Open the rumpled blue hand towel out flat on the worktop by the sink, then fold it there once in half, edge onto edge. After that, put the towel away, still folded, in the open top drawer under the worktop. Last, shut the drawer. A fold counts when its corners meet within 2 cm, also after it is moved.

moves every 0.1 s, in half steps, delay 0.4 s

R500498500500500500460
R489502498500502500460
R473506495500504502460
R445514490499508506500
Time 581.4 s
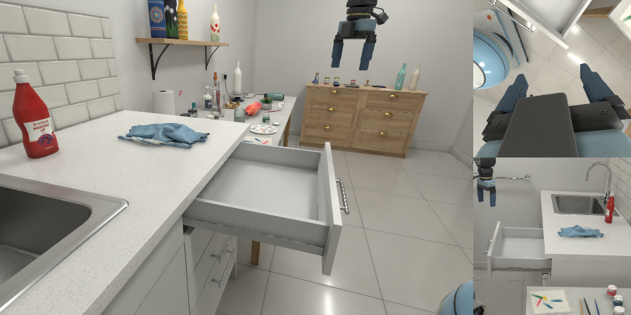C524 R588514457500600500451500587094e630441356

R422522486500514508466
R401528482500516508500
R395528482500518510500
R392530480498518511500
R390532480498518511500
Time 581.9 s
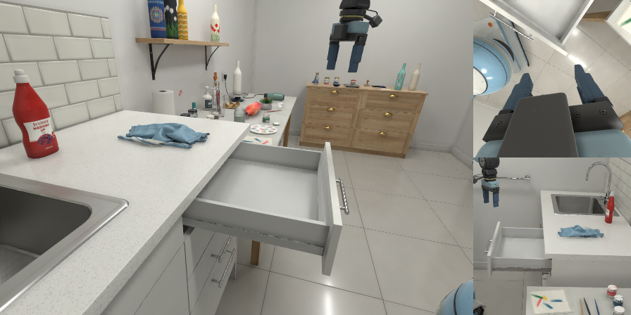C524 R580516456497600500456499590071e628442356

R390532480500518510500
R391530482500518510500
R393528482500518512500
R391532482500518512500
R392530480500518510500
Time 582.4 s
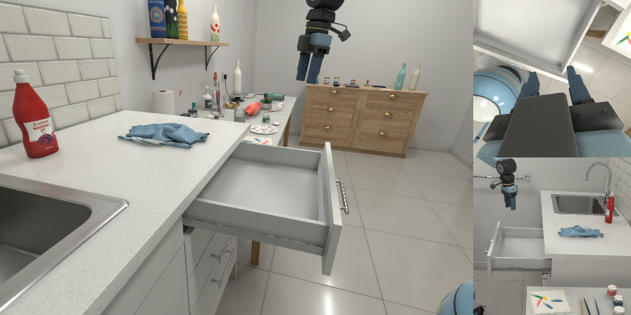C524 R551525451489599500471497596051e618446358

R390530480500518510500
R392528480500518510500
R393530482498518511500
R391530482498520513500
R393530482500520512500
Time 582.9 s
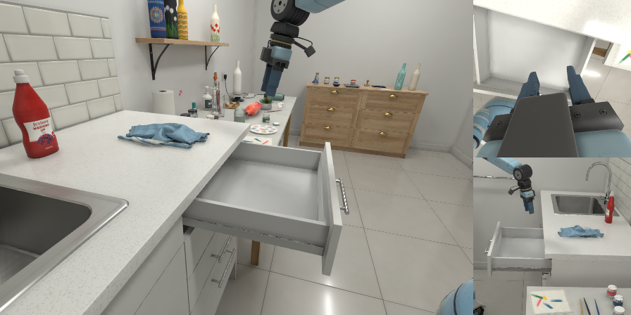C524 R522533446480598502488495599051e605453360

R393530482500518510500
R393530484500518510500
R391530482500518510500
R390528480500518512500
R391530482500518512500
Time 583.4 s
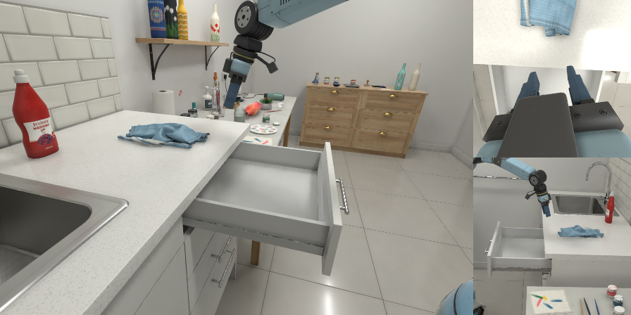C524 R493542441472596506506496600051e590463361

R393528484500518510500
R395530484500518510500
R401528484500516510500
R418522487500514510500
R441516491499510506500
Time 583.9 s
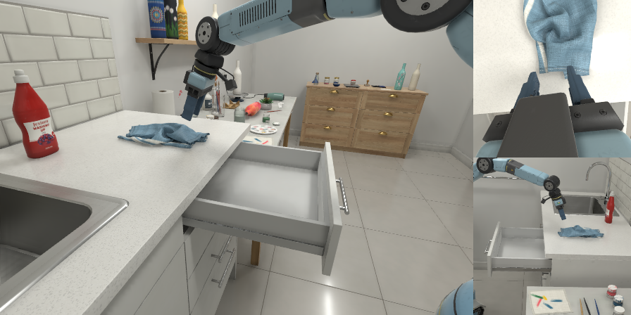C524 R464550436464593511523497597051e572479361

R466506494501506504500
hold
R498496500
hold
hold
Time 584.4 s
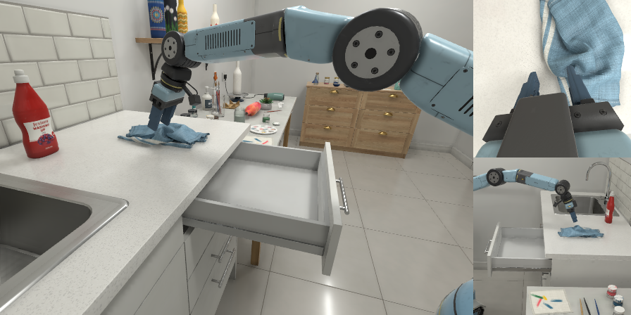C524 R442557432460590515535500594051e558499360

hold
hold
R502494502
hold
hold
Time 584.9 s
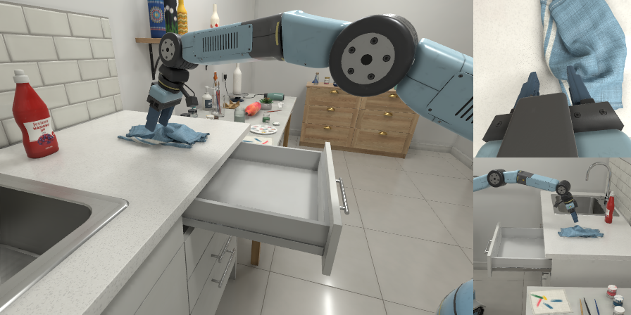C524 R441557432459590516536500593051e557501360

hold
R494506503501500504500
R487518509501500506500
R478534512504498509500
R472542515504498511500
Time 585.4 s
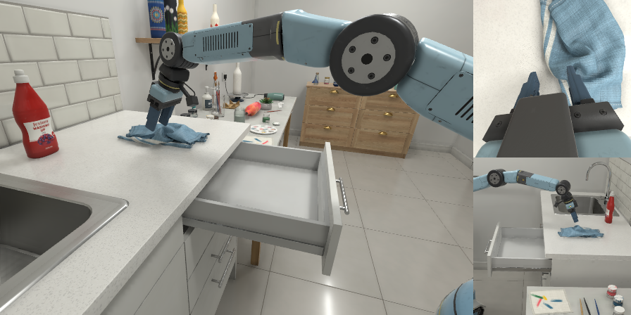C524 R442557432459590516536500593051e557501360

R474542513504498511500
R482538512503498507500
R491530506
R496526503500500502500
R500516500
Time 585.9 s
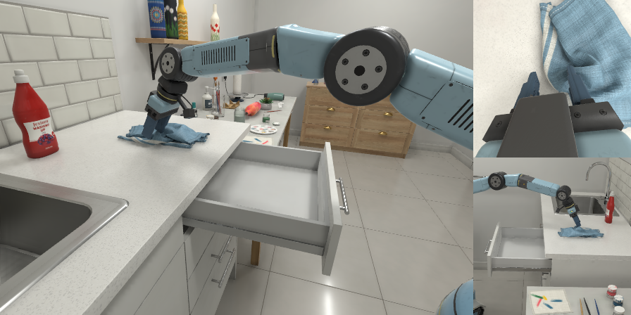C524 R436565435453586517535500594051e556506362

hold
hold
R500506502498500500460
R502506500498500500460
R502506500498500498460
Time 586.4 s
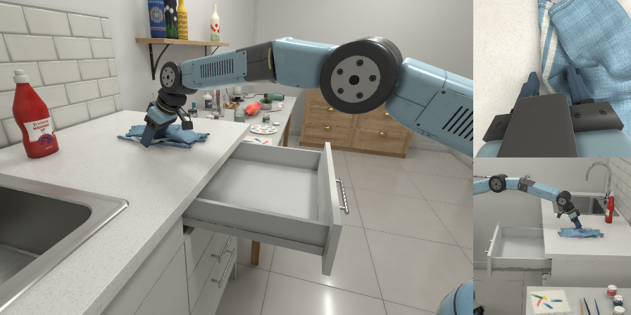C524 R434571436450585519534499594051e555509363

R500506500498500498460
R500506500498500500490
R500506498498500500490
R500506498498500498490
R500506498498500498494
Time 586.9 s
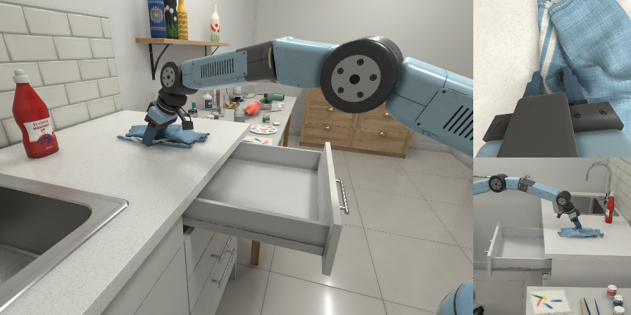C524 R434571436450585519534499594034e555509363

R502506502498500500492
hold
hold
hold
hold
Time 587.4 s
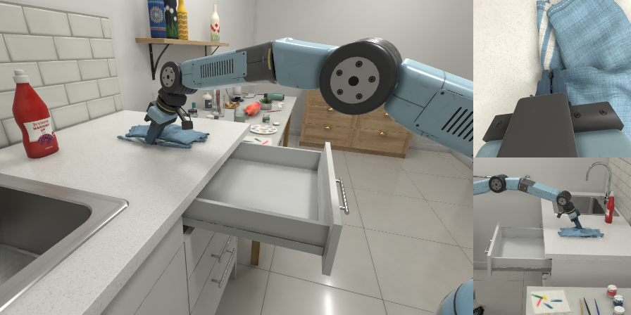C524 R434571436450585518534500594006e555510363

hold
hold
hold
hold
hold
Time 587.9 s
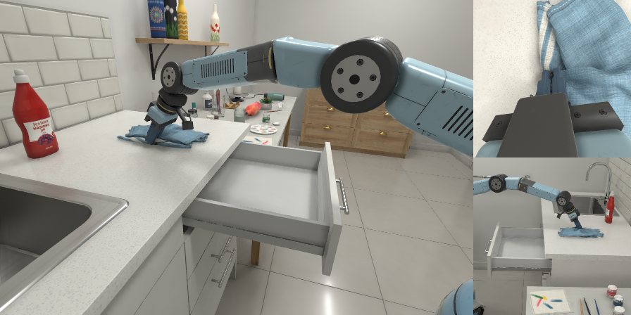C524 R434571436450584518534500594007e555509363

hold
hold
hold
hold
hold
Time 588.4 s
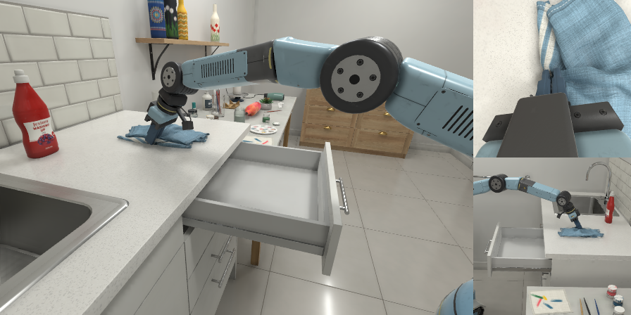C524 R434571436450584518534500594007e555509363

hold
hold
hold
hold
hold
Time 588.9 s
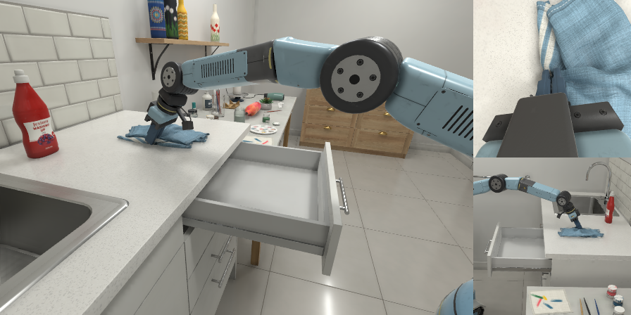C524 R434571436450584518534500594007e555509363

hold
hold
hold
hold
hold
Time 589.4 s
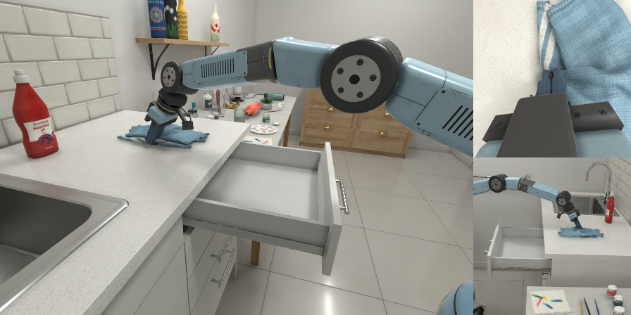C524 R434571436450584518534500594007e555509363

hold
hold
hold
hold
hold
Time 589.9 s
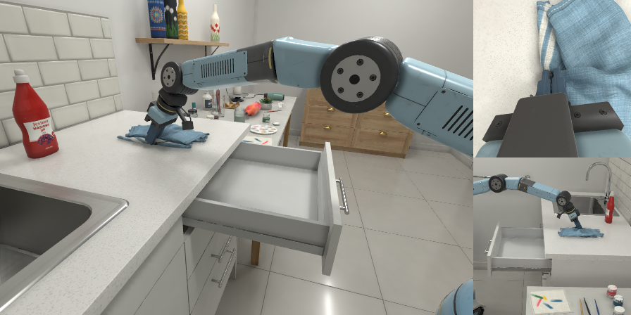C524 R434571436450584518534500594007e555509363

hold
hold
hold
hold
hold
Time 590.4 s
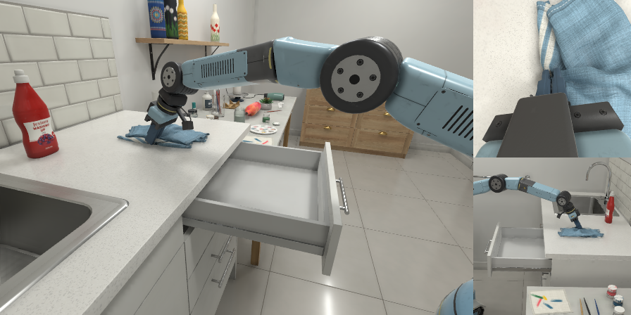C524 R434571436450584518534500594007e555509363

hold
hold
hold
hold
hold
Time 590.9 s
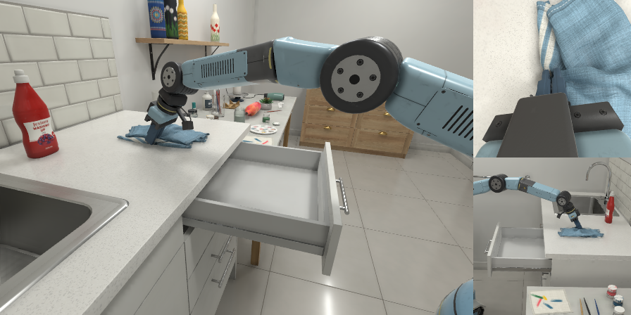C524 R434571436450584518534500594007e555509363

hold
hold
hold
R499496494
R496482489500500500500
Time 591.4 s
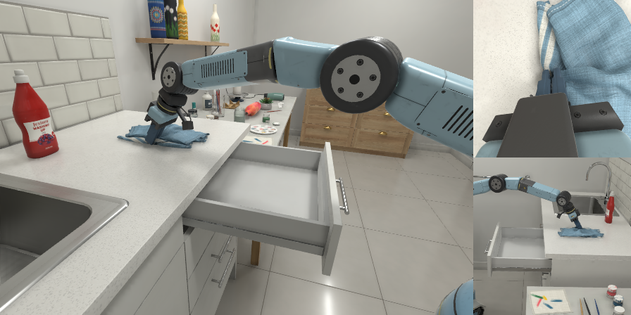C524 R434571436450584518534500594007e555509363

R489456476
R483430463500500502500
R473422444501500504500
R468426431501498504500
R462438420502496502500
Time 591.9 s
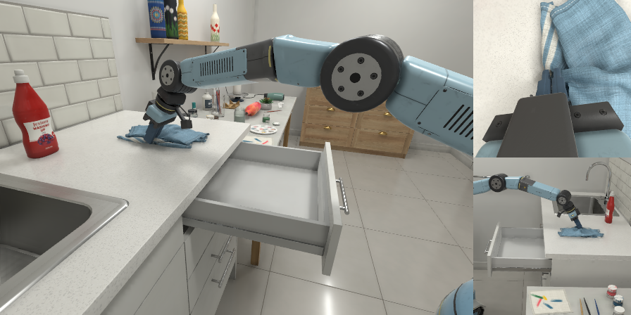C524 R434569434450584518534500594007e555508362

R459448412500494502500
R455464405500494502500
R455474405500496502500
R452490401500496502500
R453506405501496504500
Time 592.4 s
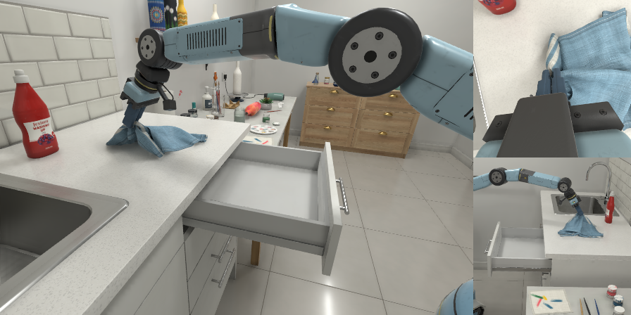C524 R425551417447583518532500595007e553500353

R453516405501498504500
R453524405501498504500
R456528407501498504500
R458530406501500506500
R460534406
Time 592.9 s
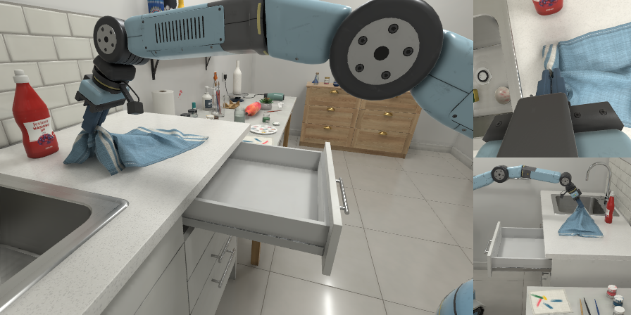C524 R414548394445582516529500596007e548499340

R461536406501498504500
R465536411501498504500
R467532415501500504500
R474530430
R482518448501500504500
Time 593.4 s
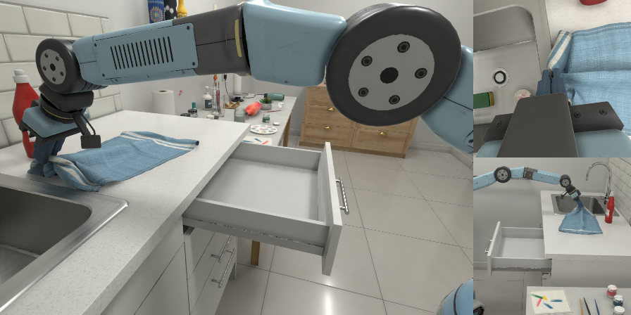C524 R401558366442580517528500596007e542503326

R490508471
hold
hold
hold
hold
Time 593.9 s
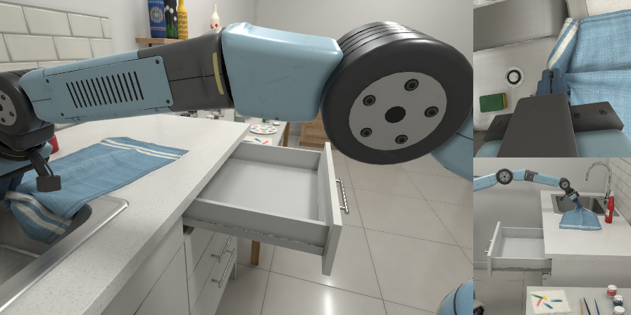C524 R394566348439578517527500596007e538509315

hold
hold
hold
hold
hold
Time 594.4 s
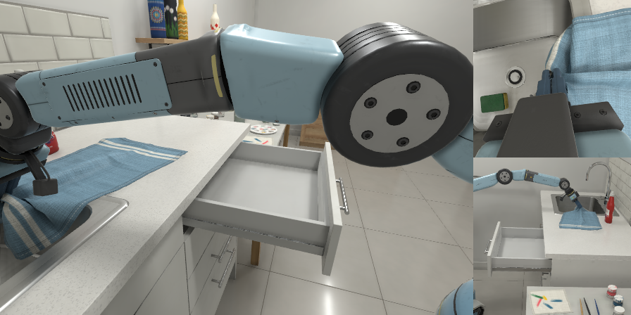C524 R394566347439578517527500596007e537510314

R502498500500500500538
hold
hold
hold
hold
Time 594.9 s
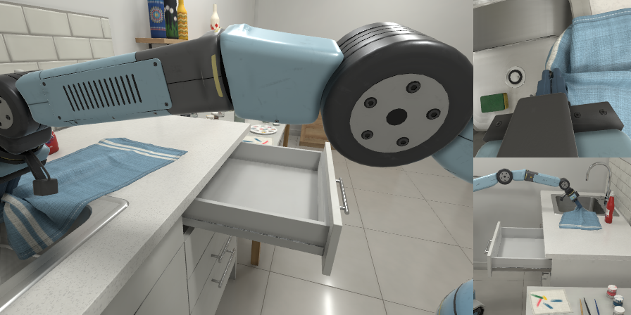C524 R394566347439578517527500596007e537510314

hold
hold
hold
hold
hold
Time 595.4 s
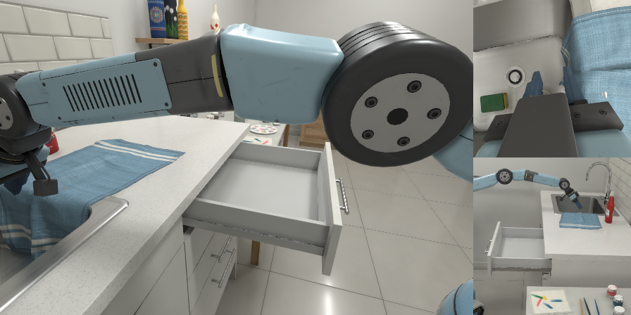C524 R394566347439578517527500596043e538509314

R506490499
R516476497
R530460506500500498500
R544448526
R549450556499502496500
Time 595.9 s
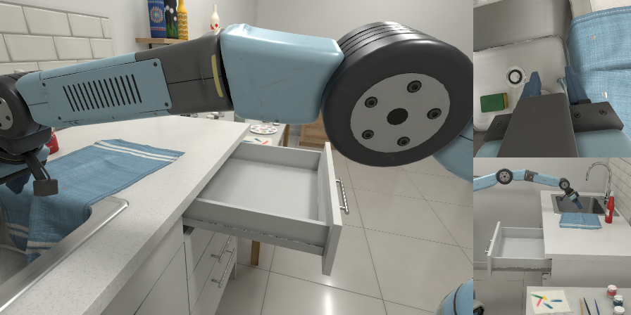C524 R394566347439578517527500596045e538509314

R544462581499502494500
R538478601497502493500
R535482607497502493500
R533482608499502494500
R533486606499502494500
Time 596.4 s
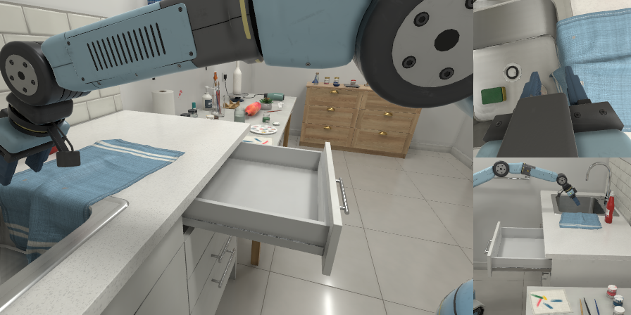C524 R403556355441579517528500596045e544496315

R536490605497504494500
R539496607497504494500
R540506604499504494500
R544518602499506496500
R546522599500506498500
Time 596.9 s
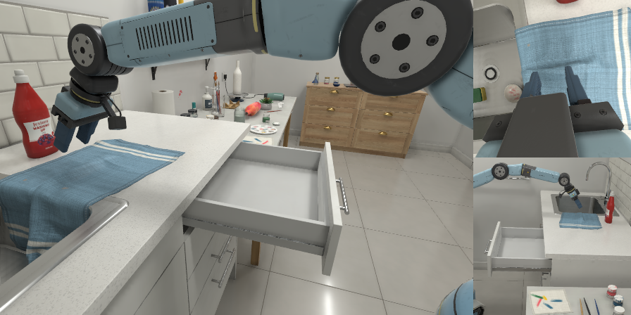C524 R412552383446583517530500595045e547496331

R548524599500506498500
R547526597500506498500
R544526591500506498500
R538522580500504498500
R527518558500502498500
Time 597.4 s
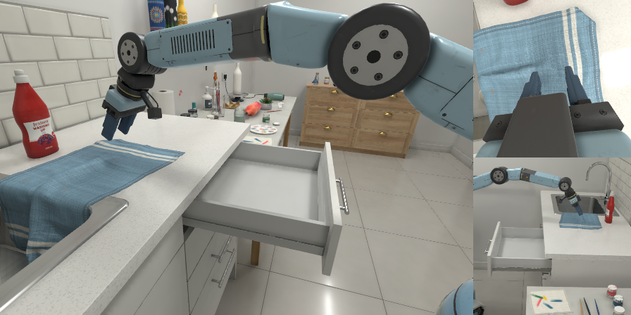C524 R423556410450585518534500594045e550500346

R519508535500502500500
R507502515
R503498506
hold
hold
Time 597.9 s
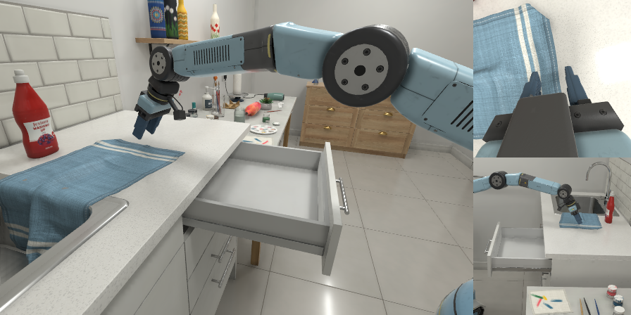C524 R432562429452586519538500593045e554505358

hold
hold
hold
R500496500
hold
hold
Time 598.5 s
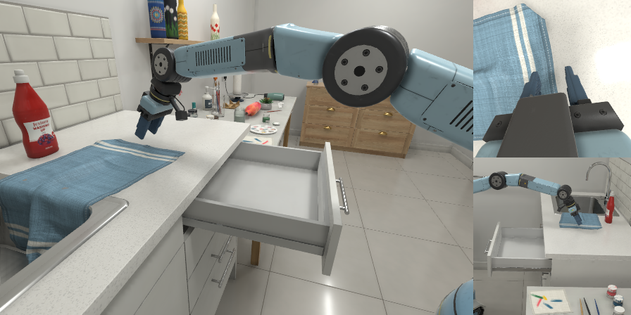C524 R433563431452586520538500592045e554506359

R494506499500498502500
R485516499501498506500
R480526500503498507500
R480528500503496507500
R487530498
R496526501
R500512500
hold
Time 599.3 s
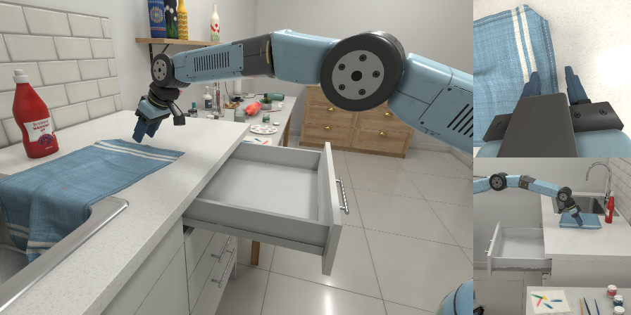C524 R430566431449584520537500593045e553508359

hold
R500506500500500498460
R500506500500500498460
R500506500500500498460
R500504502500500500462
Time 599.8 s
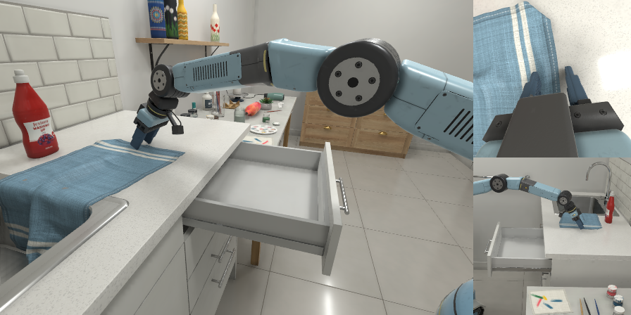C524 R428571431447583520536500593044e553510360

hold
hold
R502506502502500498500
hold
hold
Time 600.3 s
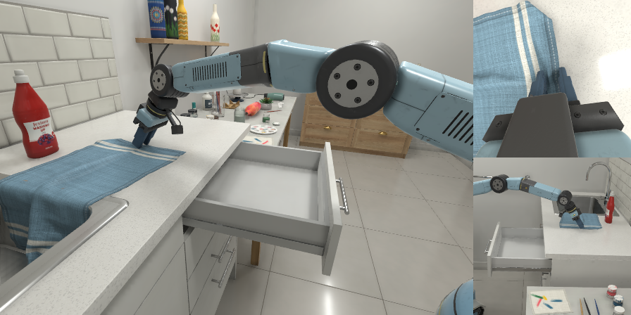C524 R428571430447583519535501594020e553511360

hold
R506502509
R511496524500500502500
R519492547501502506500
R530486570503504507500
R539486588504506509500
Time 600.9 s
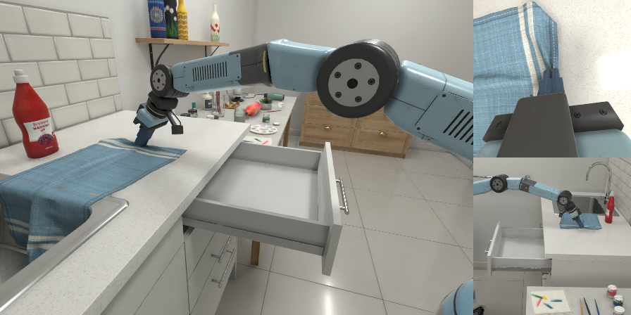C524 R428571430447583520535500594003e553510360

R546490599504508511500
R550496602507508513500
R553494598507508513500
R563494594504512509500
R570498590500514502500
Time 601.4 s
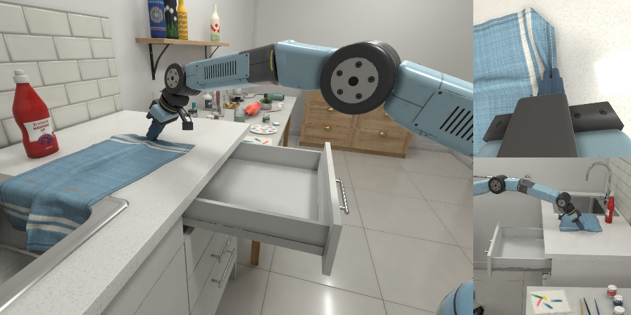C524 R434569444444580523538500593003e557510367

R575498585497514496500
R579500581497516493500
R582498578497516493500
R584498576497516494500
R586498577497514496500
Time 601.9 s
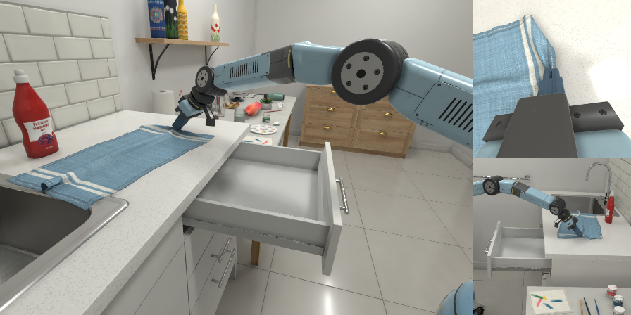C524 R450569470440574531546500589003e566509378

R583496574500512498500
R586500575500510498500
R585498573500508500500
R585500569500508500500
R580498566502508502500
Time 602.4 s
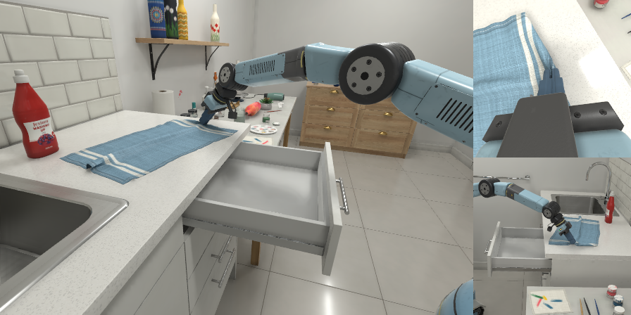C524 R469569489448577536557500582003e574510387

R566498557
R549498542500504502500
R529498523
hold
R502498502
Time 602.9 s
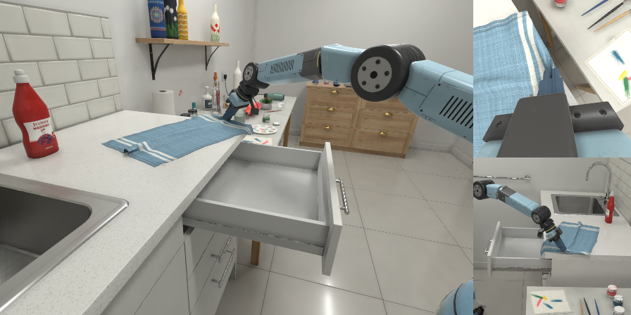C524 R493569510452578541564500577003e585511396

hold
hold
hold
hold
hold
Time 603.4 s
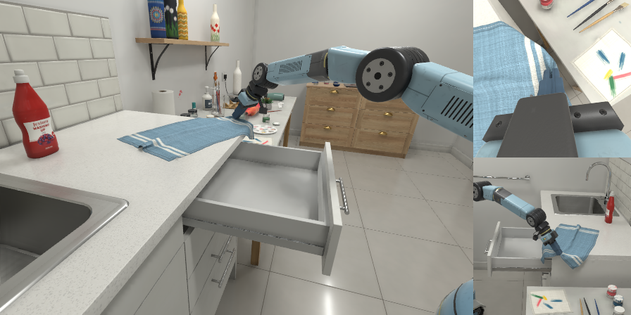C524 R500569516452577542565500576003e589512399

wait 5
R500498500500500500540
R500498500500500500540
R500498500500500500540
R500498500500500500534
hold
hold
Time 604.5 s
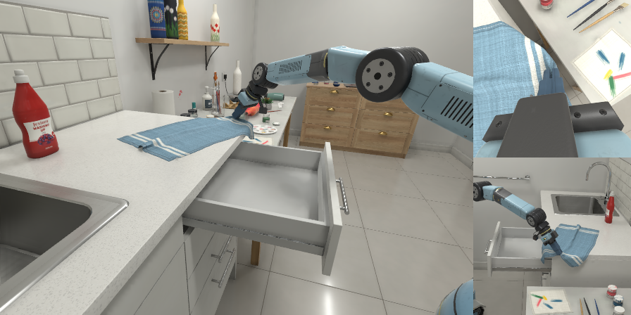C524 R500569516452577542565500576003e589512399

hold
hold
hold
hold
R502496500
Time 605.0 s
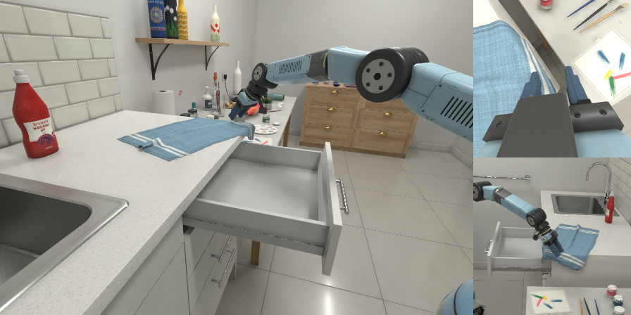C524 R500569516452577542565500576044e589512399

R509486494
R513472485
R507452464500500498500
R491446445497498496500
R460450430497496496500
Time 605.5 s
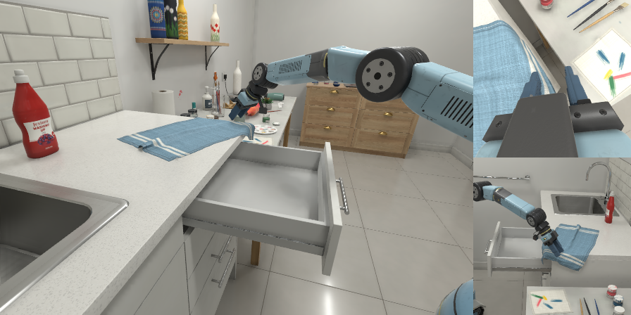C524 R500569516452577542565500576044e589512399

R435468429495494495500
R419476426495492493500
R421478430495494493500
R421480428495494495500
R421484426497494496500
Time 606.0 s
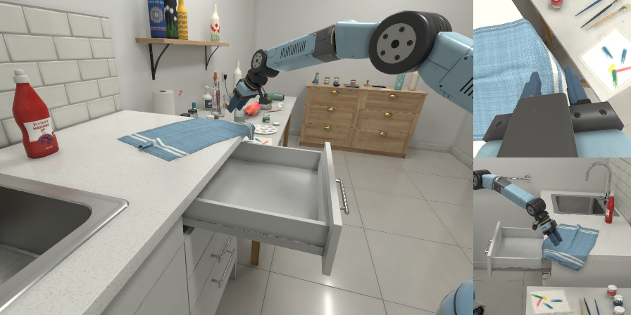C524 R497558503453579539564500577044e589496391

R422492423498494498500
R422498421500494498500
R424504421500494500500
R425508417500494502500
R429510418500494502500
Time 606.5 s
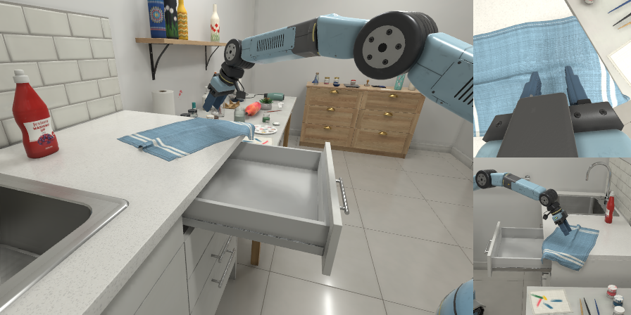C524 R475554483454582534559500581044e577497382

R427510418500494502500
R428510420500494502500
R427512418500494502500
R430510422500496502500
R435508427502496502500
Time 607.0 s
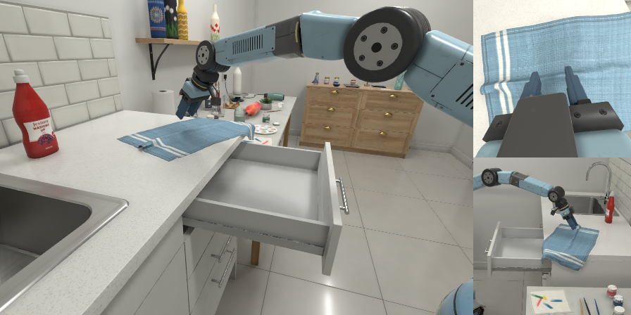C524 R455556461452582531555500584044e567497371

R451506444502496502500
R466504462
R484502481
R495498493
hold
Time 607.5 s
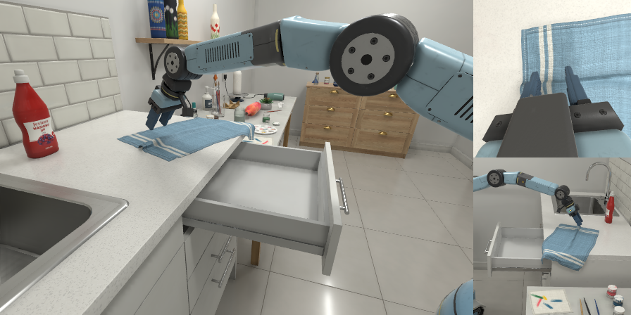C524 R436559441450581530551500586044e557501361

hold
hold
R494508503501498504500
R485520509503498507500
R482534512506500509500
R480538510506500511500
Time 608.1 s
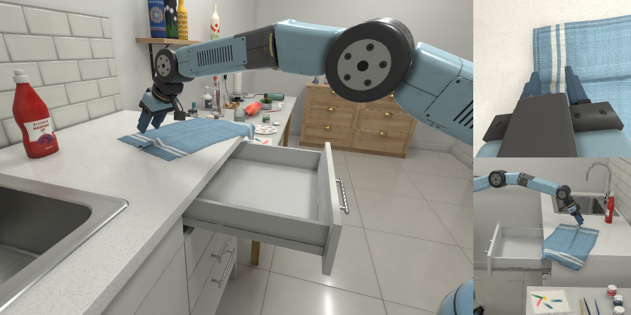C524 R433560437450581530550500586044e555503358

R487538507503500507500
R495530505
R500514502
hold
hold
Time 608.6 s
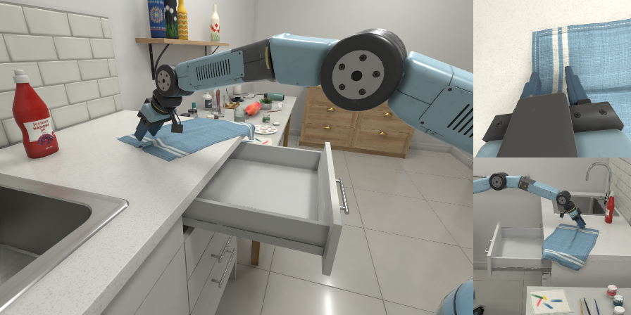C524 R429568439444576532550500587044e554507359

R487504496500500502500
R472504491503500504500
R461504477503500504500
R460504463500498502500
R460504442500496502500
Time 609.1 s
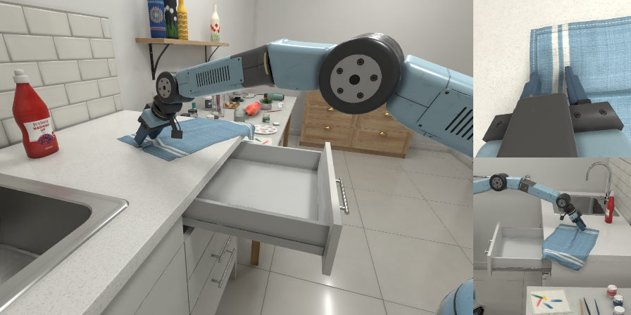C524 R428570440443575533550500587044e553508359

R462504428500496500500
R459504414500494498500
R459504414500494498500
R459504414
R459504414498496498500
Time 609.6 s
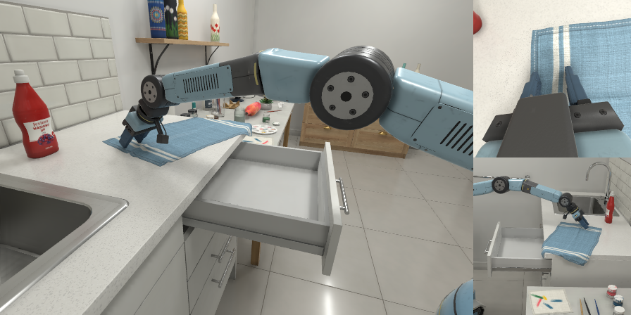C524 R419570430440573533549500587044e549514356

R461504416498494498500
R465504423500494500500
R472504438
R480504457500498498500
R490504478
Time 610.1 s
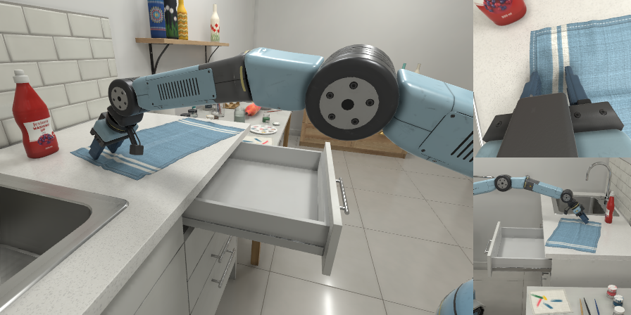C524 R408570408439574530545500589044e544514344

hold
R502504498
hold
hold
R503490495
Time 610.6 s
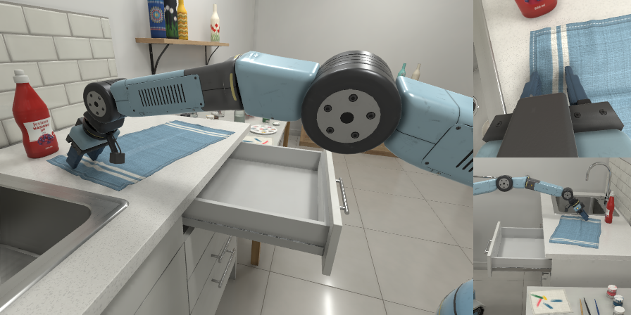C524 R402570397439574529543500590044e541516337

R508476486500502500500
R520462468497506496500
R531460451497508493500
R530468454496508491500
R522480465497506493500
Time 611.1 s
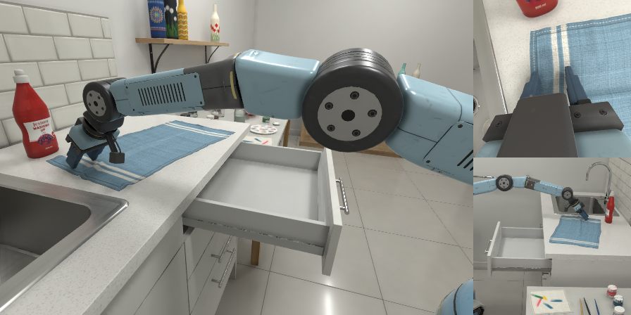C524 R403570396439574529543500590044e541515337

R513490483497504496500
hold
hold
hold
hold
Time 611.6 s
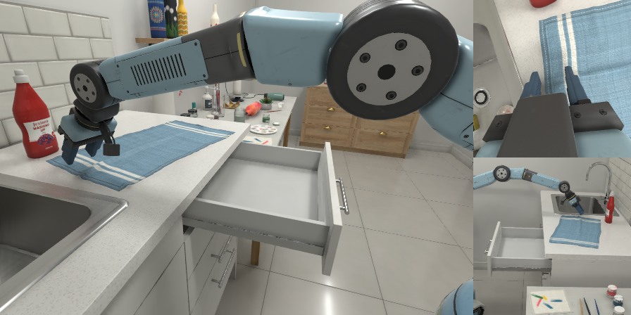C524 R409563386445578530548500588044e543501328

R498506498
R496518499500502502500
R494528499
R494530499502502502500
R496528501
R500522500
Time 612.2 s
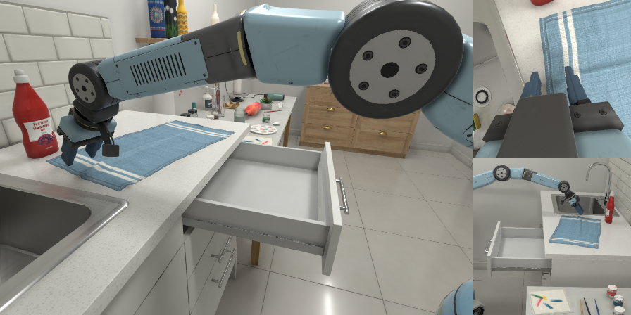C524 R409564386445578531549500587044e543501327

R502512502
hold
hold
R500506500498500500460
R502506500498500500460
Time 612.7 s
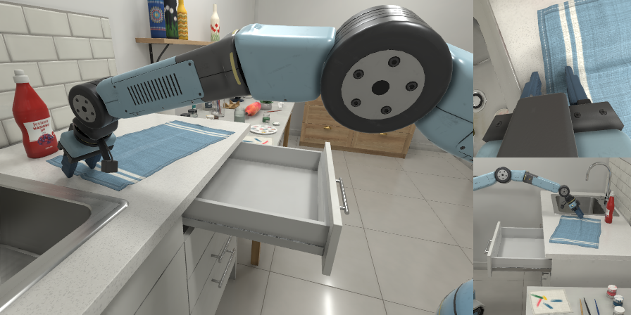C524 R407571385444577532550500587044e541505326

R502506500498500498460
R500506498498500498490
R500506498498500500490
R500506500498500500490
R500506502500500498490
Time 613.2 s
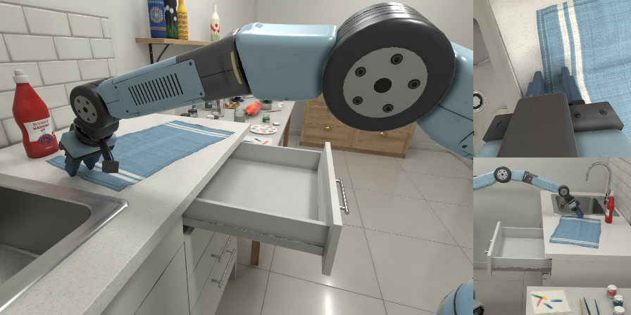C524 R408571385444576532550500587029e542504326

R500506500500500498490
R500506500498500500490
hold
R502506500500498500490
R500506498500498498493
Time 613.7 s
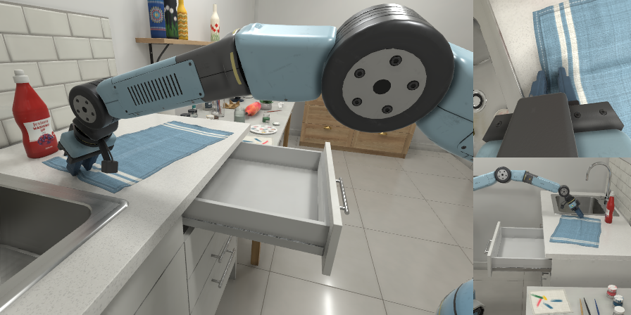C524 R407571385444576532550500587023e541504326

hold
R500506500
hold
hold
hold
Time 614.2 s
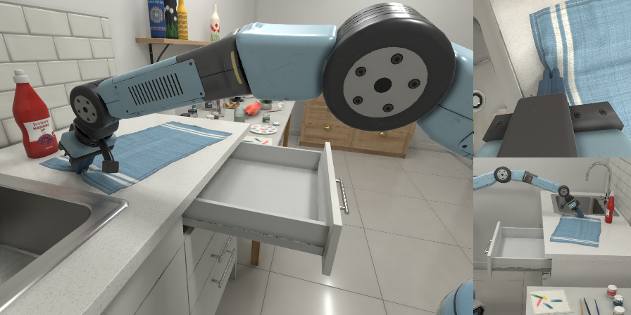C524 R407571385444576532549499587004e542504326

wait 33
R503498504496500501500
R506486511489500504500
R515468526481500510495
R526450542474500515500
R536448558469500518500
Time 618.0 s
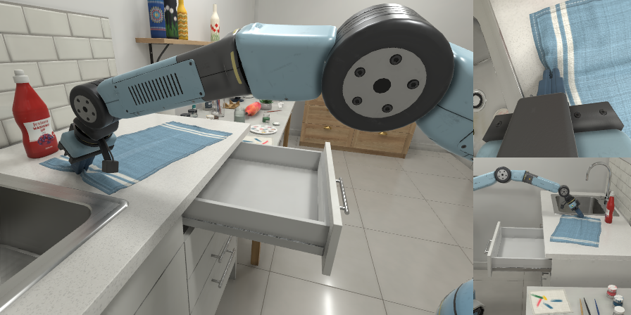C524 R407571385444576532549500587004e542504326

R543458573465500519500
R546468581465500519500e558478603
R549474586467500519500e558490601
R550482588474500515500
R552486590482500512500
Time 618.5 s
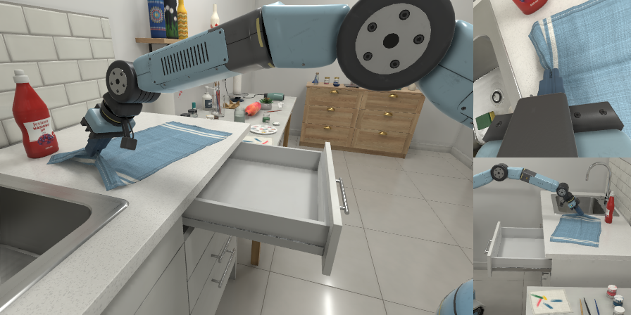C524 R413562396435575516548523584002e549496339

R552492588487498509500
R552496592491498506500
R552498592493500503500
R552500590493500503500
R552498590493500503500
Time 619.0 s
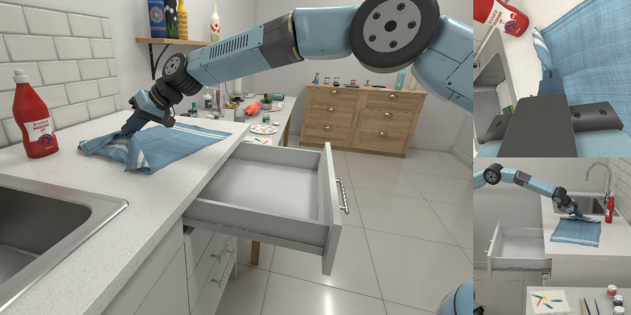C524 R425557416426568501544547576002e563494364

R552502592493500503500
R552502590495500505500
R552508592495500505500
R552510588495502505500
R546516583499504504500
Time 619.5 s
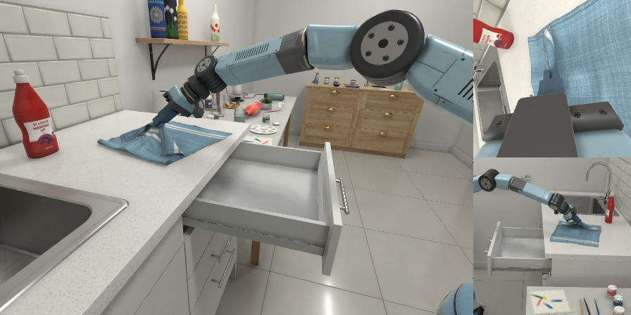C524 R440557443424564495541555572002e572500379

R540516568
R528516550501502504500
R515508528
R509502513
hold
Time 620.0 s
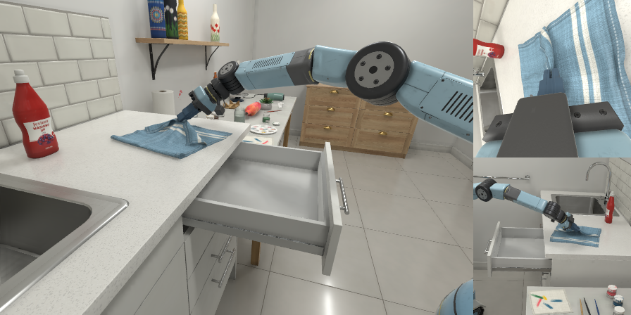C524 R453561466421561494540559570002e579512392

hold
hold
R506502511502502502500
R513506526505504503500
R522510541507504503500
R526514548507506505500
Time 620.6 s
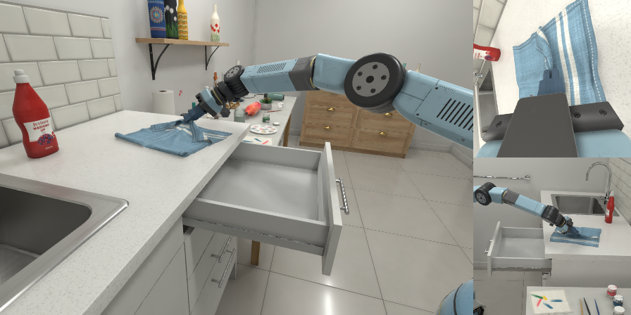C524 R456563471420560495540559570002e580517395

R525514544507506505500
R519510535505504505500
R507504517
hold
hold
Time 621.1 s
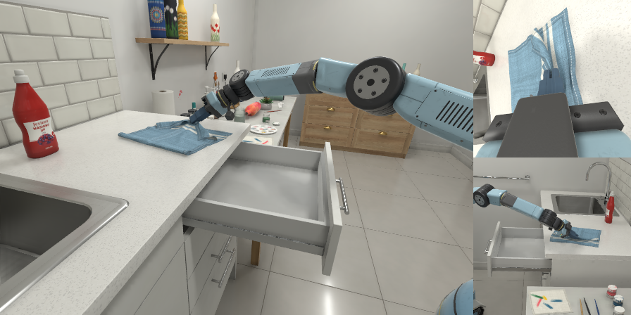C524 R461566480418558501541557571002e583519397

hold
R502496500500500500536
hold
hold
hold
hold
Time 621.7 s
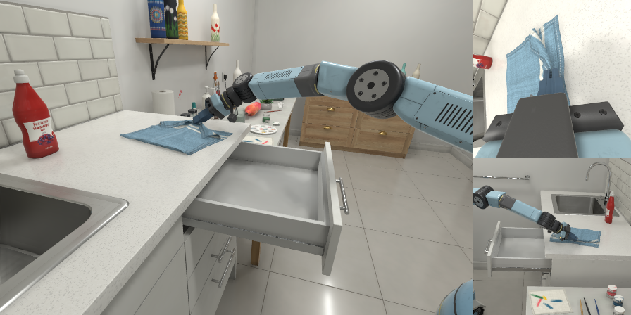C524 R462567483417556503541556572002e585521399

hold
hold
hold
hold
R504490501
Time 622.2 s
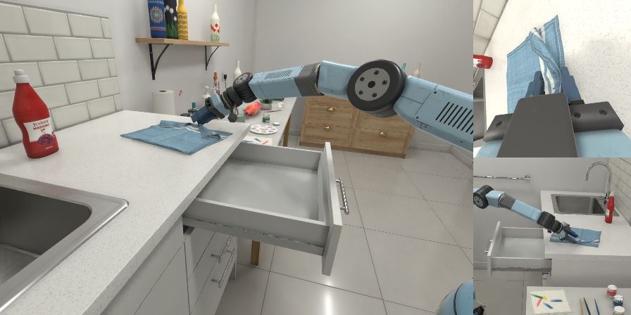C524 R463567483418556503541556572037e585521399

R512478500
R517462493504500497500
R515452483506502491500
R503452473513504481500
R491464465523504469500
R479476455529504462500
R472480448531506461500
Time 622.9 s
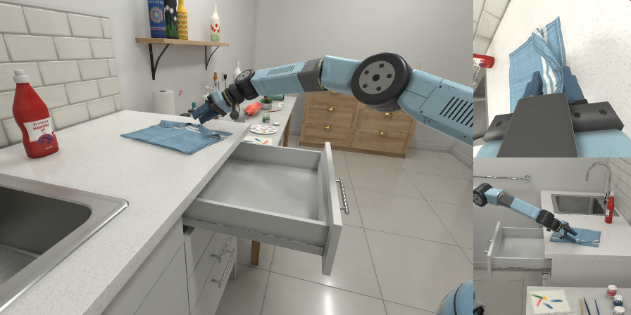C524 R465563483418557503541555573038e587515399

R462488440526510466500
R454500431519514474500
R449512426513518481500
R449518424510518486500
R451522426510518488500
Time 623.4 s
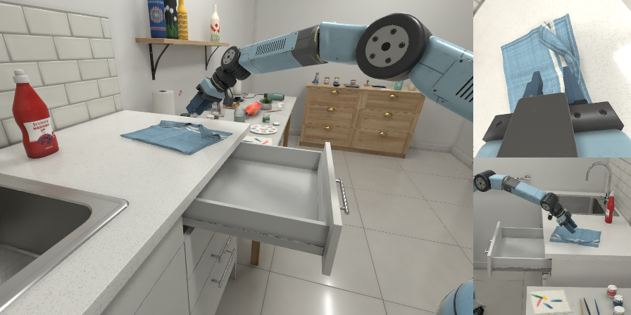C524 R462555474433572517554531579038e578498383

R454522431508516488500
R463516444506512491500
R474510462505510493500
R485504476
R494502491502502498500
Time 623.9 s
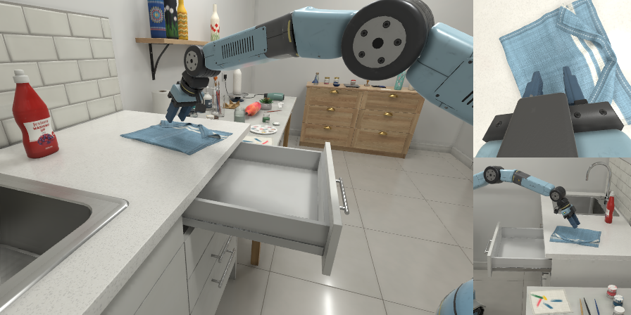C524 R449558453453580537569507572038e561495361

hold
hold
hold
R507506495500502500506
R512518490
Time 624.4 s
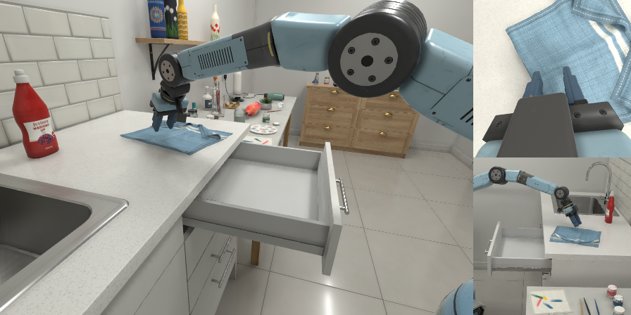C524 R442561444461581544574500567038e553499352

R513528485500504500500
R516536487500506500500
R512534490
R507526497
R502514500
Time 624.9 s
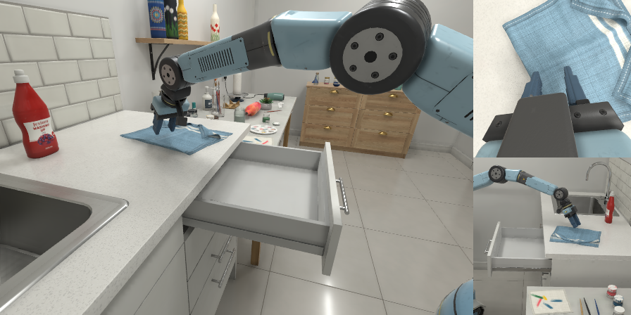C524 R443563443461581544575500566042e553498350

hold
hold
R509502515500498500500
R518502531
R533502557500498500500
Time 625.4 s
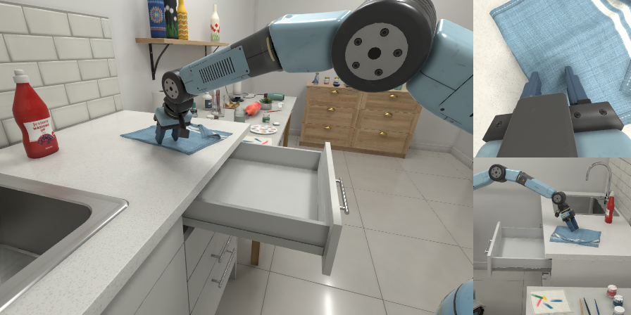C524 R446571441462581545577500564044e552497348

R543502573500496500500
R551502586500494502500
R551502586502494502500
R552502588502494502500
R552502588500494500500
R554502589500494500500
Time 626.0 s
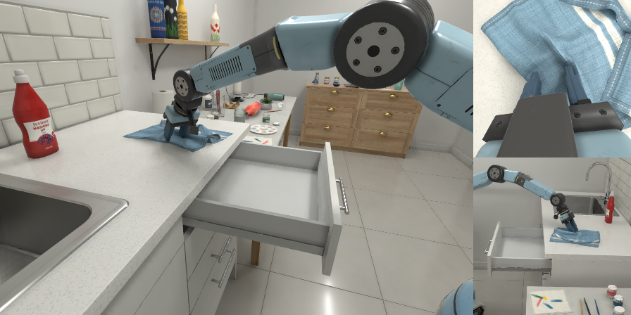C524 R450571449461580545576500565044e556496355

R552502588502494502500
R552502588502494502500
R552502590502494502500
R552502588502494502500
R548502580
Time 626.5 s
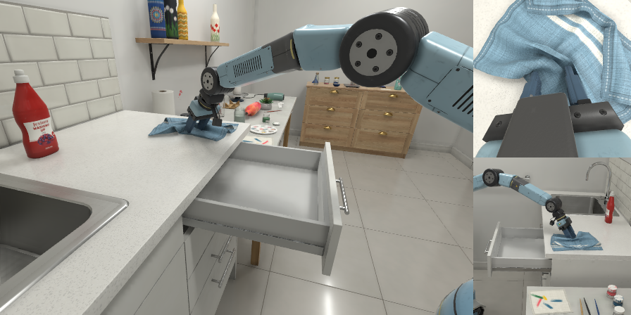C524 R463570471458580544572500569044e566499371

R539502564500496500500
R527502546
R515502526
R506502509
hold
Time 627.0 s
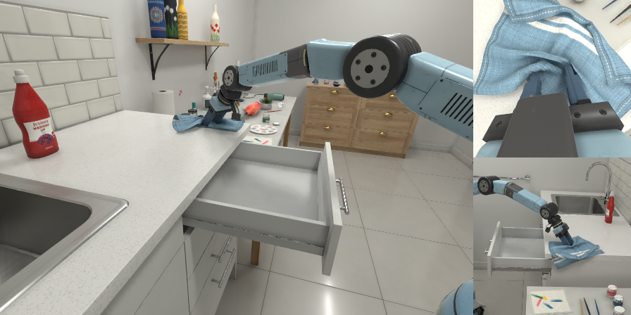C524 R477570495454578543568500573044e575508386

hold
R502502502500500500500
hold
hold
hold
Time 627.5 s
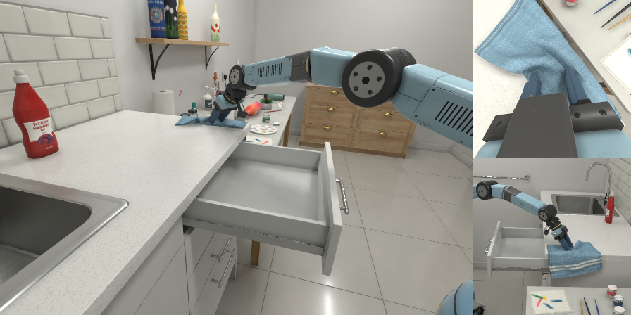C524 R480570501453578542567500574044e577513390

hold
hold
hold
hold
hold
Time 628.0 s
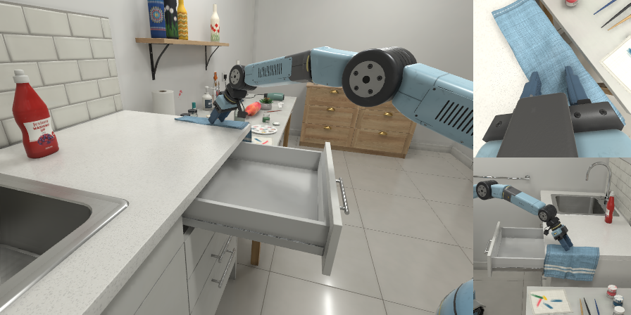C524 R480570501453578542567500574044e577512390

hold
hold
hold
hold
hold
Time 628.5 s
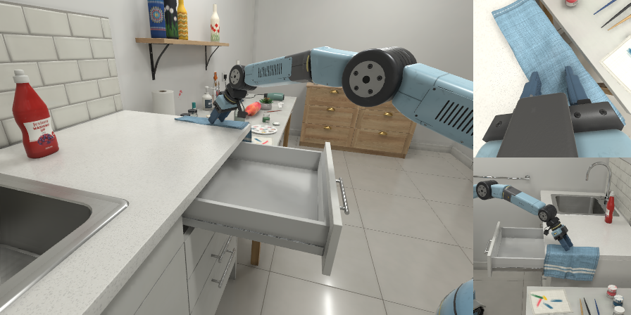C524 R480570501453578542567500574044e577512390

hold
R496502489
R488502470
R477502445
R470502426
R463502415
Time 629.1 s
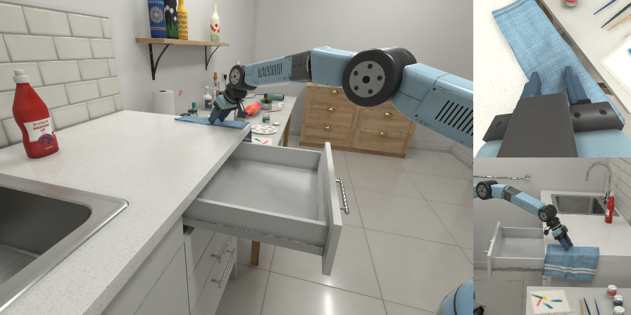C524 R480570501453578542567500574044e577512390

R461502412
R463502411498500498500
R463502411
R461502412
R461502412
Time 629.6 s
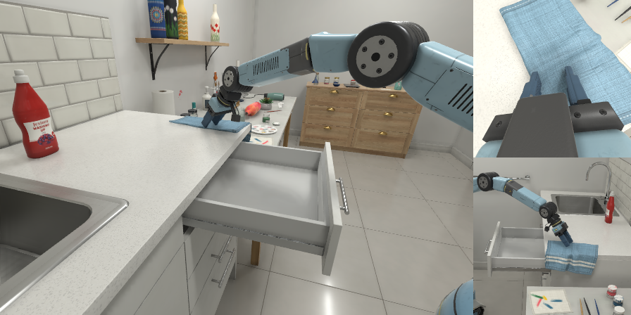C524 R474570486453578542567500574044e574500381

R463502415
R466502419
R474502438497500496500
R481502457
R492502479
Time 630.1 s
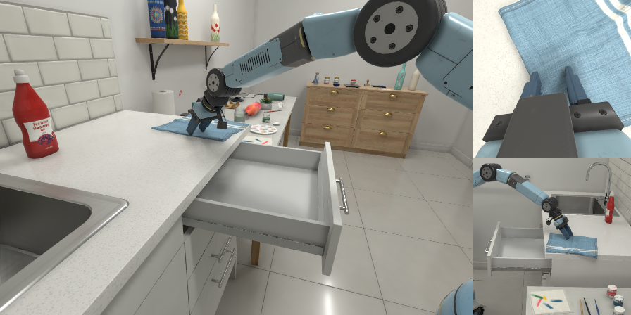C524 R464570463453578542567500574044e568490366

R496502491
hold
R500502500500498500500
R500502500
hold
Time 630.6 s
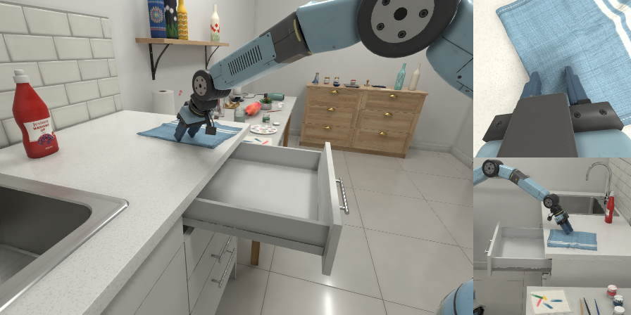C524 R458570449455579542567500574044e563486356

R500498500
R504484501495498497500
R513468502492494491500
R532458510488490482500
R550462517483484473500
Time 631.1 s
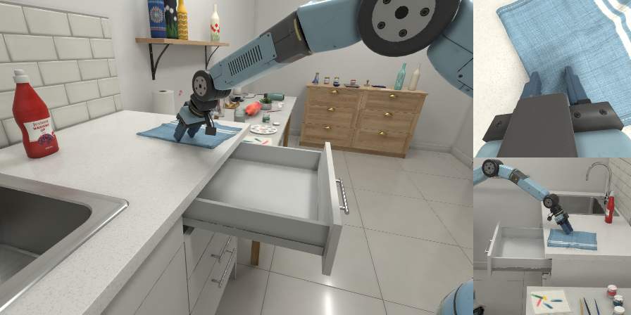C524 R458570449454579541567500574044e564486356

R572476527477478466500
R588486532474474462500
R592492535474474460500
R585494530477478464500
R566494524482482471500
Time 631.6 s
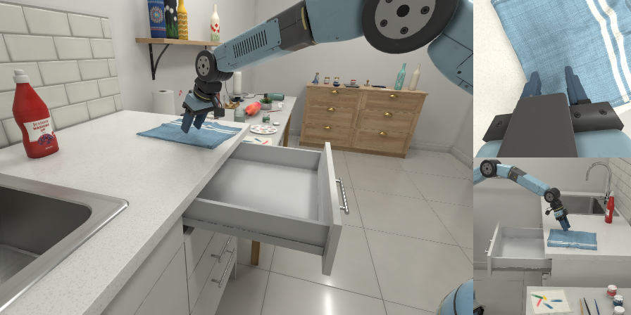C524 R466563451464589529559498580044e567485361

R546492516488488480500
R522498508
R509498502497498496500
R502498502
hold
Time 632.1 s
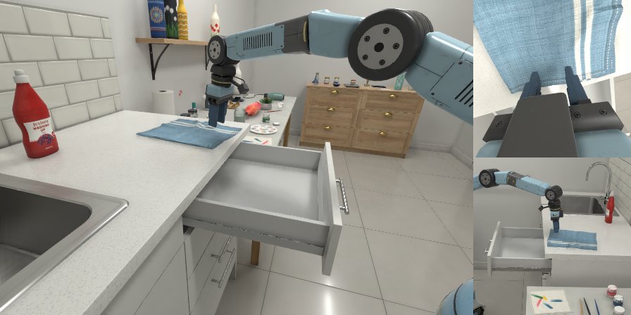C524 R486561458489599506542499591044e571497376

hold
hold
R496506491500500498540
R490516481499500496540
R486526470497498493540
R485532466496498491539
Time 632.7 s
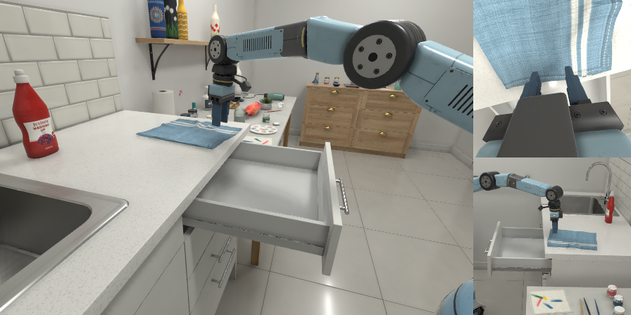C524 R488561459492600503541500591044e571501378

R486530472497498493500
R493524483
R499522494497500496500
R499520496
R500514500
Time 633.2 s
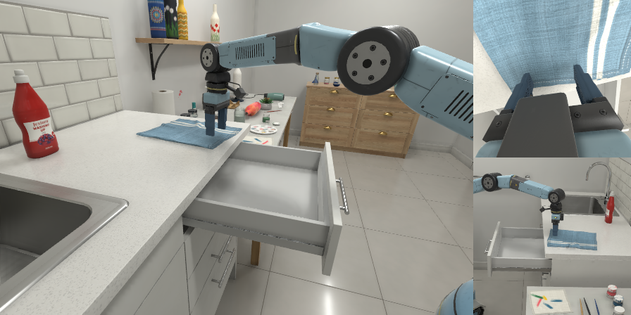C524 R485568452498600501540500592077e567504376

hold
hold
R498500498
R491500487500508500500
R485500472500520500500
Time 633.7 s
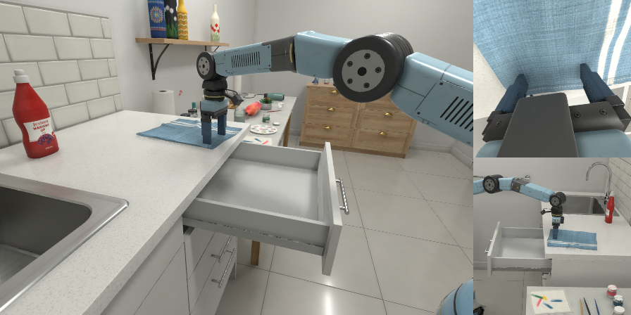C524 R484573451500600500539500592094e565507376

R474500452500532500500
R466500439500544500500
R459500433500550500500
R459500433500552500500
R459500435500552500500
R460500439500552500500
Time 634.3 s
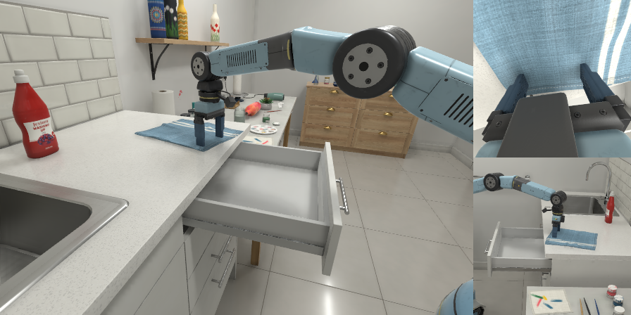C524 R480573444500600500555500584094e564505372

R461500446500552500500
R462500450500552500500
R465500454500552500500
R470500459500552500500
R473500464498552500500
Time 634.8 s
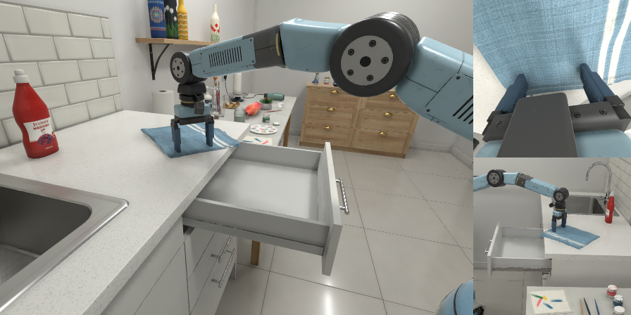C524 R470573429500600500584500553094e557501361

R476500470500552500500
R481500475500550500500
R486500478500548500500
R489500484500538500500
R492500489500528500500
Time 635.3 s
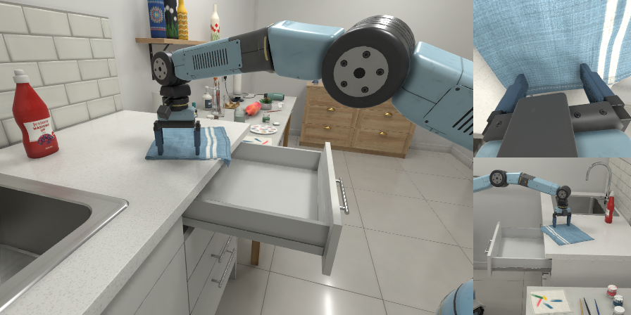C524 R461573416500600500600500504094e552504354

R497500496
hold
hold
R504500499500502500500
R516500499
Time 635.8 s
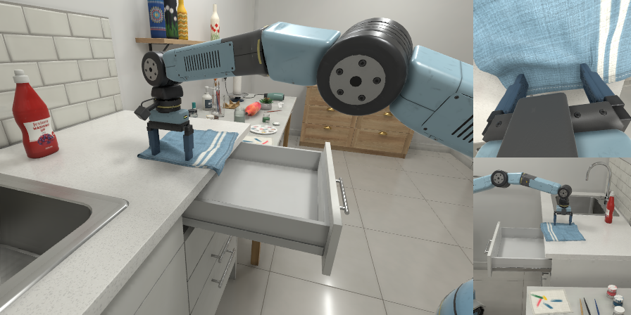C524 R457573412500600500596500471094e550506350

R534500496498504500500
R556500493500508500500
R569500489500510500500
R563500490500510500500
R548500495
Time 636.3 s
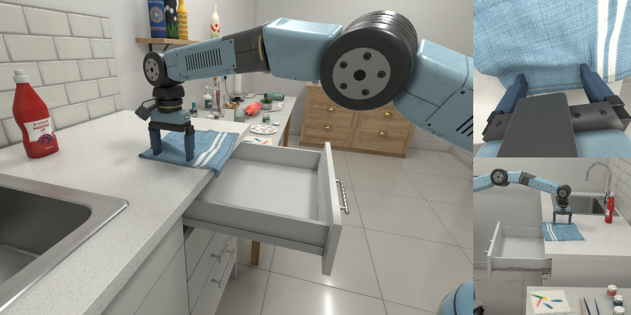C524 R458573412500600500595500468094e550503349

R526500497500504500500
hold
hold
hold
hold
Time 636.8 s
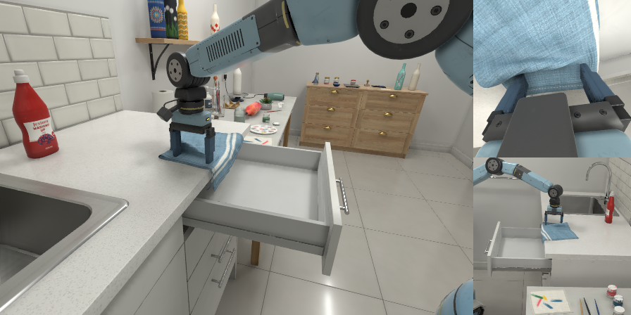C524 R473573409500600500592500461094e557485343

hold
hold
hold
hold
hold
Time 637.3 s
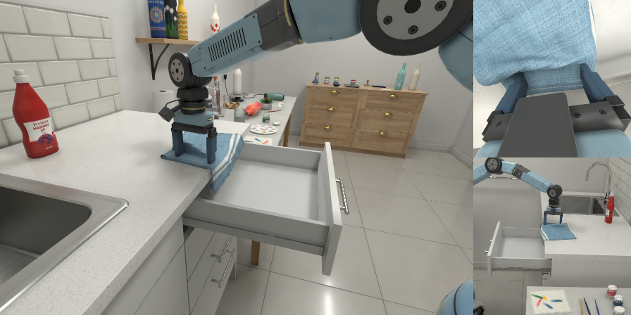C524 R474573409500600500592500460094e557484342

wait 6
R501486504500498500500
R498470513500496500500
R496458533506492499500
R494458556515490495500
R495470582523486494500
R496484605531482492500
R496492615533480492500
R491490610535480493500
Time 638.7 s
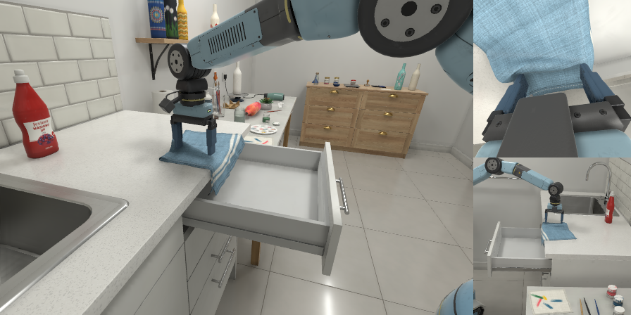C524 R473567414501600503593500464094e558485344

R492490607533480494500
R494490597529482492500
R496492576524488495500
R495494548518492497500
R499494525
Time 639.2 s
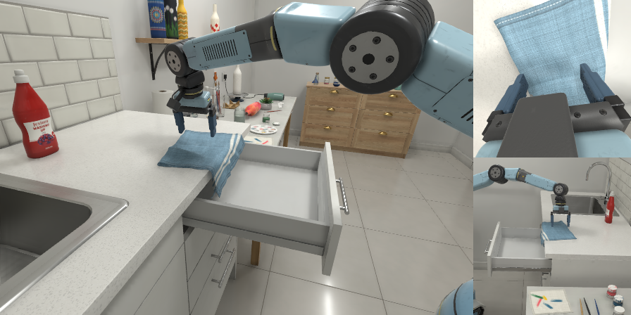C524 R472563439505596528598501479094e554497351

hold
hold
hold
R500498500
R504504501498498500500
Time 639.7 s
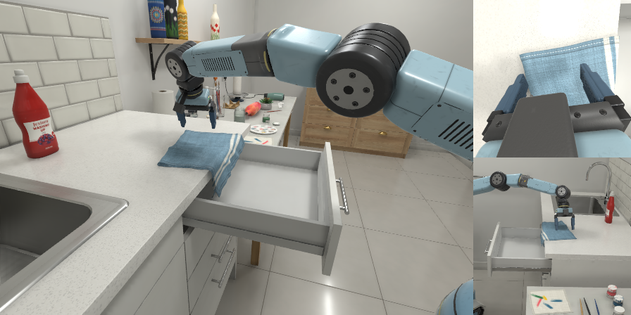C524 R470562456505589546599500489094e552508357

R512512500492496502500
R518522499484496503500
R520530498480496502500
R518534501484496501500
R512530500
R504520499
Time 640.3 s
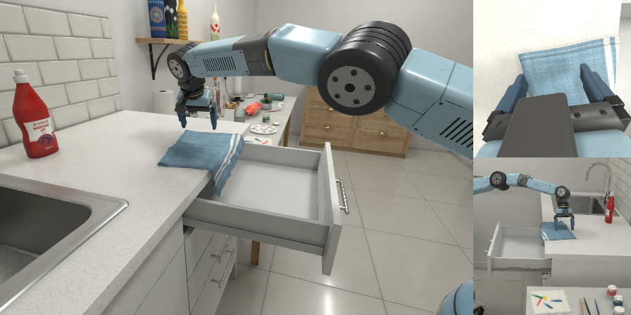C524 R471563456504590544600500490094e553507358

hold
hold
hold
R508502500500504500500
R515502501500510500500
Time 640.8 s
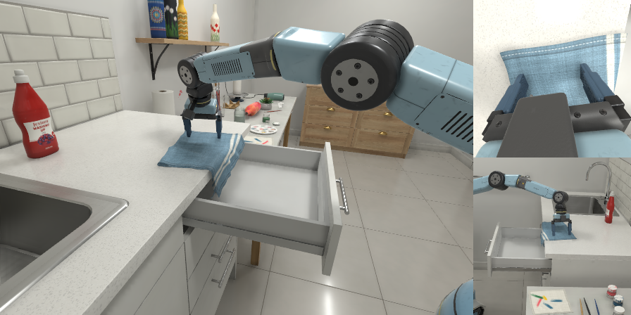C524 R475571455502594534600500493094e555506361

R523502502500514500500
R529502503500518500500
R533502502500520500500
R531502502500520500500
R527502501500518500500
R521502502500514500500
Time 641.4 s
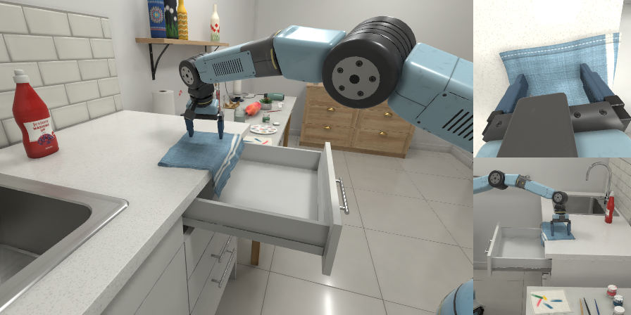C524 R477571455504594534599500487094e555504360

R513502502
hold
hold
hold
hold
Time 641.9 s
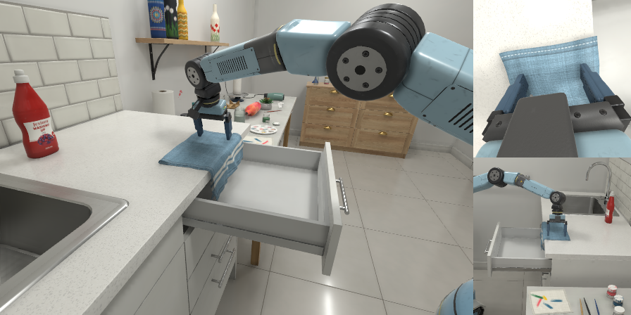C524 R484571456509594533596500472094e556501358

hold
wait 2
R500484498
R492468489
R470460469
R445464449498498500500
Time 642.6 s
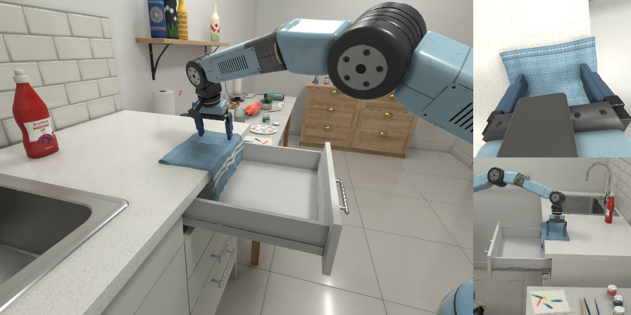C524 R485571456510594533596500471094e556501358

R431476436498496500500
R431488436498496500500
R443494448498496500500
R463494466
R482496483
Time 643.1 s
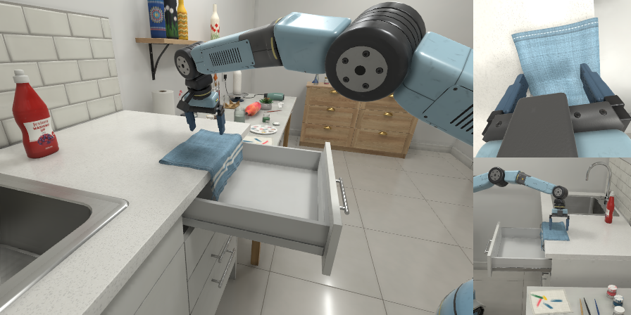C524 R476564448509594532596500472094e554501356

hold
hold
hold
hold
R512500498502500500500
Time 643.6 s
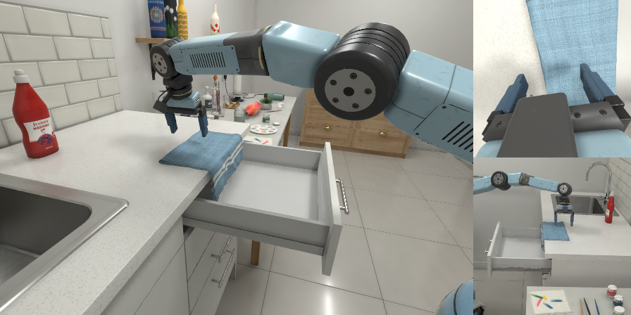C524 R466563438509594532597500474094e550508353

R525504493506500499500
R542508484511502496500
R553514482515502495500
R553516482515502495500
R546518485512502498500
R529522490508500498500
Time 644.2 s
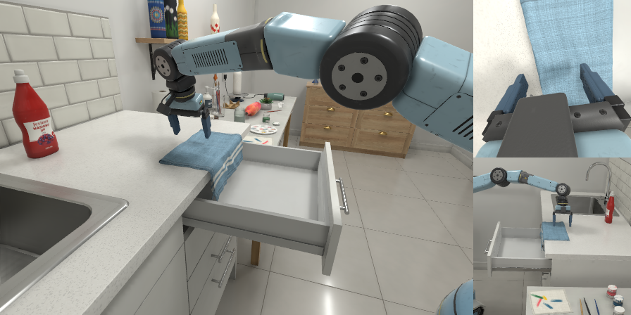C524 R468564437509594533597500474094e550503349

R516520497
R506516499
hold
hold
R500502500
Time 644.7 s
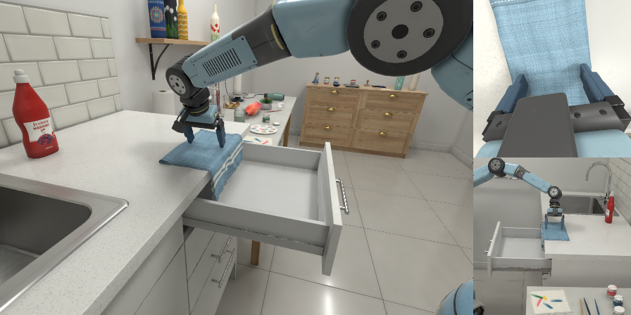C524 R480570433512589544596500473094e551489334

R489502506
R478502512
R463502519
R452502524
R446502527
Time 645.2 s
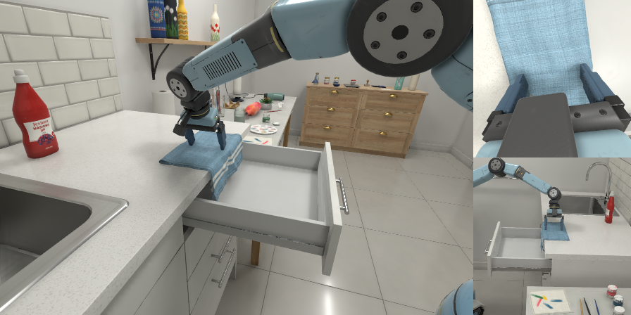C524 R480571433512589544596500473094e551489334

R446502527
R456502523
R468502516
R483502509
hold
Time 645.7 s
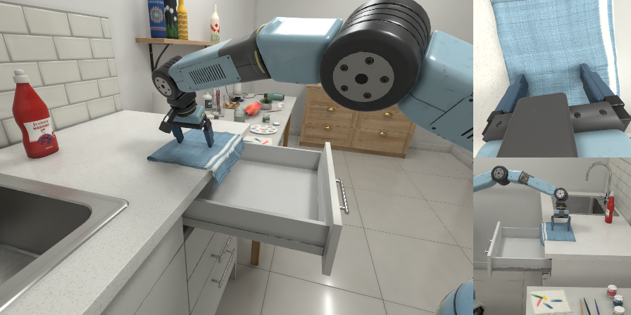C524 R469571438513589544596500473094e548502342

hold
hold
hold
hold
hold
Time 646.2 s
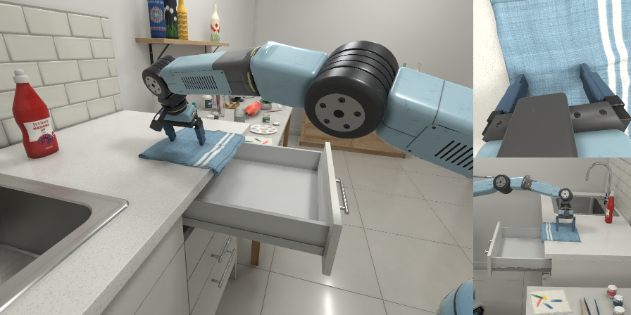C524 R463571441512589544596500473094e546515350

R496502503
R494500503
R500486500
R507470495
R519452490497500507500
R530450486492498514500
R541454482488496525500
R545470481486496533500
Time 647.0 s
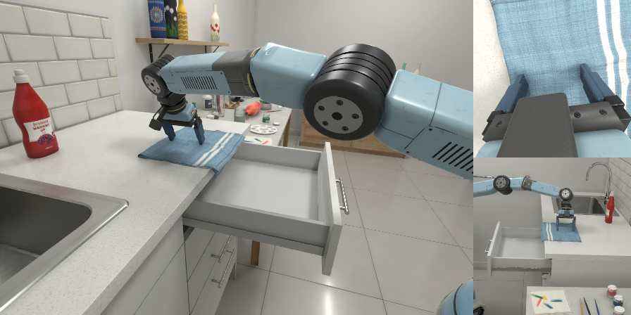C524 R463571441513589544596500473094e546516351

R553476480485496540500
R557480477484496542500
R559484477484494544500
R557492479488492545500
R552496484496492542500
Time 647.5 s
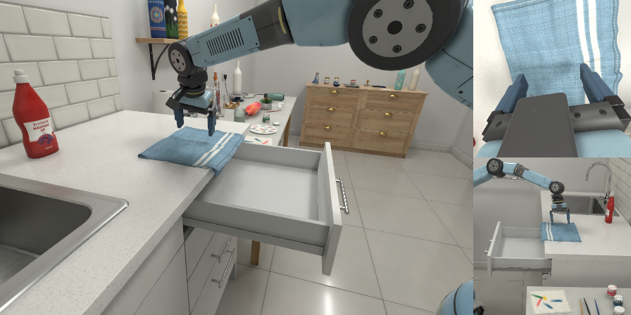C524 R472560437493593536595517474094e555488343

R542498488499494537500e590444532
R535502489500494533500
R529502492501494526500
R524502495500496520500
R517504495499496516500
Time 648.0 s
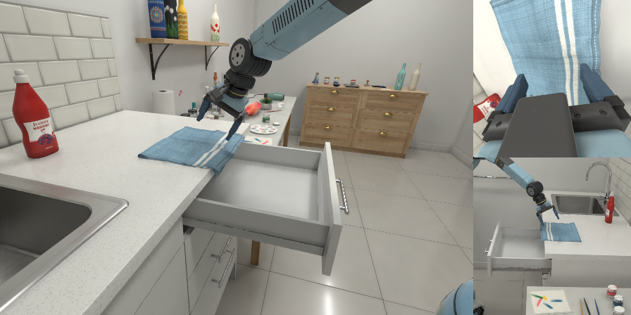C524 R486558431455585527583551477094e581460345

R516502497501498516500
R516504497501498516500
R517504495499496516500
R516506497499496516500
R513504495501496516500
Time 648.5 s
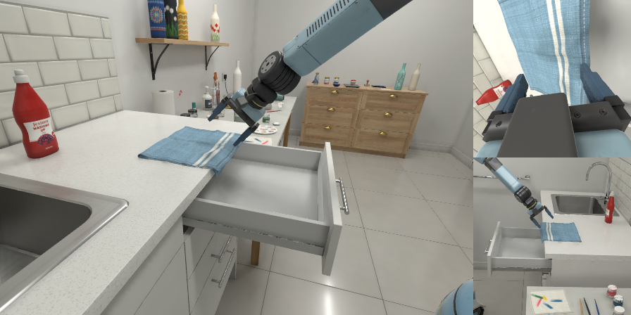C524 R492559429437574525572567481094e601453357

R511506494501496516500
R513502495501496516500
R512502498499496516500
R515506495501498518500
R524524495504498522500e595610600
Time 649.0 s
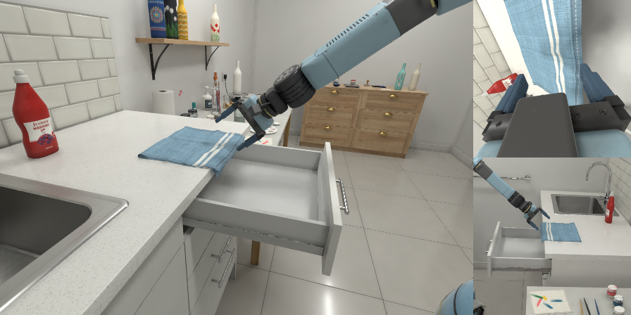C524 R496561428427564524562577483094e621458377

R531534494505500526500e597628600
R529538492505500526500e581626582
R521534492506498521500e561612562
R511524496505498515500
R506512497
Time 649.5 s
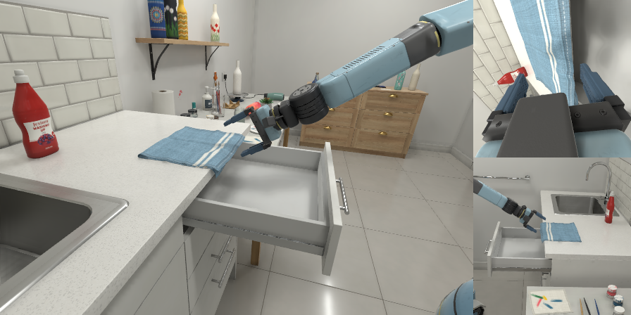C524 R501564427418552524550585486094e644478401

hold
hold
hold
hold
hold
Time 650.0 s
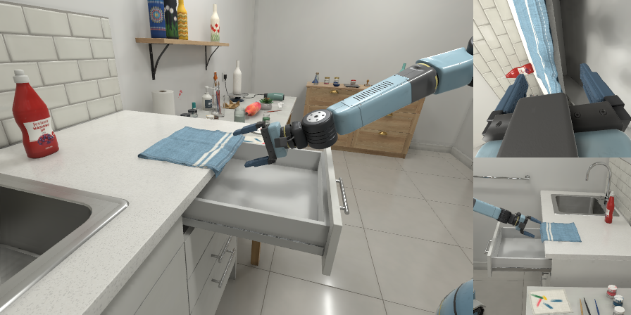C524 R505571426411537525536593490094e658502415

hold
R500500500
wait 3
R498498502501500504466
R493500503502500510500
R487502507505500515500
R483500507506500519500
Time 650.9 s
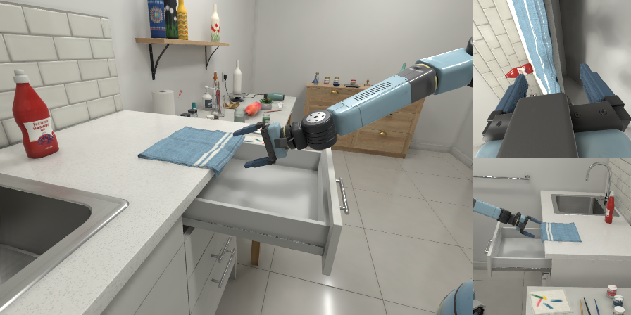C524 R505572426411538525536593490094e658502415

R480502510506502519500
R476502511505500517500
R473500509503500514500
R475498507502500510500
R484498503
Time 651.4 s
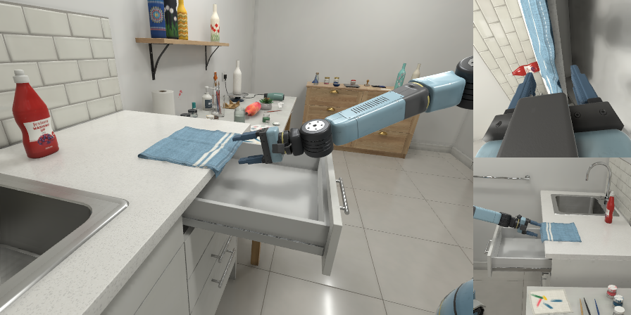C524 R502572427407526526525596493060e661516420

R494498501
R500496500
hold
hold
hold
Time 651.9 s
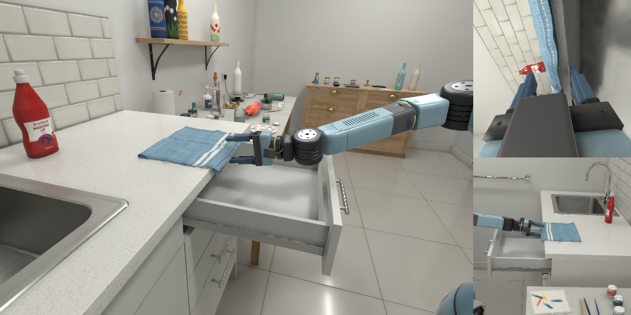C524 R497573429405517527517598495060e659532424

R500498500500500500460
R500498500500500500460
R500498500500500500460
R500498500500500500460
R500498500500500500460
R502498500500500500467
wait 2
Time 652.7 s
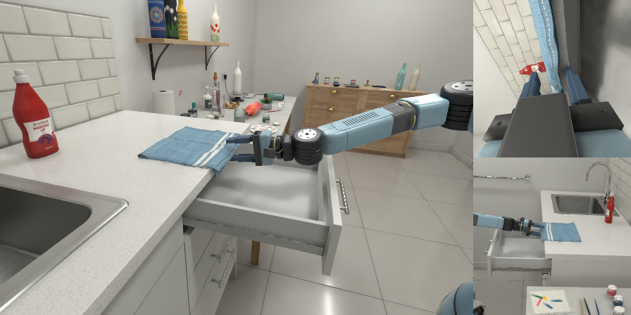C524 R497573429405517527517598495042e659532424

hold
hold
hold
hold
hold
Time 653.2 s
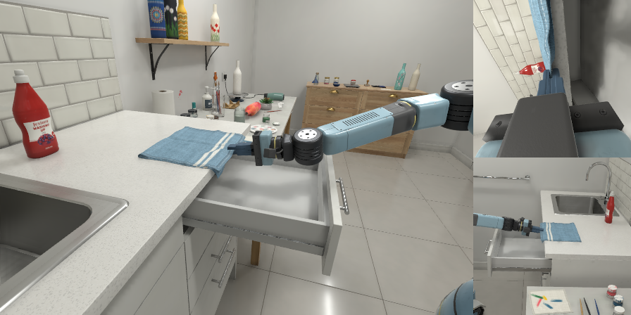C524 R497573429405517527517598495003e659532424

hold
R498496500497500493500
R498496500495500483500
R498494500493500473500e464376470
R498494502492500467500
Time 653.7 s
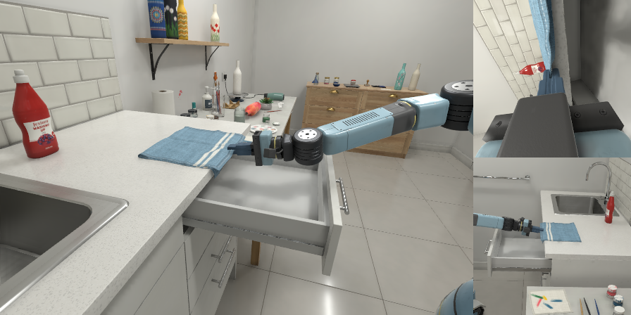C524 R497573429405517527517598495003e659532424

R498496500489500465500
R498496500489500465500
R498496500491500465500
R498496500491500465500
R498498502492502469500
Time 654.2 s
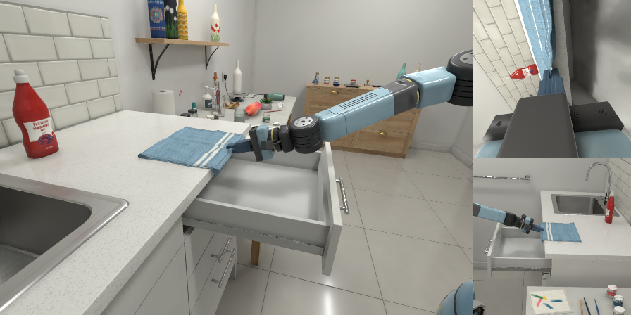C524 R496572429410534526533594491003e652510418

R498498500493502473500
R498500500493500475500
R496498503493500475500
R496500503493500473500e398464402
R496500501492500471500e404480415
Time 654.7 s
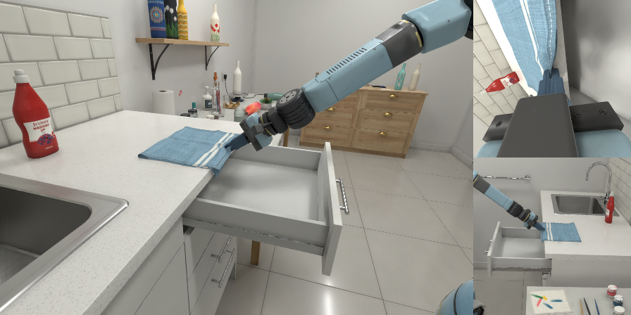C524 R496572429424561522559579483003e629472394

R498502502492500469500e415496431
R498502502492500467500e424508445
R498504502488500460500e418522453
R496504503487502452500e409540460
R494502501485500446500
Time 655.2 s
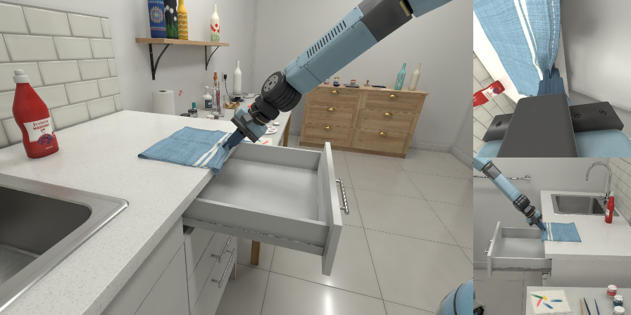C524 R495572430440578517575563479003e604460369

R496502503485500444500
R498500502485500444500
R498500502485500446500
R496498503486500448500
R496498503487500452500
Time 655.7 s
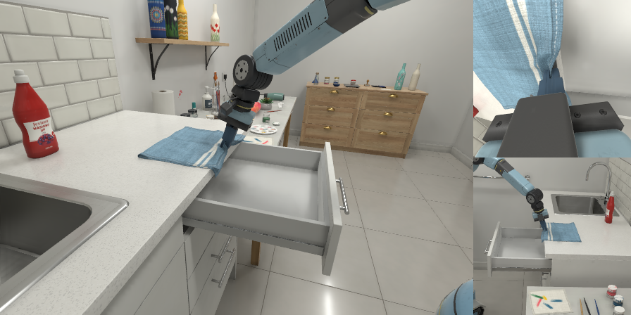C524 R493571430473596507592528474003e582466357

R500498502489500461500
R500500502491500473500
R503500504493500485500
hold
hold
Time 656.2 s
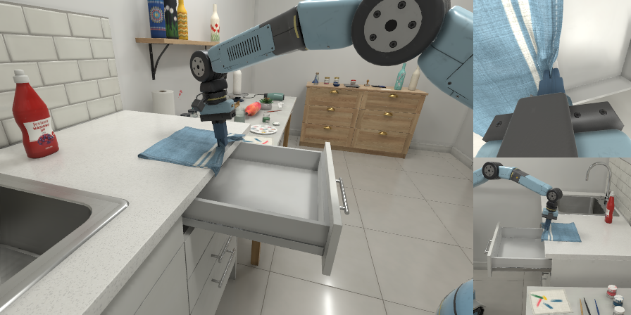C524 R492570430521598495594479473003e563492361

hold
hold
hold
hold
R502498502
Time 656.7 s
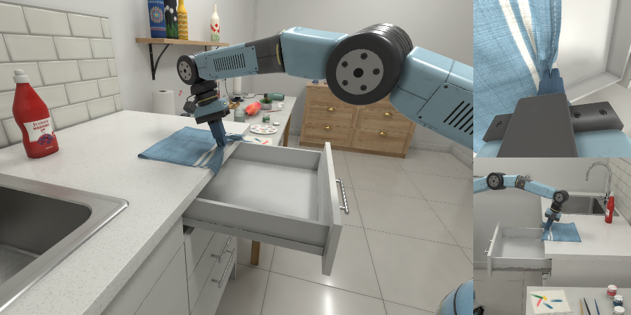C524 R492570430533594490590466474003e558505365

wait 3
R516498497
R533496492
R550494486
R556496483
R552496484
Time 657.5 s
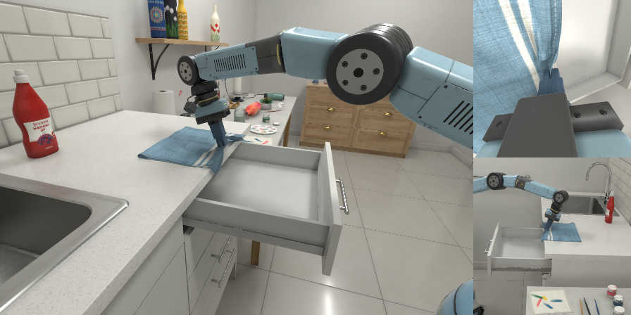C524 R492570430533594490590466474003e558505365

R540496488
R523496494
hold
hold
hold
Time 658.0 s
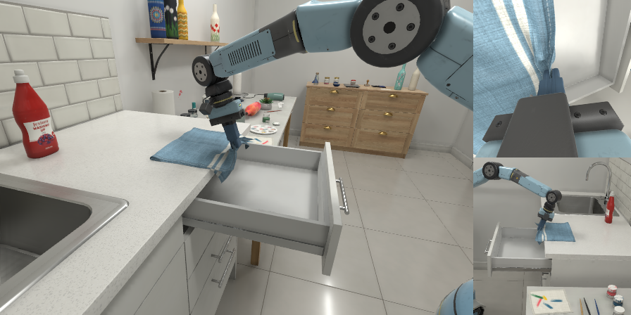C524 R504570427533594490590466474003e564488360

hold
hold
R500496502
hold
hold
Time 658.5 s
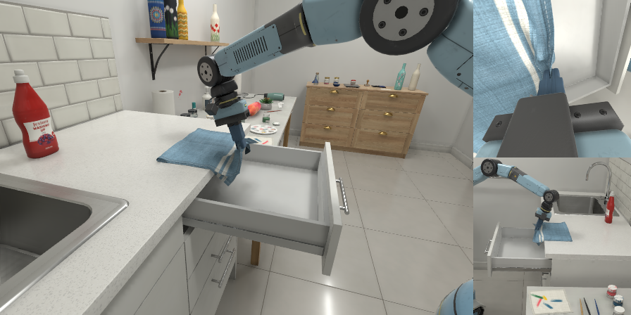C524 R507570426533594490590466474003e566485358

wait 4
R525502493500500498500
R556510483499500496500
R593518474498500492500
R620532467498500488500
R631560463495500485500
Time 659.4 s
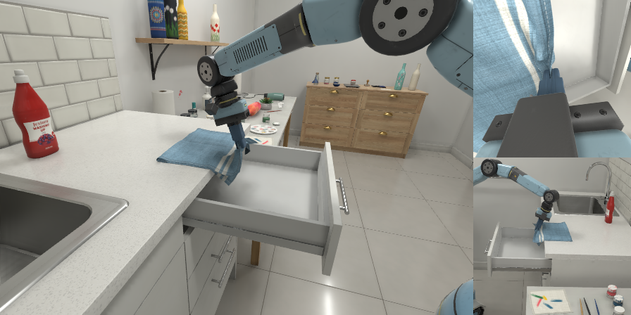C524 R507570426533594490590466474003e566485359

R625586464495500483500e514482497
R612606468494500479500e496512511
R599608473494500479500
R574588480495500485500
R552556486498500490500
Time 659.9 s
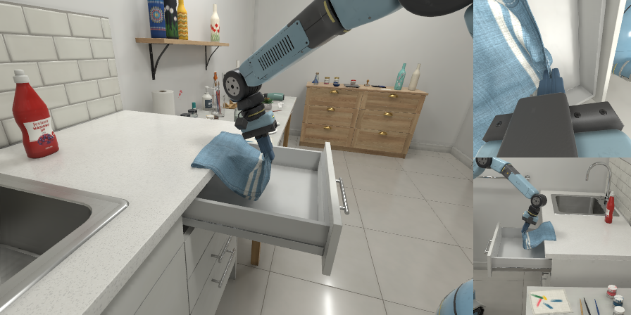C524 R532578419540591489587458475003e573472353

R527524493
R507506497500500498500
hold
hold
hold
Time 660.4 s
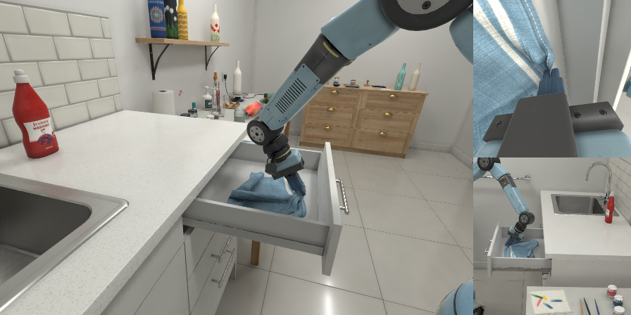C524 R554602413552584485581445477003e570477355

hold
hold
hold
hold
hold
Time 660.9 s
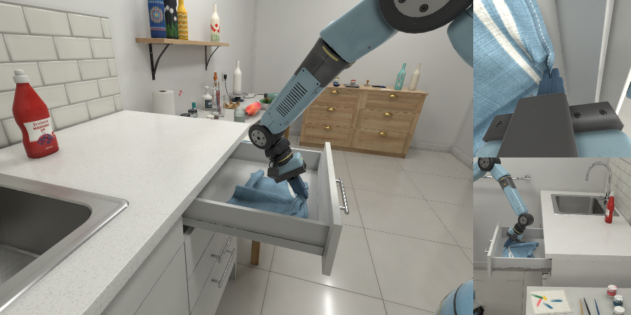C524 R556604412554583485580444477003e570478355

hold
hold
R498500502501500506500
R494500503503500514500
R493500503506500519500
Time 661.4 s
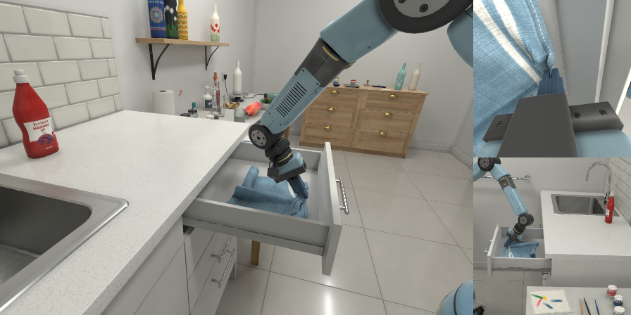C524 R556604412554583485580444477003e570478355

R491500504506500523500
R490500502507500525500
R488500502507500525500
R489500504507500525500
R489502504507500525500
R489500504507500525500
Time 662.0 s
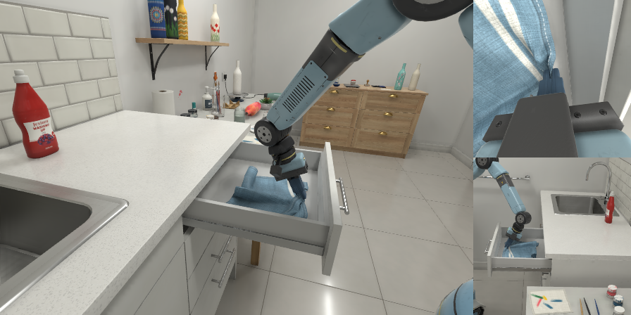C524 R554604413543590488586456475003e574473355

R489500504506500523500
R491498504506500523500
R488500502507500525500
R491498504506500523500
R493498503505500517500
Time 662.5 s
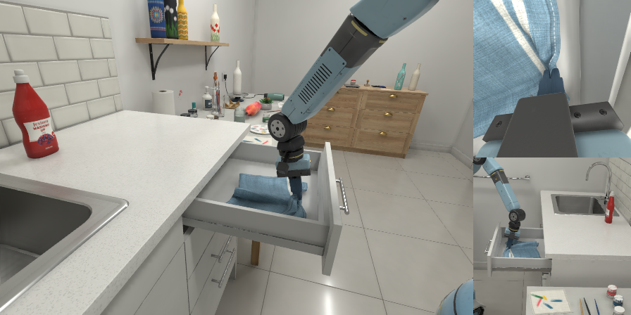C524 R551605414521598494594478473003e581466356

R494498501502500510500
R498498500501500504500
R500498500
hold
hold
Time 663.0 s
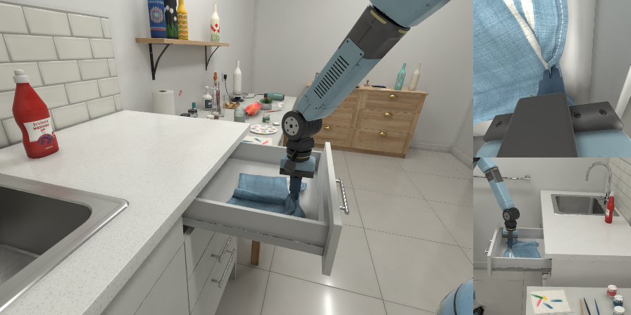C524 R548605415502600500596498472003e589461358

R500498500500500500525
hold
hold
hold
hold
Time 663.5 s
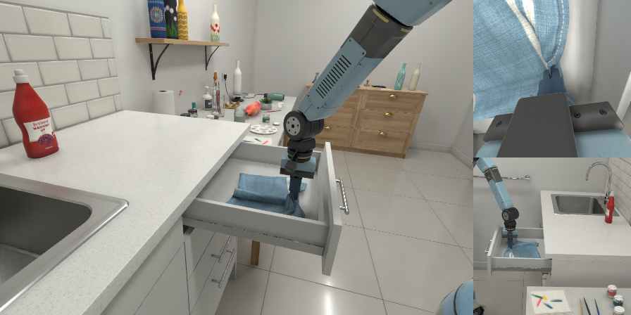C524 R548606415500600500596500472003e590461358

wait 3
R502494502
R502482502
R498466502
R492444510
R486436525
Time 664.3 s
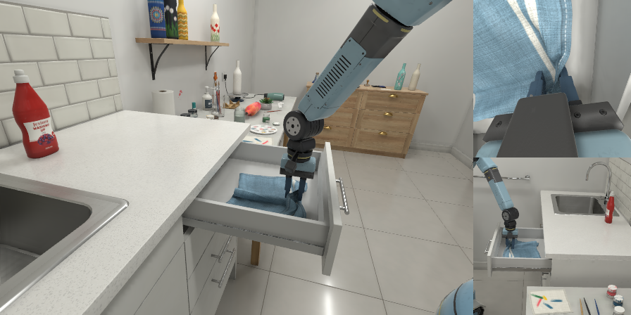C524 R548606414500600500596500472028e590461358

R473448550e507502513
R459470573
R456484578
R458490569
R469494553
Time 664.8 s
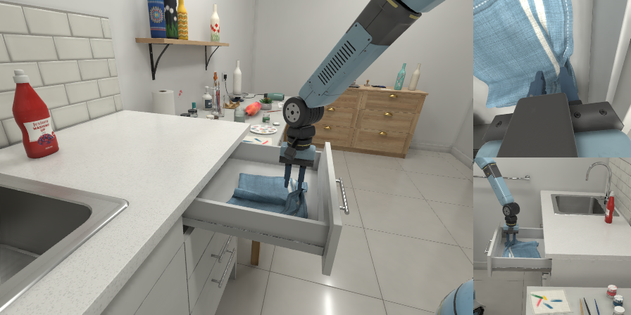C524 R547597416500600500596500472028e593457355

R480494534
R489494516
R497498507
hold
hold
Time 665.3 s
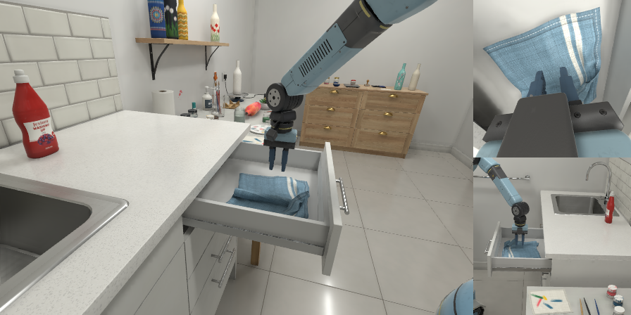C524 R536591435501600500596499472028e589465363

R500498498500498502520
R497498494502488502500
R494500489507476503500
R488502478511460504500
R486504470515444505500
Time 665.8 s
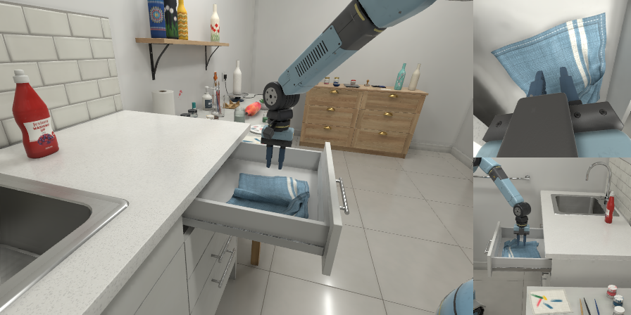C524 R535591437500600500596500472028e588467364

R483506465518434507500
R481506463518428509500
R478506461518426509500e536480505
R478504461518428509500
R480506459518428509500
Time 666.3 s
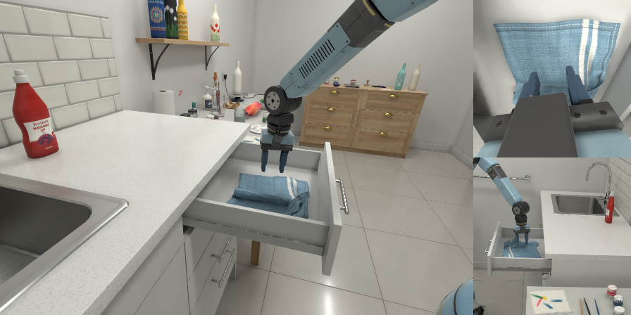C524 R532592432496600507600504501048e590463362

R478508459518426509500
R481514463518428511500
R482524469516432511500
R486538478510442512500
R490548490506458511500
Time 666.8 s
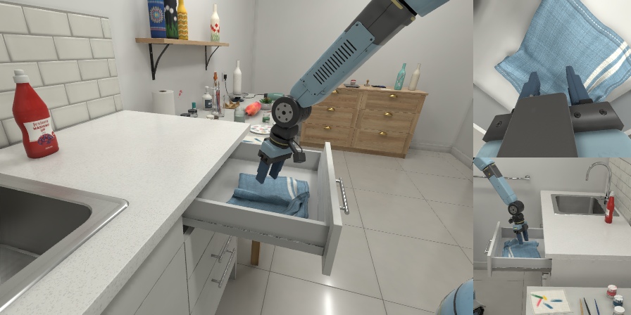C524 R526594421479596516572504569048e598458362

R497546496502478508500
R500536498501492504500
R500518502
R500506500
hold
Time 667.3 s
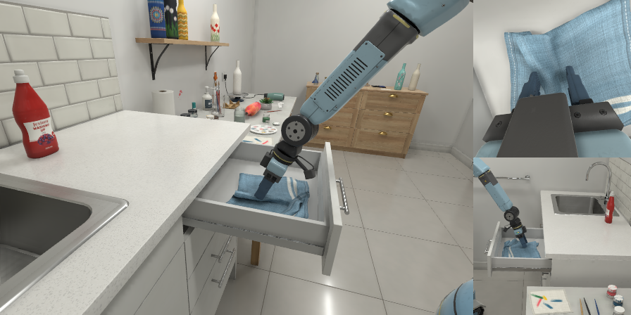C524 R522604415462592512529500596048e608463375

hold
hold
R500502502500500500540
R500502502500500500540
R502502502500500498540
R502502502500502498540
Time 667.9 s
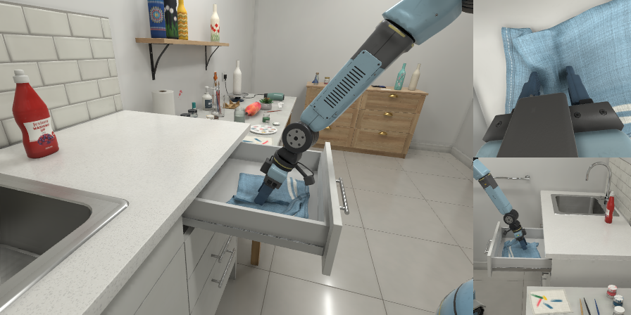C524 R522607415461591511527500596048e608466379

R500502500500502500532
R500502500
hold
hold
hold
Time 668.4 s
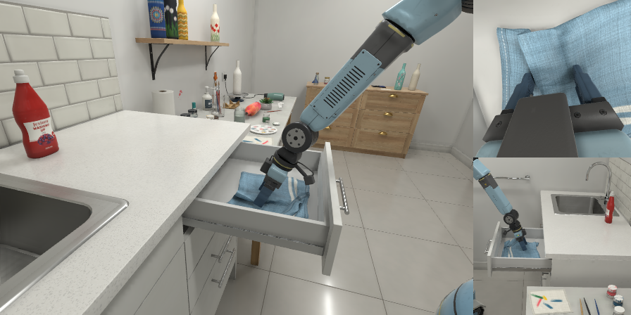C524 R522607415461591511527500596075e608466379

hold
R493502503500500502500
R479502508501500506500
R464502515502500512500
R453500519505502515500
R447500520505502517500
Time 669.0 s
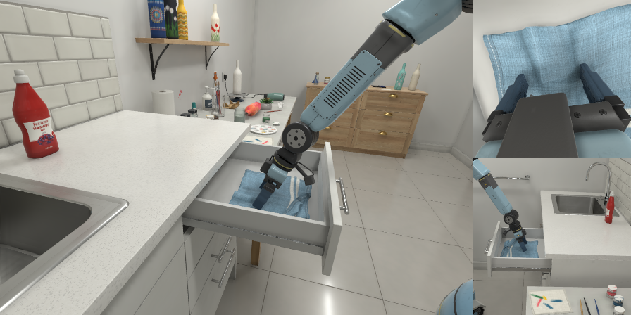C524 R522607415460591511527500596094e608466379

R441500520506500519500
R443500523506500519500
R443502523506500519500
R443502521505500517500
R443502523505502515500
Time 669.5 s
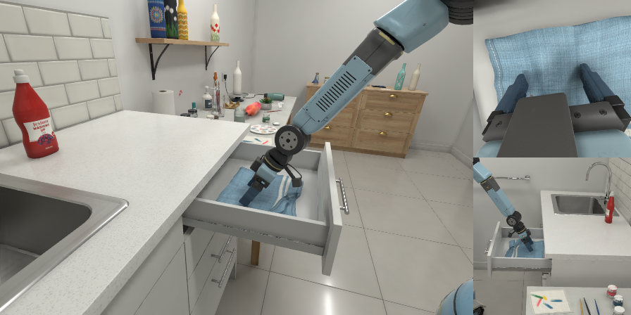C524 R511606419450585514527500596094e606470383

R447502518503502516500
R458502516503500514500
R472502512503500507500
hold
hold
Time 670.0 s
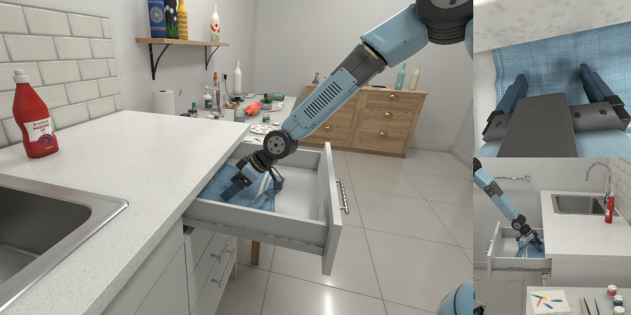C524 R496606425437576518528500596094e604479389

hold
hold
R510492498500500500500
R521480492500500498500
R523472479497500493500
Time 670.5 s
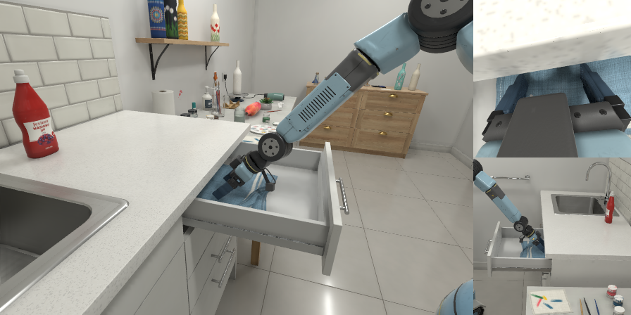C524 R491606426433572519527500596094e603483391

R518474466495500483500
R512482457494500477500
R507486452493500473500
R507490460494502477500
R505490471495500483500
R503494485
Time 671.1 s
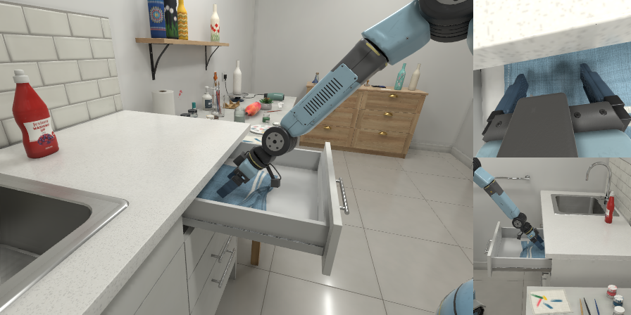C524 R495602422438576518527500596094e604476387

R501494496499500496500
R500496500
hold
hold
R500498500500500500460
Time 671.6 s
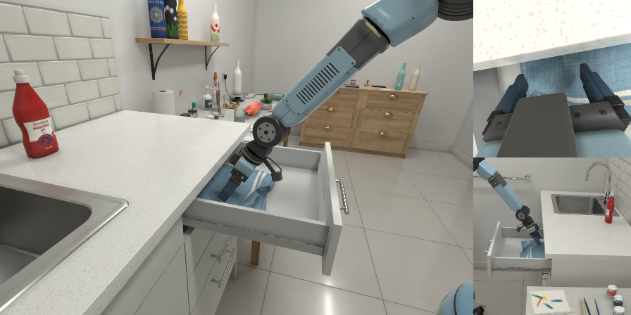C524 R497600413451586513527500596094e597469376

R500498500500500500460
R500498500500500500460
R500498502500500500460
R500498502500500500460
hold
R502496500
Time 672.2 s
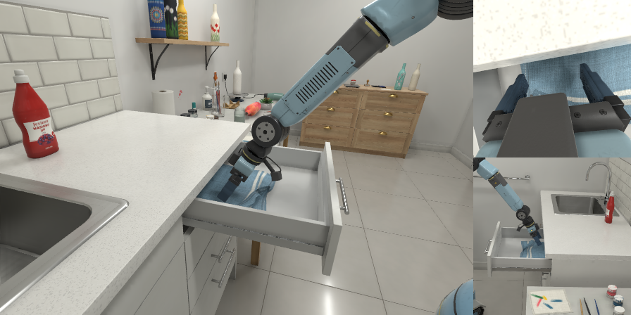C524 R496600413452587514528500596089e596469375

hold
hold
R500498500
R500504498500500498500
R501516494498500492500
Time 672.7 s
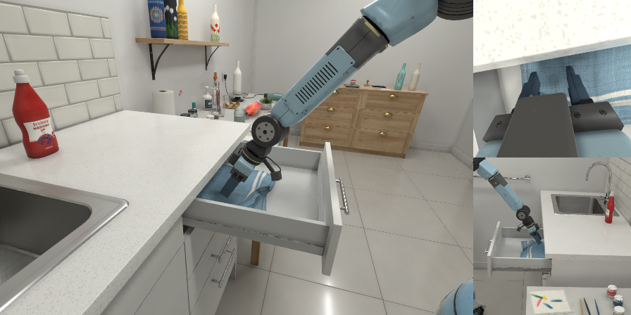C524 R496600413452587514528500596044e596469375

R502526489495500485500
R505530485494500481500
R517524482494500479500
R529512480494500479500
R539502478494500477500
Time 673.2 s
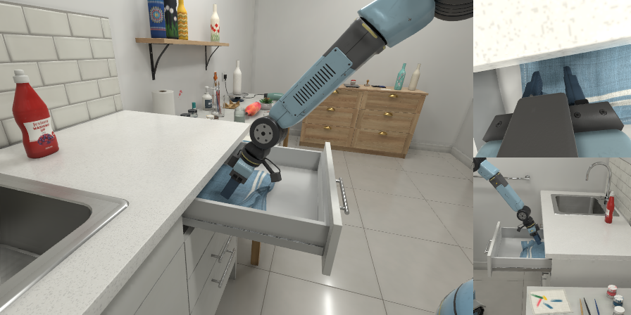C524 R497602412456589513528500596040e595470374

R542500476493500475500
R544500475494500477500
R550500474494500479500
R554500471494500479500
R555500469494500479500e502488489
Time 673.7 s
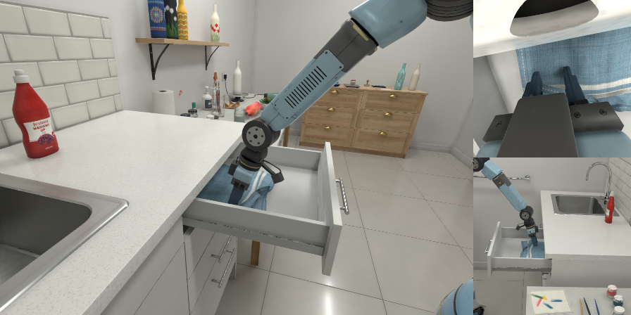C524 R503607407474596507528500596040e589471370

R555498469494500481500
R556496473495500485500
R555484477498500490500
R553462492499500494500
R551438511500500498500
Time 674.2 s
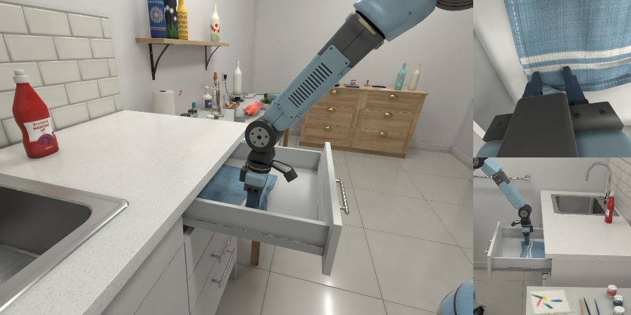C524 R515607400492600502528500596040e589467366

R552424529501500504500
R552418547502500510500
R547420562503500516500
R540426570503500518500
R538430570506500519500
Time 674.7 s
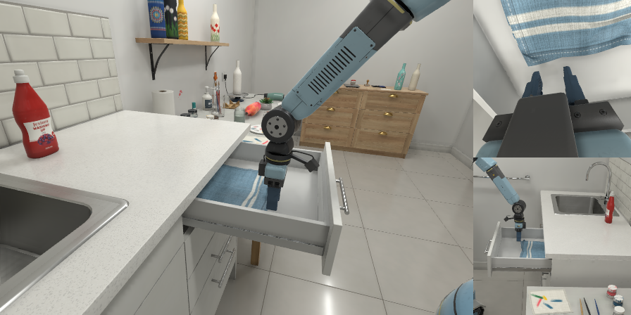C524 R530598398499600501527500596040e596459362

R532440559505500515500
R525456544504500511500
R513474526502500508500e532494508
R506488511
hold
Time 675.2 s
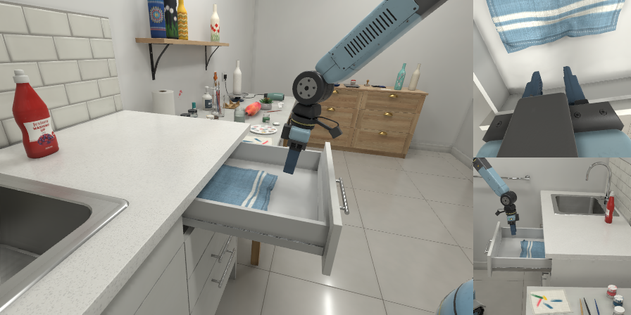C524 R542579414484599505528500596040e617448361

hold
hold
R496504511498508498496
R493512526495516497500
R488522545493528495500
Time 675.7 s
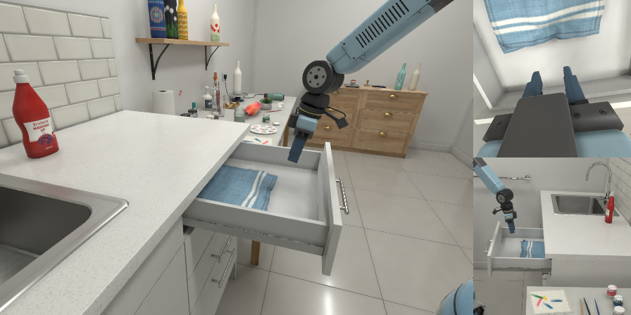C524 R544574419480598506527500596040e624447362

R487528558489538494500
R483534569486544492500
R481536573486548490500
R479536569488550490500
R482536565488548492500
R484534554489540494500
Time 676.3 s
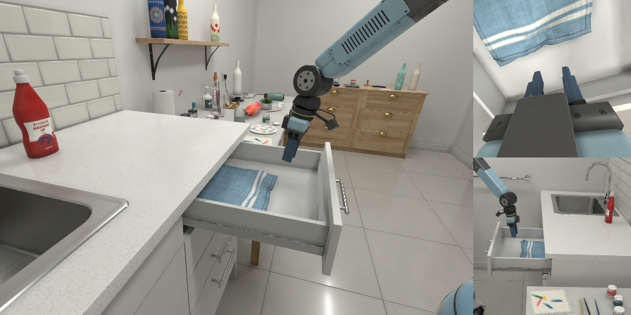C524 R542579427484599503545504589036e617452368

R484534544491528498500
R480540534494516501500e483552540
R480546532495506505500
R480544524
R483534516499498504500
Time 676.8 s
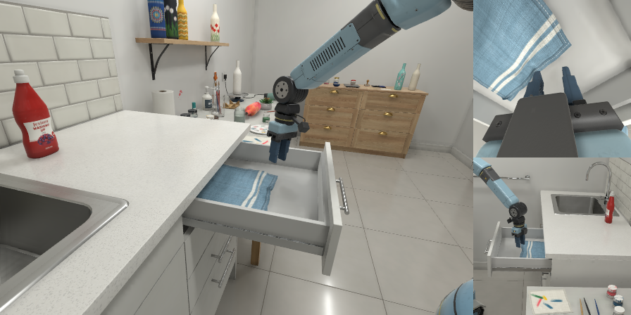C524 R537589445492600496579509561036e604468379

R489518506
hold
hold
hold
R500512500500500500496
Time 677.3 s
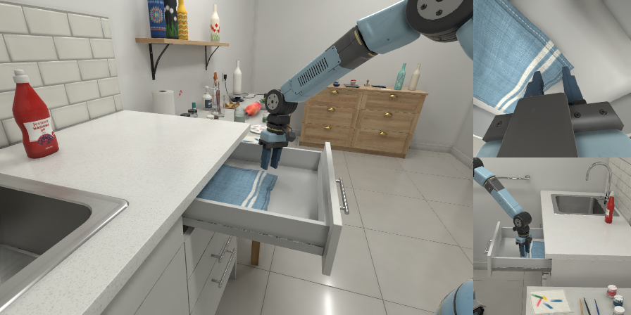C524 R532599452490599493582513555036e600480388

R500526500
R500534498
R500528498
R500518500
hold
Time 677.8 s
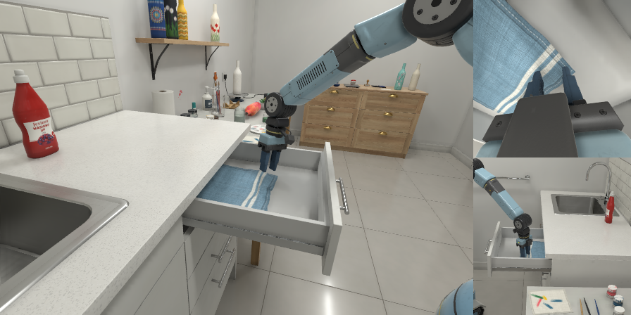C524 R531603452489599492582514556033e600481389

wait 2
R500502500498500500490
R500502500498500500490
R500502500500500502490
R500500500500500502490
R500500498500500500490
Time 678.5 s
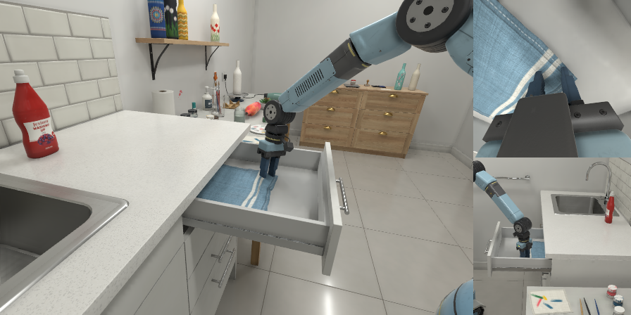C524 R531607452489599493582513556032e599484390

R500500500500500500490
R500500500500500500493
R502498500500500500494
hold
R500498500
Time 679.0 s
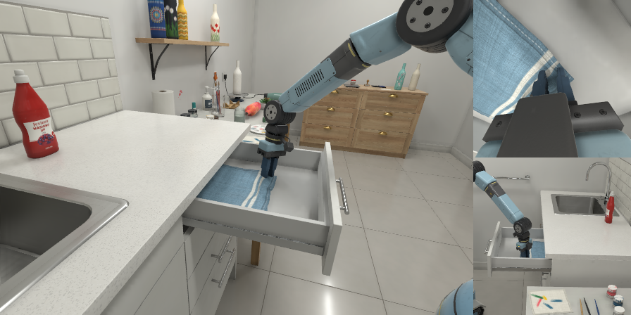C524 R531608452488599492582514556019e599484390

hold
hold
hold
hold
hold
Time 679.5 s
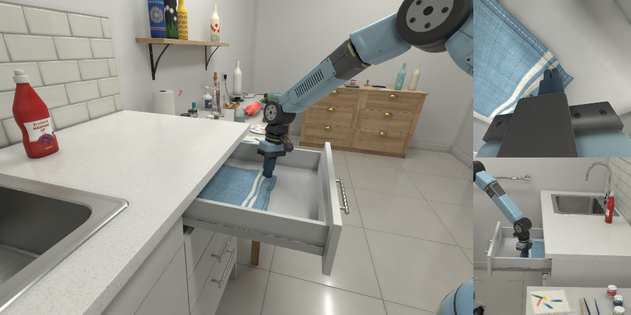C524 R531608452489599493582513556001e599484390

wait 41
R500494500500500498500
R500486500503500495500
R500478500506500491500
R500472500508500488500
R498470500508500488495
R500472498508500490500
R500480498505500493500
hold
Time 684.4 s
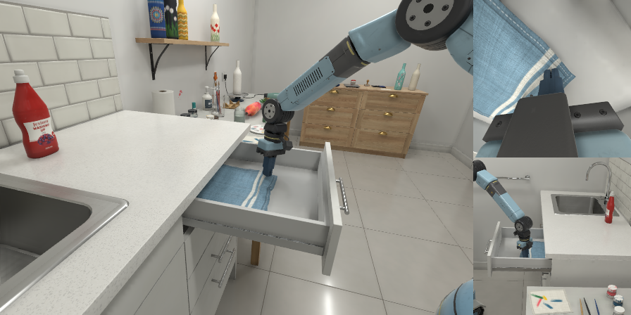C524 R531606452492600495582509556001e597483388

R500496502502500498500
hold
R500498500500500500500
hold
hold
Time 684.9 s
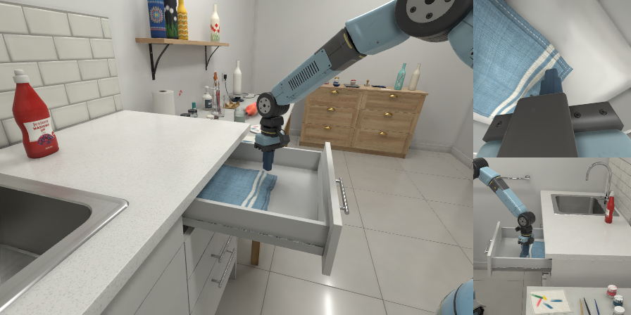C524 R531600452500600500583501556000e593480383

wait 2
R500498500500500500540
R500498500500500500540
R500498500500500500540
R502498500500500500540
R502498500500500500533
hold
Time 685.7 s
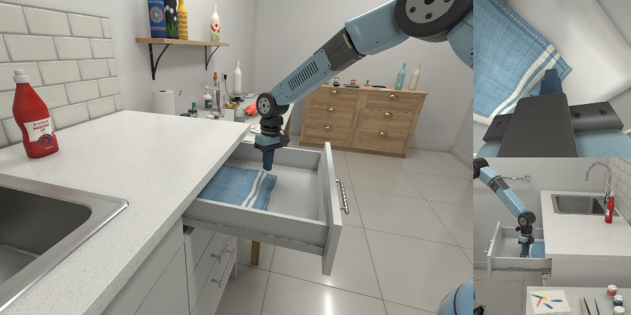C524 R531600452500600500583500556000e592480383

hold
hold
hold
R502504502497500505500
R505510503494500509500
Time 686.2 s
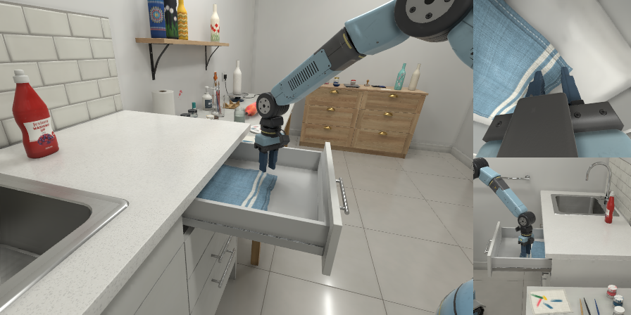C524 R531600452500600500583500556036e592480382

R507518505492500512500
R505524503492500512500
R502530502
R502528502
R498516498
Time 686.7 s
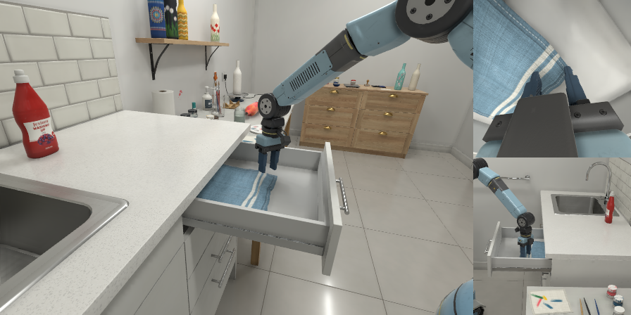C524 R531601452498600499583502556042e594481384

R500506500
hold
R500506500498500502500
hold
hold
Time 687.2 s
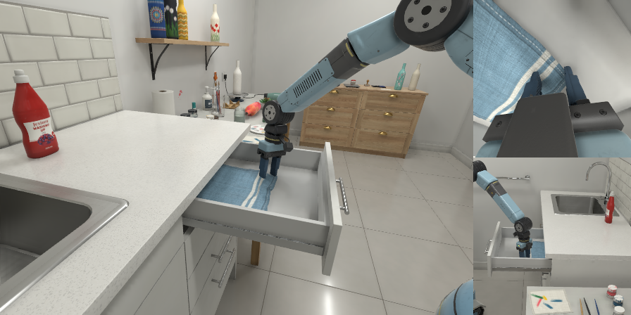C524 R532608453492600495583510556042e597484388

R500506498500500502490
R500506498500500502490
R500506498498500500490
R500506498498500500490
R500506498500500502490
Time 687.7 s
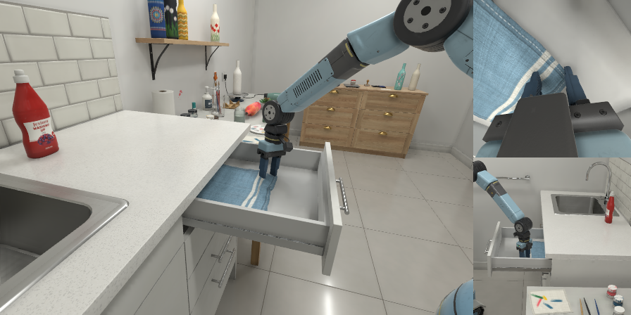C524 R532608453492600494583510555042e597484389

R500506498500498502490
R500504498498498502490
R500504500498500500490
R500504500500500500494
R500504498500500500495
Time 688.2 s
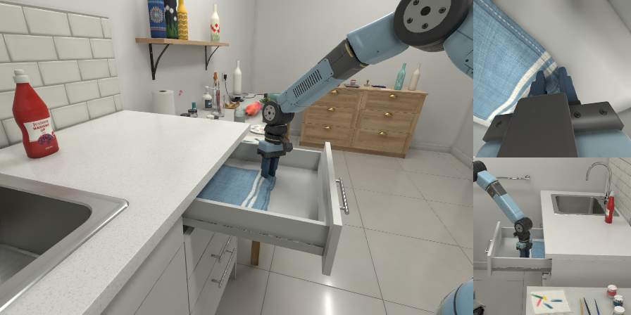C524 R532608453492600495583510555022e597484389

hold
hold
hold
hold
hold
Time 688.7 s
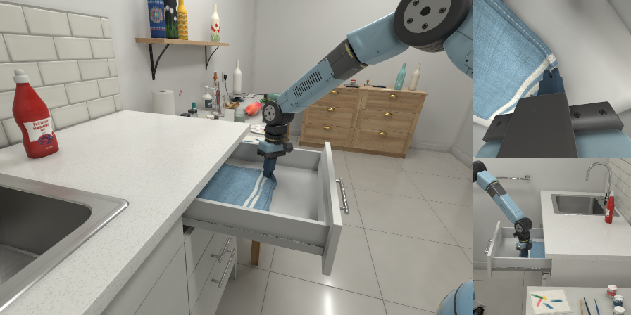C524 R532608453492599494582510556003e597484389

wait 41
R500498498
R498490498502500498500
R497478496505500493500
R495468497506500491500
R498466498506500491500
R498470498507500493500
R500480500505500493500
R500490500
hold
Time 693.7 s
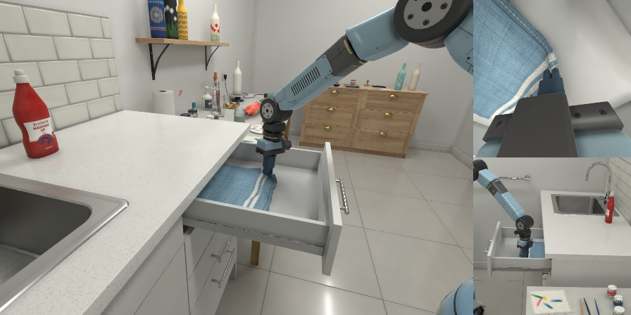C524 R531605452496600497583505556003e594482386

hold
R500498500
R500496498
R493492495
R486486490
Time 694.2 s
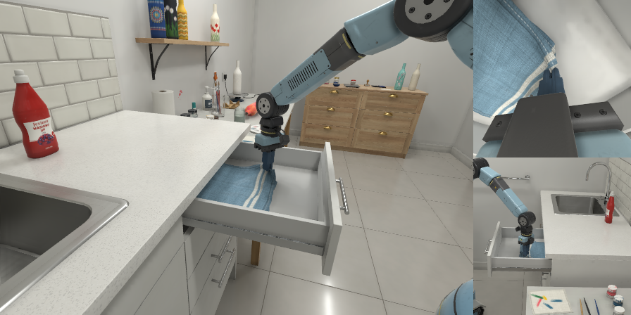C524 R531600452500600500583500556003e592480382

R481482487e499494496
R483482487
R491488494
hold
R500496500
hold
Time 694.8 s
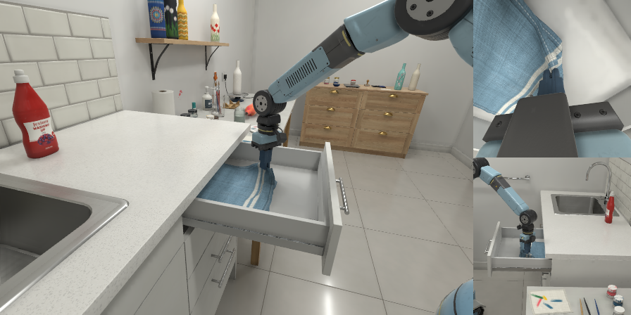C524 R528598450500600500583500556003e591480381

hold
R500498500500500502500
R491498494498500509500
R481498485495502515500
R471500477492502524500
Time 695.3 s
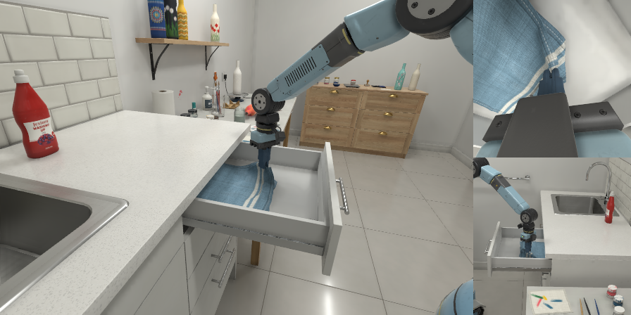C524 R527597449500600500583500556003e591479381

R464500470492502532500
R459506465491502536500
R456512464490502534500
R459518467490502532500
R464522470489502529500
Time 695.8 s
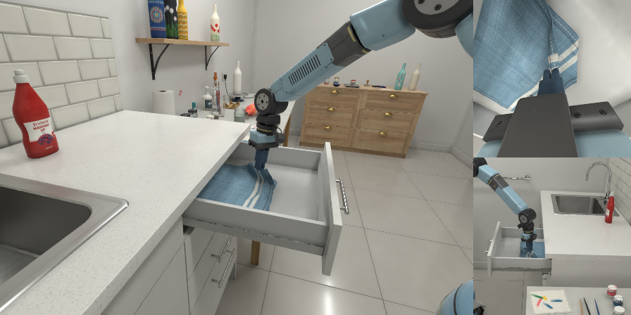C524 R522597445487599496582513555003e595478382

R473526477490502522500
R478524482493502516500
R488514490
hold
hold
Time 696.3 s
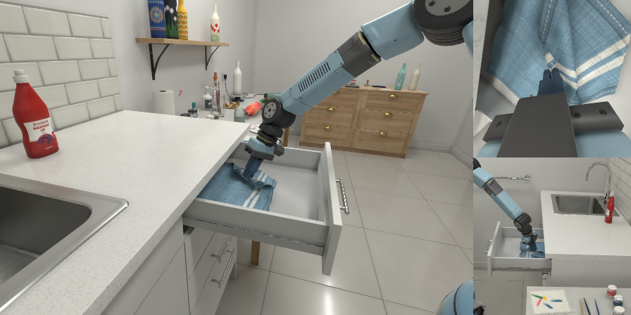C524 R512602437460591489576540551003e605480390

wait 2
R502498500500500500521
hold
R500498502
hold
R500498500
hold
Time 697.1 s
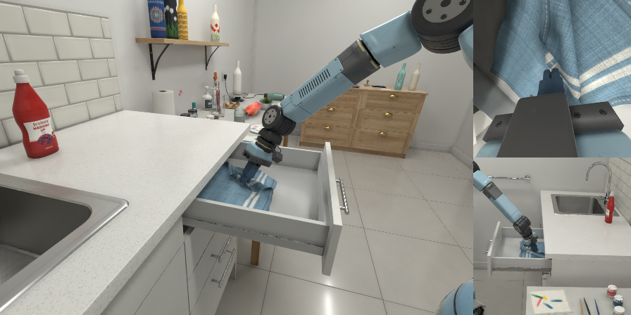C524 R509605435455588487574545550003e607483394

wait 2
R502496500
R509484502
R516470507
R525458514500498498500
R532458520502498491500
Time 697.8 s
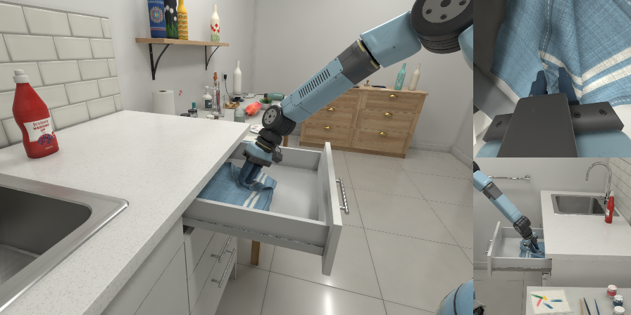C524 R509605435455588487574545550024e607483394

R544470536508498478500
R550484549511496463500
R557506554510496457500
R557520550511496459500
R548528540508498468500
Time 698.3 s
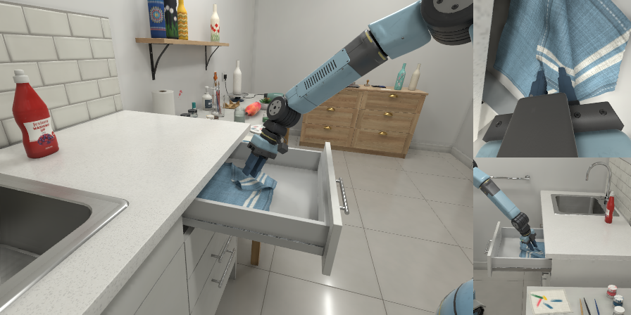C524 R515598438458590487575543550024e610478392

R536526526506498477500e473522499
R521516512504500487500
R507504505
hold
hold
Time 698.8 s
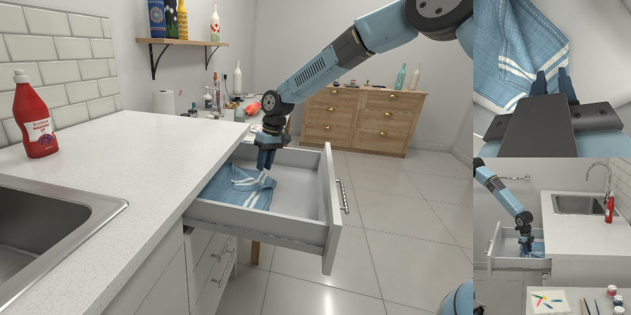C524 R528600450488599495582513555024e598480386

hold
R502512498
R504524497
R506532497
R506528497
R504516497
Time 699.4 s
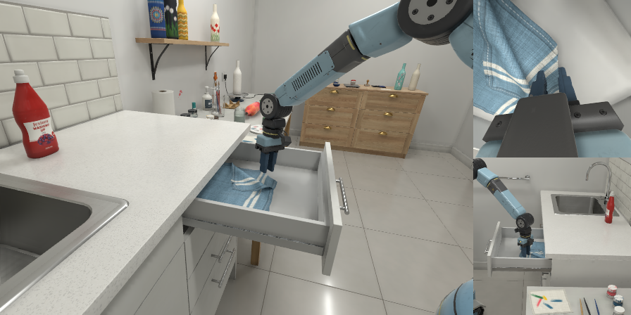C524 R531602452494600496583507555024e596481386

hold
hold
R500504500500500500476
hold
hold
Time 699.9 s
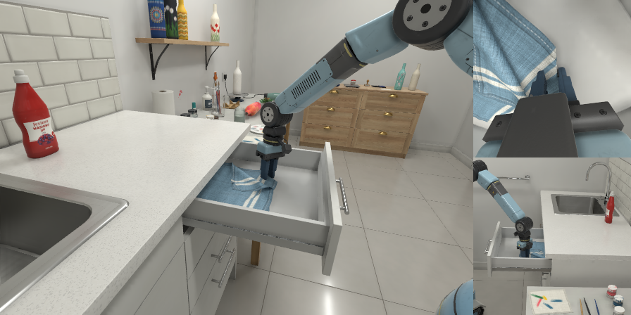C524 R531608451494600496583507555024e595484387

hold
R502502500
hold
hold
R502504500
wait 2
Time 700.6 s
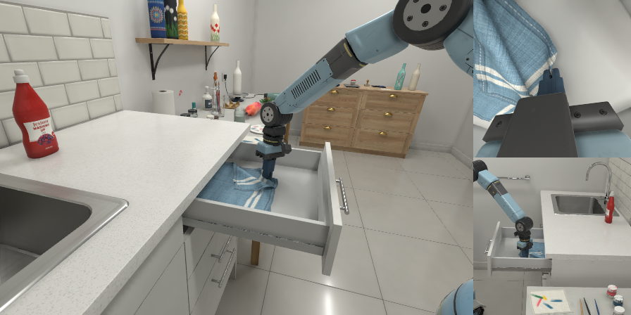C524 R531608451494600496583507555002e595484387

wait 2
R502500498502500498500
R500490498507500493500
R497480496512498490500
R495468495514500489500
R497466496516500487500
R495472495518500486500
R493478495518498488500
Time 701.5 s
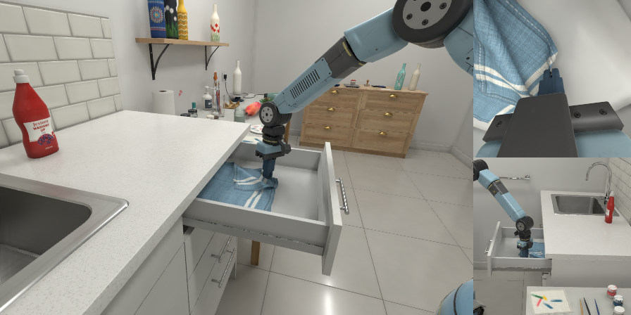C524 R531607451497600499583503556002e594483385

R495482495519498490500
R495488495519498490500
R493490495520498490500
R490500492517498493500
R481514487513498495500
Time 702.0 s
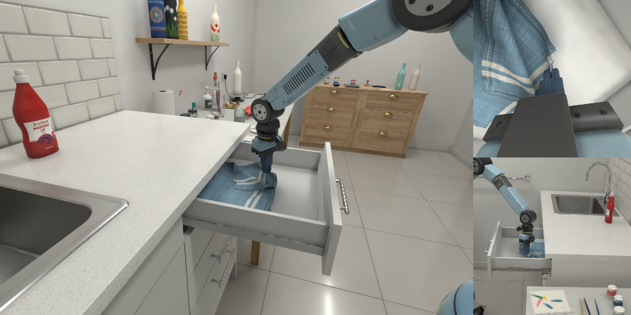C524 R530601449507599515582486556002e586478374

R479524486506500501500
R479528486501500504500
R490522492497500505500
R495512495
hold
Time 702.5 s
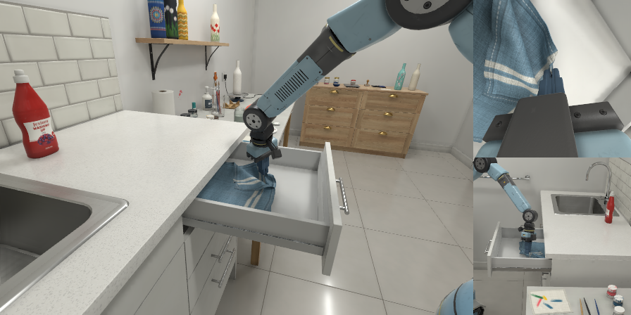C524 R526602447513595529580473554002e577477364

hold
hold
R512498508494502501500
R521498516488502500500
R529500523484502501500
R524500518484502501500
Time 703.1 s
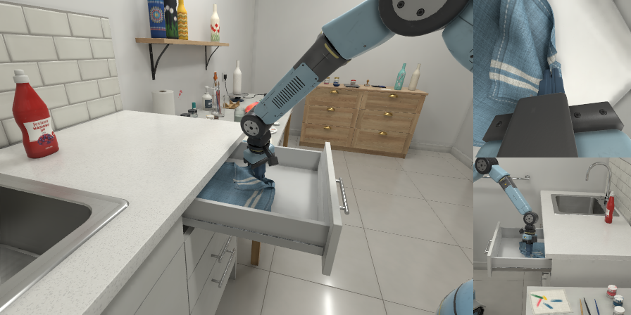C524 R524606445510596528580476554002e575479365

R524502518482502503500
R519502515482502503500e537512546
R517502513485502505500
R514500510487502505500
hold
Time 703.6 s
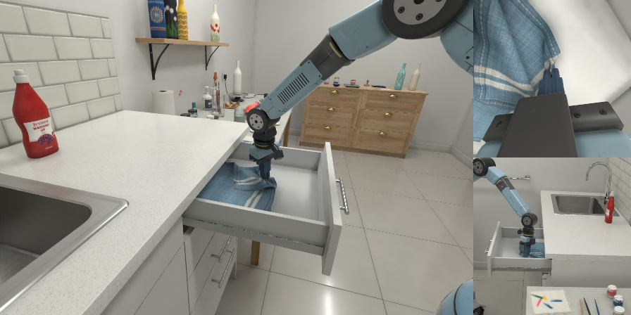C524 R529606449510598516581483555002e581480372

R504498501496500501500
hold
hold
hold
R498486500506500497500
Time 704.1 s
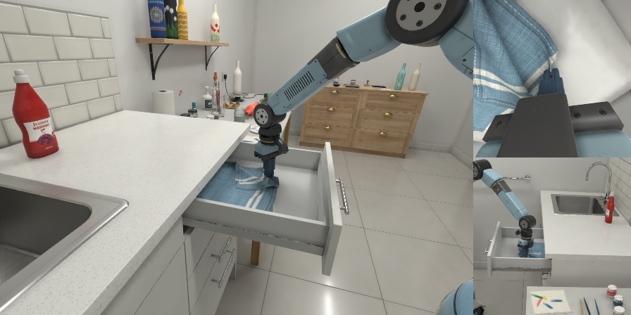C524 R533607452507600505583491556002e588483381

R498474498511500494500
R495466497517498493500
R498468498519498490500
R495474497518498488500
R495482497518498488500
R493492495519498490500
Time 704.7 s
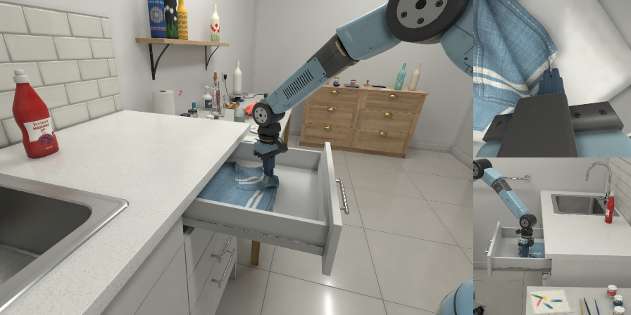C524 R533605452509599507582489556002e587481379

R490500492515498493500
R486512489
R484520489498500502500
R486522490493500505500
R491516494487502509500
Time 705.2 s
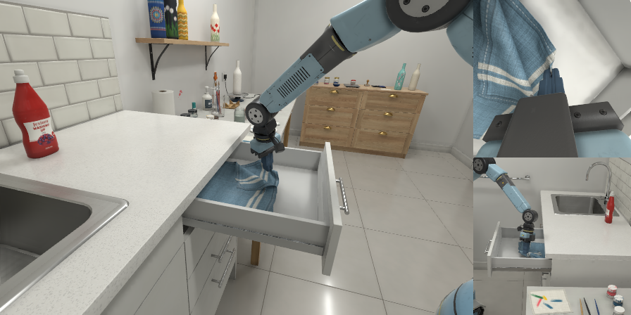C524 R531599451517595525579471554002e579478368

R491512494485502509500
R493510495485502509500
R493508495487500509500
R498506498489500508500
R498504498491500506500
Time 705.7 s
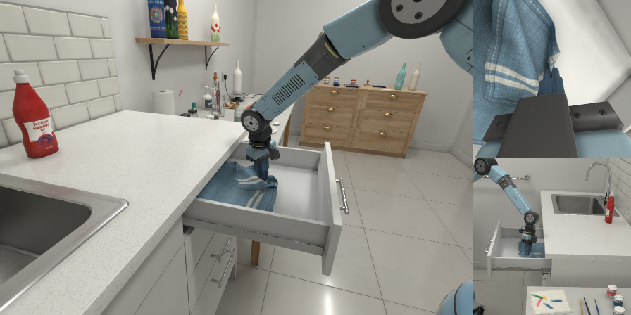C524 R527604448516596523580474554002e577480368

R500502500491502506500
R498502498489500508500
R500502500489500508500
R498502498491500508500
R500502500491500506500
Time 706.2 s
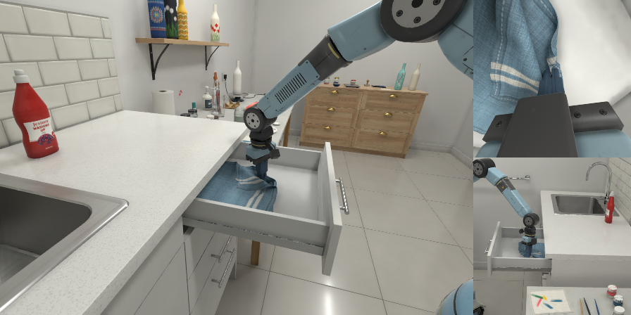C524 R526607447509599513582485556002e581482375

R500504500491500506500
R500504500491502506500
hold
R500502498498500502500
hold
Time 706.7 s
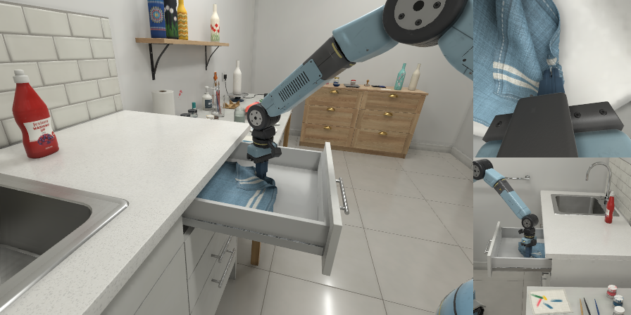C524 R526608447503600504583495556002e586483380

hold
hold
R500502500498500500516
hold
R502502500500500500500
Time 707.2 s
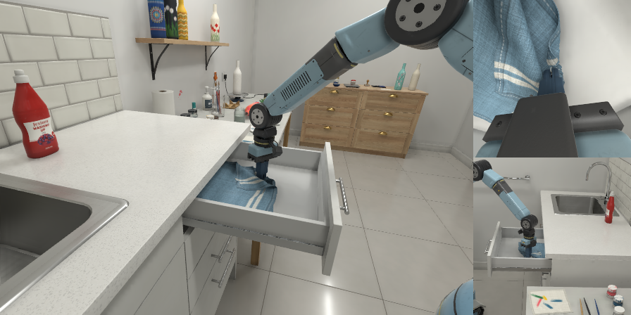C524 R525608447500600500583500556002e588484382

hold
hold
hold
hold
hold
R505500503502500498500
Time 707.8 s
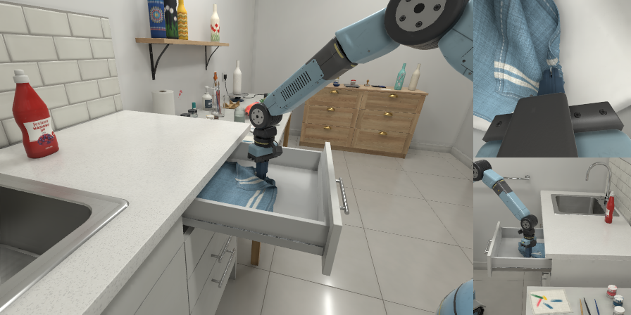C524 R525608447500600500583500556002e588484382

R509496506503500495500
R517496513503500495500
R528496519
R537498523
R541498525
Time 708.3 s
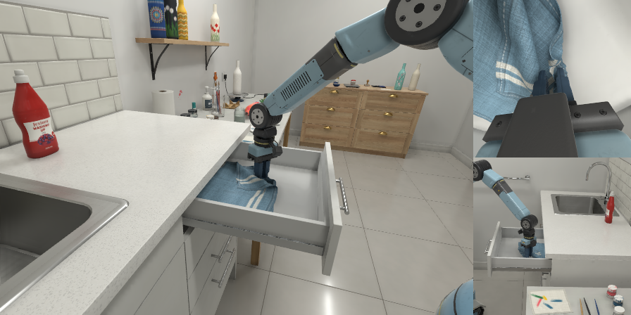C524 R525608447500600500583500556018e588484382

R541498525
R544498526e528496517
R541490525e527494515
R530476519e523486506
R511456504
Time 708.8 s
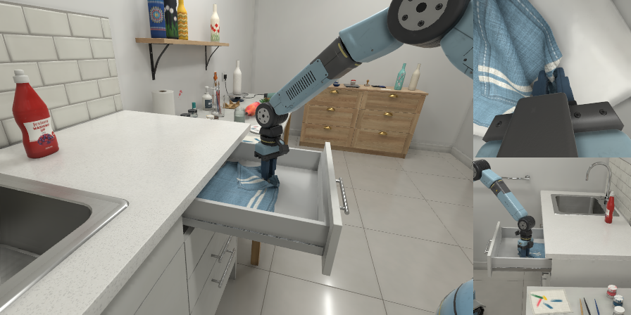C524 R533608452503600502583497556018e591483383

R492442489496500503500
R469438475494500509500
R454446462492500514500
R449462459490500514500
R457476466492500510500
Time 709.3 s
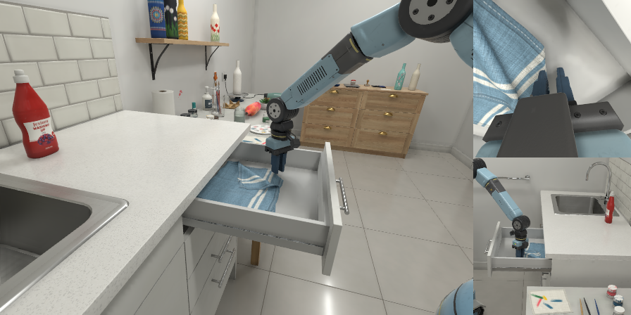C524 R541603456503600502583497556018e597480385

R474488481495500507500
R488492490
hold
hold
hold
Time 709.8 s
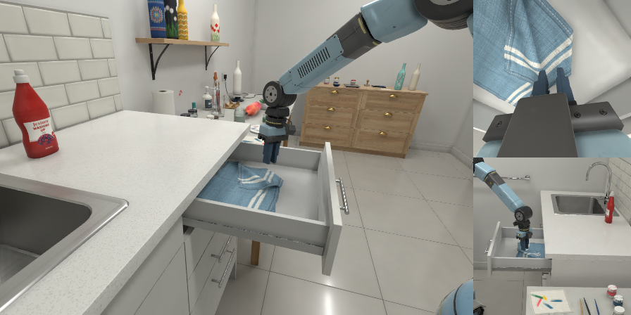C524 R531592448493600495583509556018e599474382

R509510506500502498504
R521526512500504498500
R535542522502508498500
R542550527504510497500
R534550520
R523544514502504498500
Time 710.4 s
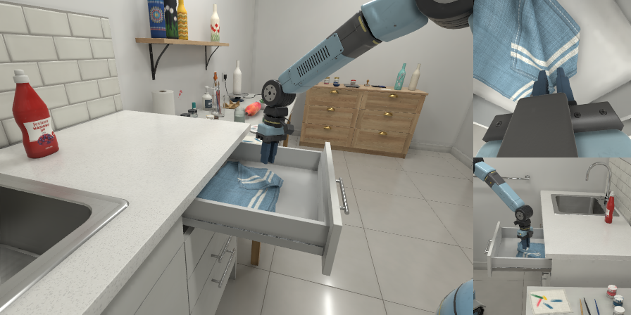C524 R530592447492600494583510555022e599474382

R512538508e499522516
R505532503
R502518502
hold
hold
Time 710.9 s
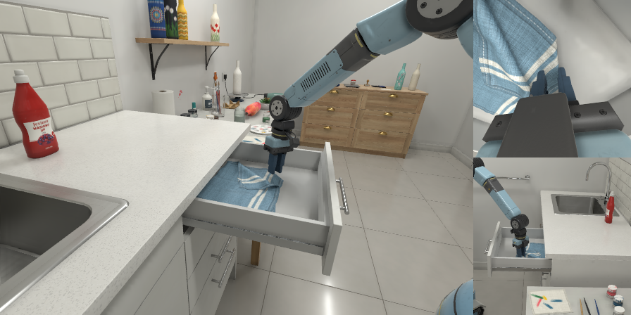C524 R538604452494600496586507550022e599479386

R500504500500500500478
hold
hold
hold
hold
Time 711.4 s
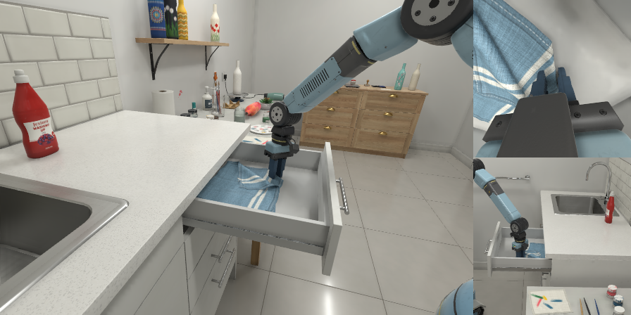C524 R539608453494600497586507550022e599481388

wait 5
R502500500502500498500
R502494500507500493500
R498486498514500487500
R495474497519500482500
R495470497523500479500
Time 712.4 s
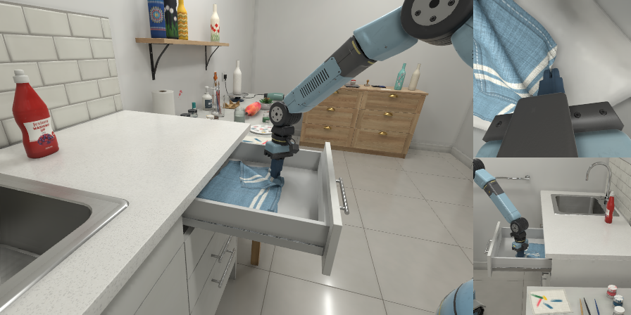C524 R539608453494600497586507550002e599481388

R495470497522498477500
R493476495526498475500
R493478497530496474500
R491482496534494473500
R493484497535494471500
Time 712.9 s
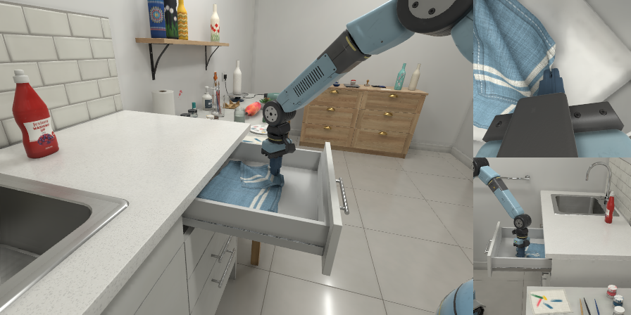C524 R538604452506599509586490550002e590478379

R495494495533494471500
R500506500529496472500
R502512502524496475500
R502516502520496478500
R504518501
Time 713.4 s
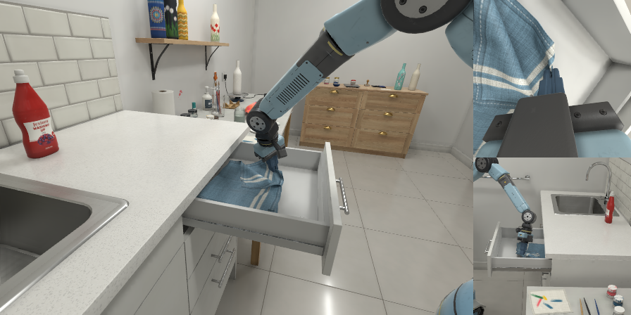C524 R536599451527589536578458546002e572478360

R502520502498500502500
R503514504487504515500
R500510500477506521500
R500508498472506524500
R500506498468506526500
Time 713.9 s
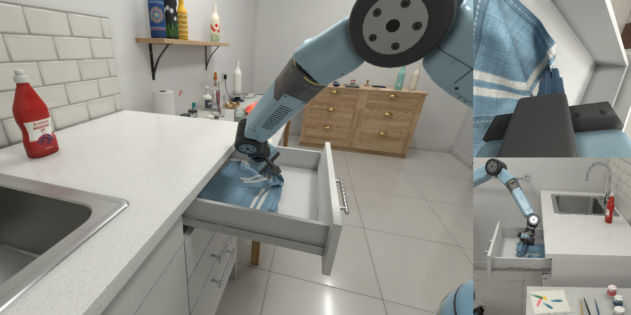C524 R536602451542574553566436538002e557488348

R498504498467506529500e581474582
R498504498465506531500e585482583
R500504500465504531500e585488579
R500506500468502533500
R500506500470502534500
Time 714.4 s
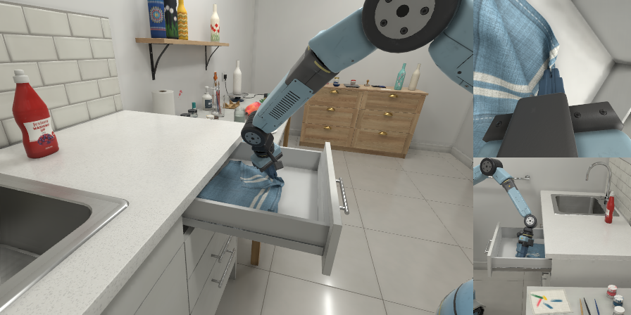C524 R536606451530589535577456545002e569483361

R500504498472500532500
R500504498475500527500
R500504498481500520500
R500504500488500512500
hold
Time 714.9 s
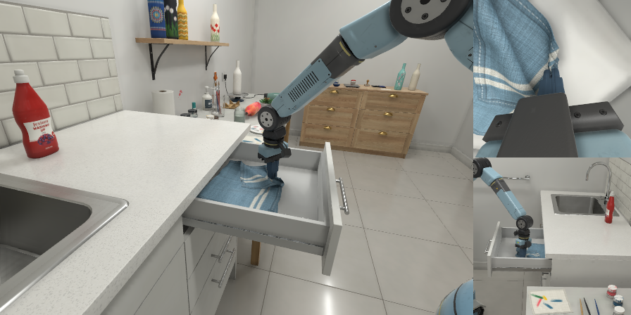C524 R536608451504600507586493550002e590480381

hold
R500504498
hold
R500504498500500500526
hold
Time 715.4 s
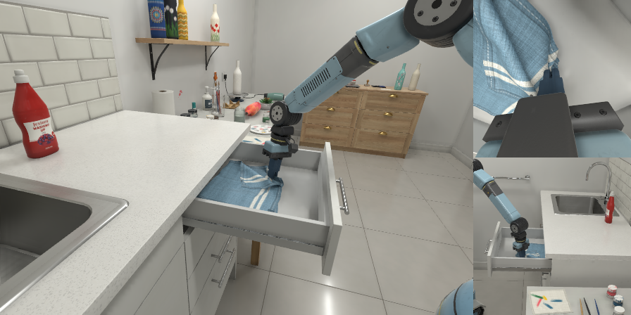C524 R536608451488599493586514550002e602482390

hold
hold
hold
hold
R504508501
R509506502
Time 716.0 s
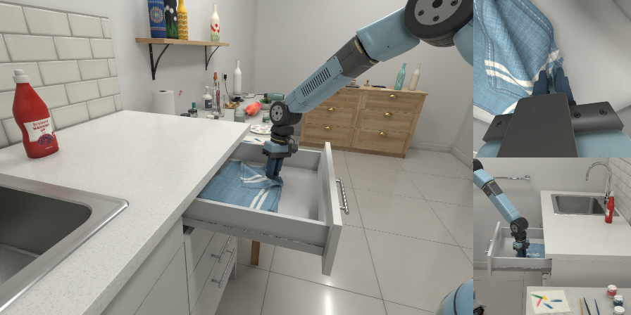C524 R535608451488599493586514550022e602481390

R513506506500500498500
R516506507
R516506507500500498500
R513506506
R509506502500500498500
R506506501
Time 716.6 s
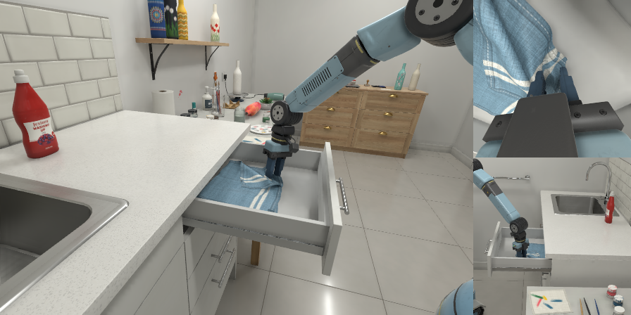C524 R537608452488599494586513550028e602481390

hold
hold
R511504506500500498500
R521504512
R525504514500500498500
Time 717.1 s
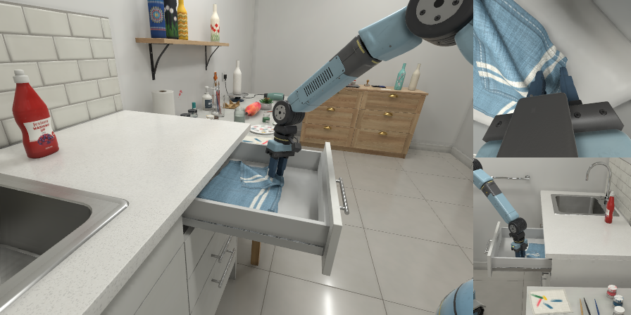C524 R539608453489599494586512550028e603481390

R525504512502500498500
R518504509
R509504504500500498500
hold
hold
hold
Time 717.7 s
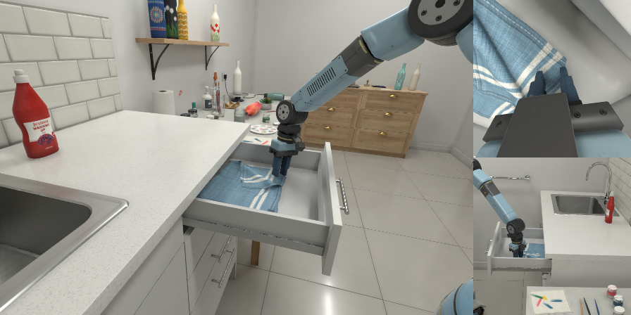C524 R543608456490599495586511550028e605481391

R502492500502500498500
R500480498503500495500
R495468495501500496500
R492462491501500496500
R490462490
R490472490
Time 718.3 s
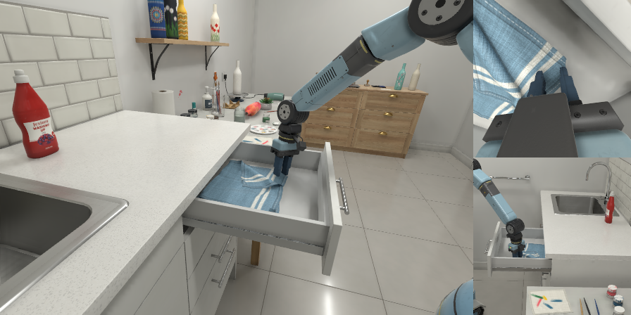C524 R544608456491599495586511550028e605481391

R497484494
hold
hold
hold
R495508505501506496506
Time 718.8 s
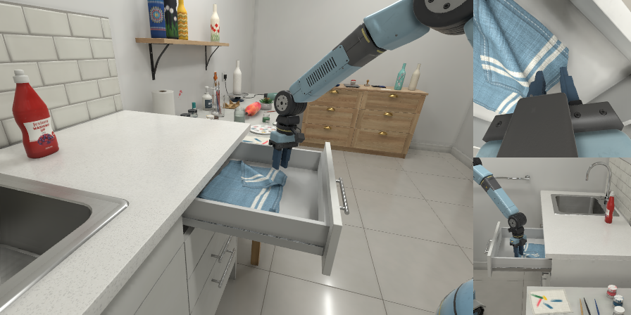C524 R542599454494600497586507550028e603476386

R490518510504512491500
R486530511506514489500
R490534510506512489500e463530499
R493536505505508493500e474528505
R496530503
R500518500
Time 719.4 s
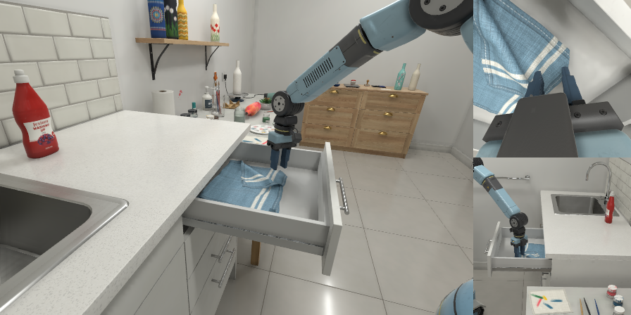C524 R541601455497600498589504546034e600478385

hold
R502504500
hold
hold
R502504500500500498490
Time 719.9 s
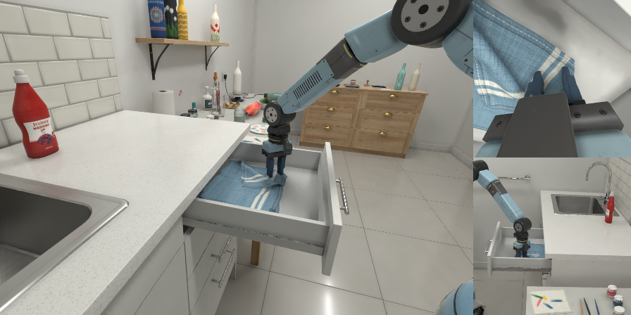C524 R539608456502600501591498541034e594483386

R502504500500500498490
R502504500500500500490
R502504500500500500490
R502504500500500500490
R502504498500500500493
R502504498498500500494
R500504498
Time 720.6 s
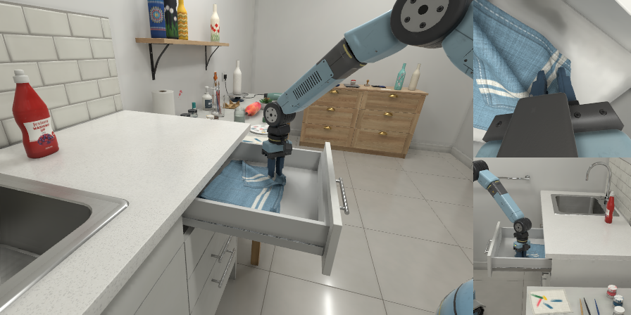C524 R539608456502600501591498541022e594483386

R500504500500500500495
hold
hold
hold
hold
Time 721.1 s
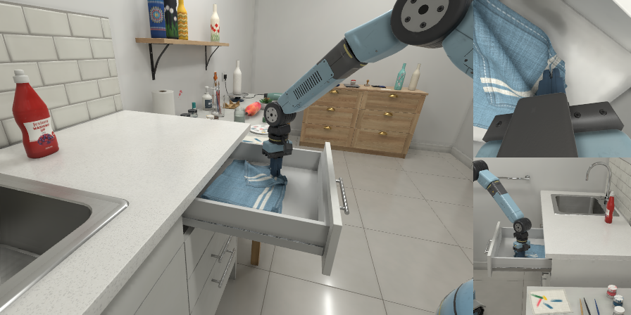C524 R539608456502600501591498540004e594483386

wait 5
R500494498500498498500
R497480496501498496500
R493464497504500491500
R491458498507500484500
R491464496508500480500
R491474496508500480500
R495484497506500487500
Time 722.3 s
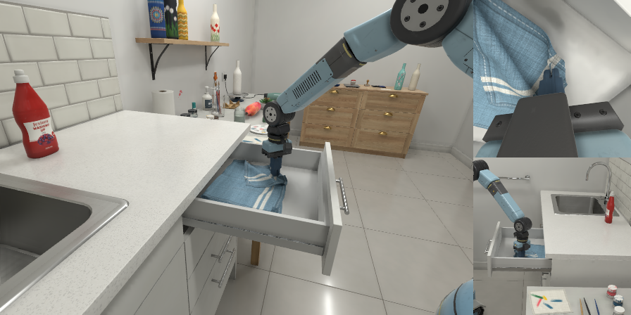C524 R539607456504600502591496541002e593483385

R498492500503500493500
hold
hold
hold
hold
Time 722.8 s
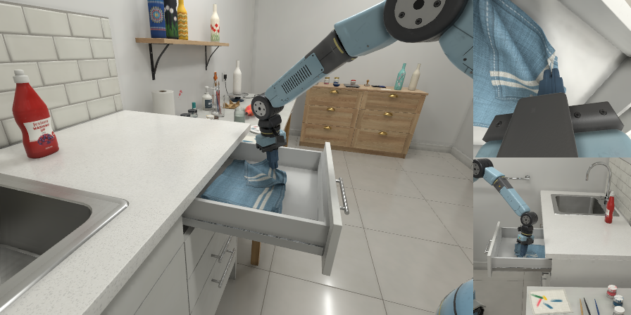C524 R537599455518598508589480540002e585482377

hold
R493506495506500499500
R482514491510498498500
R473520487508498500500
R475522488503498506500
R480518492498500509500
R487512494492500510500
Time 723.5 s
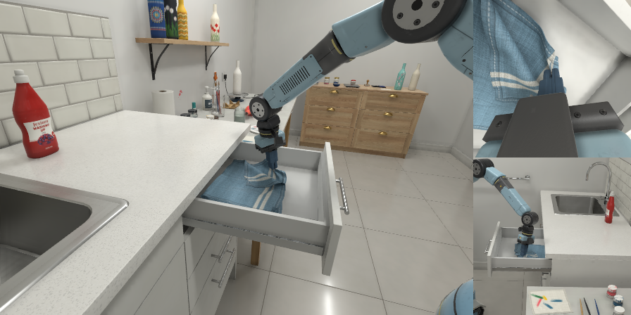C524 R537600455519598510589478540002e584482376

R491506496490500512500
R493504497490502512500
R493502497490502510500
R493502497489500508500
hold
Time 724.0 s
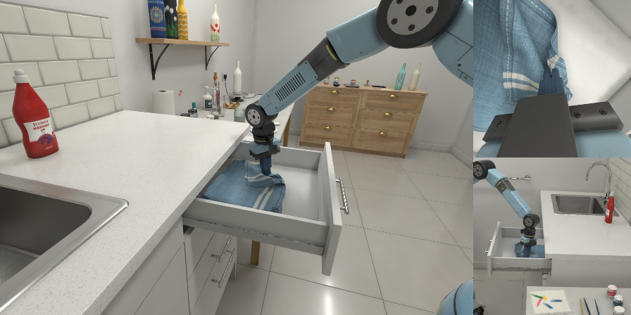C524 R530605452514599510590483540002e581484376

R500498500498500502500
hold
hold
hold
hold
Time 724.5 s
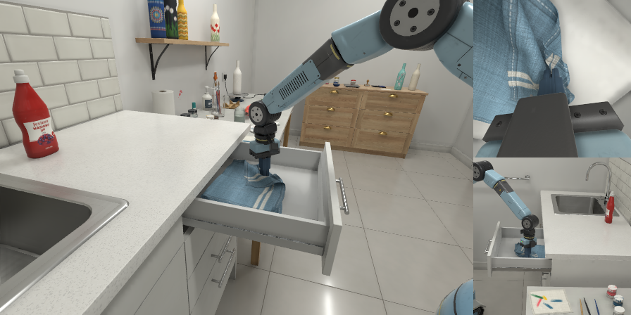C524 R529606451507600503591493541002e586485381

R504496501504500501500
R507490503511498502500
R509484504521498502500
R513480506527498503500
R515478505529496503500
R516480509531496504500
R514484508534496506500
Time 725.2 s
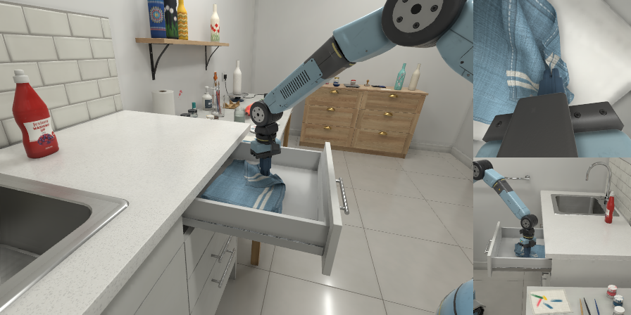C524 R530605452506600506591492541002e586483379

R513484506536494507500
R513486506534494506500
R513486504530496506500
R509490504523496506500
R507492503517498503500
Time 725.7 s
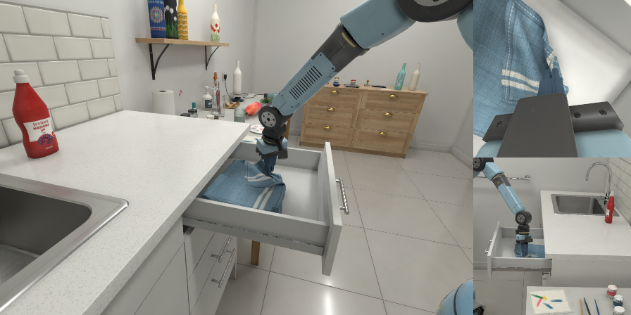C524 R533601454501594533590485540002e583473366

R504496501508498500500
R502496500
hold
hold
hold
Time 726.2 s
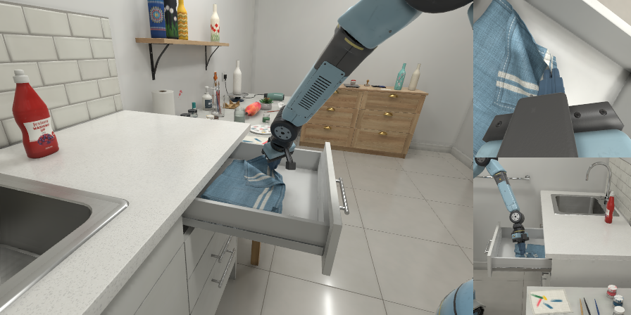C524 R536599455495584554589480540002e573471351

R500498500
R496498499492502502500
R489498496485502505500
R482496493473502507500
R473496487461502511500
R471498487456502515500e586504598
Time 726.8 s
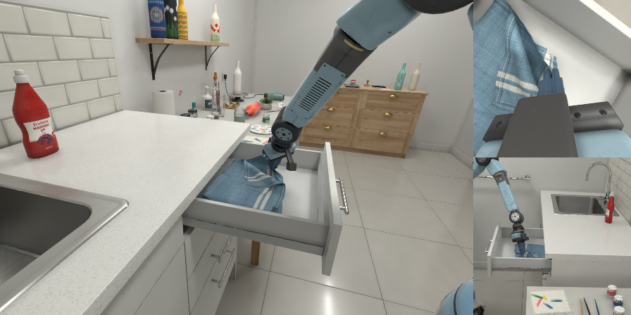C524 R536598455494583555589479540002e572471350

R469504486456500517500e575518592
R467510486458498516500e563532586
R471512489462498515500e554540579
R475514488470498512500
R482508493477498508500
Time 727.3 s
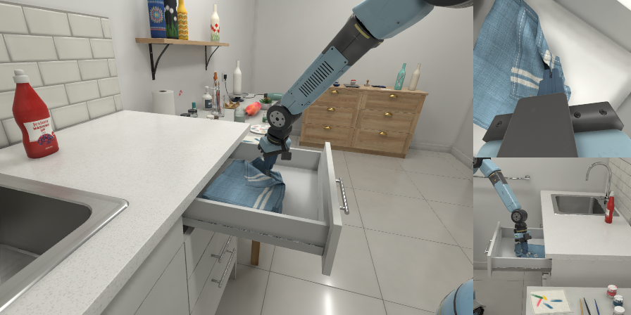C524 R531599452489594532591497541002e589469369

R491504496
R500500498496500503500
R500498498
hold
hold
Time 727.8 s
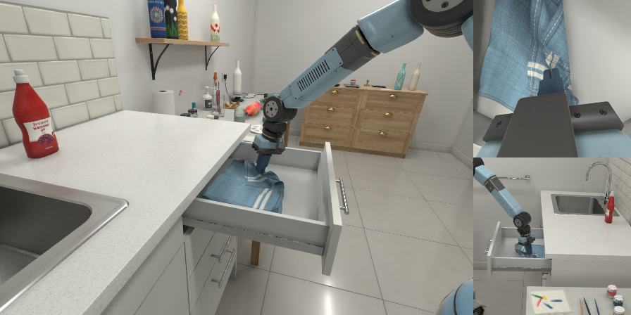C524 R523602449478598503590519540002e600478386

hold
R500498500500500500522
hold
hold
hold
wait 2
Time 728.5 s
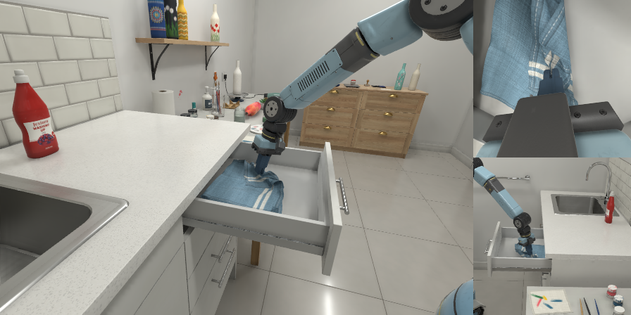C524 R523602449477597501589520540002e601478387

hold
hold
R500494500
R504480499
R508464500
R515446503
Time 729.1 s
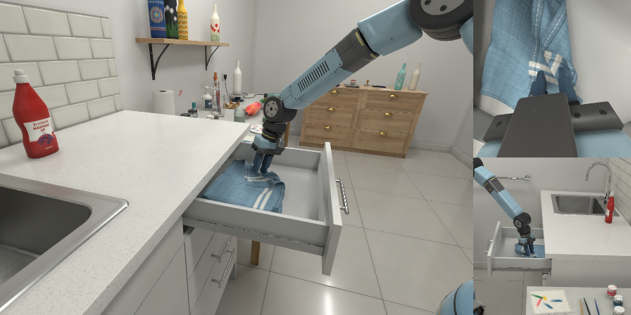C524 R523602449477597501589521540024e601478387

R520438506501500496500
R520442510502500491500
R516456511504500489500
R512474510
hold
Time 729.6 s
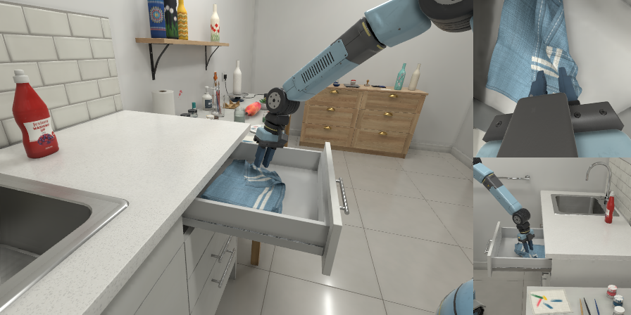C524 R525594449477597502590520540024e603474385

hold
hold
R500498500
hold
R502502500500498498500
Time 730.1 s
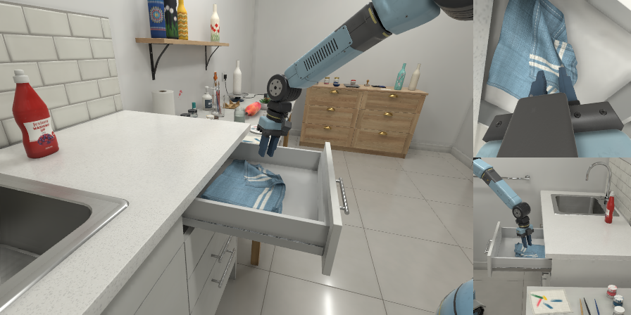C524 R528586451483598504590514540024e603470380

R507518503501496496500
R510536508500492492500
R516556511500486488500
R519568513499484486500
R514562508498490490500e485542527
R509550506499496496500
R516534507
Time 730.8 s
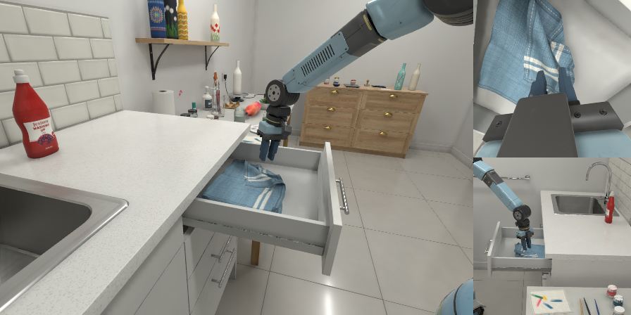C524 R530592452487599503589510544024e602472382

R522522510500500502500
R529510513501500504500
R529502513
R518498507
hold
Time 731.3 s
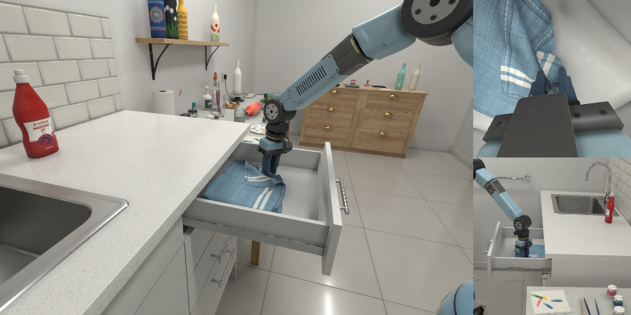C524 R534606454492600502587506550024e599481387

hold
R500498500500500502500
R500500500501500504500
R502500500502500508500
R504500501502500508500
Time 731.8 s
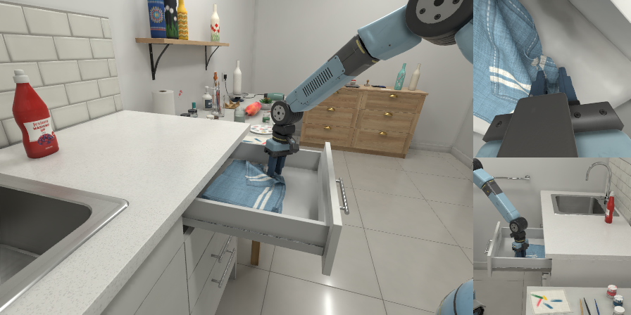C524 R538607457491600502586507550024e602481389

R509500504502500508500
R516500507501500506500
R528500509503502504500
R531500510505502503500
R528502509
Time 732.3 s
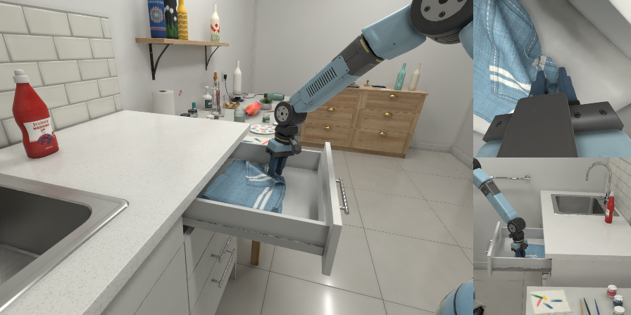C524 R539608457486599503586511550024e605480390

R515502505
hold
R502502502
hold
hold
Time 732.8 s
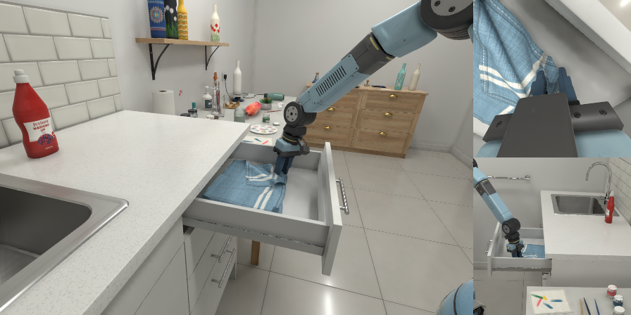C524 R545607459483598506586512549024e610478391

R501496504504500497506
R502492508505500493500
R500500510503498493500
R502510510503500495500
R503510507
hold
R500504500
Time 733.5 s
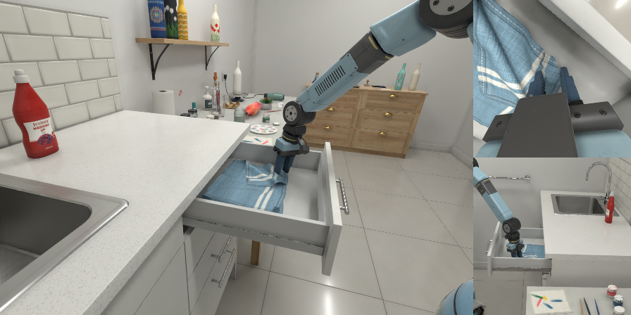C524 R545607460486599508586509550030e608477390

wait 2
R500504500500500500490
R500504500500500500490
R500504500498498500490
R500504498498498502490
R500504498500500502490
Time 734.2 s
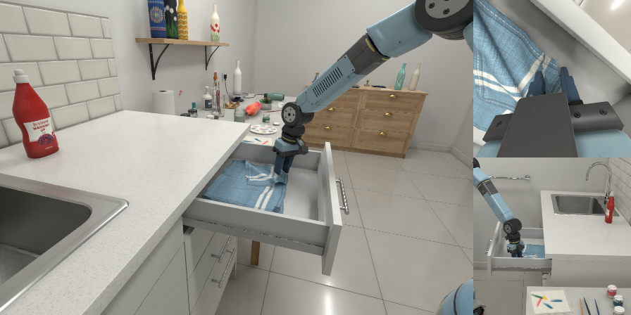C524 R545608461487599509587507550030e607478390

R498504498500500500493
R498502498500500500495
hold
hold
hold
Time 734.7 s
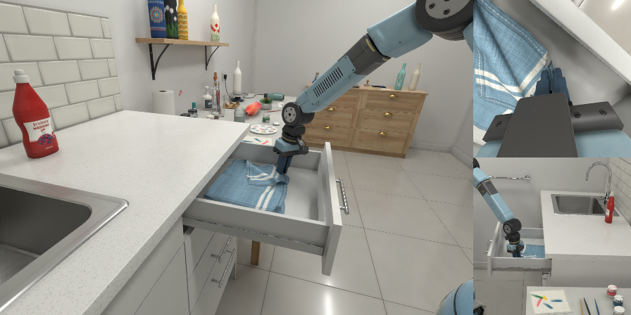C524 R546608461487599509586507550006e607478390

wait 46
R497494496
R493480493502500498500
R482464489
R470454481
R458454471498500502500
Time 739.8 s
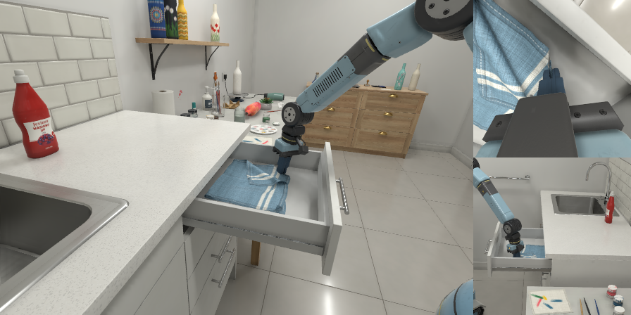C524 R545608461487599509586507550003e607478390

R439460461494500509500
R429476457491500518500e508496500
R424492454490500522500e515506513
R431510456490500524500
R440522463490500522500
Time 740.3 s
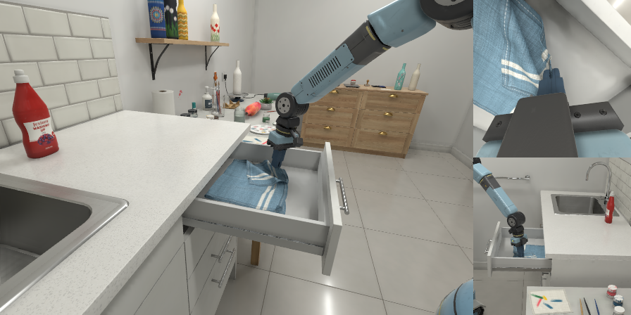C524 R537599456487599508586507550003e604474385

R454528472492502520500
R463526479493502516500
R477518486496500511500
R491508494
hold
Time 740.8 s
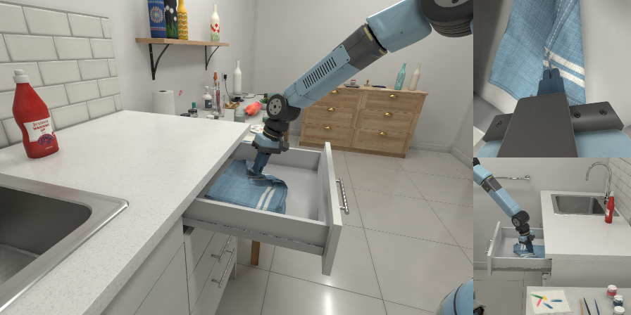C524 R520600445468595500583528548003e606476388

hold
hold
hold
R500498500500500500527
hold
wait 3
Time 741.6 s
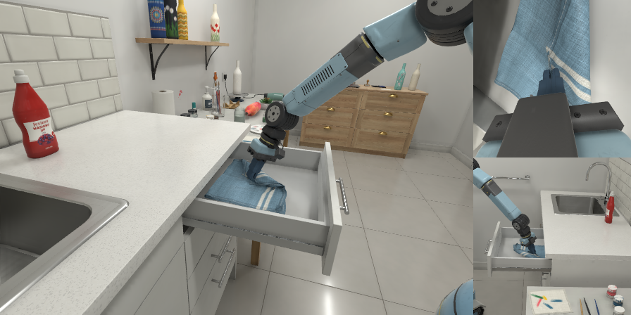C524 R516604442462593498581534547003e607480391

hold
hold
hold
hold
R504486501
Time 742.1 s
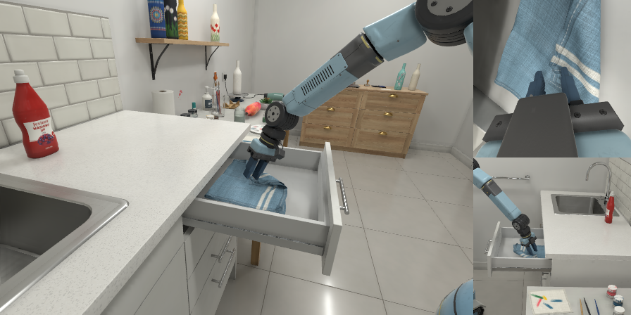C524 R515604442462593498581534547030e607480391

R510472500
R516454501502500498500
R517444503503500495500
R511448502506500491500
R503462504508500486500
R498478500506500489500
R500490502
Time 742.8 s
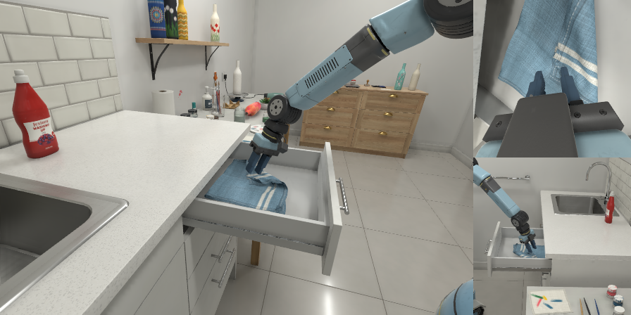C524 R518597443463593499582533547030e609476389

hold
hold
hold
hold
R502504500501494496500
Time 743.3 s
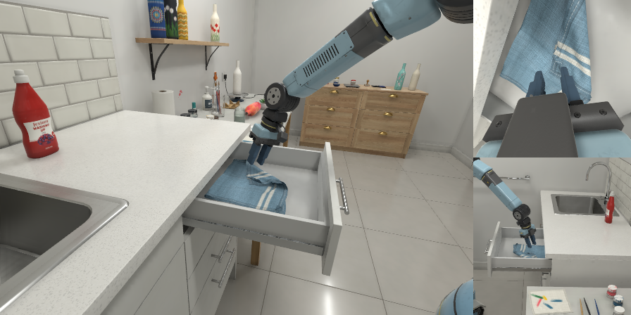C524 R519590443470595503584525549030e605470382

R502510500504486491500
R502518500508478486500
R504526501509472482500
R503530504510468480500
R503528504510466478500
R504530501510470480500
R502530502509476484500
R502530502506486491500
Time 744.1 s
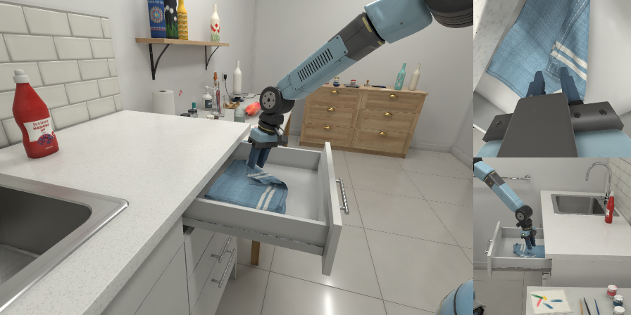C524 R519595443479598504577514562030e601473382

R502532502503496495500
R500520498
R495506495502500502500
R484498479500500508500
R470500459497500515500e512490500
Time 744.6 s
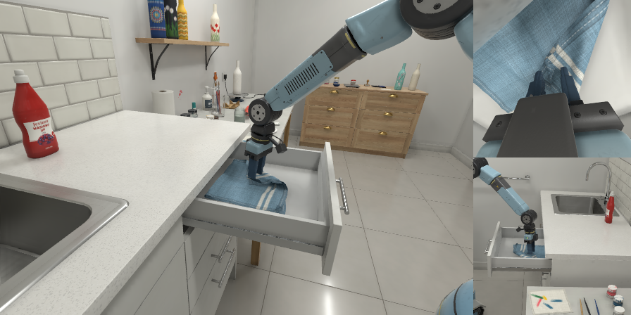C524 R520603444493599508562498579030e592479381

R465498454495500517500e515490503
R468496459495500515500e513492502
R479496476498500511500e508494500
R494498491
hold
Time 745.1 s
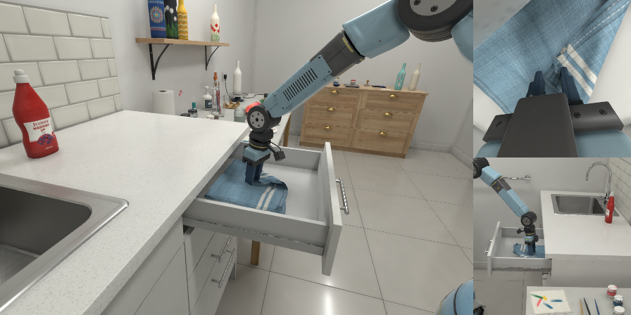C524 R516606439488599508561501579030e592479381

hold
R500494500500506498500
R500492500500510498500
R498490500502514498500
R501488504501514496500
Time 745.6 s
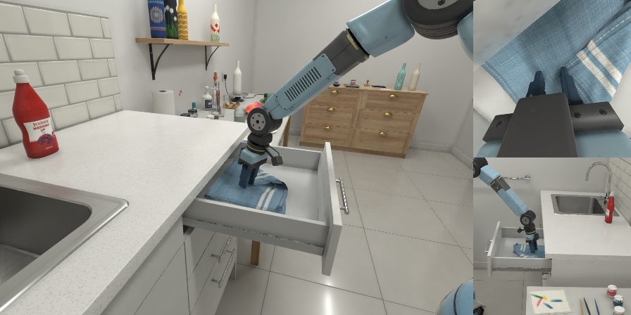C524 R512606433481598507561507579030e594478381

R503488506503512493500
R510492510502510491500
R515498515504506489500
R520504521504502487500
R513514514502500489500
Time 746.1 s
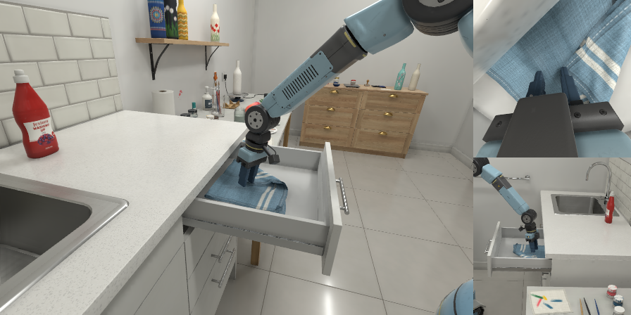C524 R512604434484598509569505572030e591477378

R507520507499500494500
R502514500
hold
R500498500
hold
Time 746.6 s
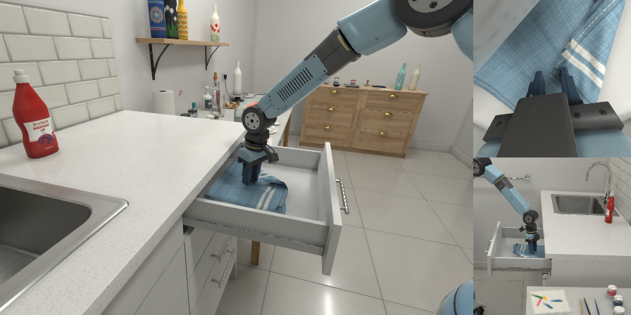C524 R515605437493599512572497570030e587478376

hold
hold
R500500500
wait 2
R507500507502500500490
R512500512502500498490
R513500514502500498490
R510500510500500500490
R507500507500502500490
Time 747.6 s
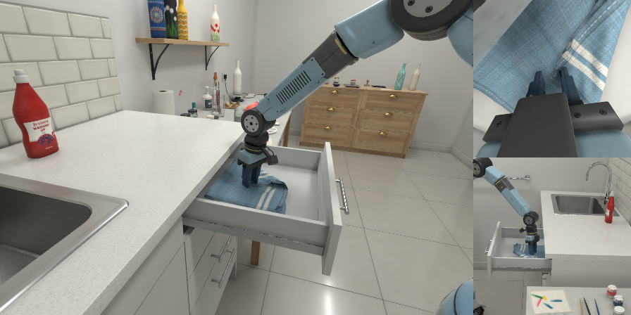C524 R515608438494599511572496570030e586480376

R505500503500502500490
R500500500500500500495
hold
R502492502498500502500
R507484505497500505500
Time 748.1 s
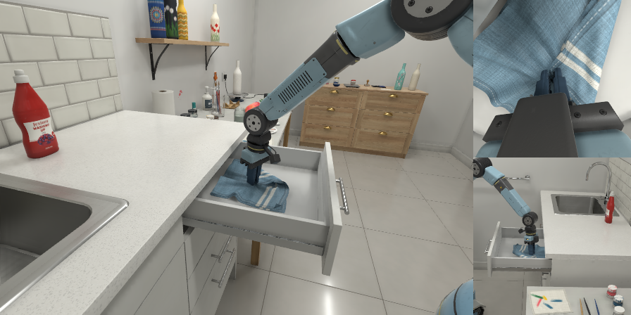C524 R517608440495599512572495569009e586480377

R514474511495500505500
R519470513494500503500
R519472515496500501500
R517478513
R510486508498500500500
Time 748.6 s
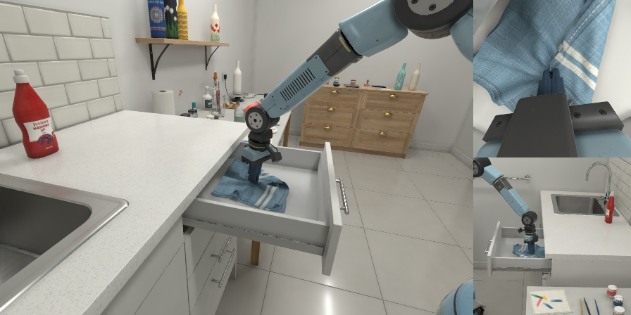C524 R518606440493599510572498570004e588479377

hold
hold
hold
R493504493
R485512487
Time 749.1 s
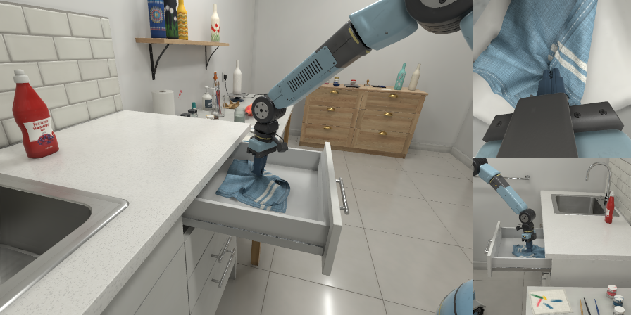C524 R522600443492599508572500570004e594476379

R481520483502500500500
R481522485504500499500
R483522487506500499500
R488518492506500497500
R495510495
hold
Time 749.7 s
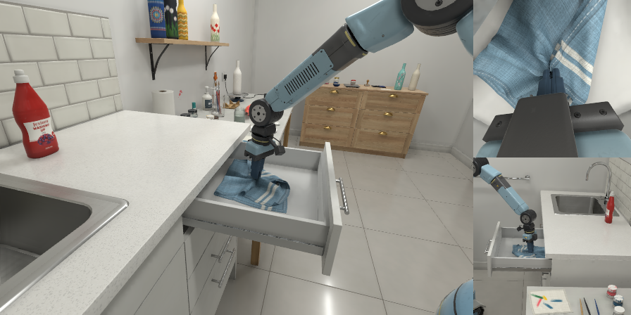C524 R519603441492599508572500570004e591477379

hold
hold
R502502500500500500512
hold
hold
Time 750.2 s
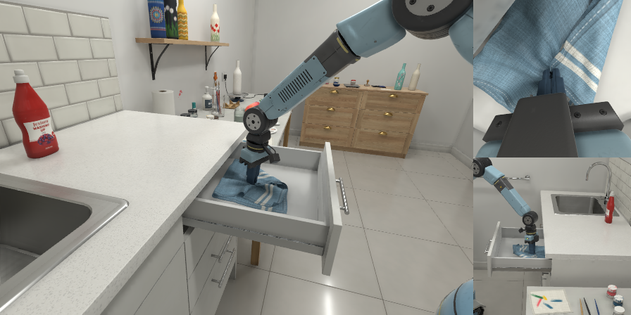C524 R517607439494599511572496570004e587479377

hold
R500498502
hold
hold
R502492500498500500500
R502488500496500503500
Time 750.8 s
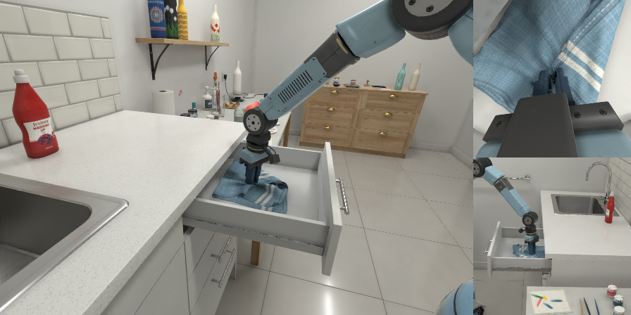C524 R517607439494599511572496570016e586479377

R500488502497500505500
R500490502497500505500
R500492500
hold
hold
hold
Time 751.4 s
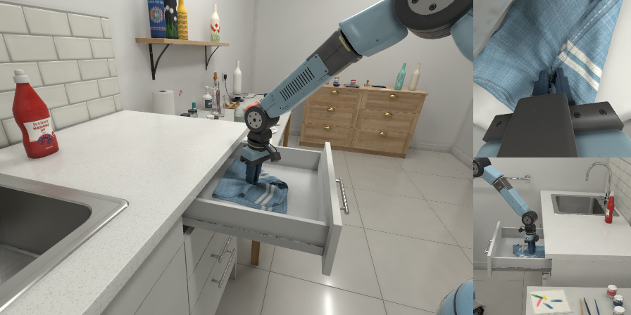C524 R517606439492599509572499570016e588479378

R500498500500500500518
hold
hold
hold
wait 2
R502490500
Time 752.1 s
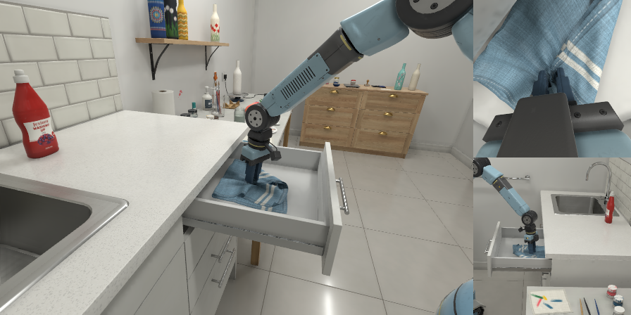C524 R517605439491599509572500570019e589478378

R504474499
R505458495e517478493
R510448488500496498500
R512452479500484498500
R513466473497466496500
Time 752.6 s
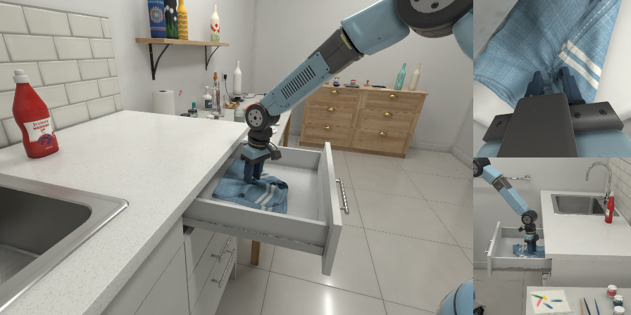C524 R517604439491599509572500570034e589478378

R516480468497454496500
R519486462497448494500
R520486455497446494500
R522490453497446494500
R523496453497446496500
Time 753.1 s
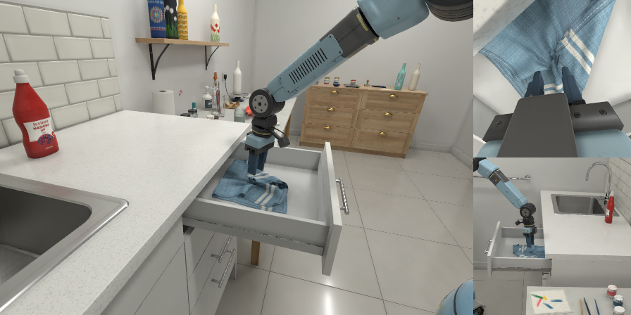C524 R519594434492599507559500581034e595471375

R525498450499446496500e529486505
R526502446499446494500
R526508444499448494500
R526514444501448496500
R524514446501450496500
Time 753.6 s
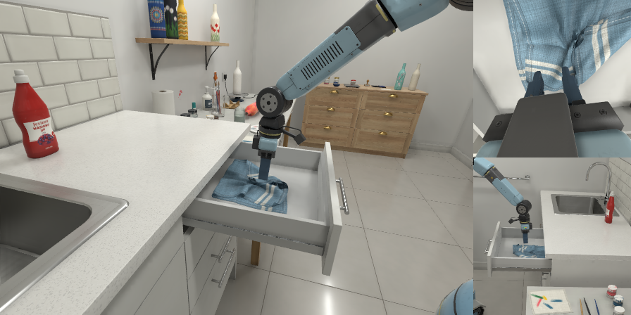C524 R525592422494600501513500599034e603466376

R520512453499460496500
R514508467499472496500
R510504480500482498500
hold
hold
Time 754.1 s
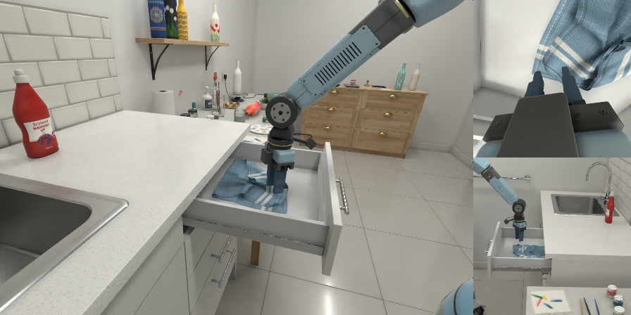C524 R532595408499600500466499594034e608462375

hold
hold
R498510502502500498486
R496524503
R494536503501500496500
R497538505501500496500
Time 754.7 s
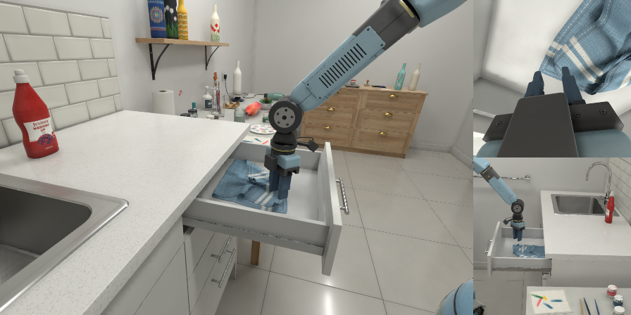C524 R533596404500600500456500590034e609461374

R496536503502500498500
R498528502
R500514502
hold
hold
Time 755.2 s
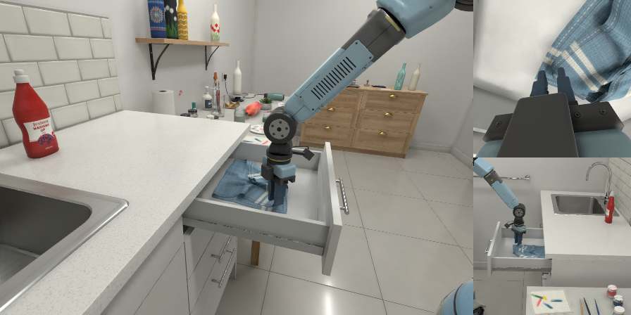C524 R532604405503600501456500590020e604465376

hold
R500498500500500500480
hold
hold
hold
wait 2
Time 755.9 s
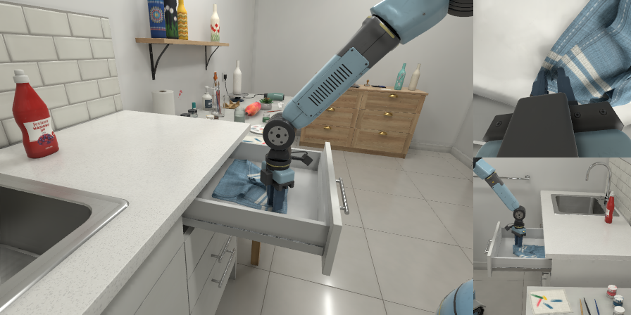C524 R532608405503600501456500590020e601468377

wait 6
R498494502504500501500
R497486505511500504500e501486484
R494478509520500508500e498472466
R491472518527500513500e487462445
R486472525534500516500
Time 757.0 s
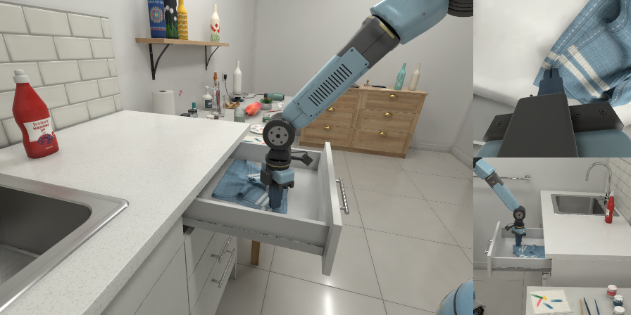C524 R532608405503600501456500590002e601468377

R484476532538500517500
R483480528537502513500e444478411
R492482514528502509500
R507484493514500499500
R526490466498498488500
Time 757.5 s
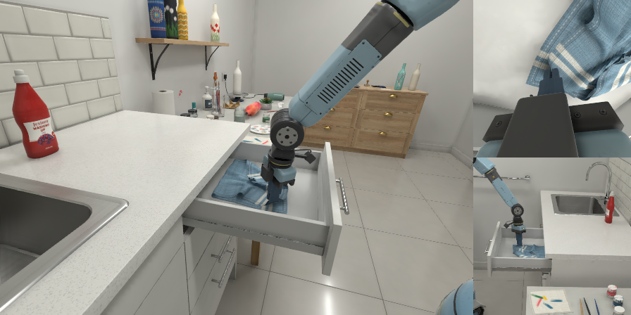C524 R530603409494598520457479588002e599460366

R536500456486492480500
R532506463484484481500
R525512473487478484500
R522516477487476486500
R519520482487480486500
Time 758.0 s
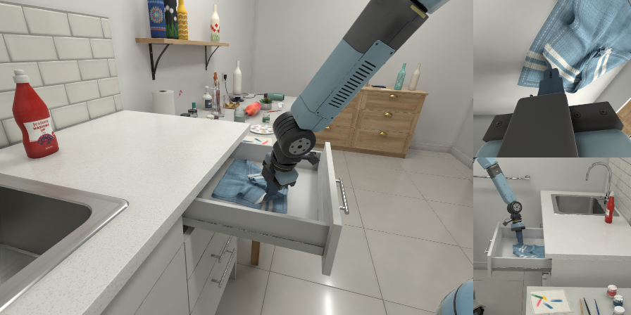C524 R530599409491592538458462582002e591456351

R512526488488490488500
R509524492488498492500
R506512497493500495500
hold
hold
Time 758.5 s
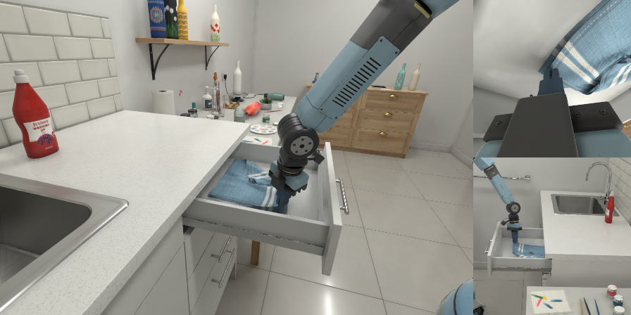C524 R537603401500597525439480577002e598457360

R500498500
R500498500500500500528
hold
hold
hold
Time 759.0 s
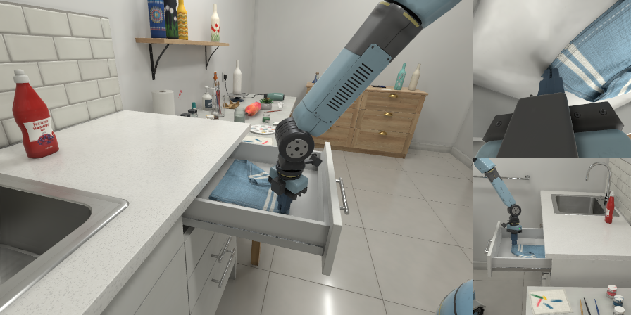C524 R538606400504598520438486577002e597460364

hold
hold
hold
hold
R500496500
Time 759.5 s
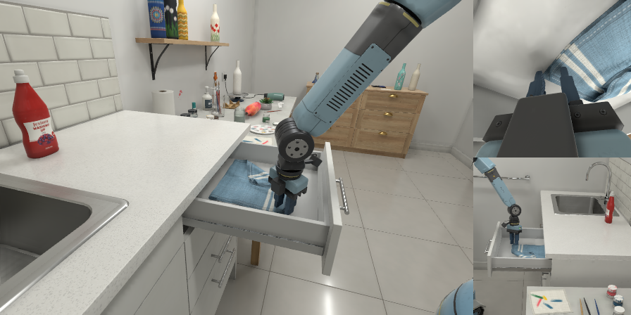C524 R538606400504598520438486577030e597460364

R500482500
R500466502
R498458509498506502500
R493456516496514503500
R489462527493528503500
R484470534489542506500
R483476540485550509500
R479476541485552509500e513520536
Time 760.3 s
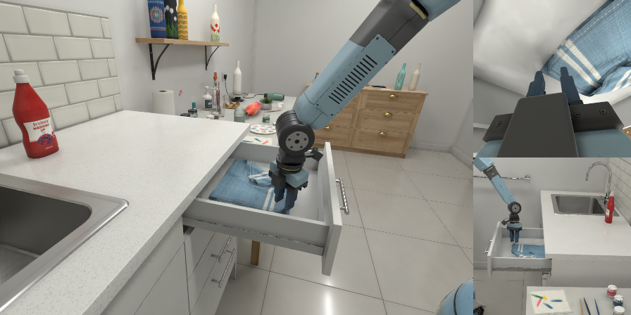C524 R537601401503598520439486578030e600457363

R478480545485554507500
R476484545485554509500
R476490545491552508500
R476494545497552507500
R474504544500554508500
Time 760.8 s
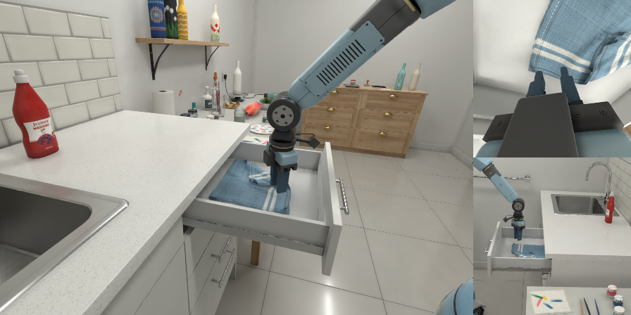C524 R534594409503599510468492594030e604459368

R476508545502556508500
R477510547503554507500
R476512545505554507500
R478512545503552506500
R477514541503548506500
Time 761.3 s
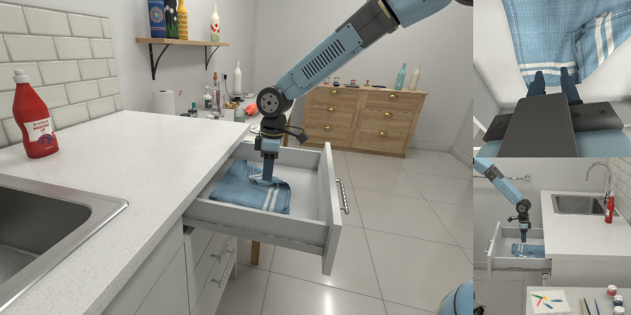C524 R526592422498600501522500597030e602465374

R484510534503538506500
R488504521503526504500e489512504
R496502513
R499500504500504500500
R500496500
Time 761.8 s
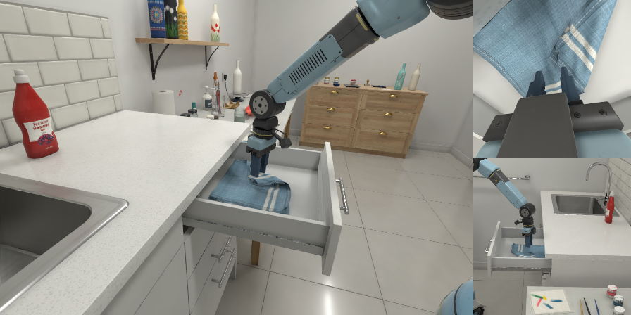C524 R520596434494600506566500576030e593471374

hold
hold
R498510500500500500503
R496524501
R494534503498500498500
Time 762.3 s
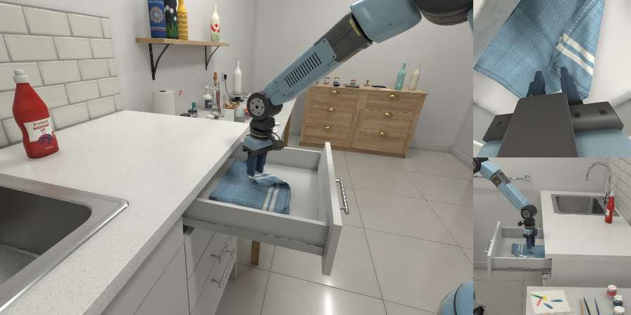C524 R519596437493600507574500567030e592473375

R496536503
R498536500
R500526500
R500514500
hold
hold
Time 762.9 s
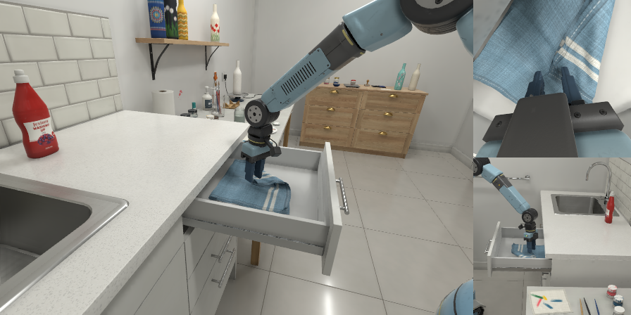C524 R518602437494600506574500567033e589477377

hold
R505498505500500500490
R510498508500500500490
R510498508500500500490
R505496505500500500490
R502496502500500500490
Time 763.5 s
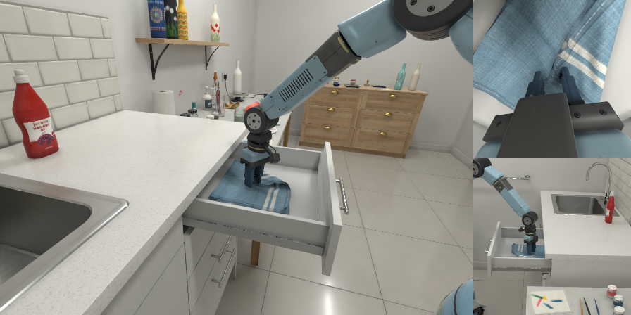C524 R517607437494600506574500567033e588479378

R502496502500500500490
R502498500500500500494
R502496500500500500495
R502490502
R505484505
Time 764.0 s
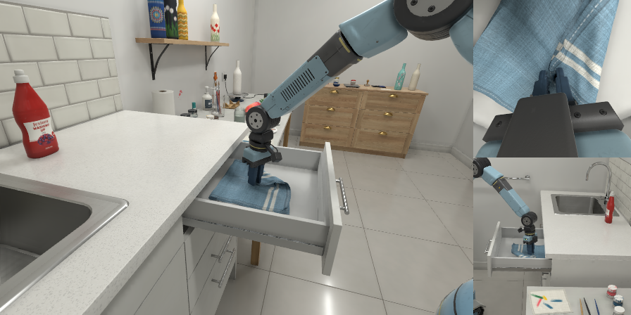C524 R519607438494600506574500567013e589479378

R507484507
R509484506
hold
hold
hold
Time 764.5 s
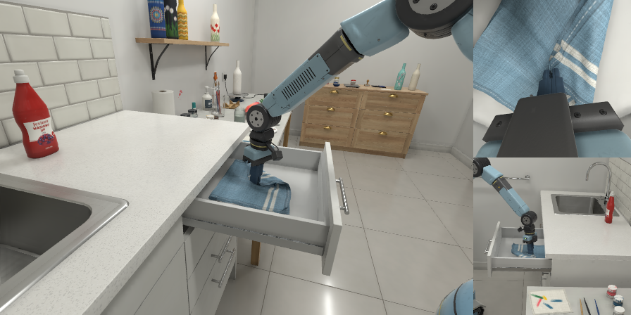C524 R519605439494600506574500567003e589478378

hold
R514486508500502498500
R529474515501506496500
R548466525504510491500
R561466533506514487500
R578474546506518480500
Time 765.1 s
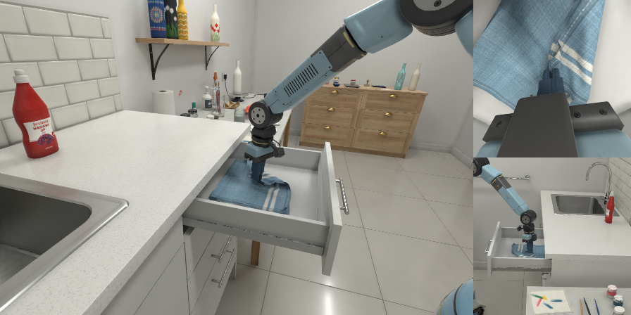C524 R521604440494600506574500567003e591477378

R587486552508520476500
R585504551508518476500e489512504
R580518548508518476500e486524511
R569528542506516478500e485530515
R555532530505514485500
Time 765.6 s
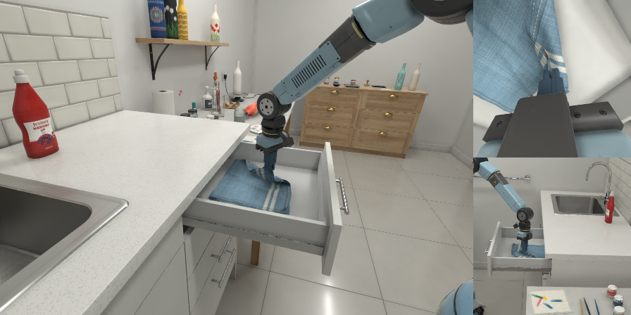C524 R534597447505599510580490559003e592473376

R543530524504510491500
R532526518501506496500
R516514509
R507502503
hold
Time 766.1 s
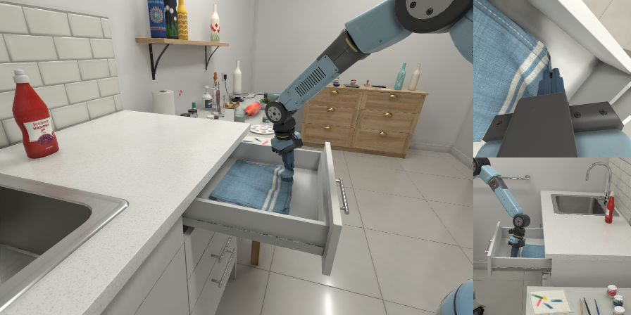C524 R554602459525596513585471545003e589478378

hold
hold
R500502500
R500506500
hold
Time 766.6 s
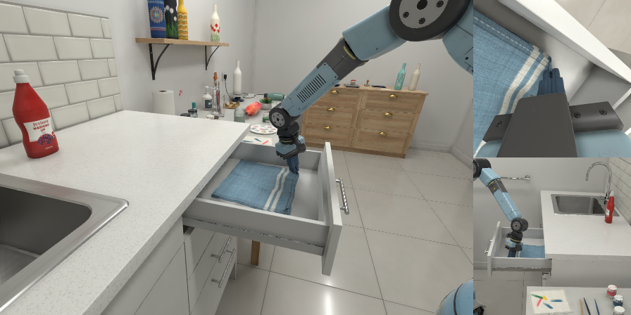C524 R558606461527595513585470542003e589481380

R500498500
hold
hold
R500498500
hold
hold
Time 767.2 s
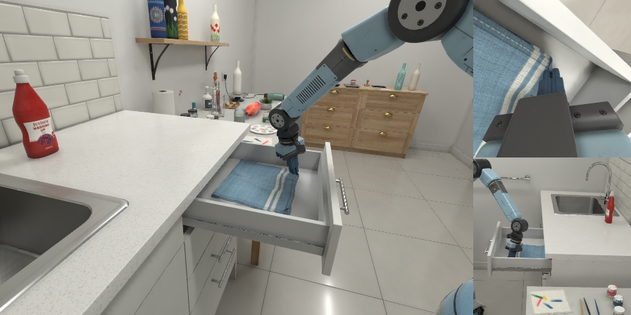C524 R558607461527595513585470542003e589481380

R500498500502500500517
hold
hold
hold
hold
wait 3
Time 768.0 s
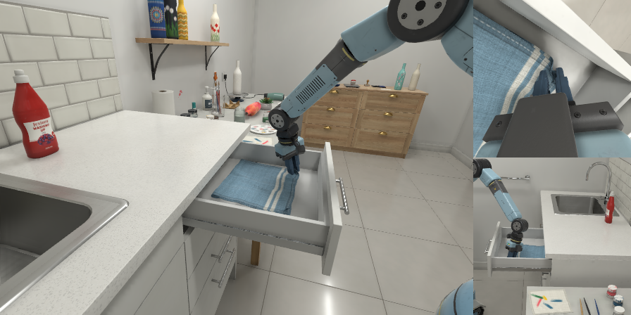C524 R558607461528595514585469542020e588481380

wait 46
R500494500
R500488500
R500474500
R498462498
R493452497498496502500
R489450494495490507500
R484446489492482512500
R476440480489474516500
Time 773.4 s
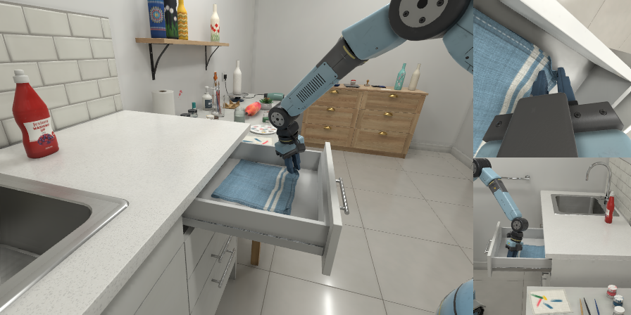C524 R558604461528595514585469542020e589480379

R476440472487470519500
R485450464492466520500
R497462452496462519500
R505470440498458519500
R510474433498456519500e574448480
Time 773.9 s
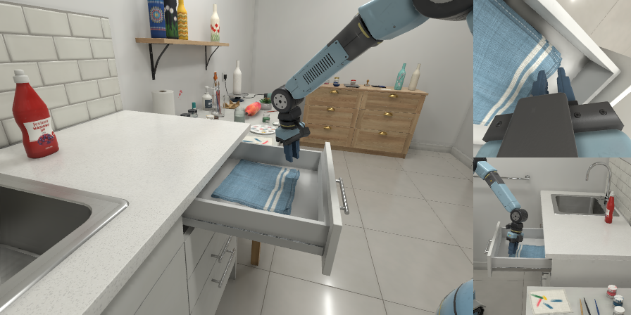C524 R554591458518598512581478554020e596471377

R513478430499456518500e575452479
R515478430499458516500e572458480
R511478433499460516500
R512482445499466515500
R509486460498476511500
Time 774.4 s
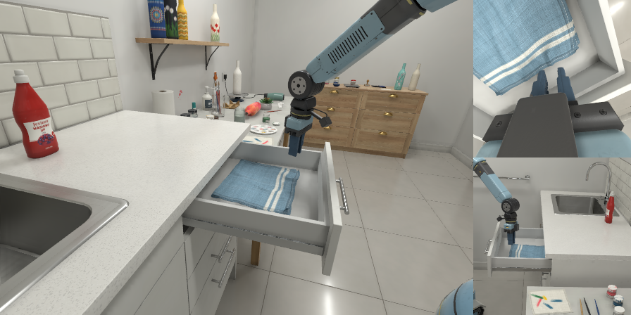C524 R553581444497599510559493580020e613457371

R503492475499486506500
hold
R502498498500498500500
hold
hold
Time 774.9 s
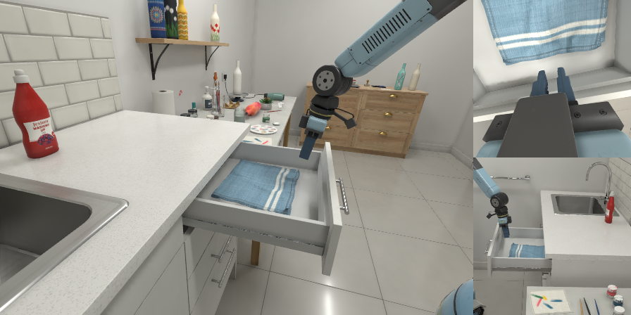C524 R556577430482598507532499595020e629448367

R497502494500494498504
R491506485499484496500
R481512473500474492500
R475516466502466489500
R472520459503460485500
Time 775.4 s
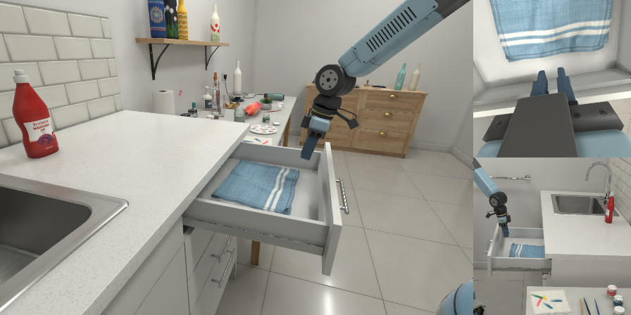C524 R556577427480598506527499596020e630447366

R471522457503456485500
R469522453503456485500
R471520455501456485500
R469520455501454485500
R472522459503456485500
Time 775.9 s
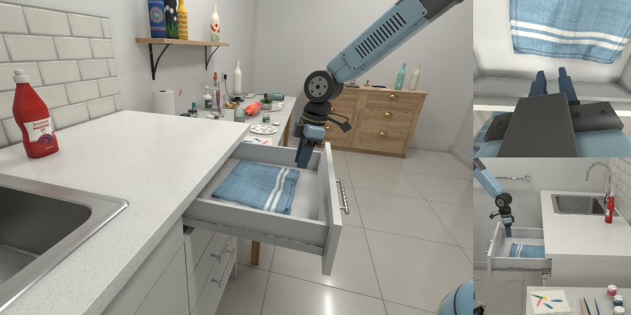C524 R550581419489599503498497600024e625449367

R472520459503456485500
R475520464504458487500e469518506
R482524471502468489500e473518509
R489530476501480494500
R496538480
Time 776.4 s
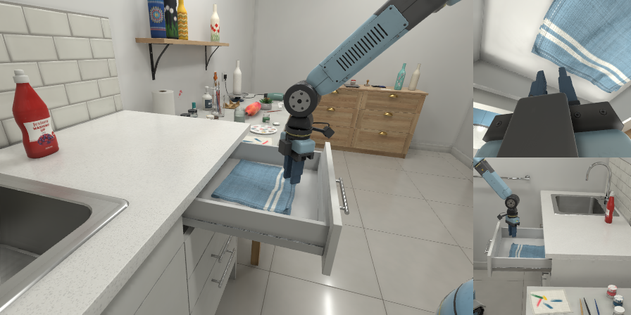C524 R542587407501600503458498591024e615453368

R504546487
R504542491
R503532495500500500500
R502526500
R500524500
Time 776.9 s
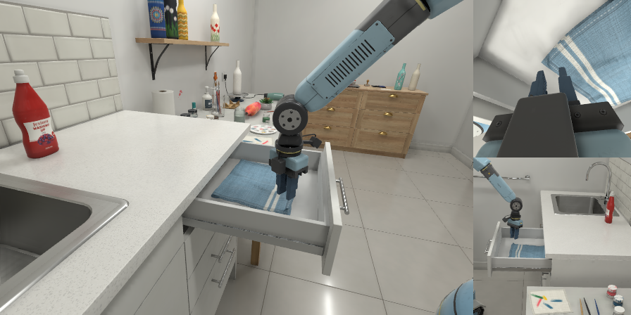C524 R538596400507600505440500580024e608458369

R500522500
R502520500
hold
R500502500
hold
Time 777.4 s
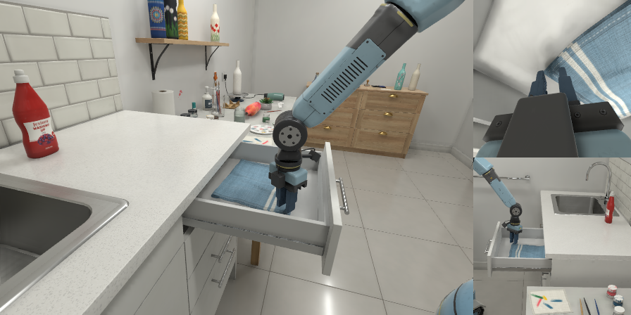C524 R539605399507600505440500580024e603462371

hold
hold
R500496502500500500476
hold
hold
R502498500
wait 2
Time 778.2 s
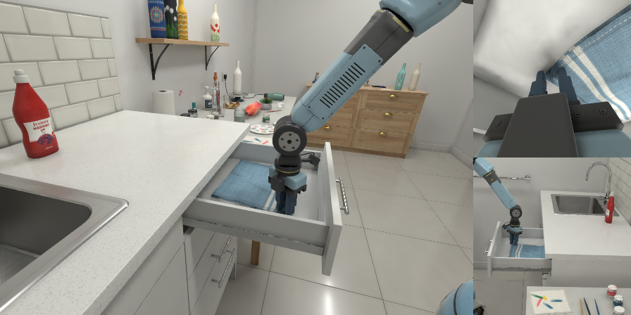C524 R539607399507600505440500580024e602463372

R500498500
hold
hold
hold
hold
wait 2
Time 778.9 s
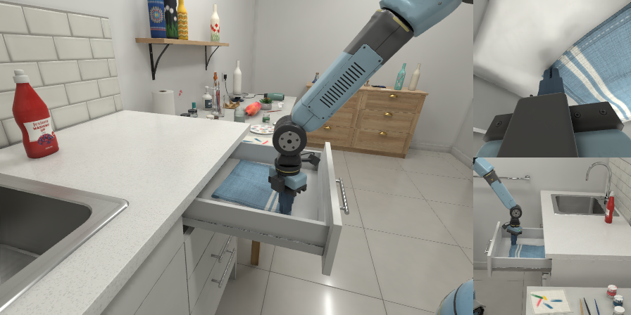C524 R539607399507600505440500580002e602463372

hold
R498492502
R497484507
R492476512500500502500
R487472519503500504500
R484472521503500506500
R484474521503500506500
R487478519503500506500
R494488509503500504500
R498496502
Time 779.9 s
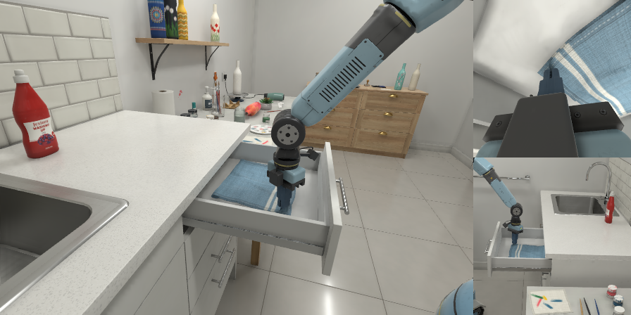C524 R537603402506600506440499580002e603462372

hold
hold
R494498509503500504500
R485500519506500509500
R481502526506500511500
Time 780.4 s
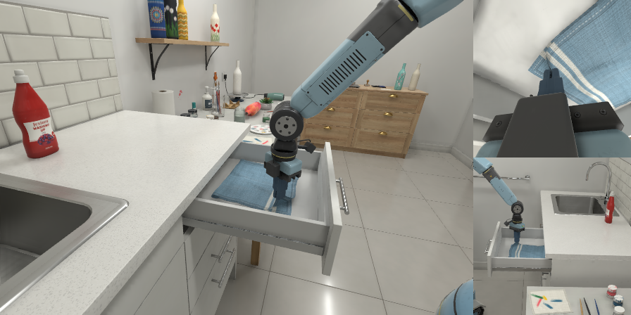C524 R535599405502600508440495580002e605461371

R481506526507498513500
R483512526509498513500
R486518521506500511500
R489520514504500509500
R492518512503500507500
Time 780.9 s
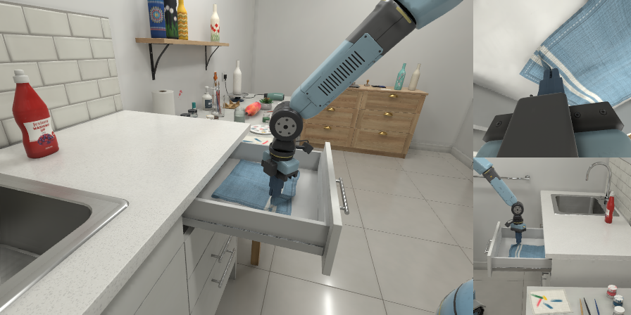C524 R531600409497599512440489579002e604461372

R493516507503500506500
R497514505
R500508502e499508506
hold
hold
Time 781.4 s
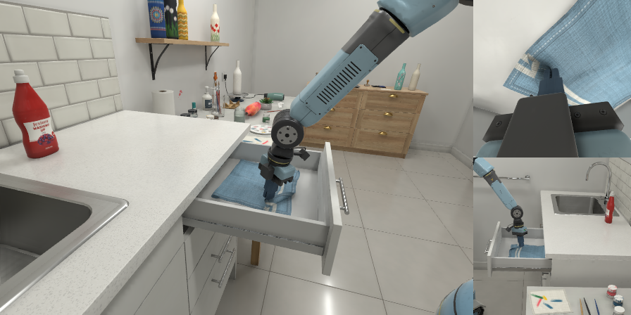C524 R528605414488598516441480578002e602464373

hold
R504486499502500498500
R505474495
R511472484503500495500
R520476476503502493500
R524480467502502491500
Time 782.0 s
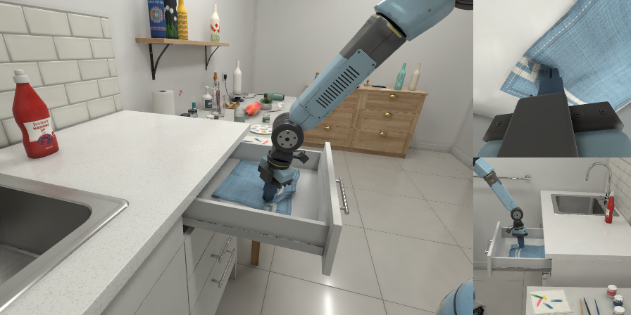C524 R528607414487598516441479578002e601465374

R528486466502502491500
R528496466504502491500
R525504469504502491500
R519508474504502491500
R518512478503502493500
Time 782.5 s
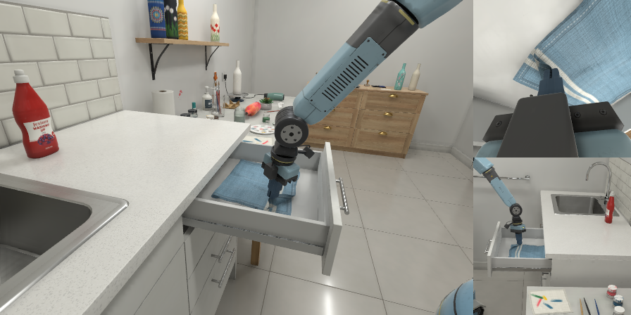C524 R531602409492598518441481578002e602460368

R515512483501500496500
R512510488
R508508490502500498500
R507508493
R503506495
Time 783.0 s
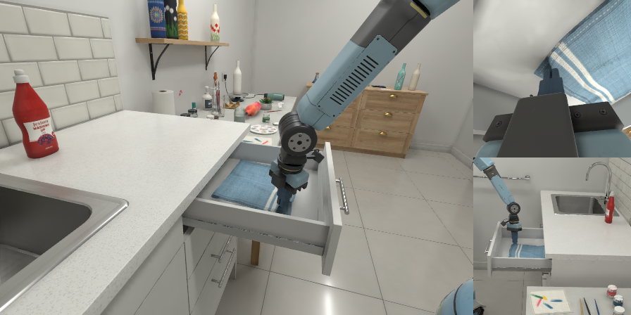C524 R537603401500598522441482579002e598457360

hold
hold
hold
R502498500500500500530
hold
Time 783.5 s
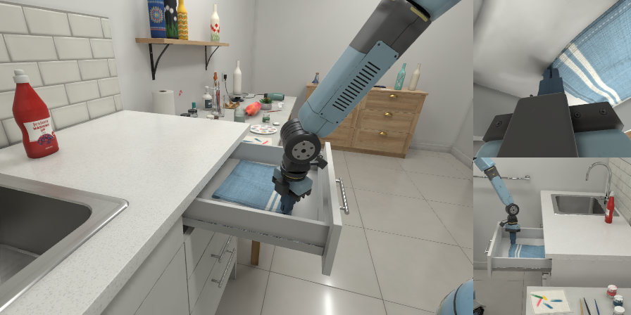C524 R540606399502597523440483578002e596457358

hold
R500496500
hold
hold
hold
hold
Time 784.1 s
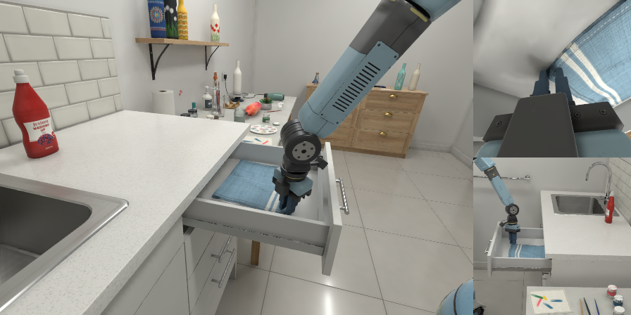C524 R540606399502597523440483578020e596457358

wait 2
R500490500
R500476500
R502462500
R500452502
R497444507494500501500e542482508
R493438516486500501500e554488528
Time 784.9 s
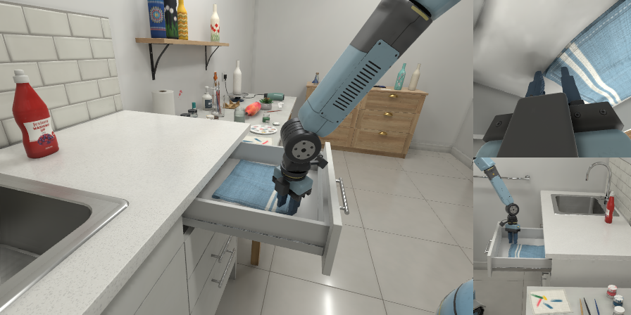C524 R540605399502597523440483578032e596457358

R493436526482502501500e556494536
R498444531482506503500
R507458535485518507500
R513472534490532510500
R517482537492542512500
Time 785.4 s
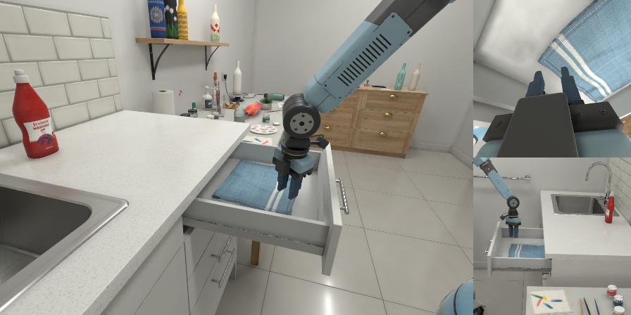C524 R539591401501599517441488579032e606452359

R524486540494544513500
R527486544494544513500
R526486542494544513500
R527486544494544513500
R527486544494544513500
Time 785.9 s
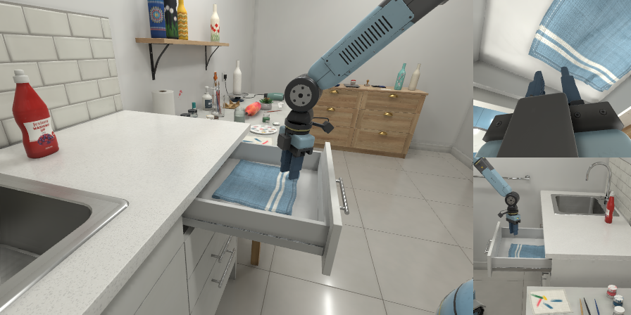C524 R541583410496600506463493593032e616451365

R527486544494544513500
R524488540494540511500
R521490535496532509500
R515492524497524507500
R509494515499514504500
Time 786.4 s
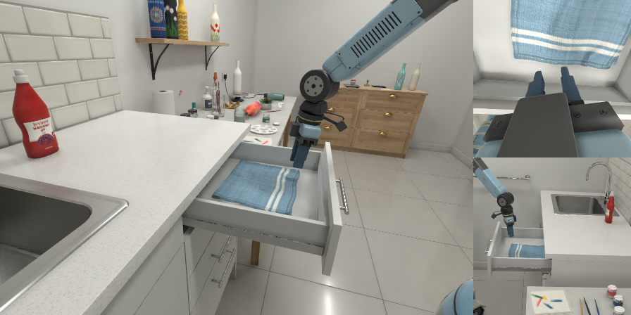C524 R548580422486599505504496600032e622449366

R503496506498506502500
hold
R500498500
hold
R500498502500502500485
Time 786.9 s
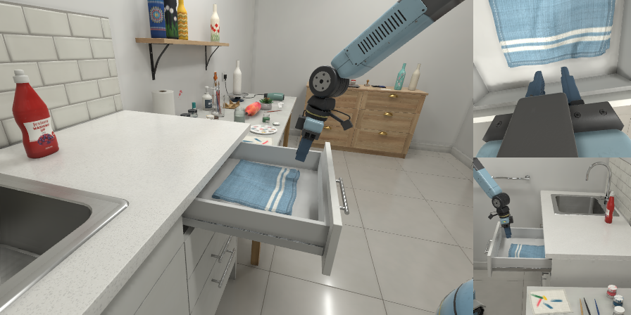C524 R552578429480598506527500596032e626449367

R502500508502508498500
R503504516502514498500
R505508527503526493500e476508501
R510512539504538491500
R508516543504542489500
R511516547504546489500
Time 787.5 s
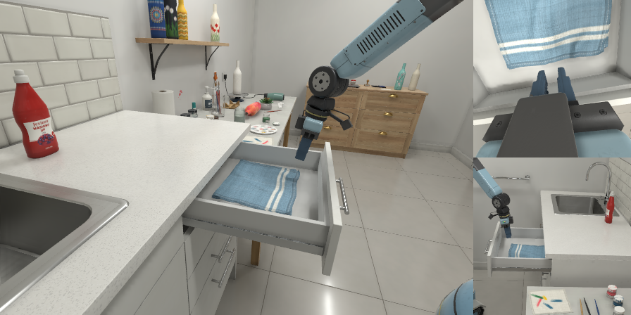C524 R552578430481598507531500595017e626449367

R509516549504548489500
R511516547504546489500
R511516547506546489500
R511514545506546489500
R510514541504546489500
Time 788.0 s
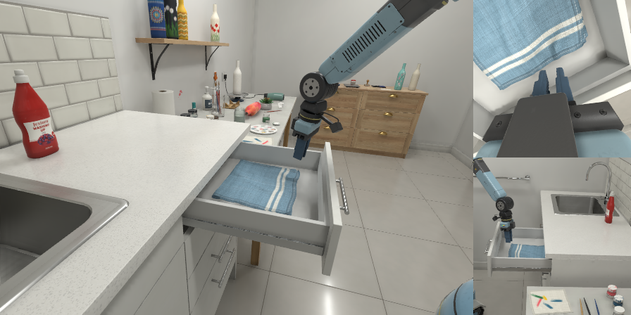C524 R555582440494599514563493578017e615453367

R511516537504544489500
R510522533504534491500
R510528529503520493500
R513540526503510493500
R512548520
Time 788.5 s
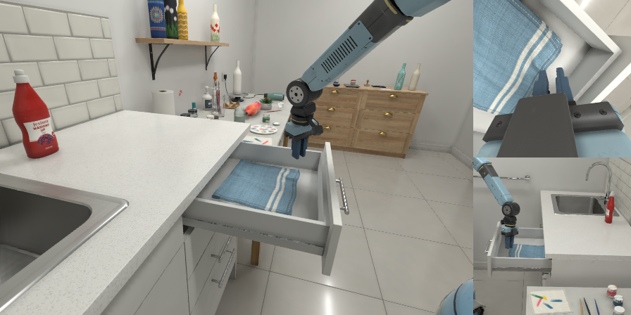C524 R557587452510598517588483544017e601461368

R511546514501500496500
R512536512e494522520
R505530507e497518517
R507524507e498514513
R505522503e496512509
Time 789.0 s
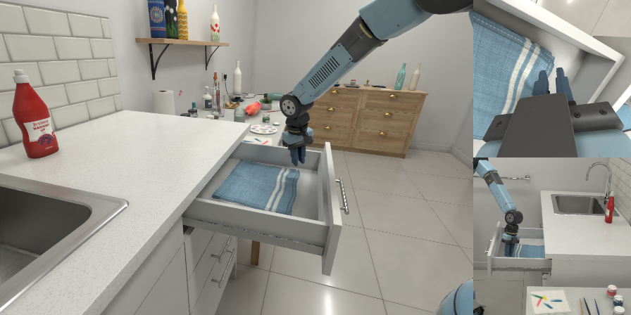C524 R560597459519597517592477531017e592470372

R507520503e496512509
R504512501e497508505
Re498502502
hold
hold
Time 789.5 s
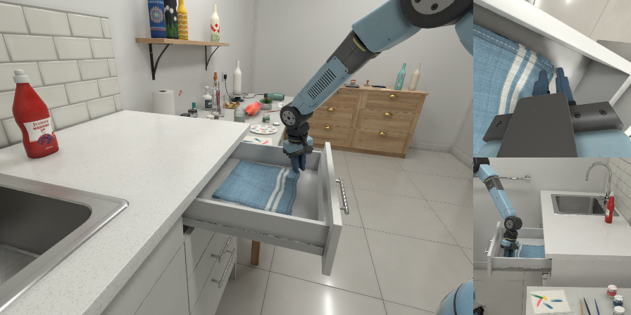C524 R562605460519597517592476532017e591475376

R500498500500500500483
hold
hold
hold
hold
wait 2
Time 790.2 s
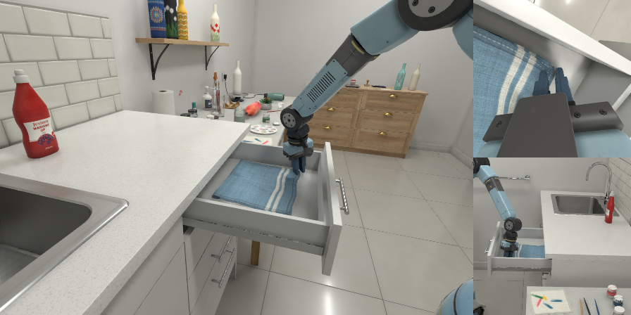C524 R562606460519597517592476532011e590476377

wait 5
R498494500
R494486499
R489482498
R487482496499500504500
R485482495497500507500
R484478493496500509500
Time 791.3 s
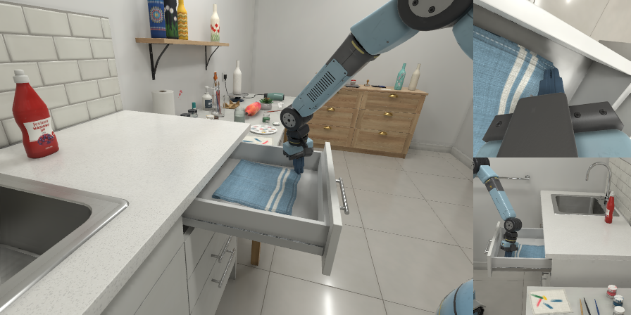C524 R562606460519597517592476532002e590476377

R480480492494500509500
R482480493494500509500
R485484495495500507500
R494490499499500504500
hold
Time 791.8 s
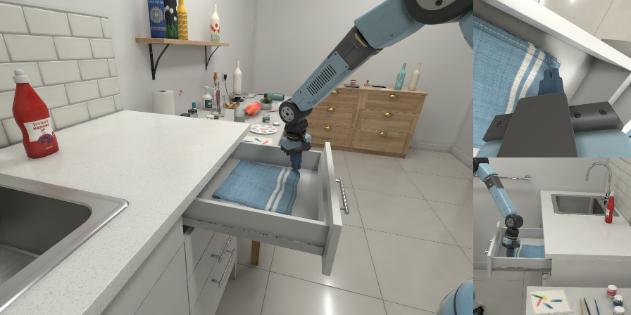C524 R558602459515598516593480532001e592473376

hold
hold
hold
R493500497497500507500
R485502495494500511500
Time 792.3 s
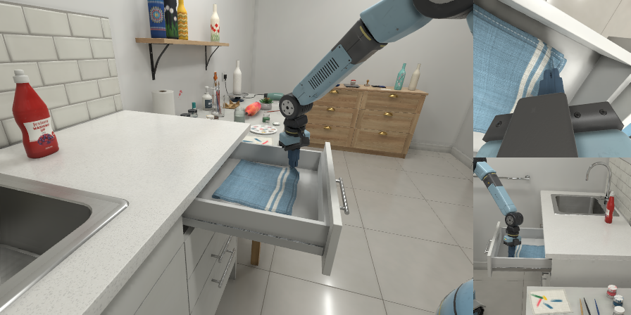C524 R556599458510599513593486533001e595472377

R480502494490500514500
R478502492491500516500
R480502492491500516500
R480504492491500516500
R483508495491500516500
R487510496492500514500
R487512494492500514500
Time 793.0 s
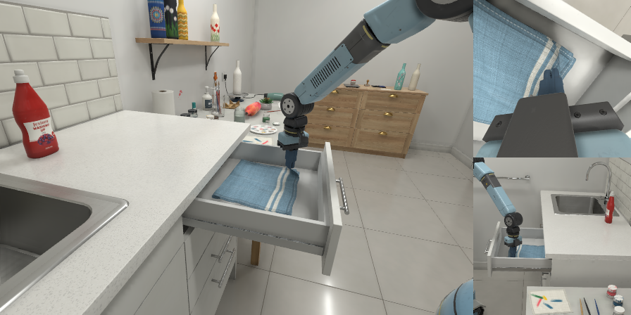C524 R552600457501600507594496533001e599472380

R487514494494500513500
R491514498494500513500
R491512496494500511500
R496512501498500509500
R496512499499500504500
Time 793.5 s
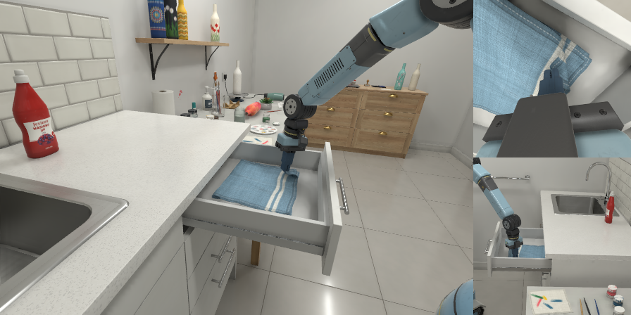C524 R548602456489599501594510533001e605474386

R500508500498500502500
hold
hold
hold
hold
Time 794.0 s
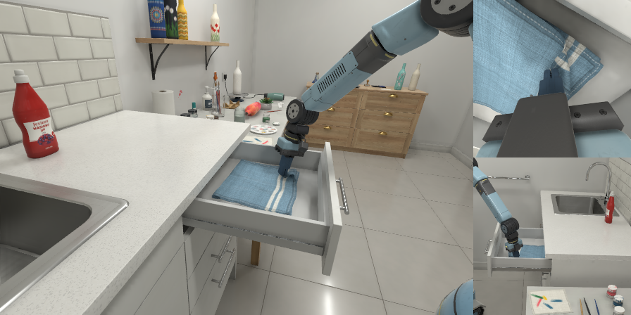C524 R545607455480598497593520532001e609477390

hold
R500500498
hold
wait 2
R504488501501500496500
R509476504504500491500
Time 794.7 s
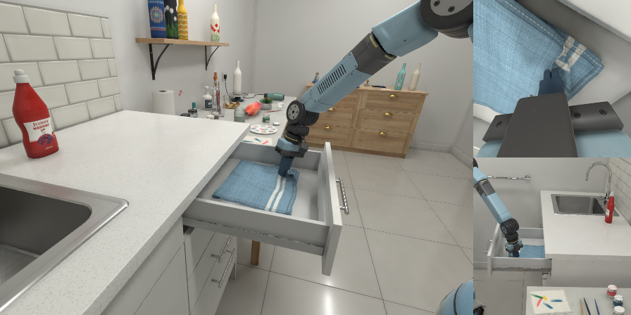C524 R545607455479598496592521532001e609477390

R516472509508500486500
R525476514509500484500
R529480515511502482500e479486477
R533484514511502482500
R531490514509500484500
R529496513509500484500
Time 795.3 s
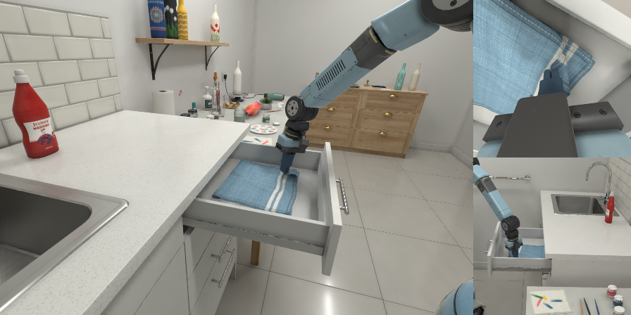C524 R548603456487599500594512533001e607475387

R527502511507500484500
R522506510508500486500
R522508510506500489500
R518506507504500491500
R516506507502500491500
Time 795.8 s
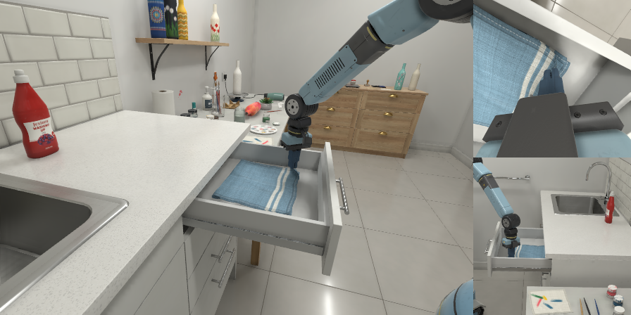C524 R556601459502600509595495532001e602472382

R513508506503500493500
hold
R504500501
hold
hold
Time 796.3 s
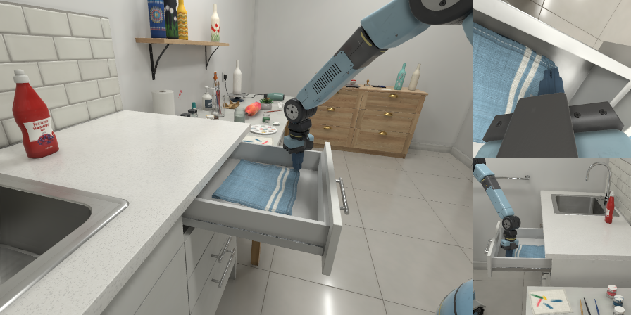C524 R560603461511599513594486532001e597474380

R502498500500500500525
hold
hold
hold
hold
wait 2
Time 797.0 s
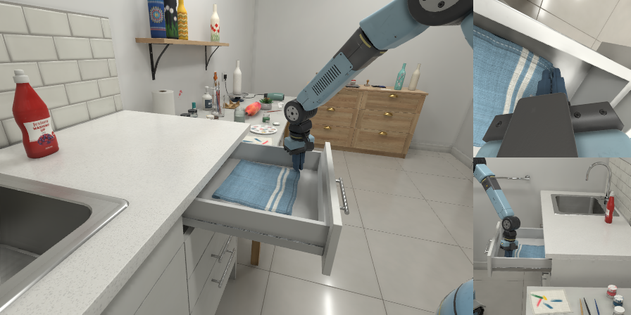C524 R561604462512598513594485532011e596474380

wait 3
R500490500
R498476498
R497462494
R496452489
R494442481500500502500
R492434471499500506500
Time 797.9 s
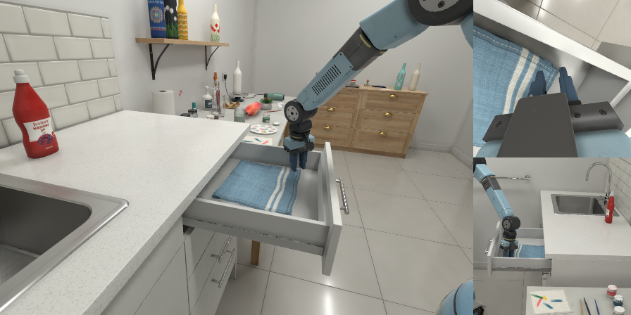C524 R561603462512598513593485532026e596474380

R493430463500496508500
R496438458499490506500
R498452460499480506500
R499468465500466508500
R504478467500456508500
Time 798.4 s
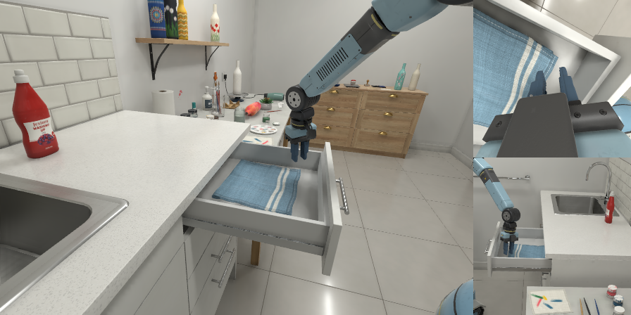C524 R560590457510599513594486532026e600466373

R503482465499454506500
R505482462499454506500
R505484462500454508500e559476499
R507484462498452509500e559480501
R507484460498452509500e555482498
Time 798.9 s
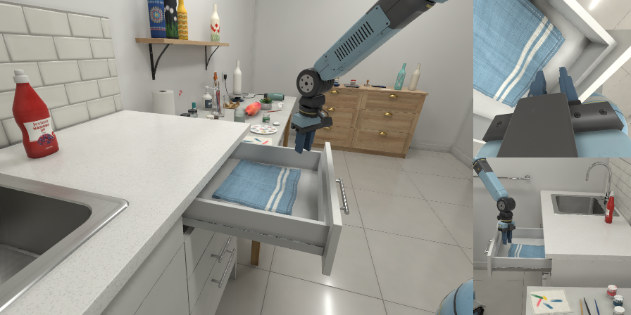C524 R559579447500599514584493553026e610454366

R503484461500454508500e548484497
R505484464499458506500e547486499
R504488469499464506500
R504490477499474504500
R502494487498484502500
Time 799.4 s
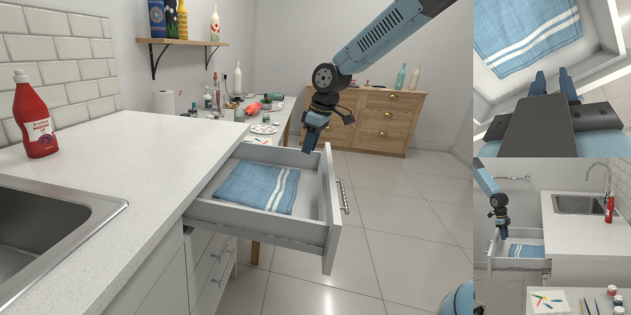C524 R560576437487599511554498584026e624448364

R501496494
hold
R500498500
hold
R504498499500500500474
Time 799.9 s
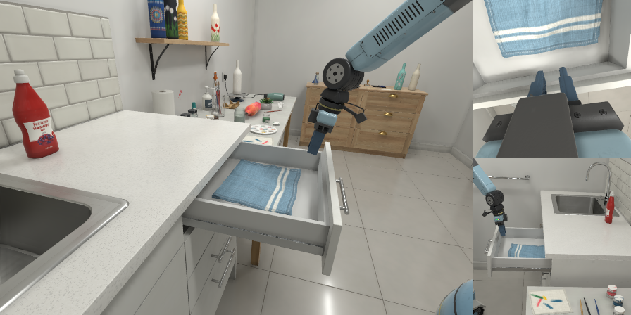C524 R561573430480598506528500596026e633445364

R519496494499500496500
R539494489498500490500
R566490481495500485500
R589492475494500479500
R602506470494500477500
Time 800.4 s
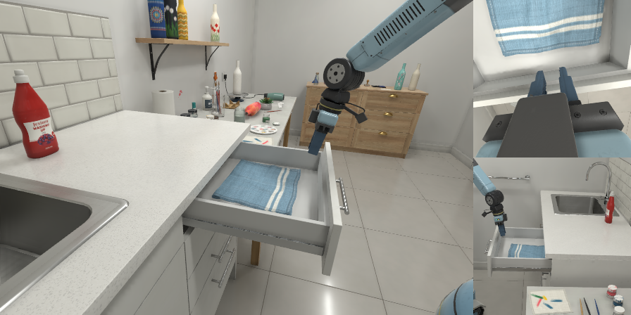C524 R562573430480598505527500596026e633445364

R602524470494500477500
R591546474495502483500
R570562481498500488500
R550556486498500492500
R531538490
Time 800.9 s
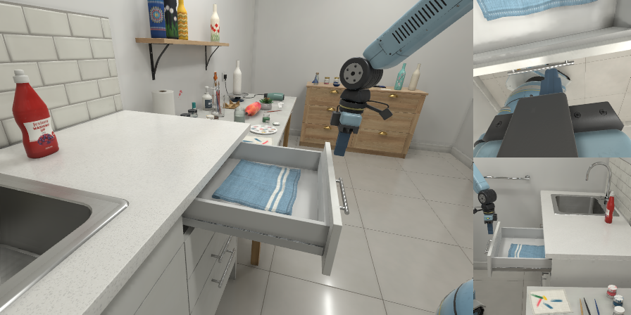C524 R583573423497600501527500596000e635441357

R515518495500500498500
R506504499
hold
hold
hold
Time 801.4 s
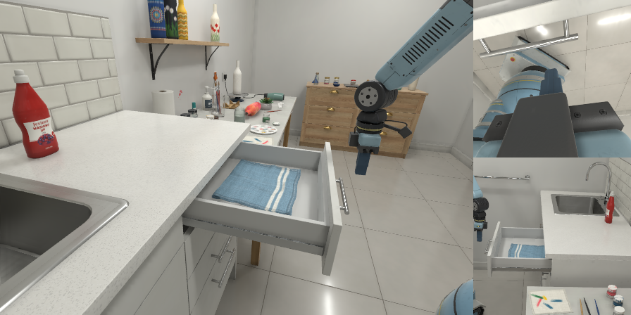C524 R597586419505600499528500596000e635443360

hold
R498514500
R494534501e494518530
R490556502
R488564500
R474554505501500506500
R459534510505500513500
R446516516506500521500
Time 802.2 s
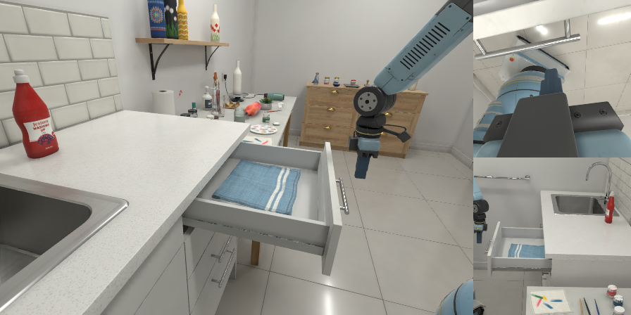C524 R597590419505600499527500596000e634445363

R434506519507500527500
R411504525509500535500
R396502530512500540500
R384500534512500540500
R386500534511500539500
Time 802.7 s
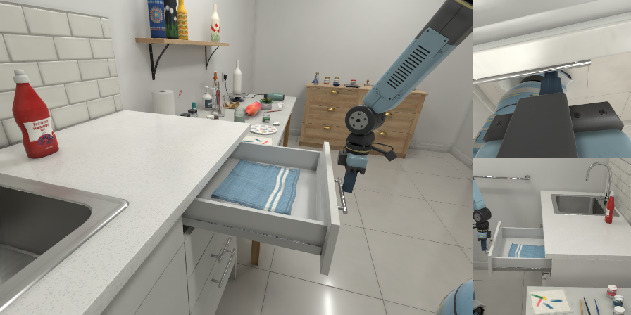C524 R589602421497600501527500596000e631451372

R386500534511500537500
R388498532511500535500
R386498532508500533500
R390496531508500531500
R390496531506500523500
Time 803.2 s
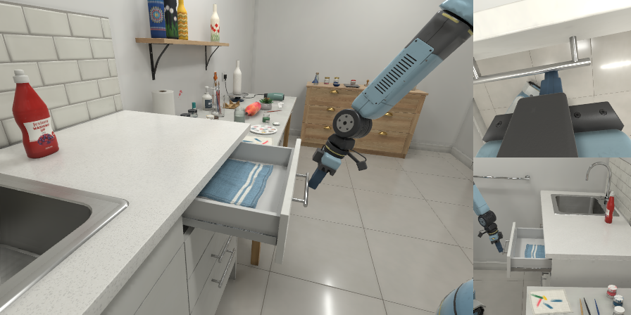C524 R562603429464593510527500596000e638460384

R392496531505500517500
R396496530505500513500
R407496526504500511500
R425496523504500509500
R448496516502500508500
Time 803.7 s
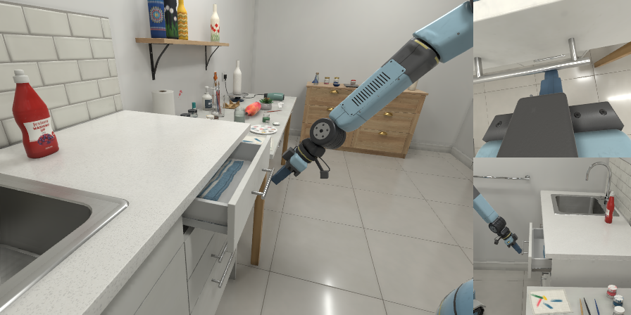C524 R532604437440578517528500596000e637476399

R465496511
R475496507
R479496506
R481496506500500502500
R481496506
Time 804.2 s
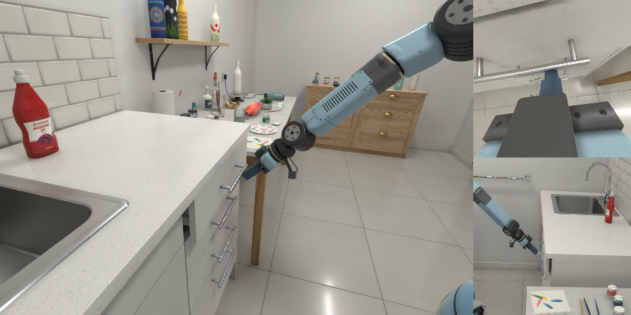C524 R510604444433572519527500596000e626487403

R483498505
R488498502
hold
hold
R494496501
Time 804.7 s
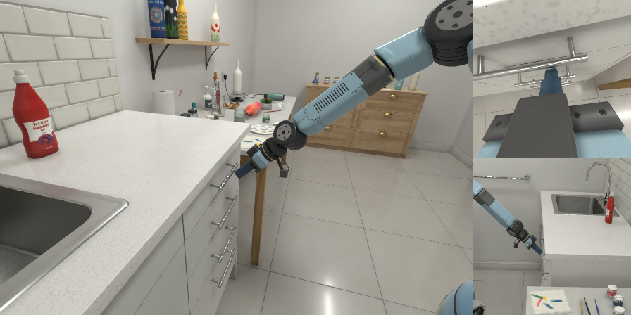C524 R504604446432571519527500596000e622489404

hold
R502494500500500502540
R519490494500500502540
R546480487500500500540
R572470480500500500540
R581458476499500494540
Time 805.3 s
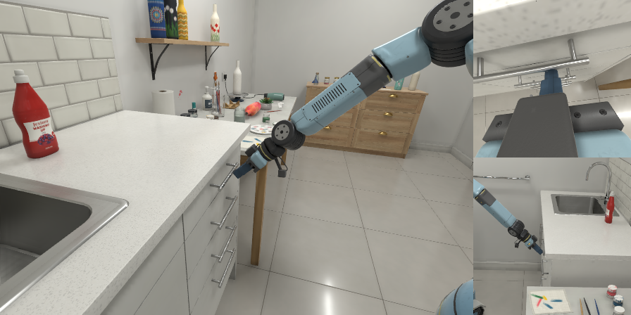C524 R503604446432571519527500596000e621489403

R577450479494500481540
R569438479492500471540
R571428478489500465540
R572420480489500463500
R570420481489500463500
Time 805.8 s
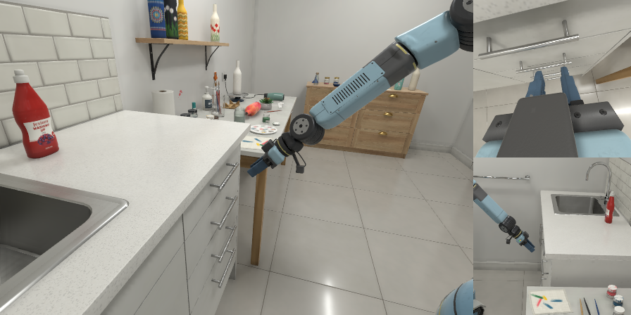C524 R518597441434573519528500596035e632481401

R560432484492500469500
R545448489494500477500
R525468493495500485500
hold
R502496500
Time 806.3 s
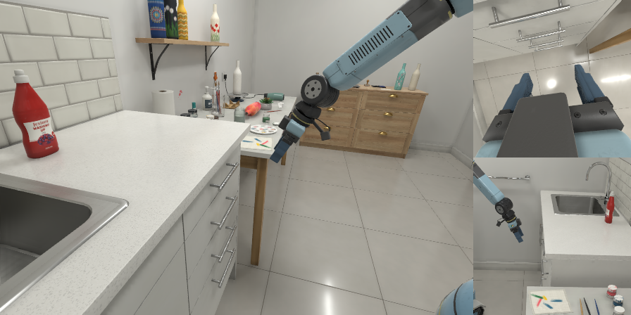C524 R536578436459590512528500596080e630457379

hold
hold
hold
hold
hold
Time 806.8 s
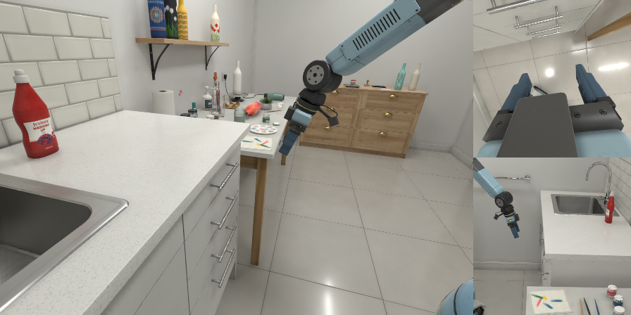C524 R541573435467594509528500596080e629452372

hold
hold
hold
hold
hold
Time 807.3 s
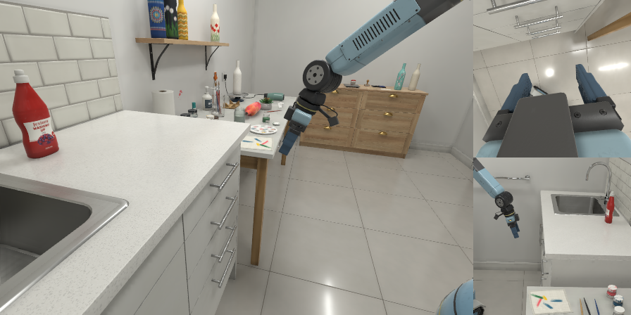C524 R541573435467594509528500596080e629452372

done
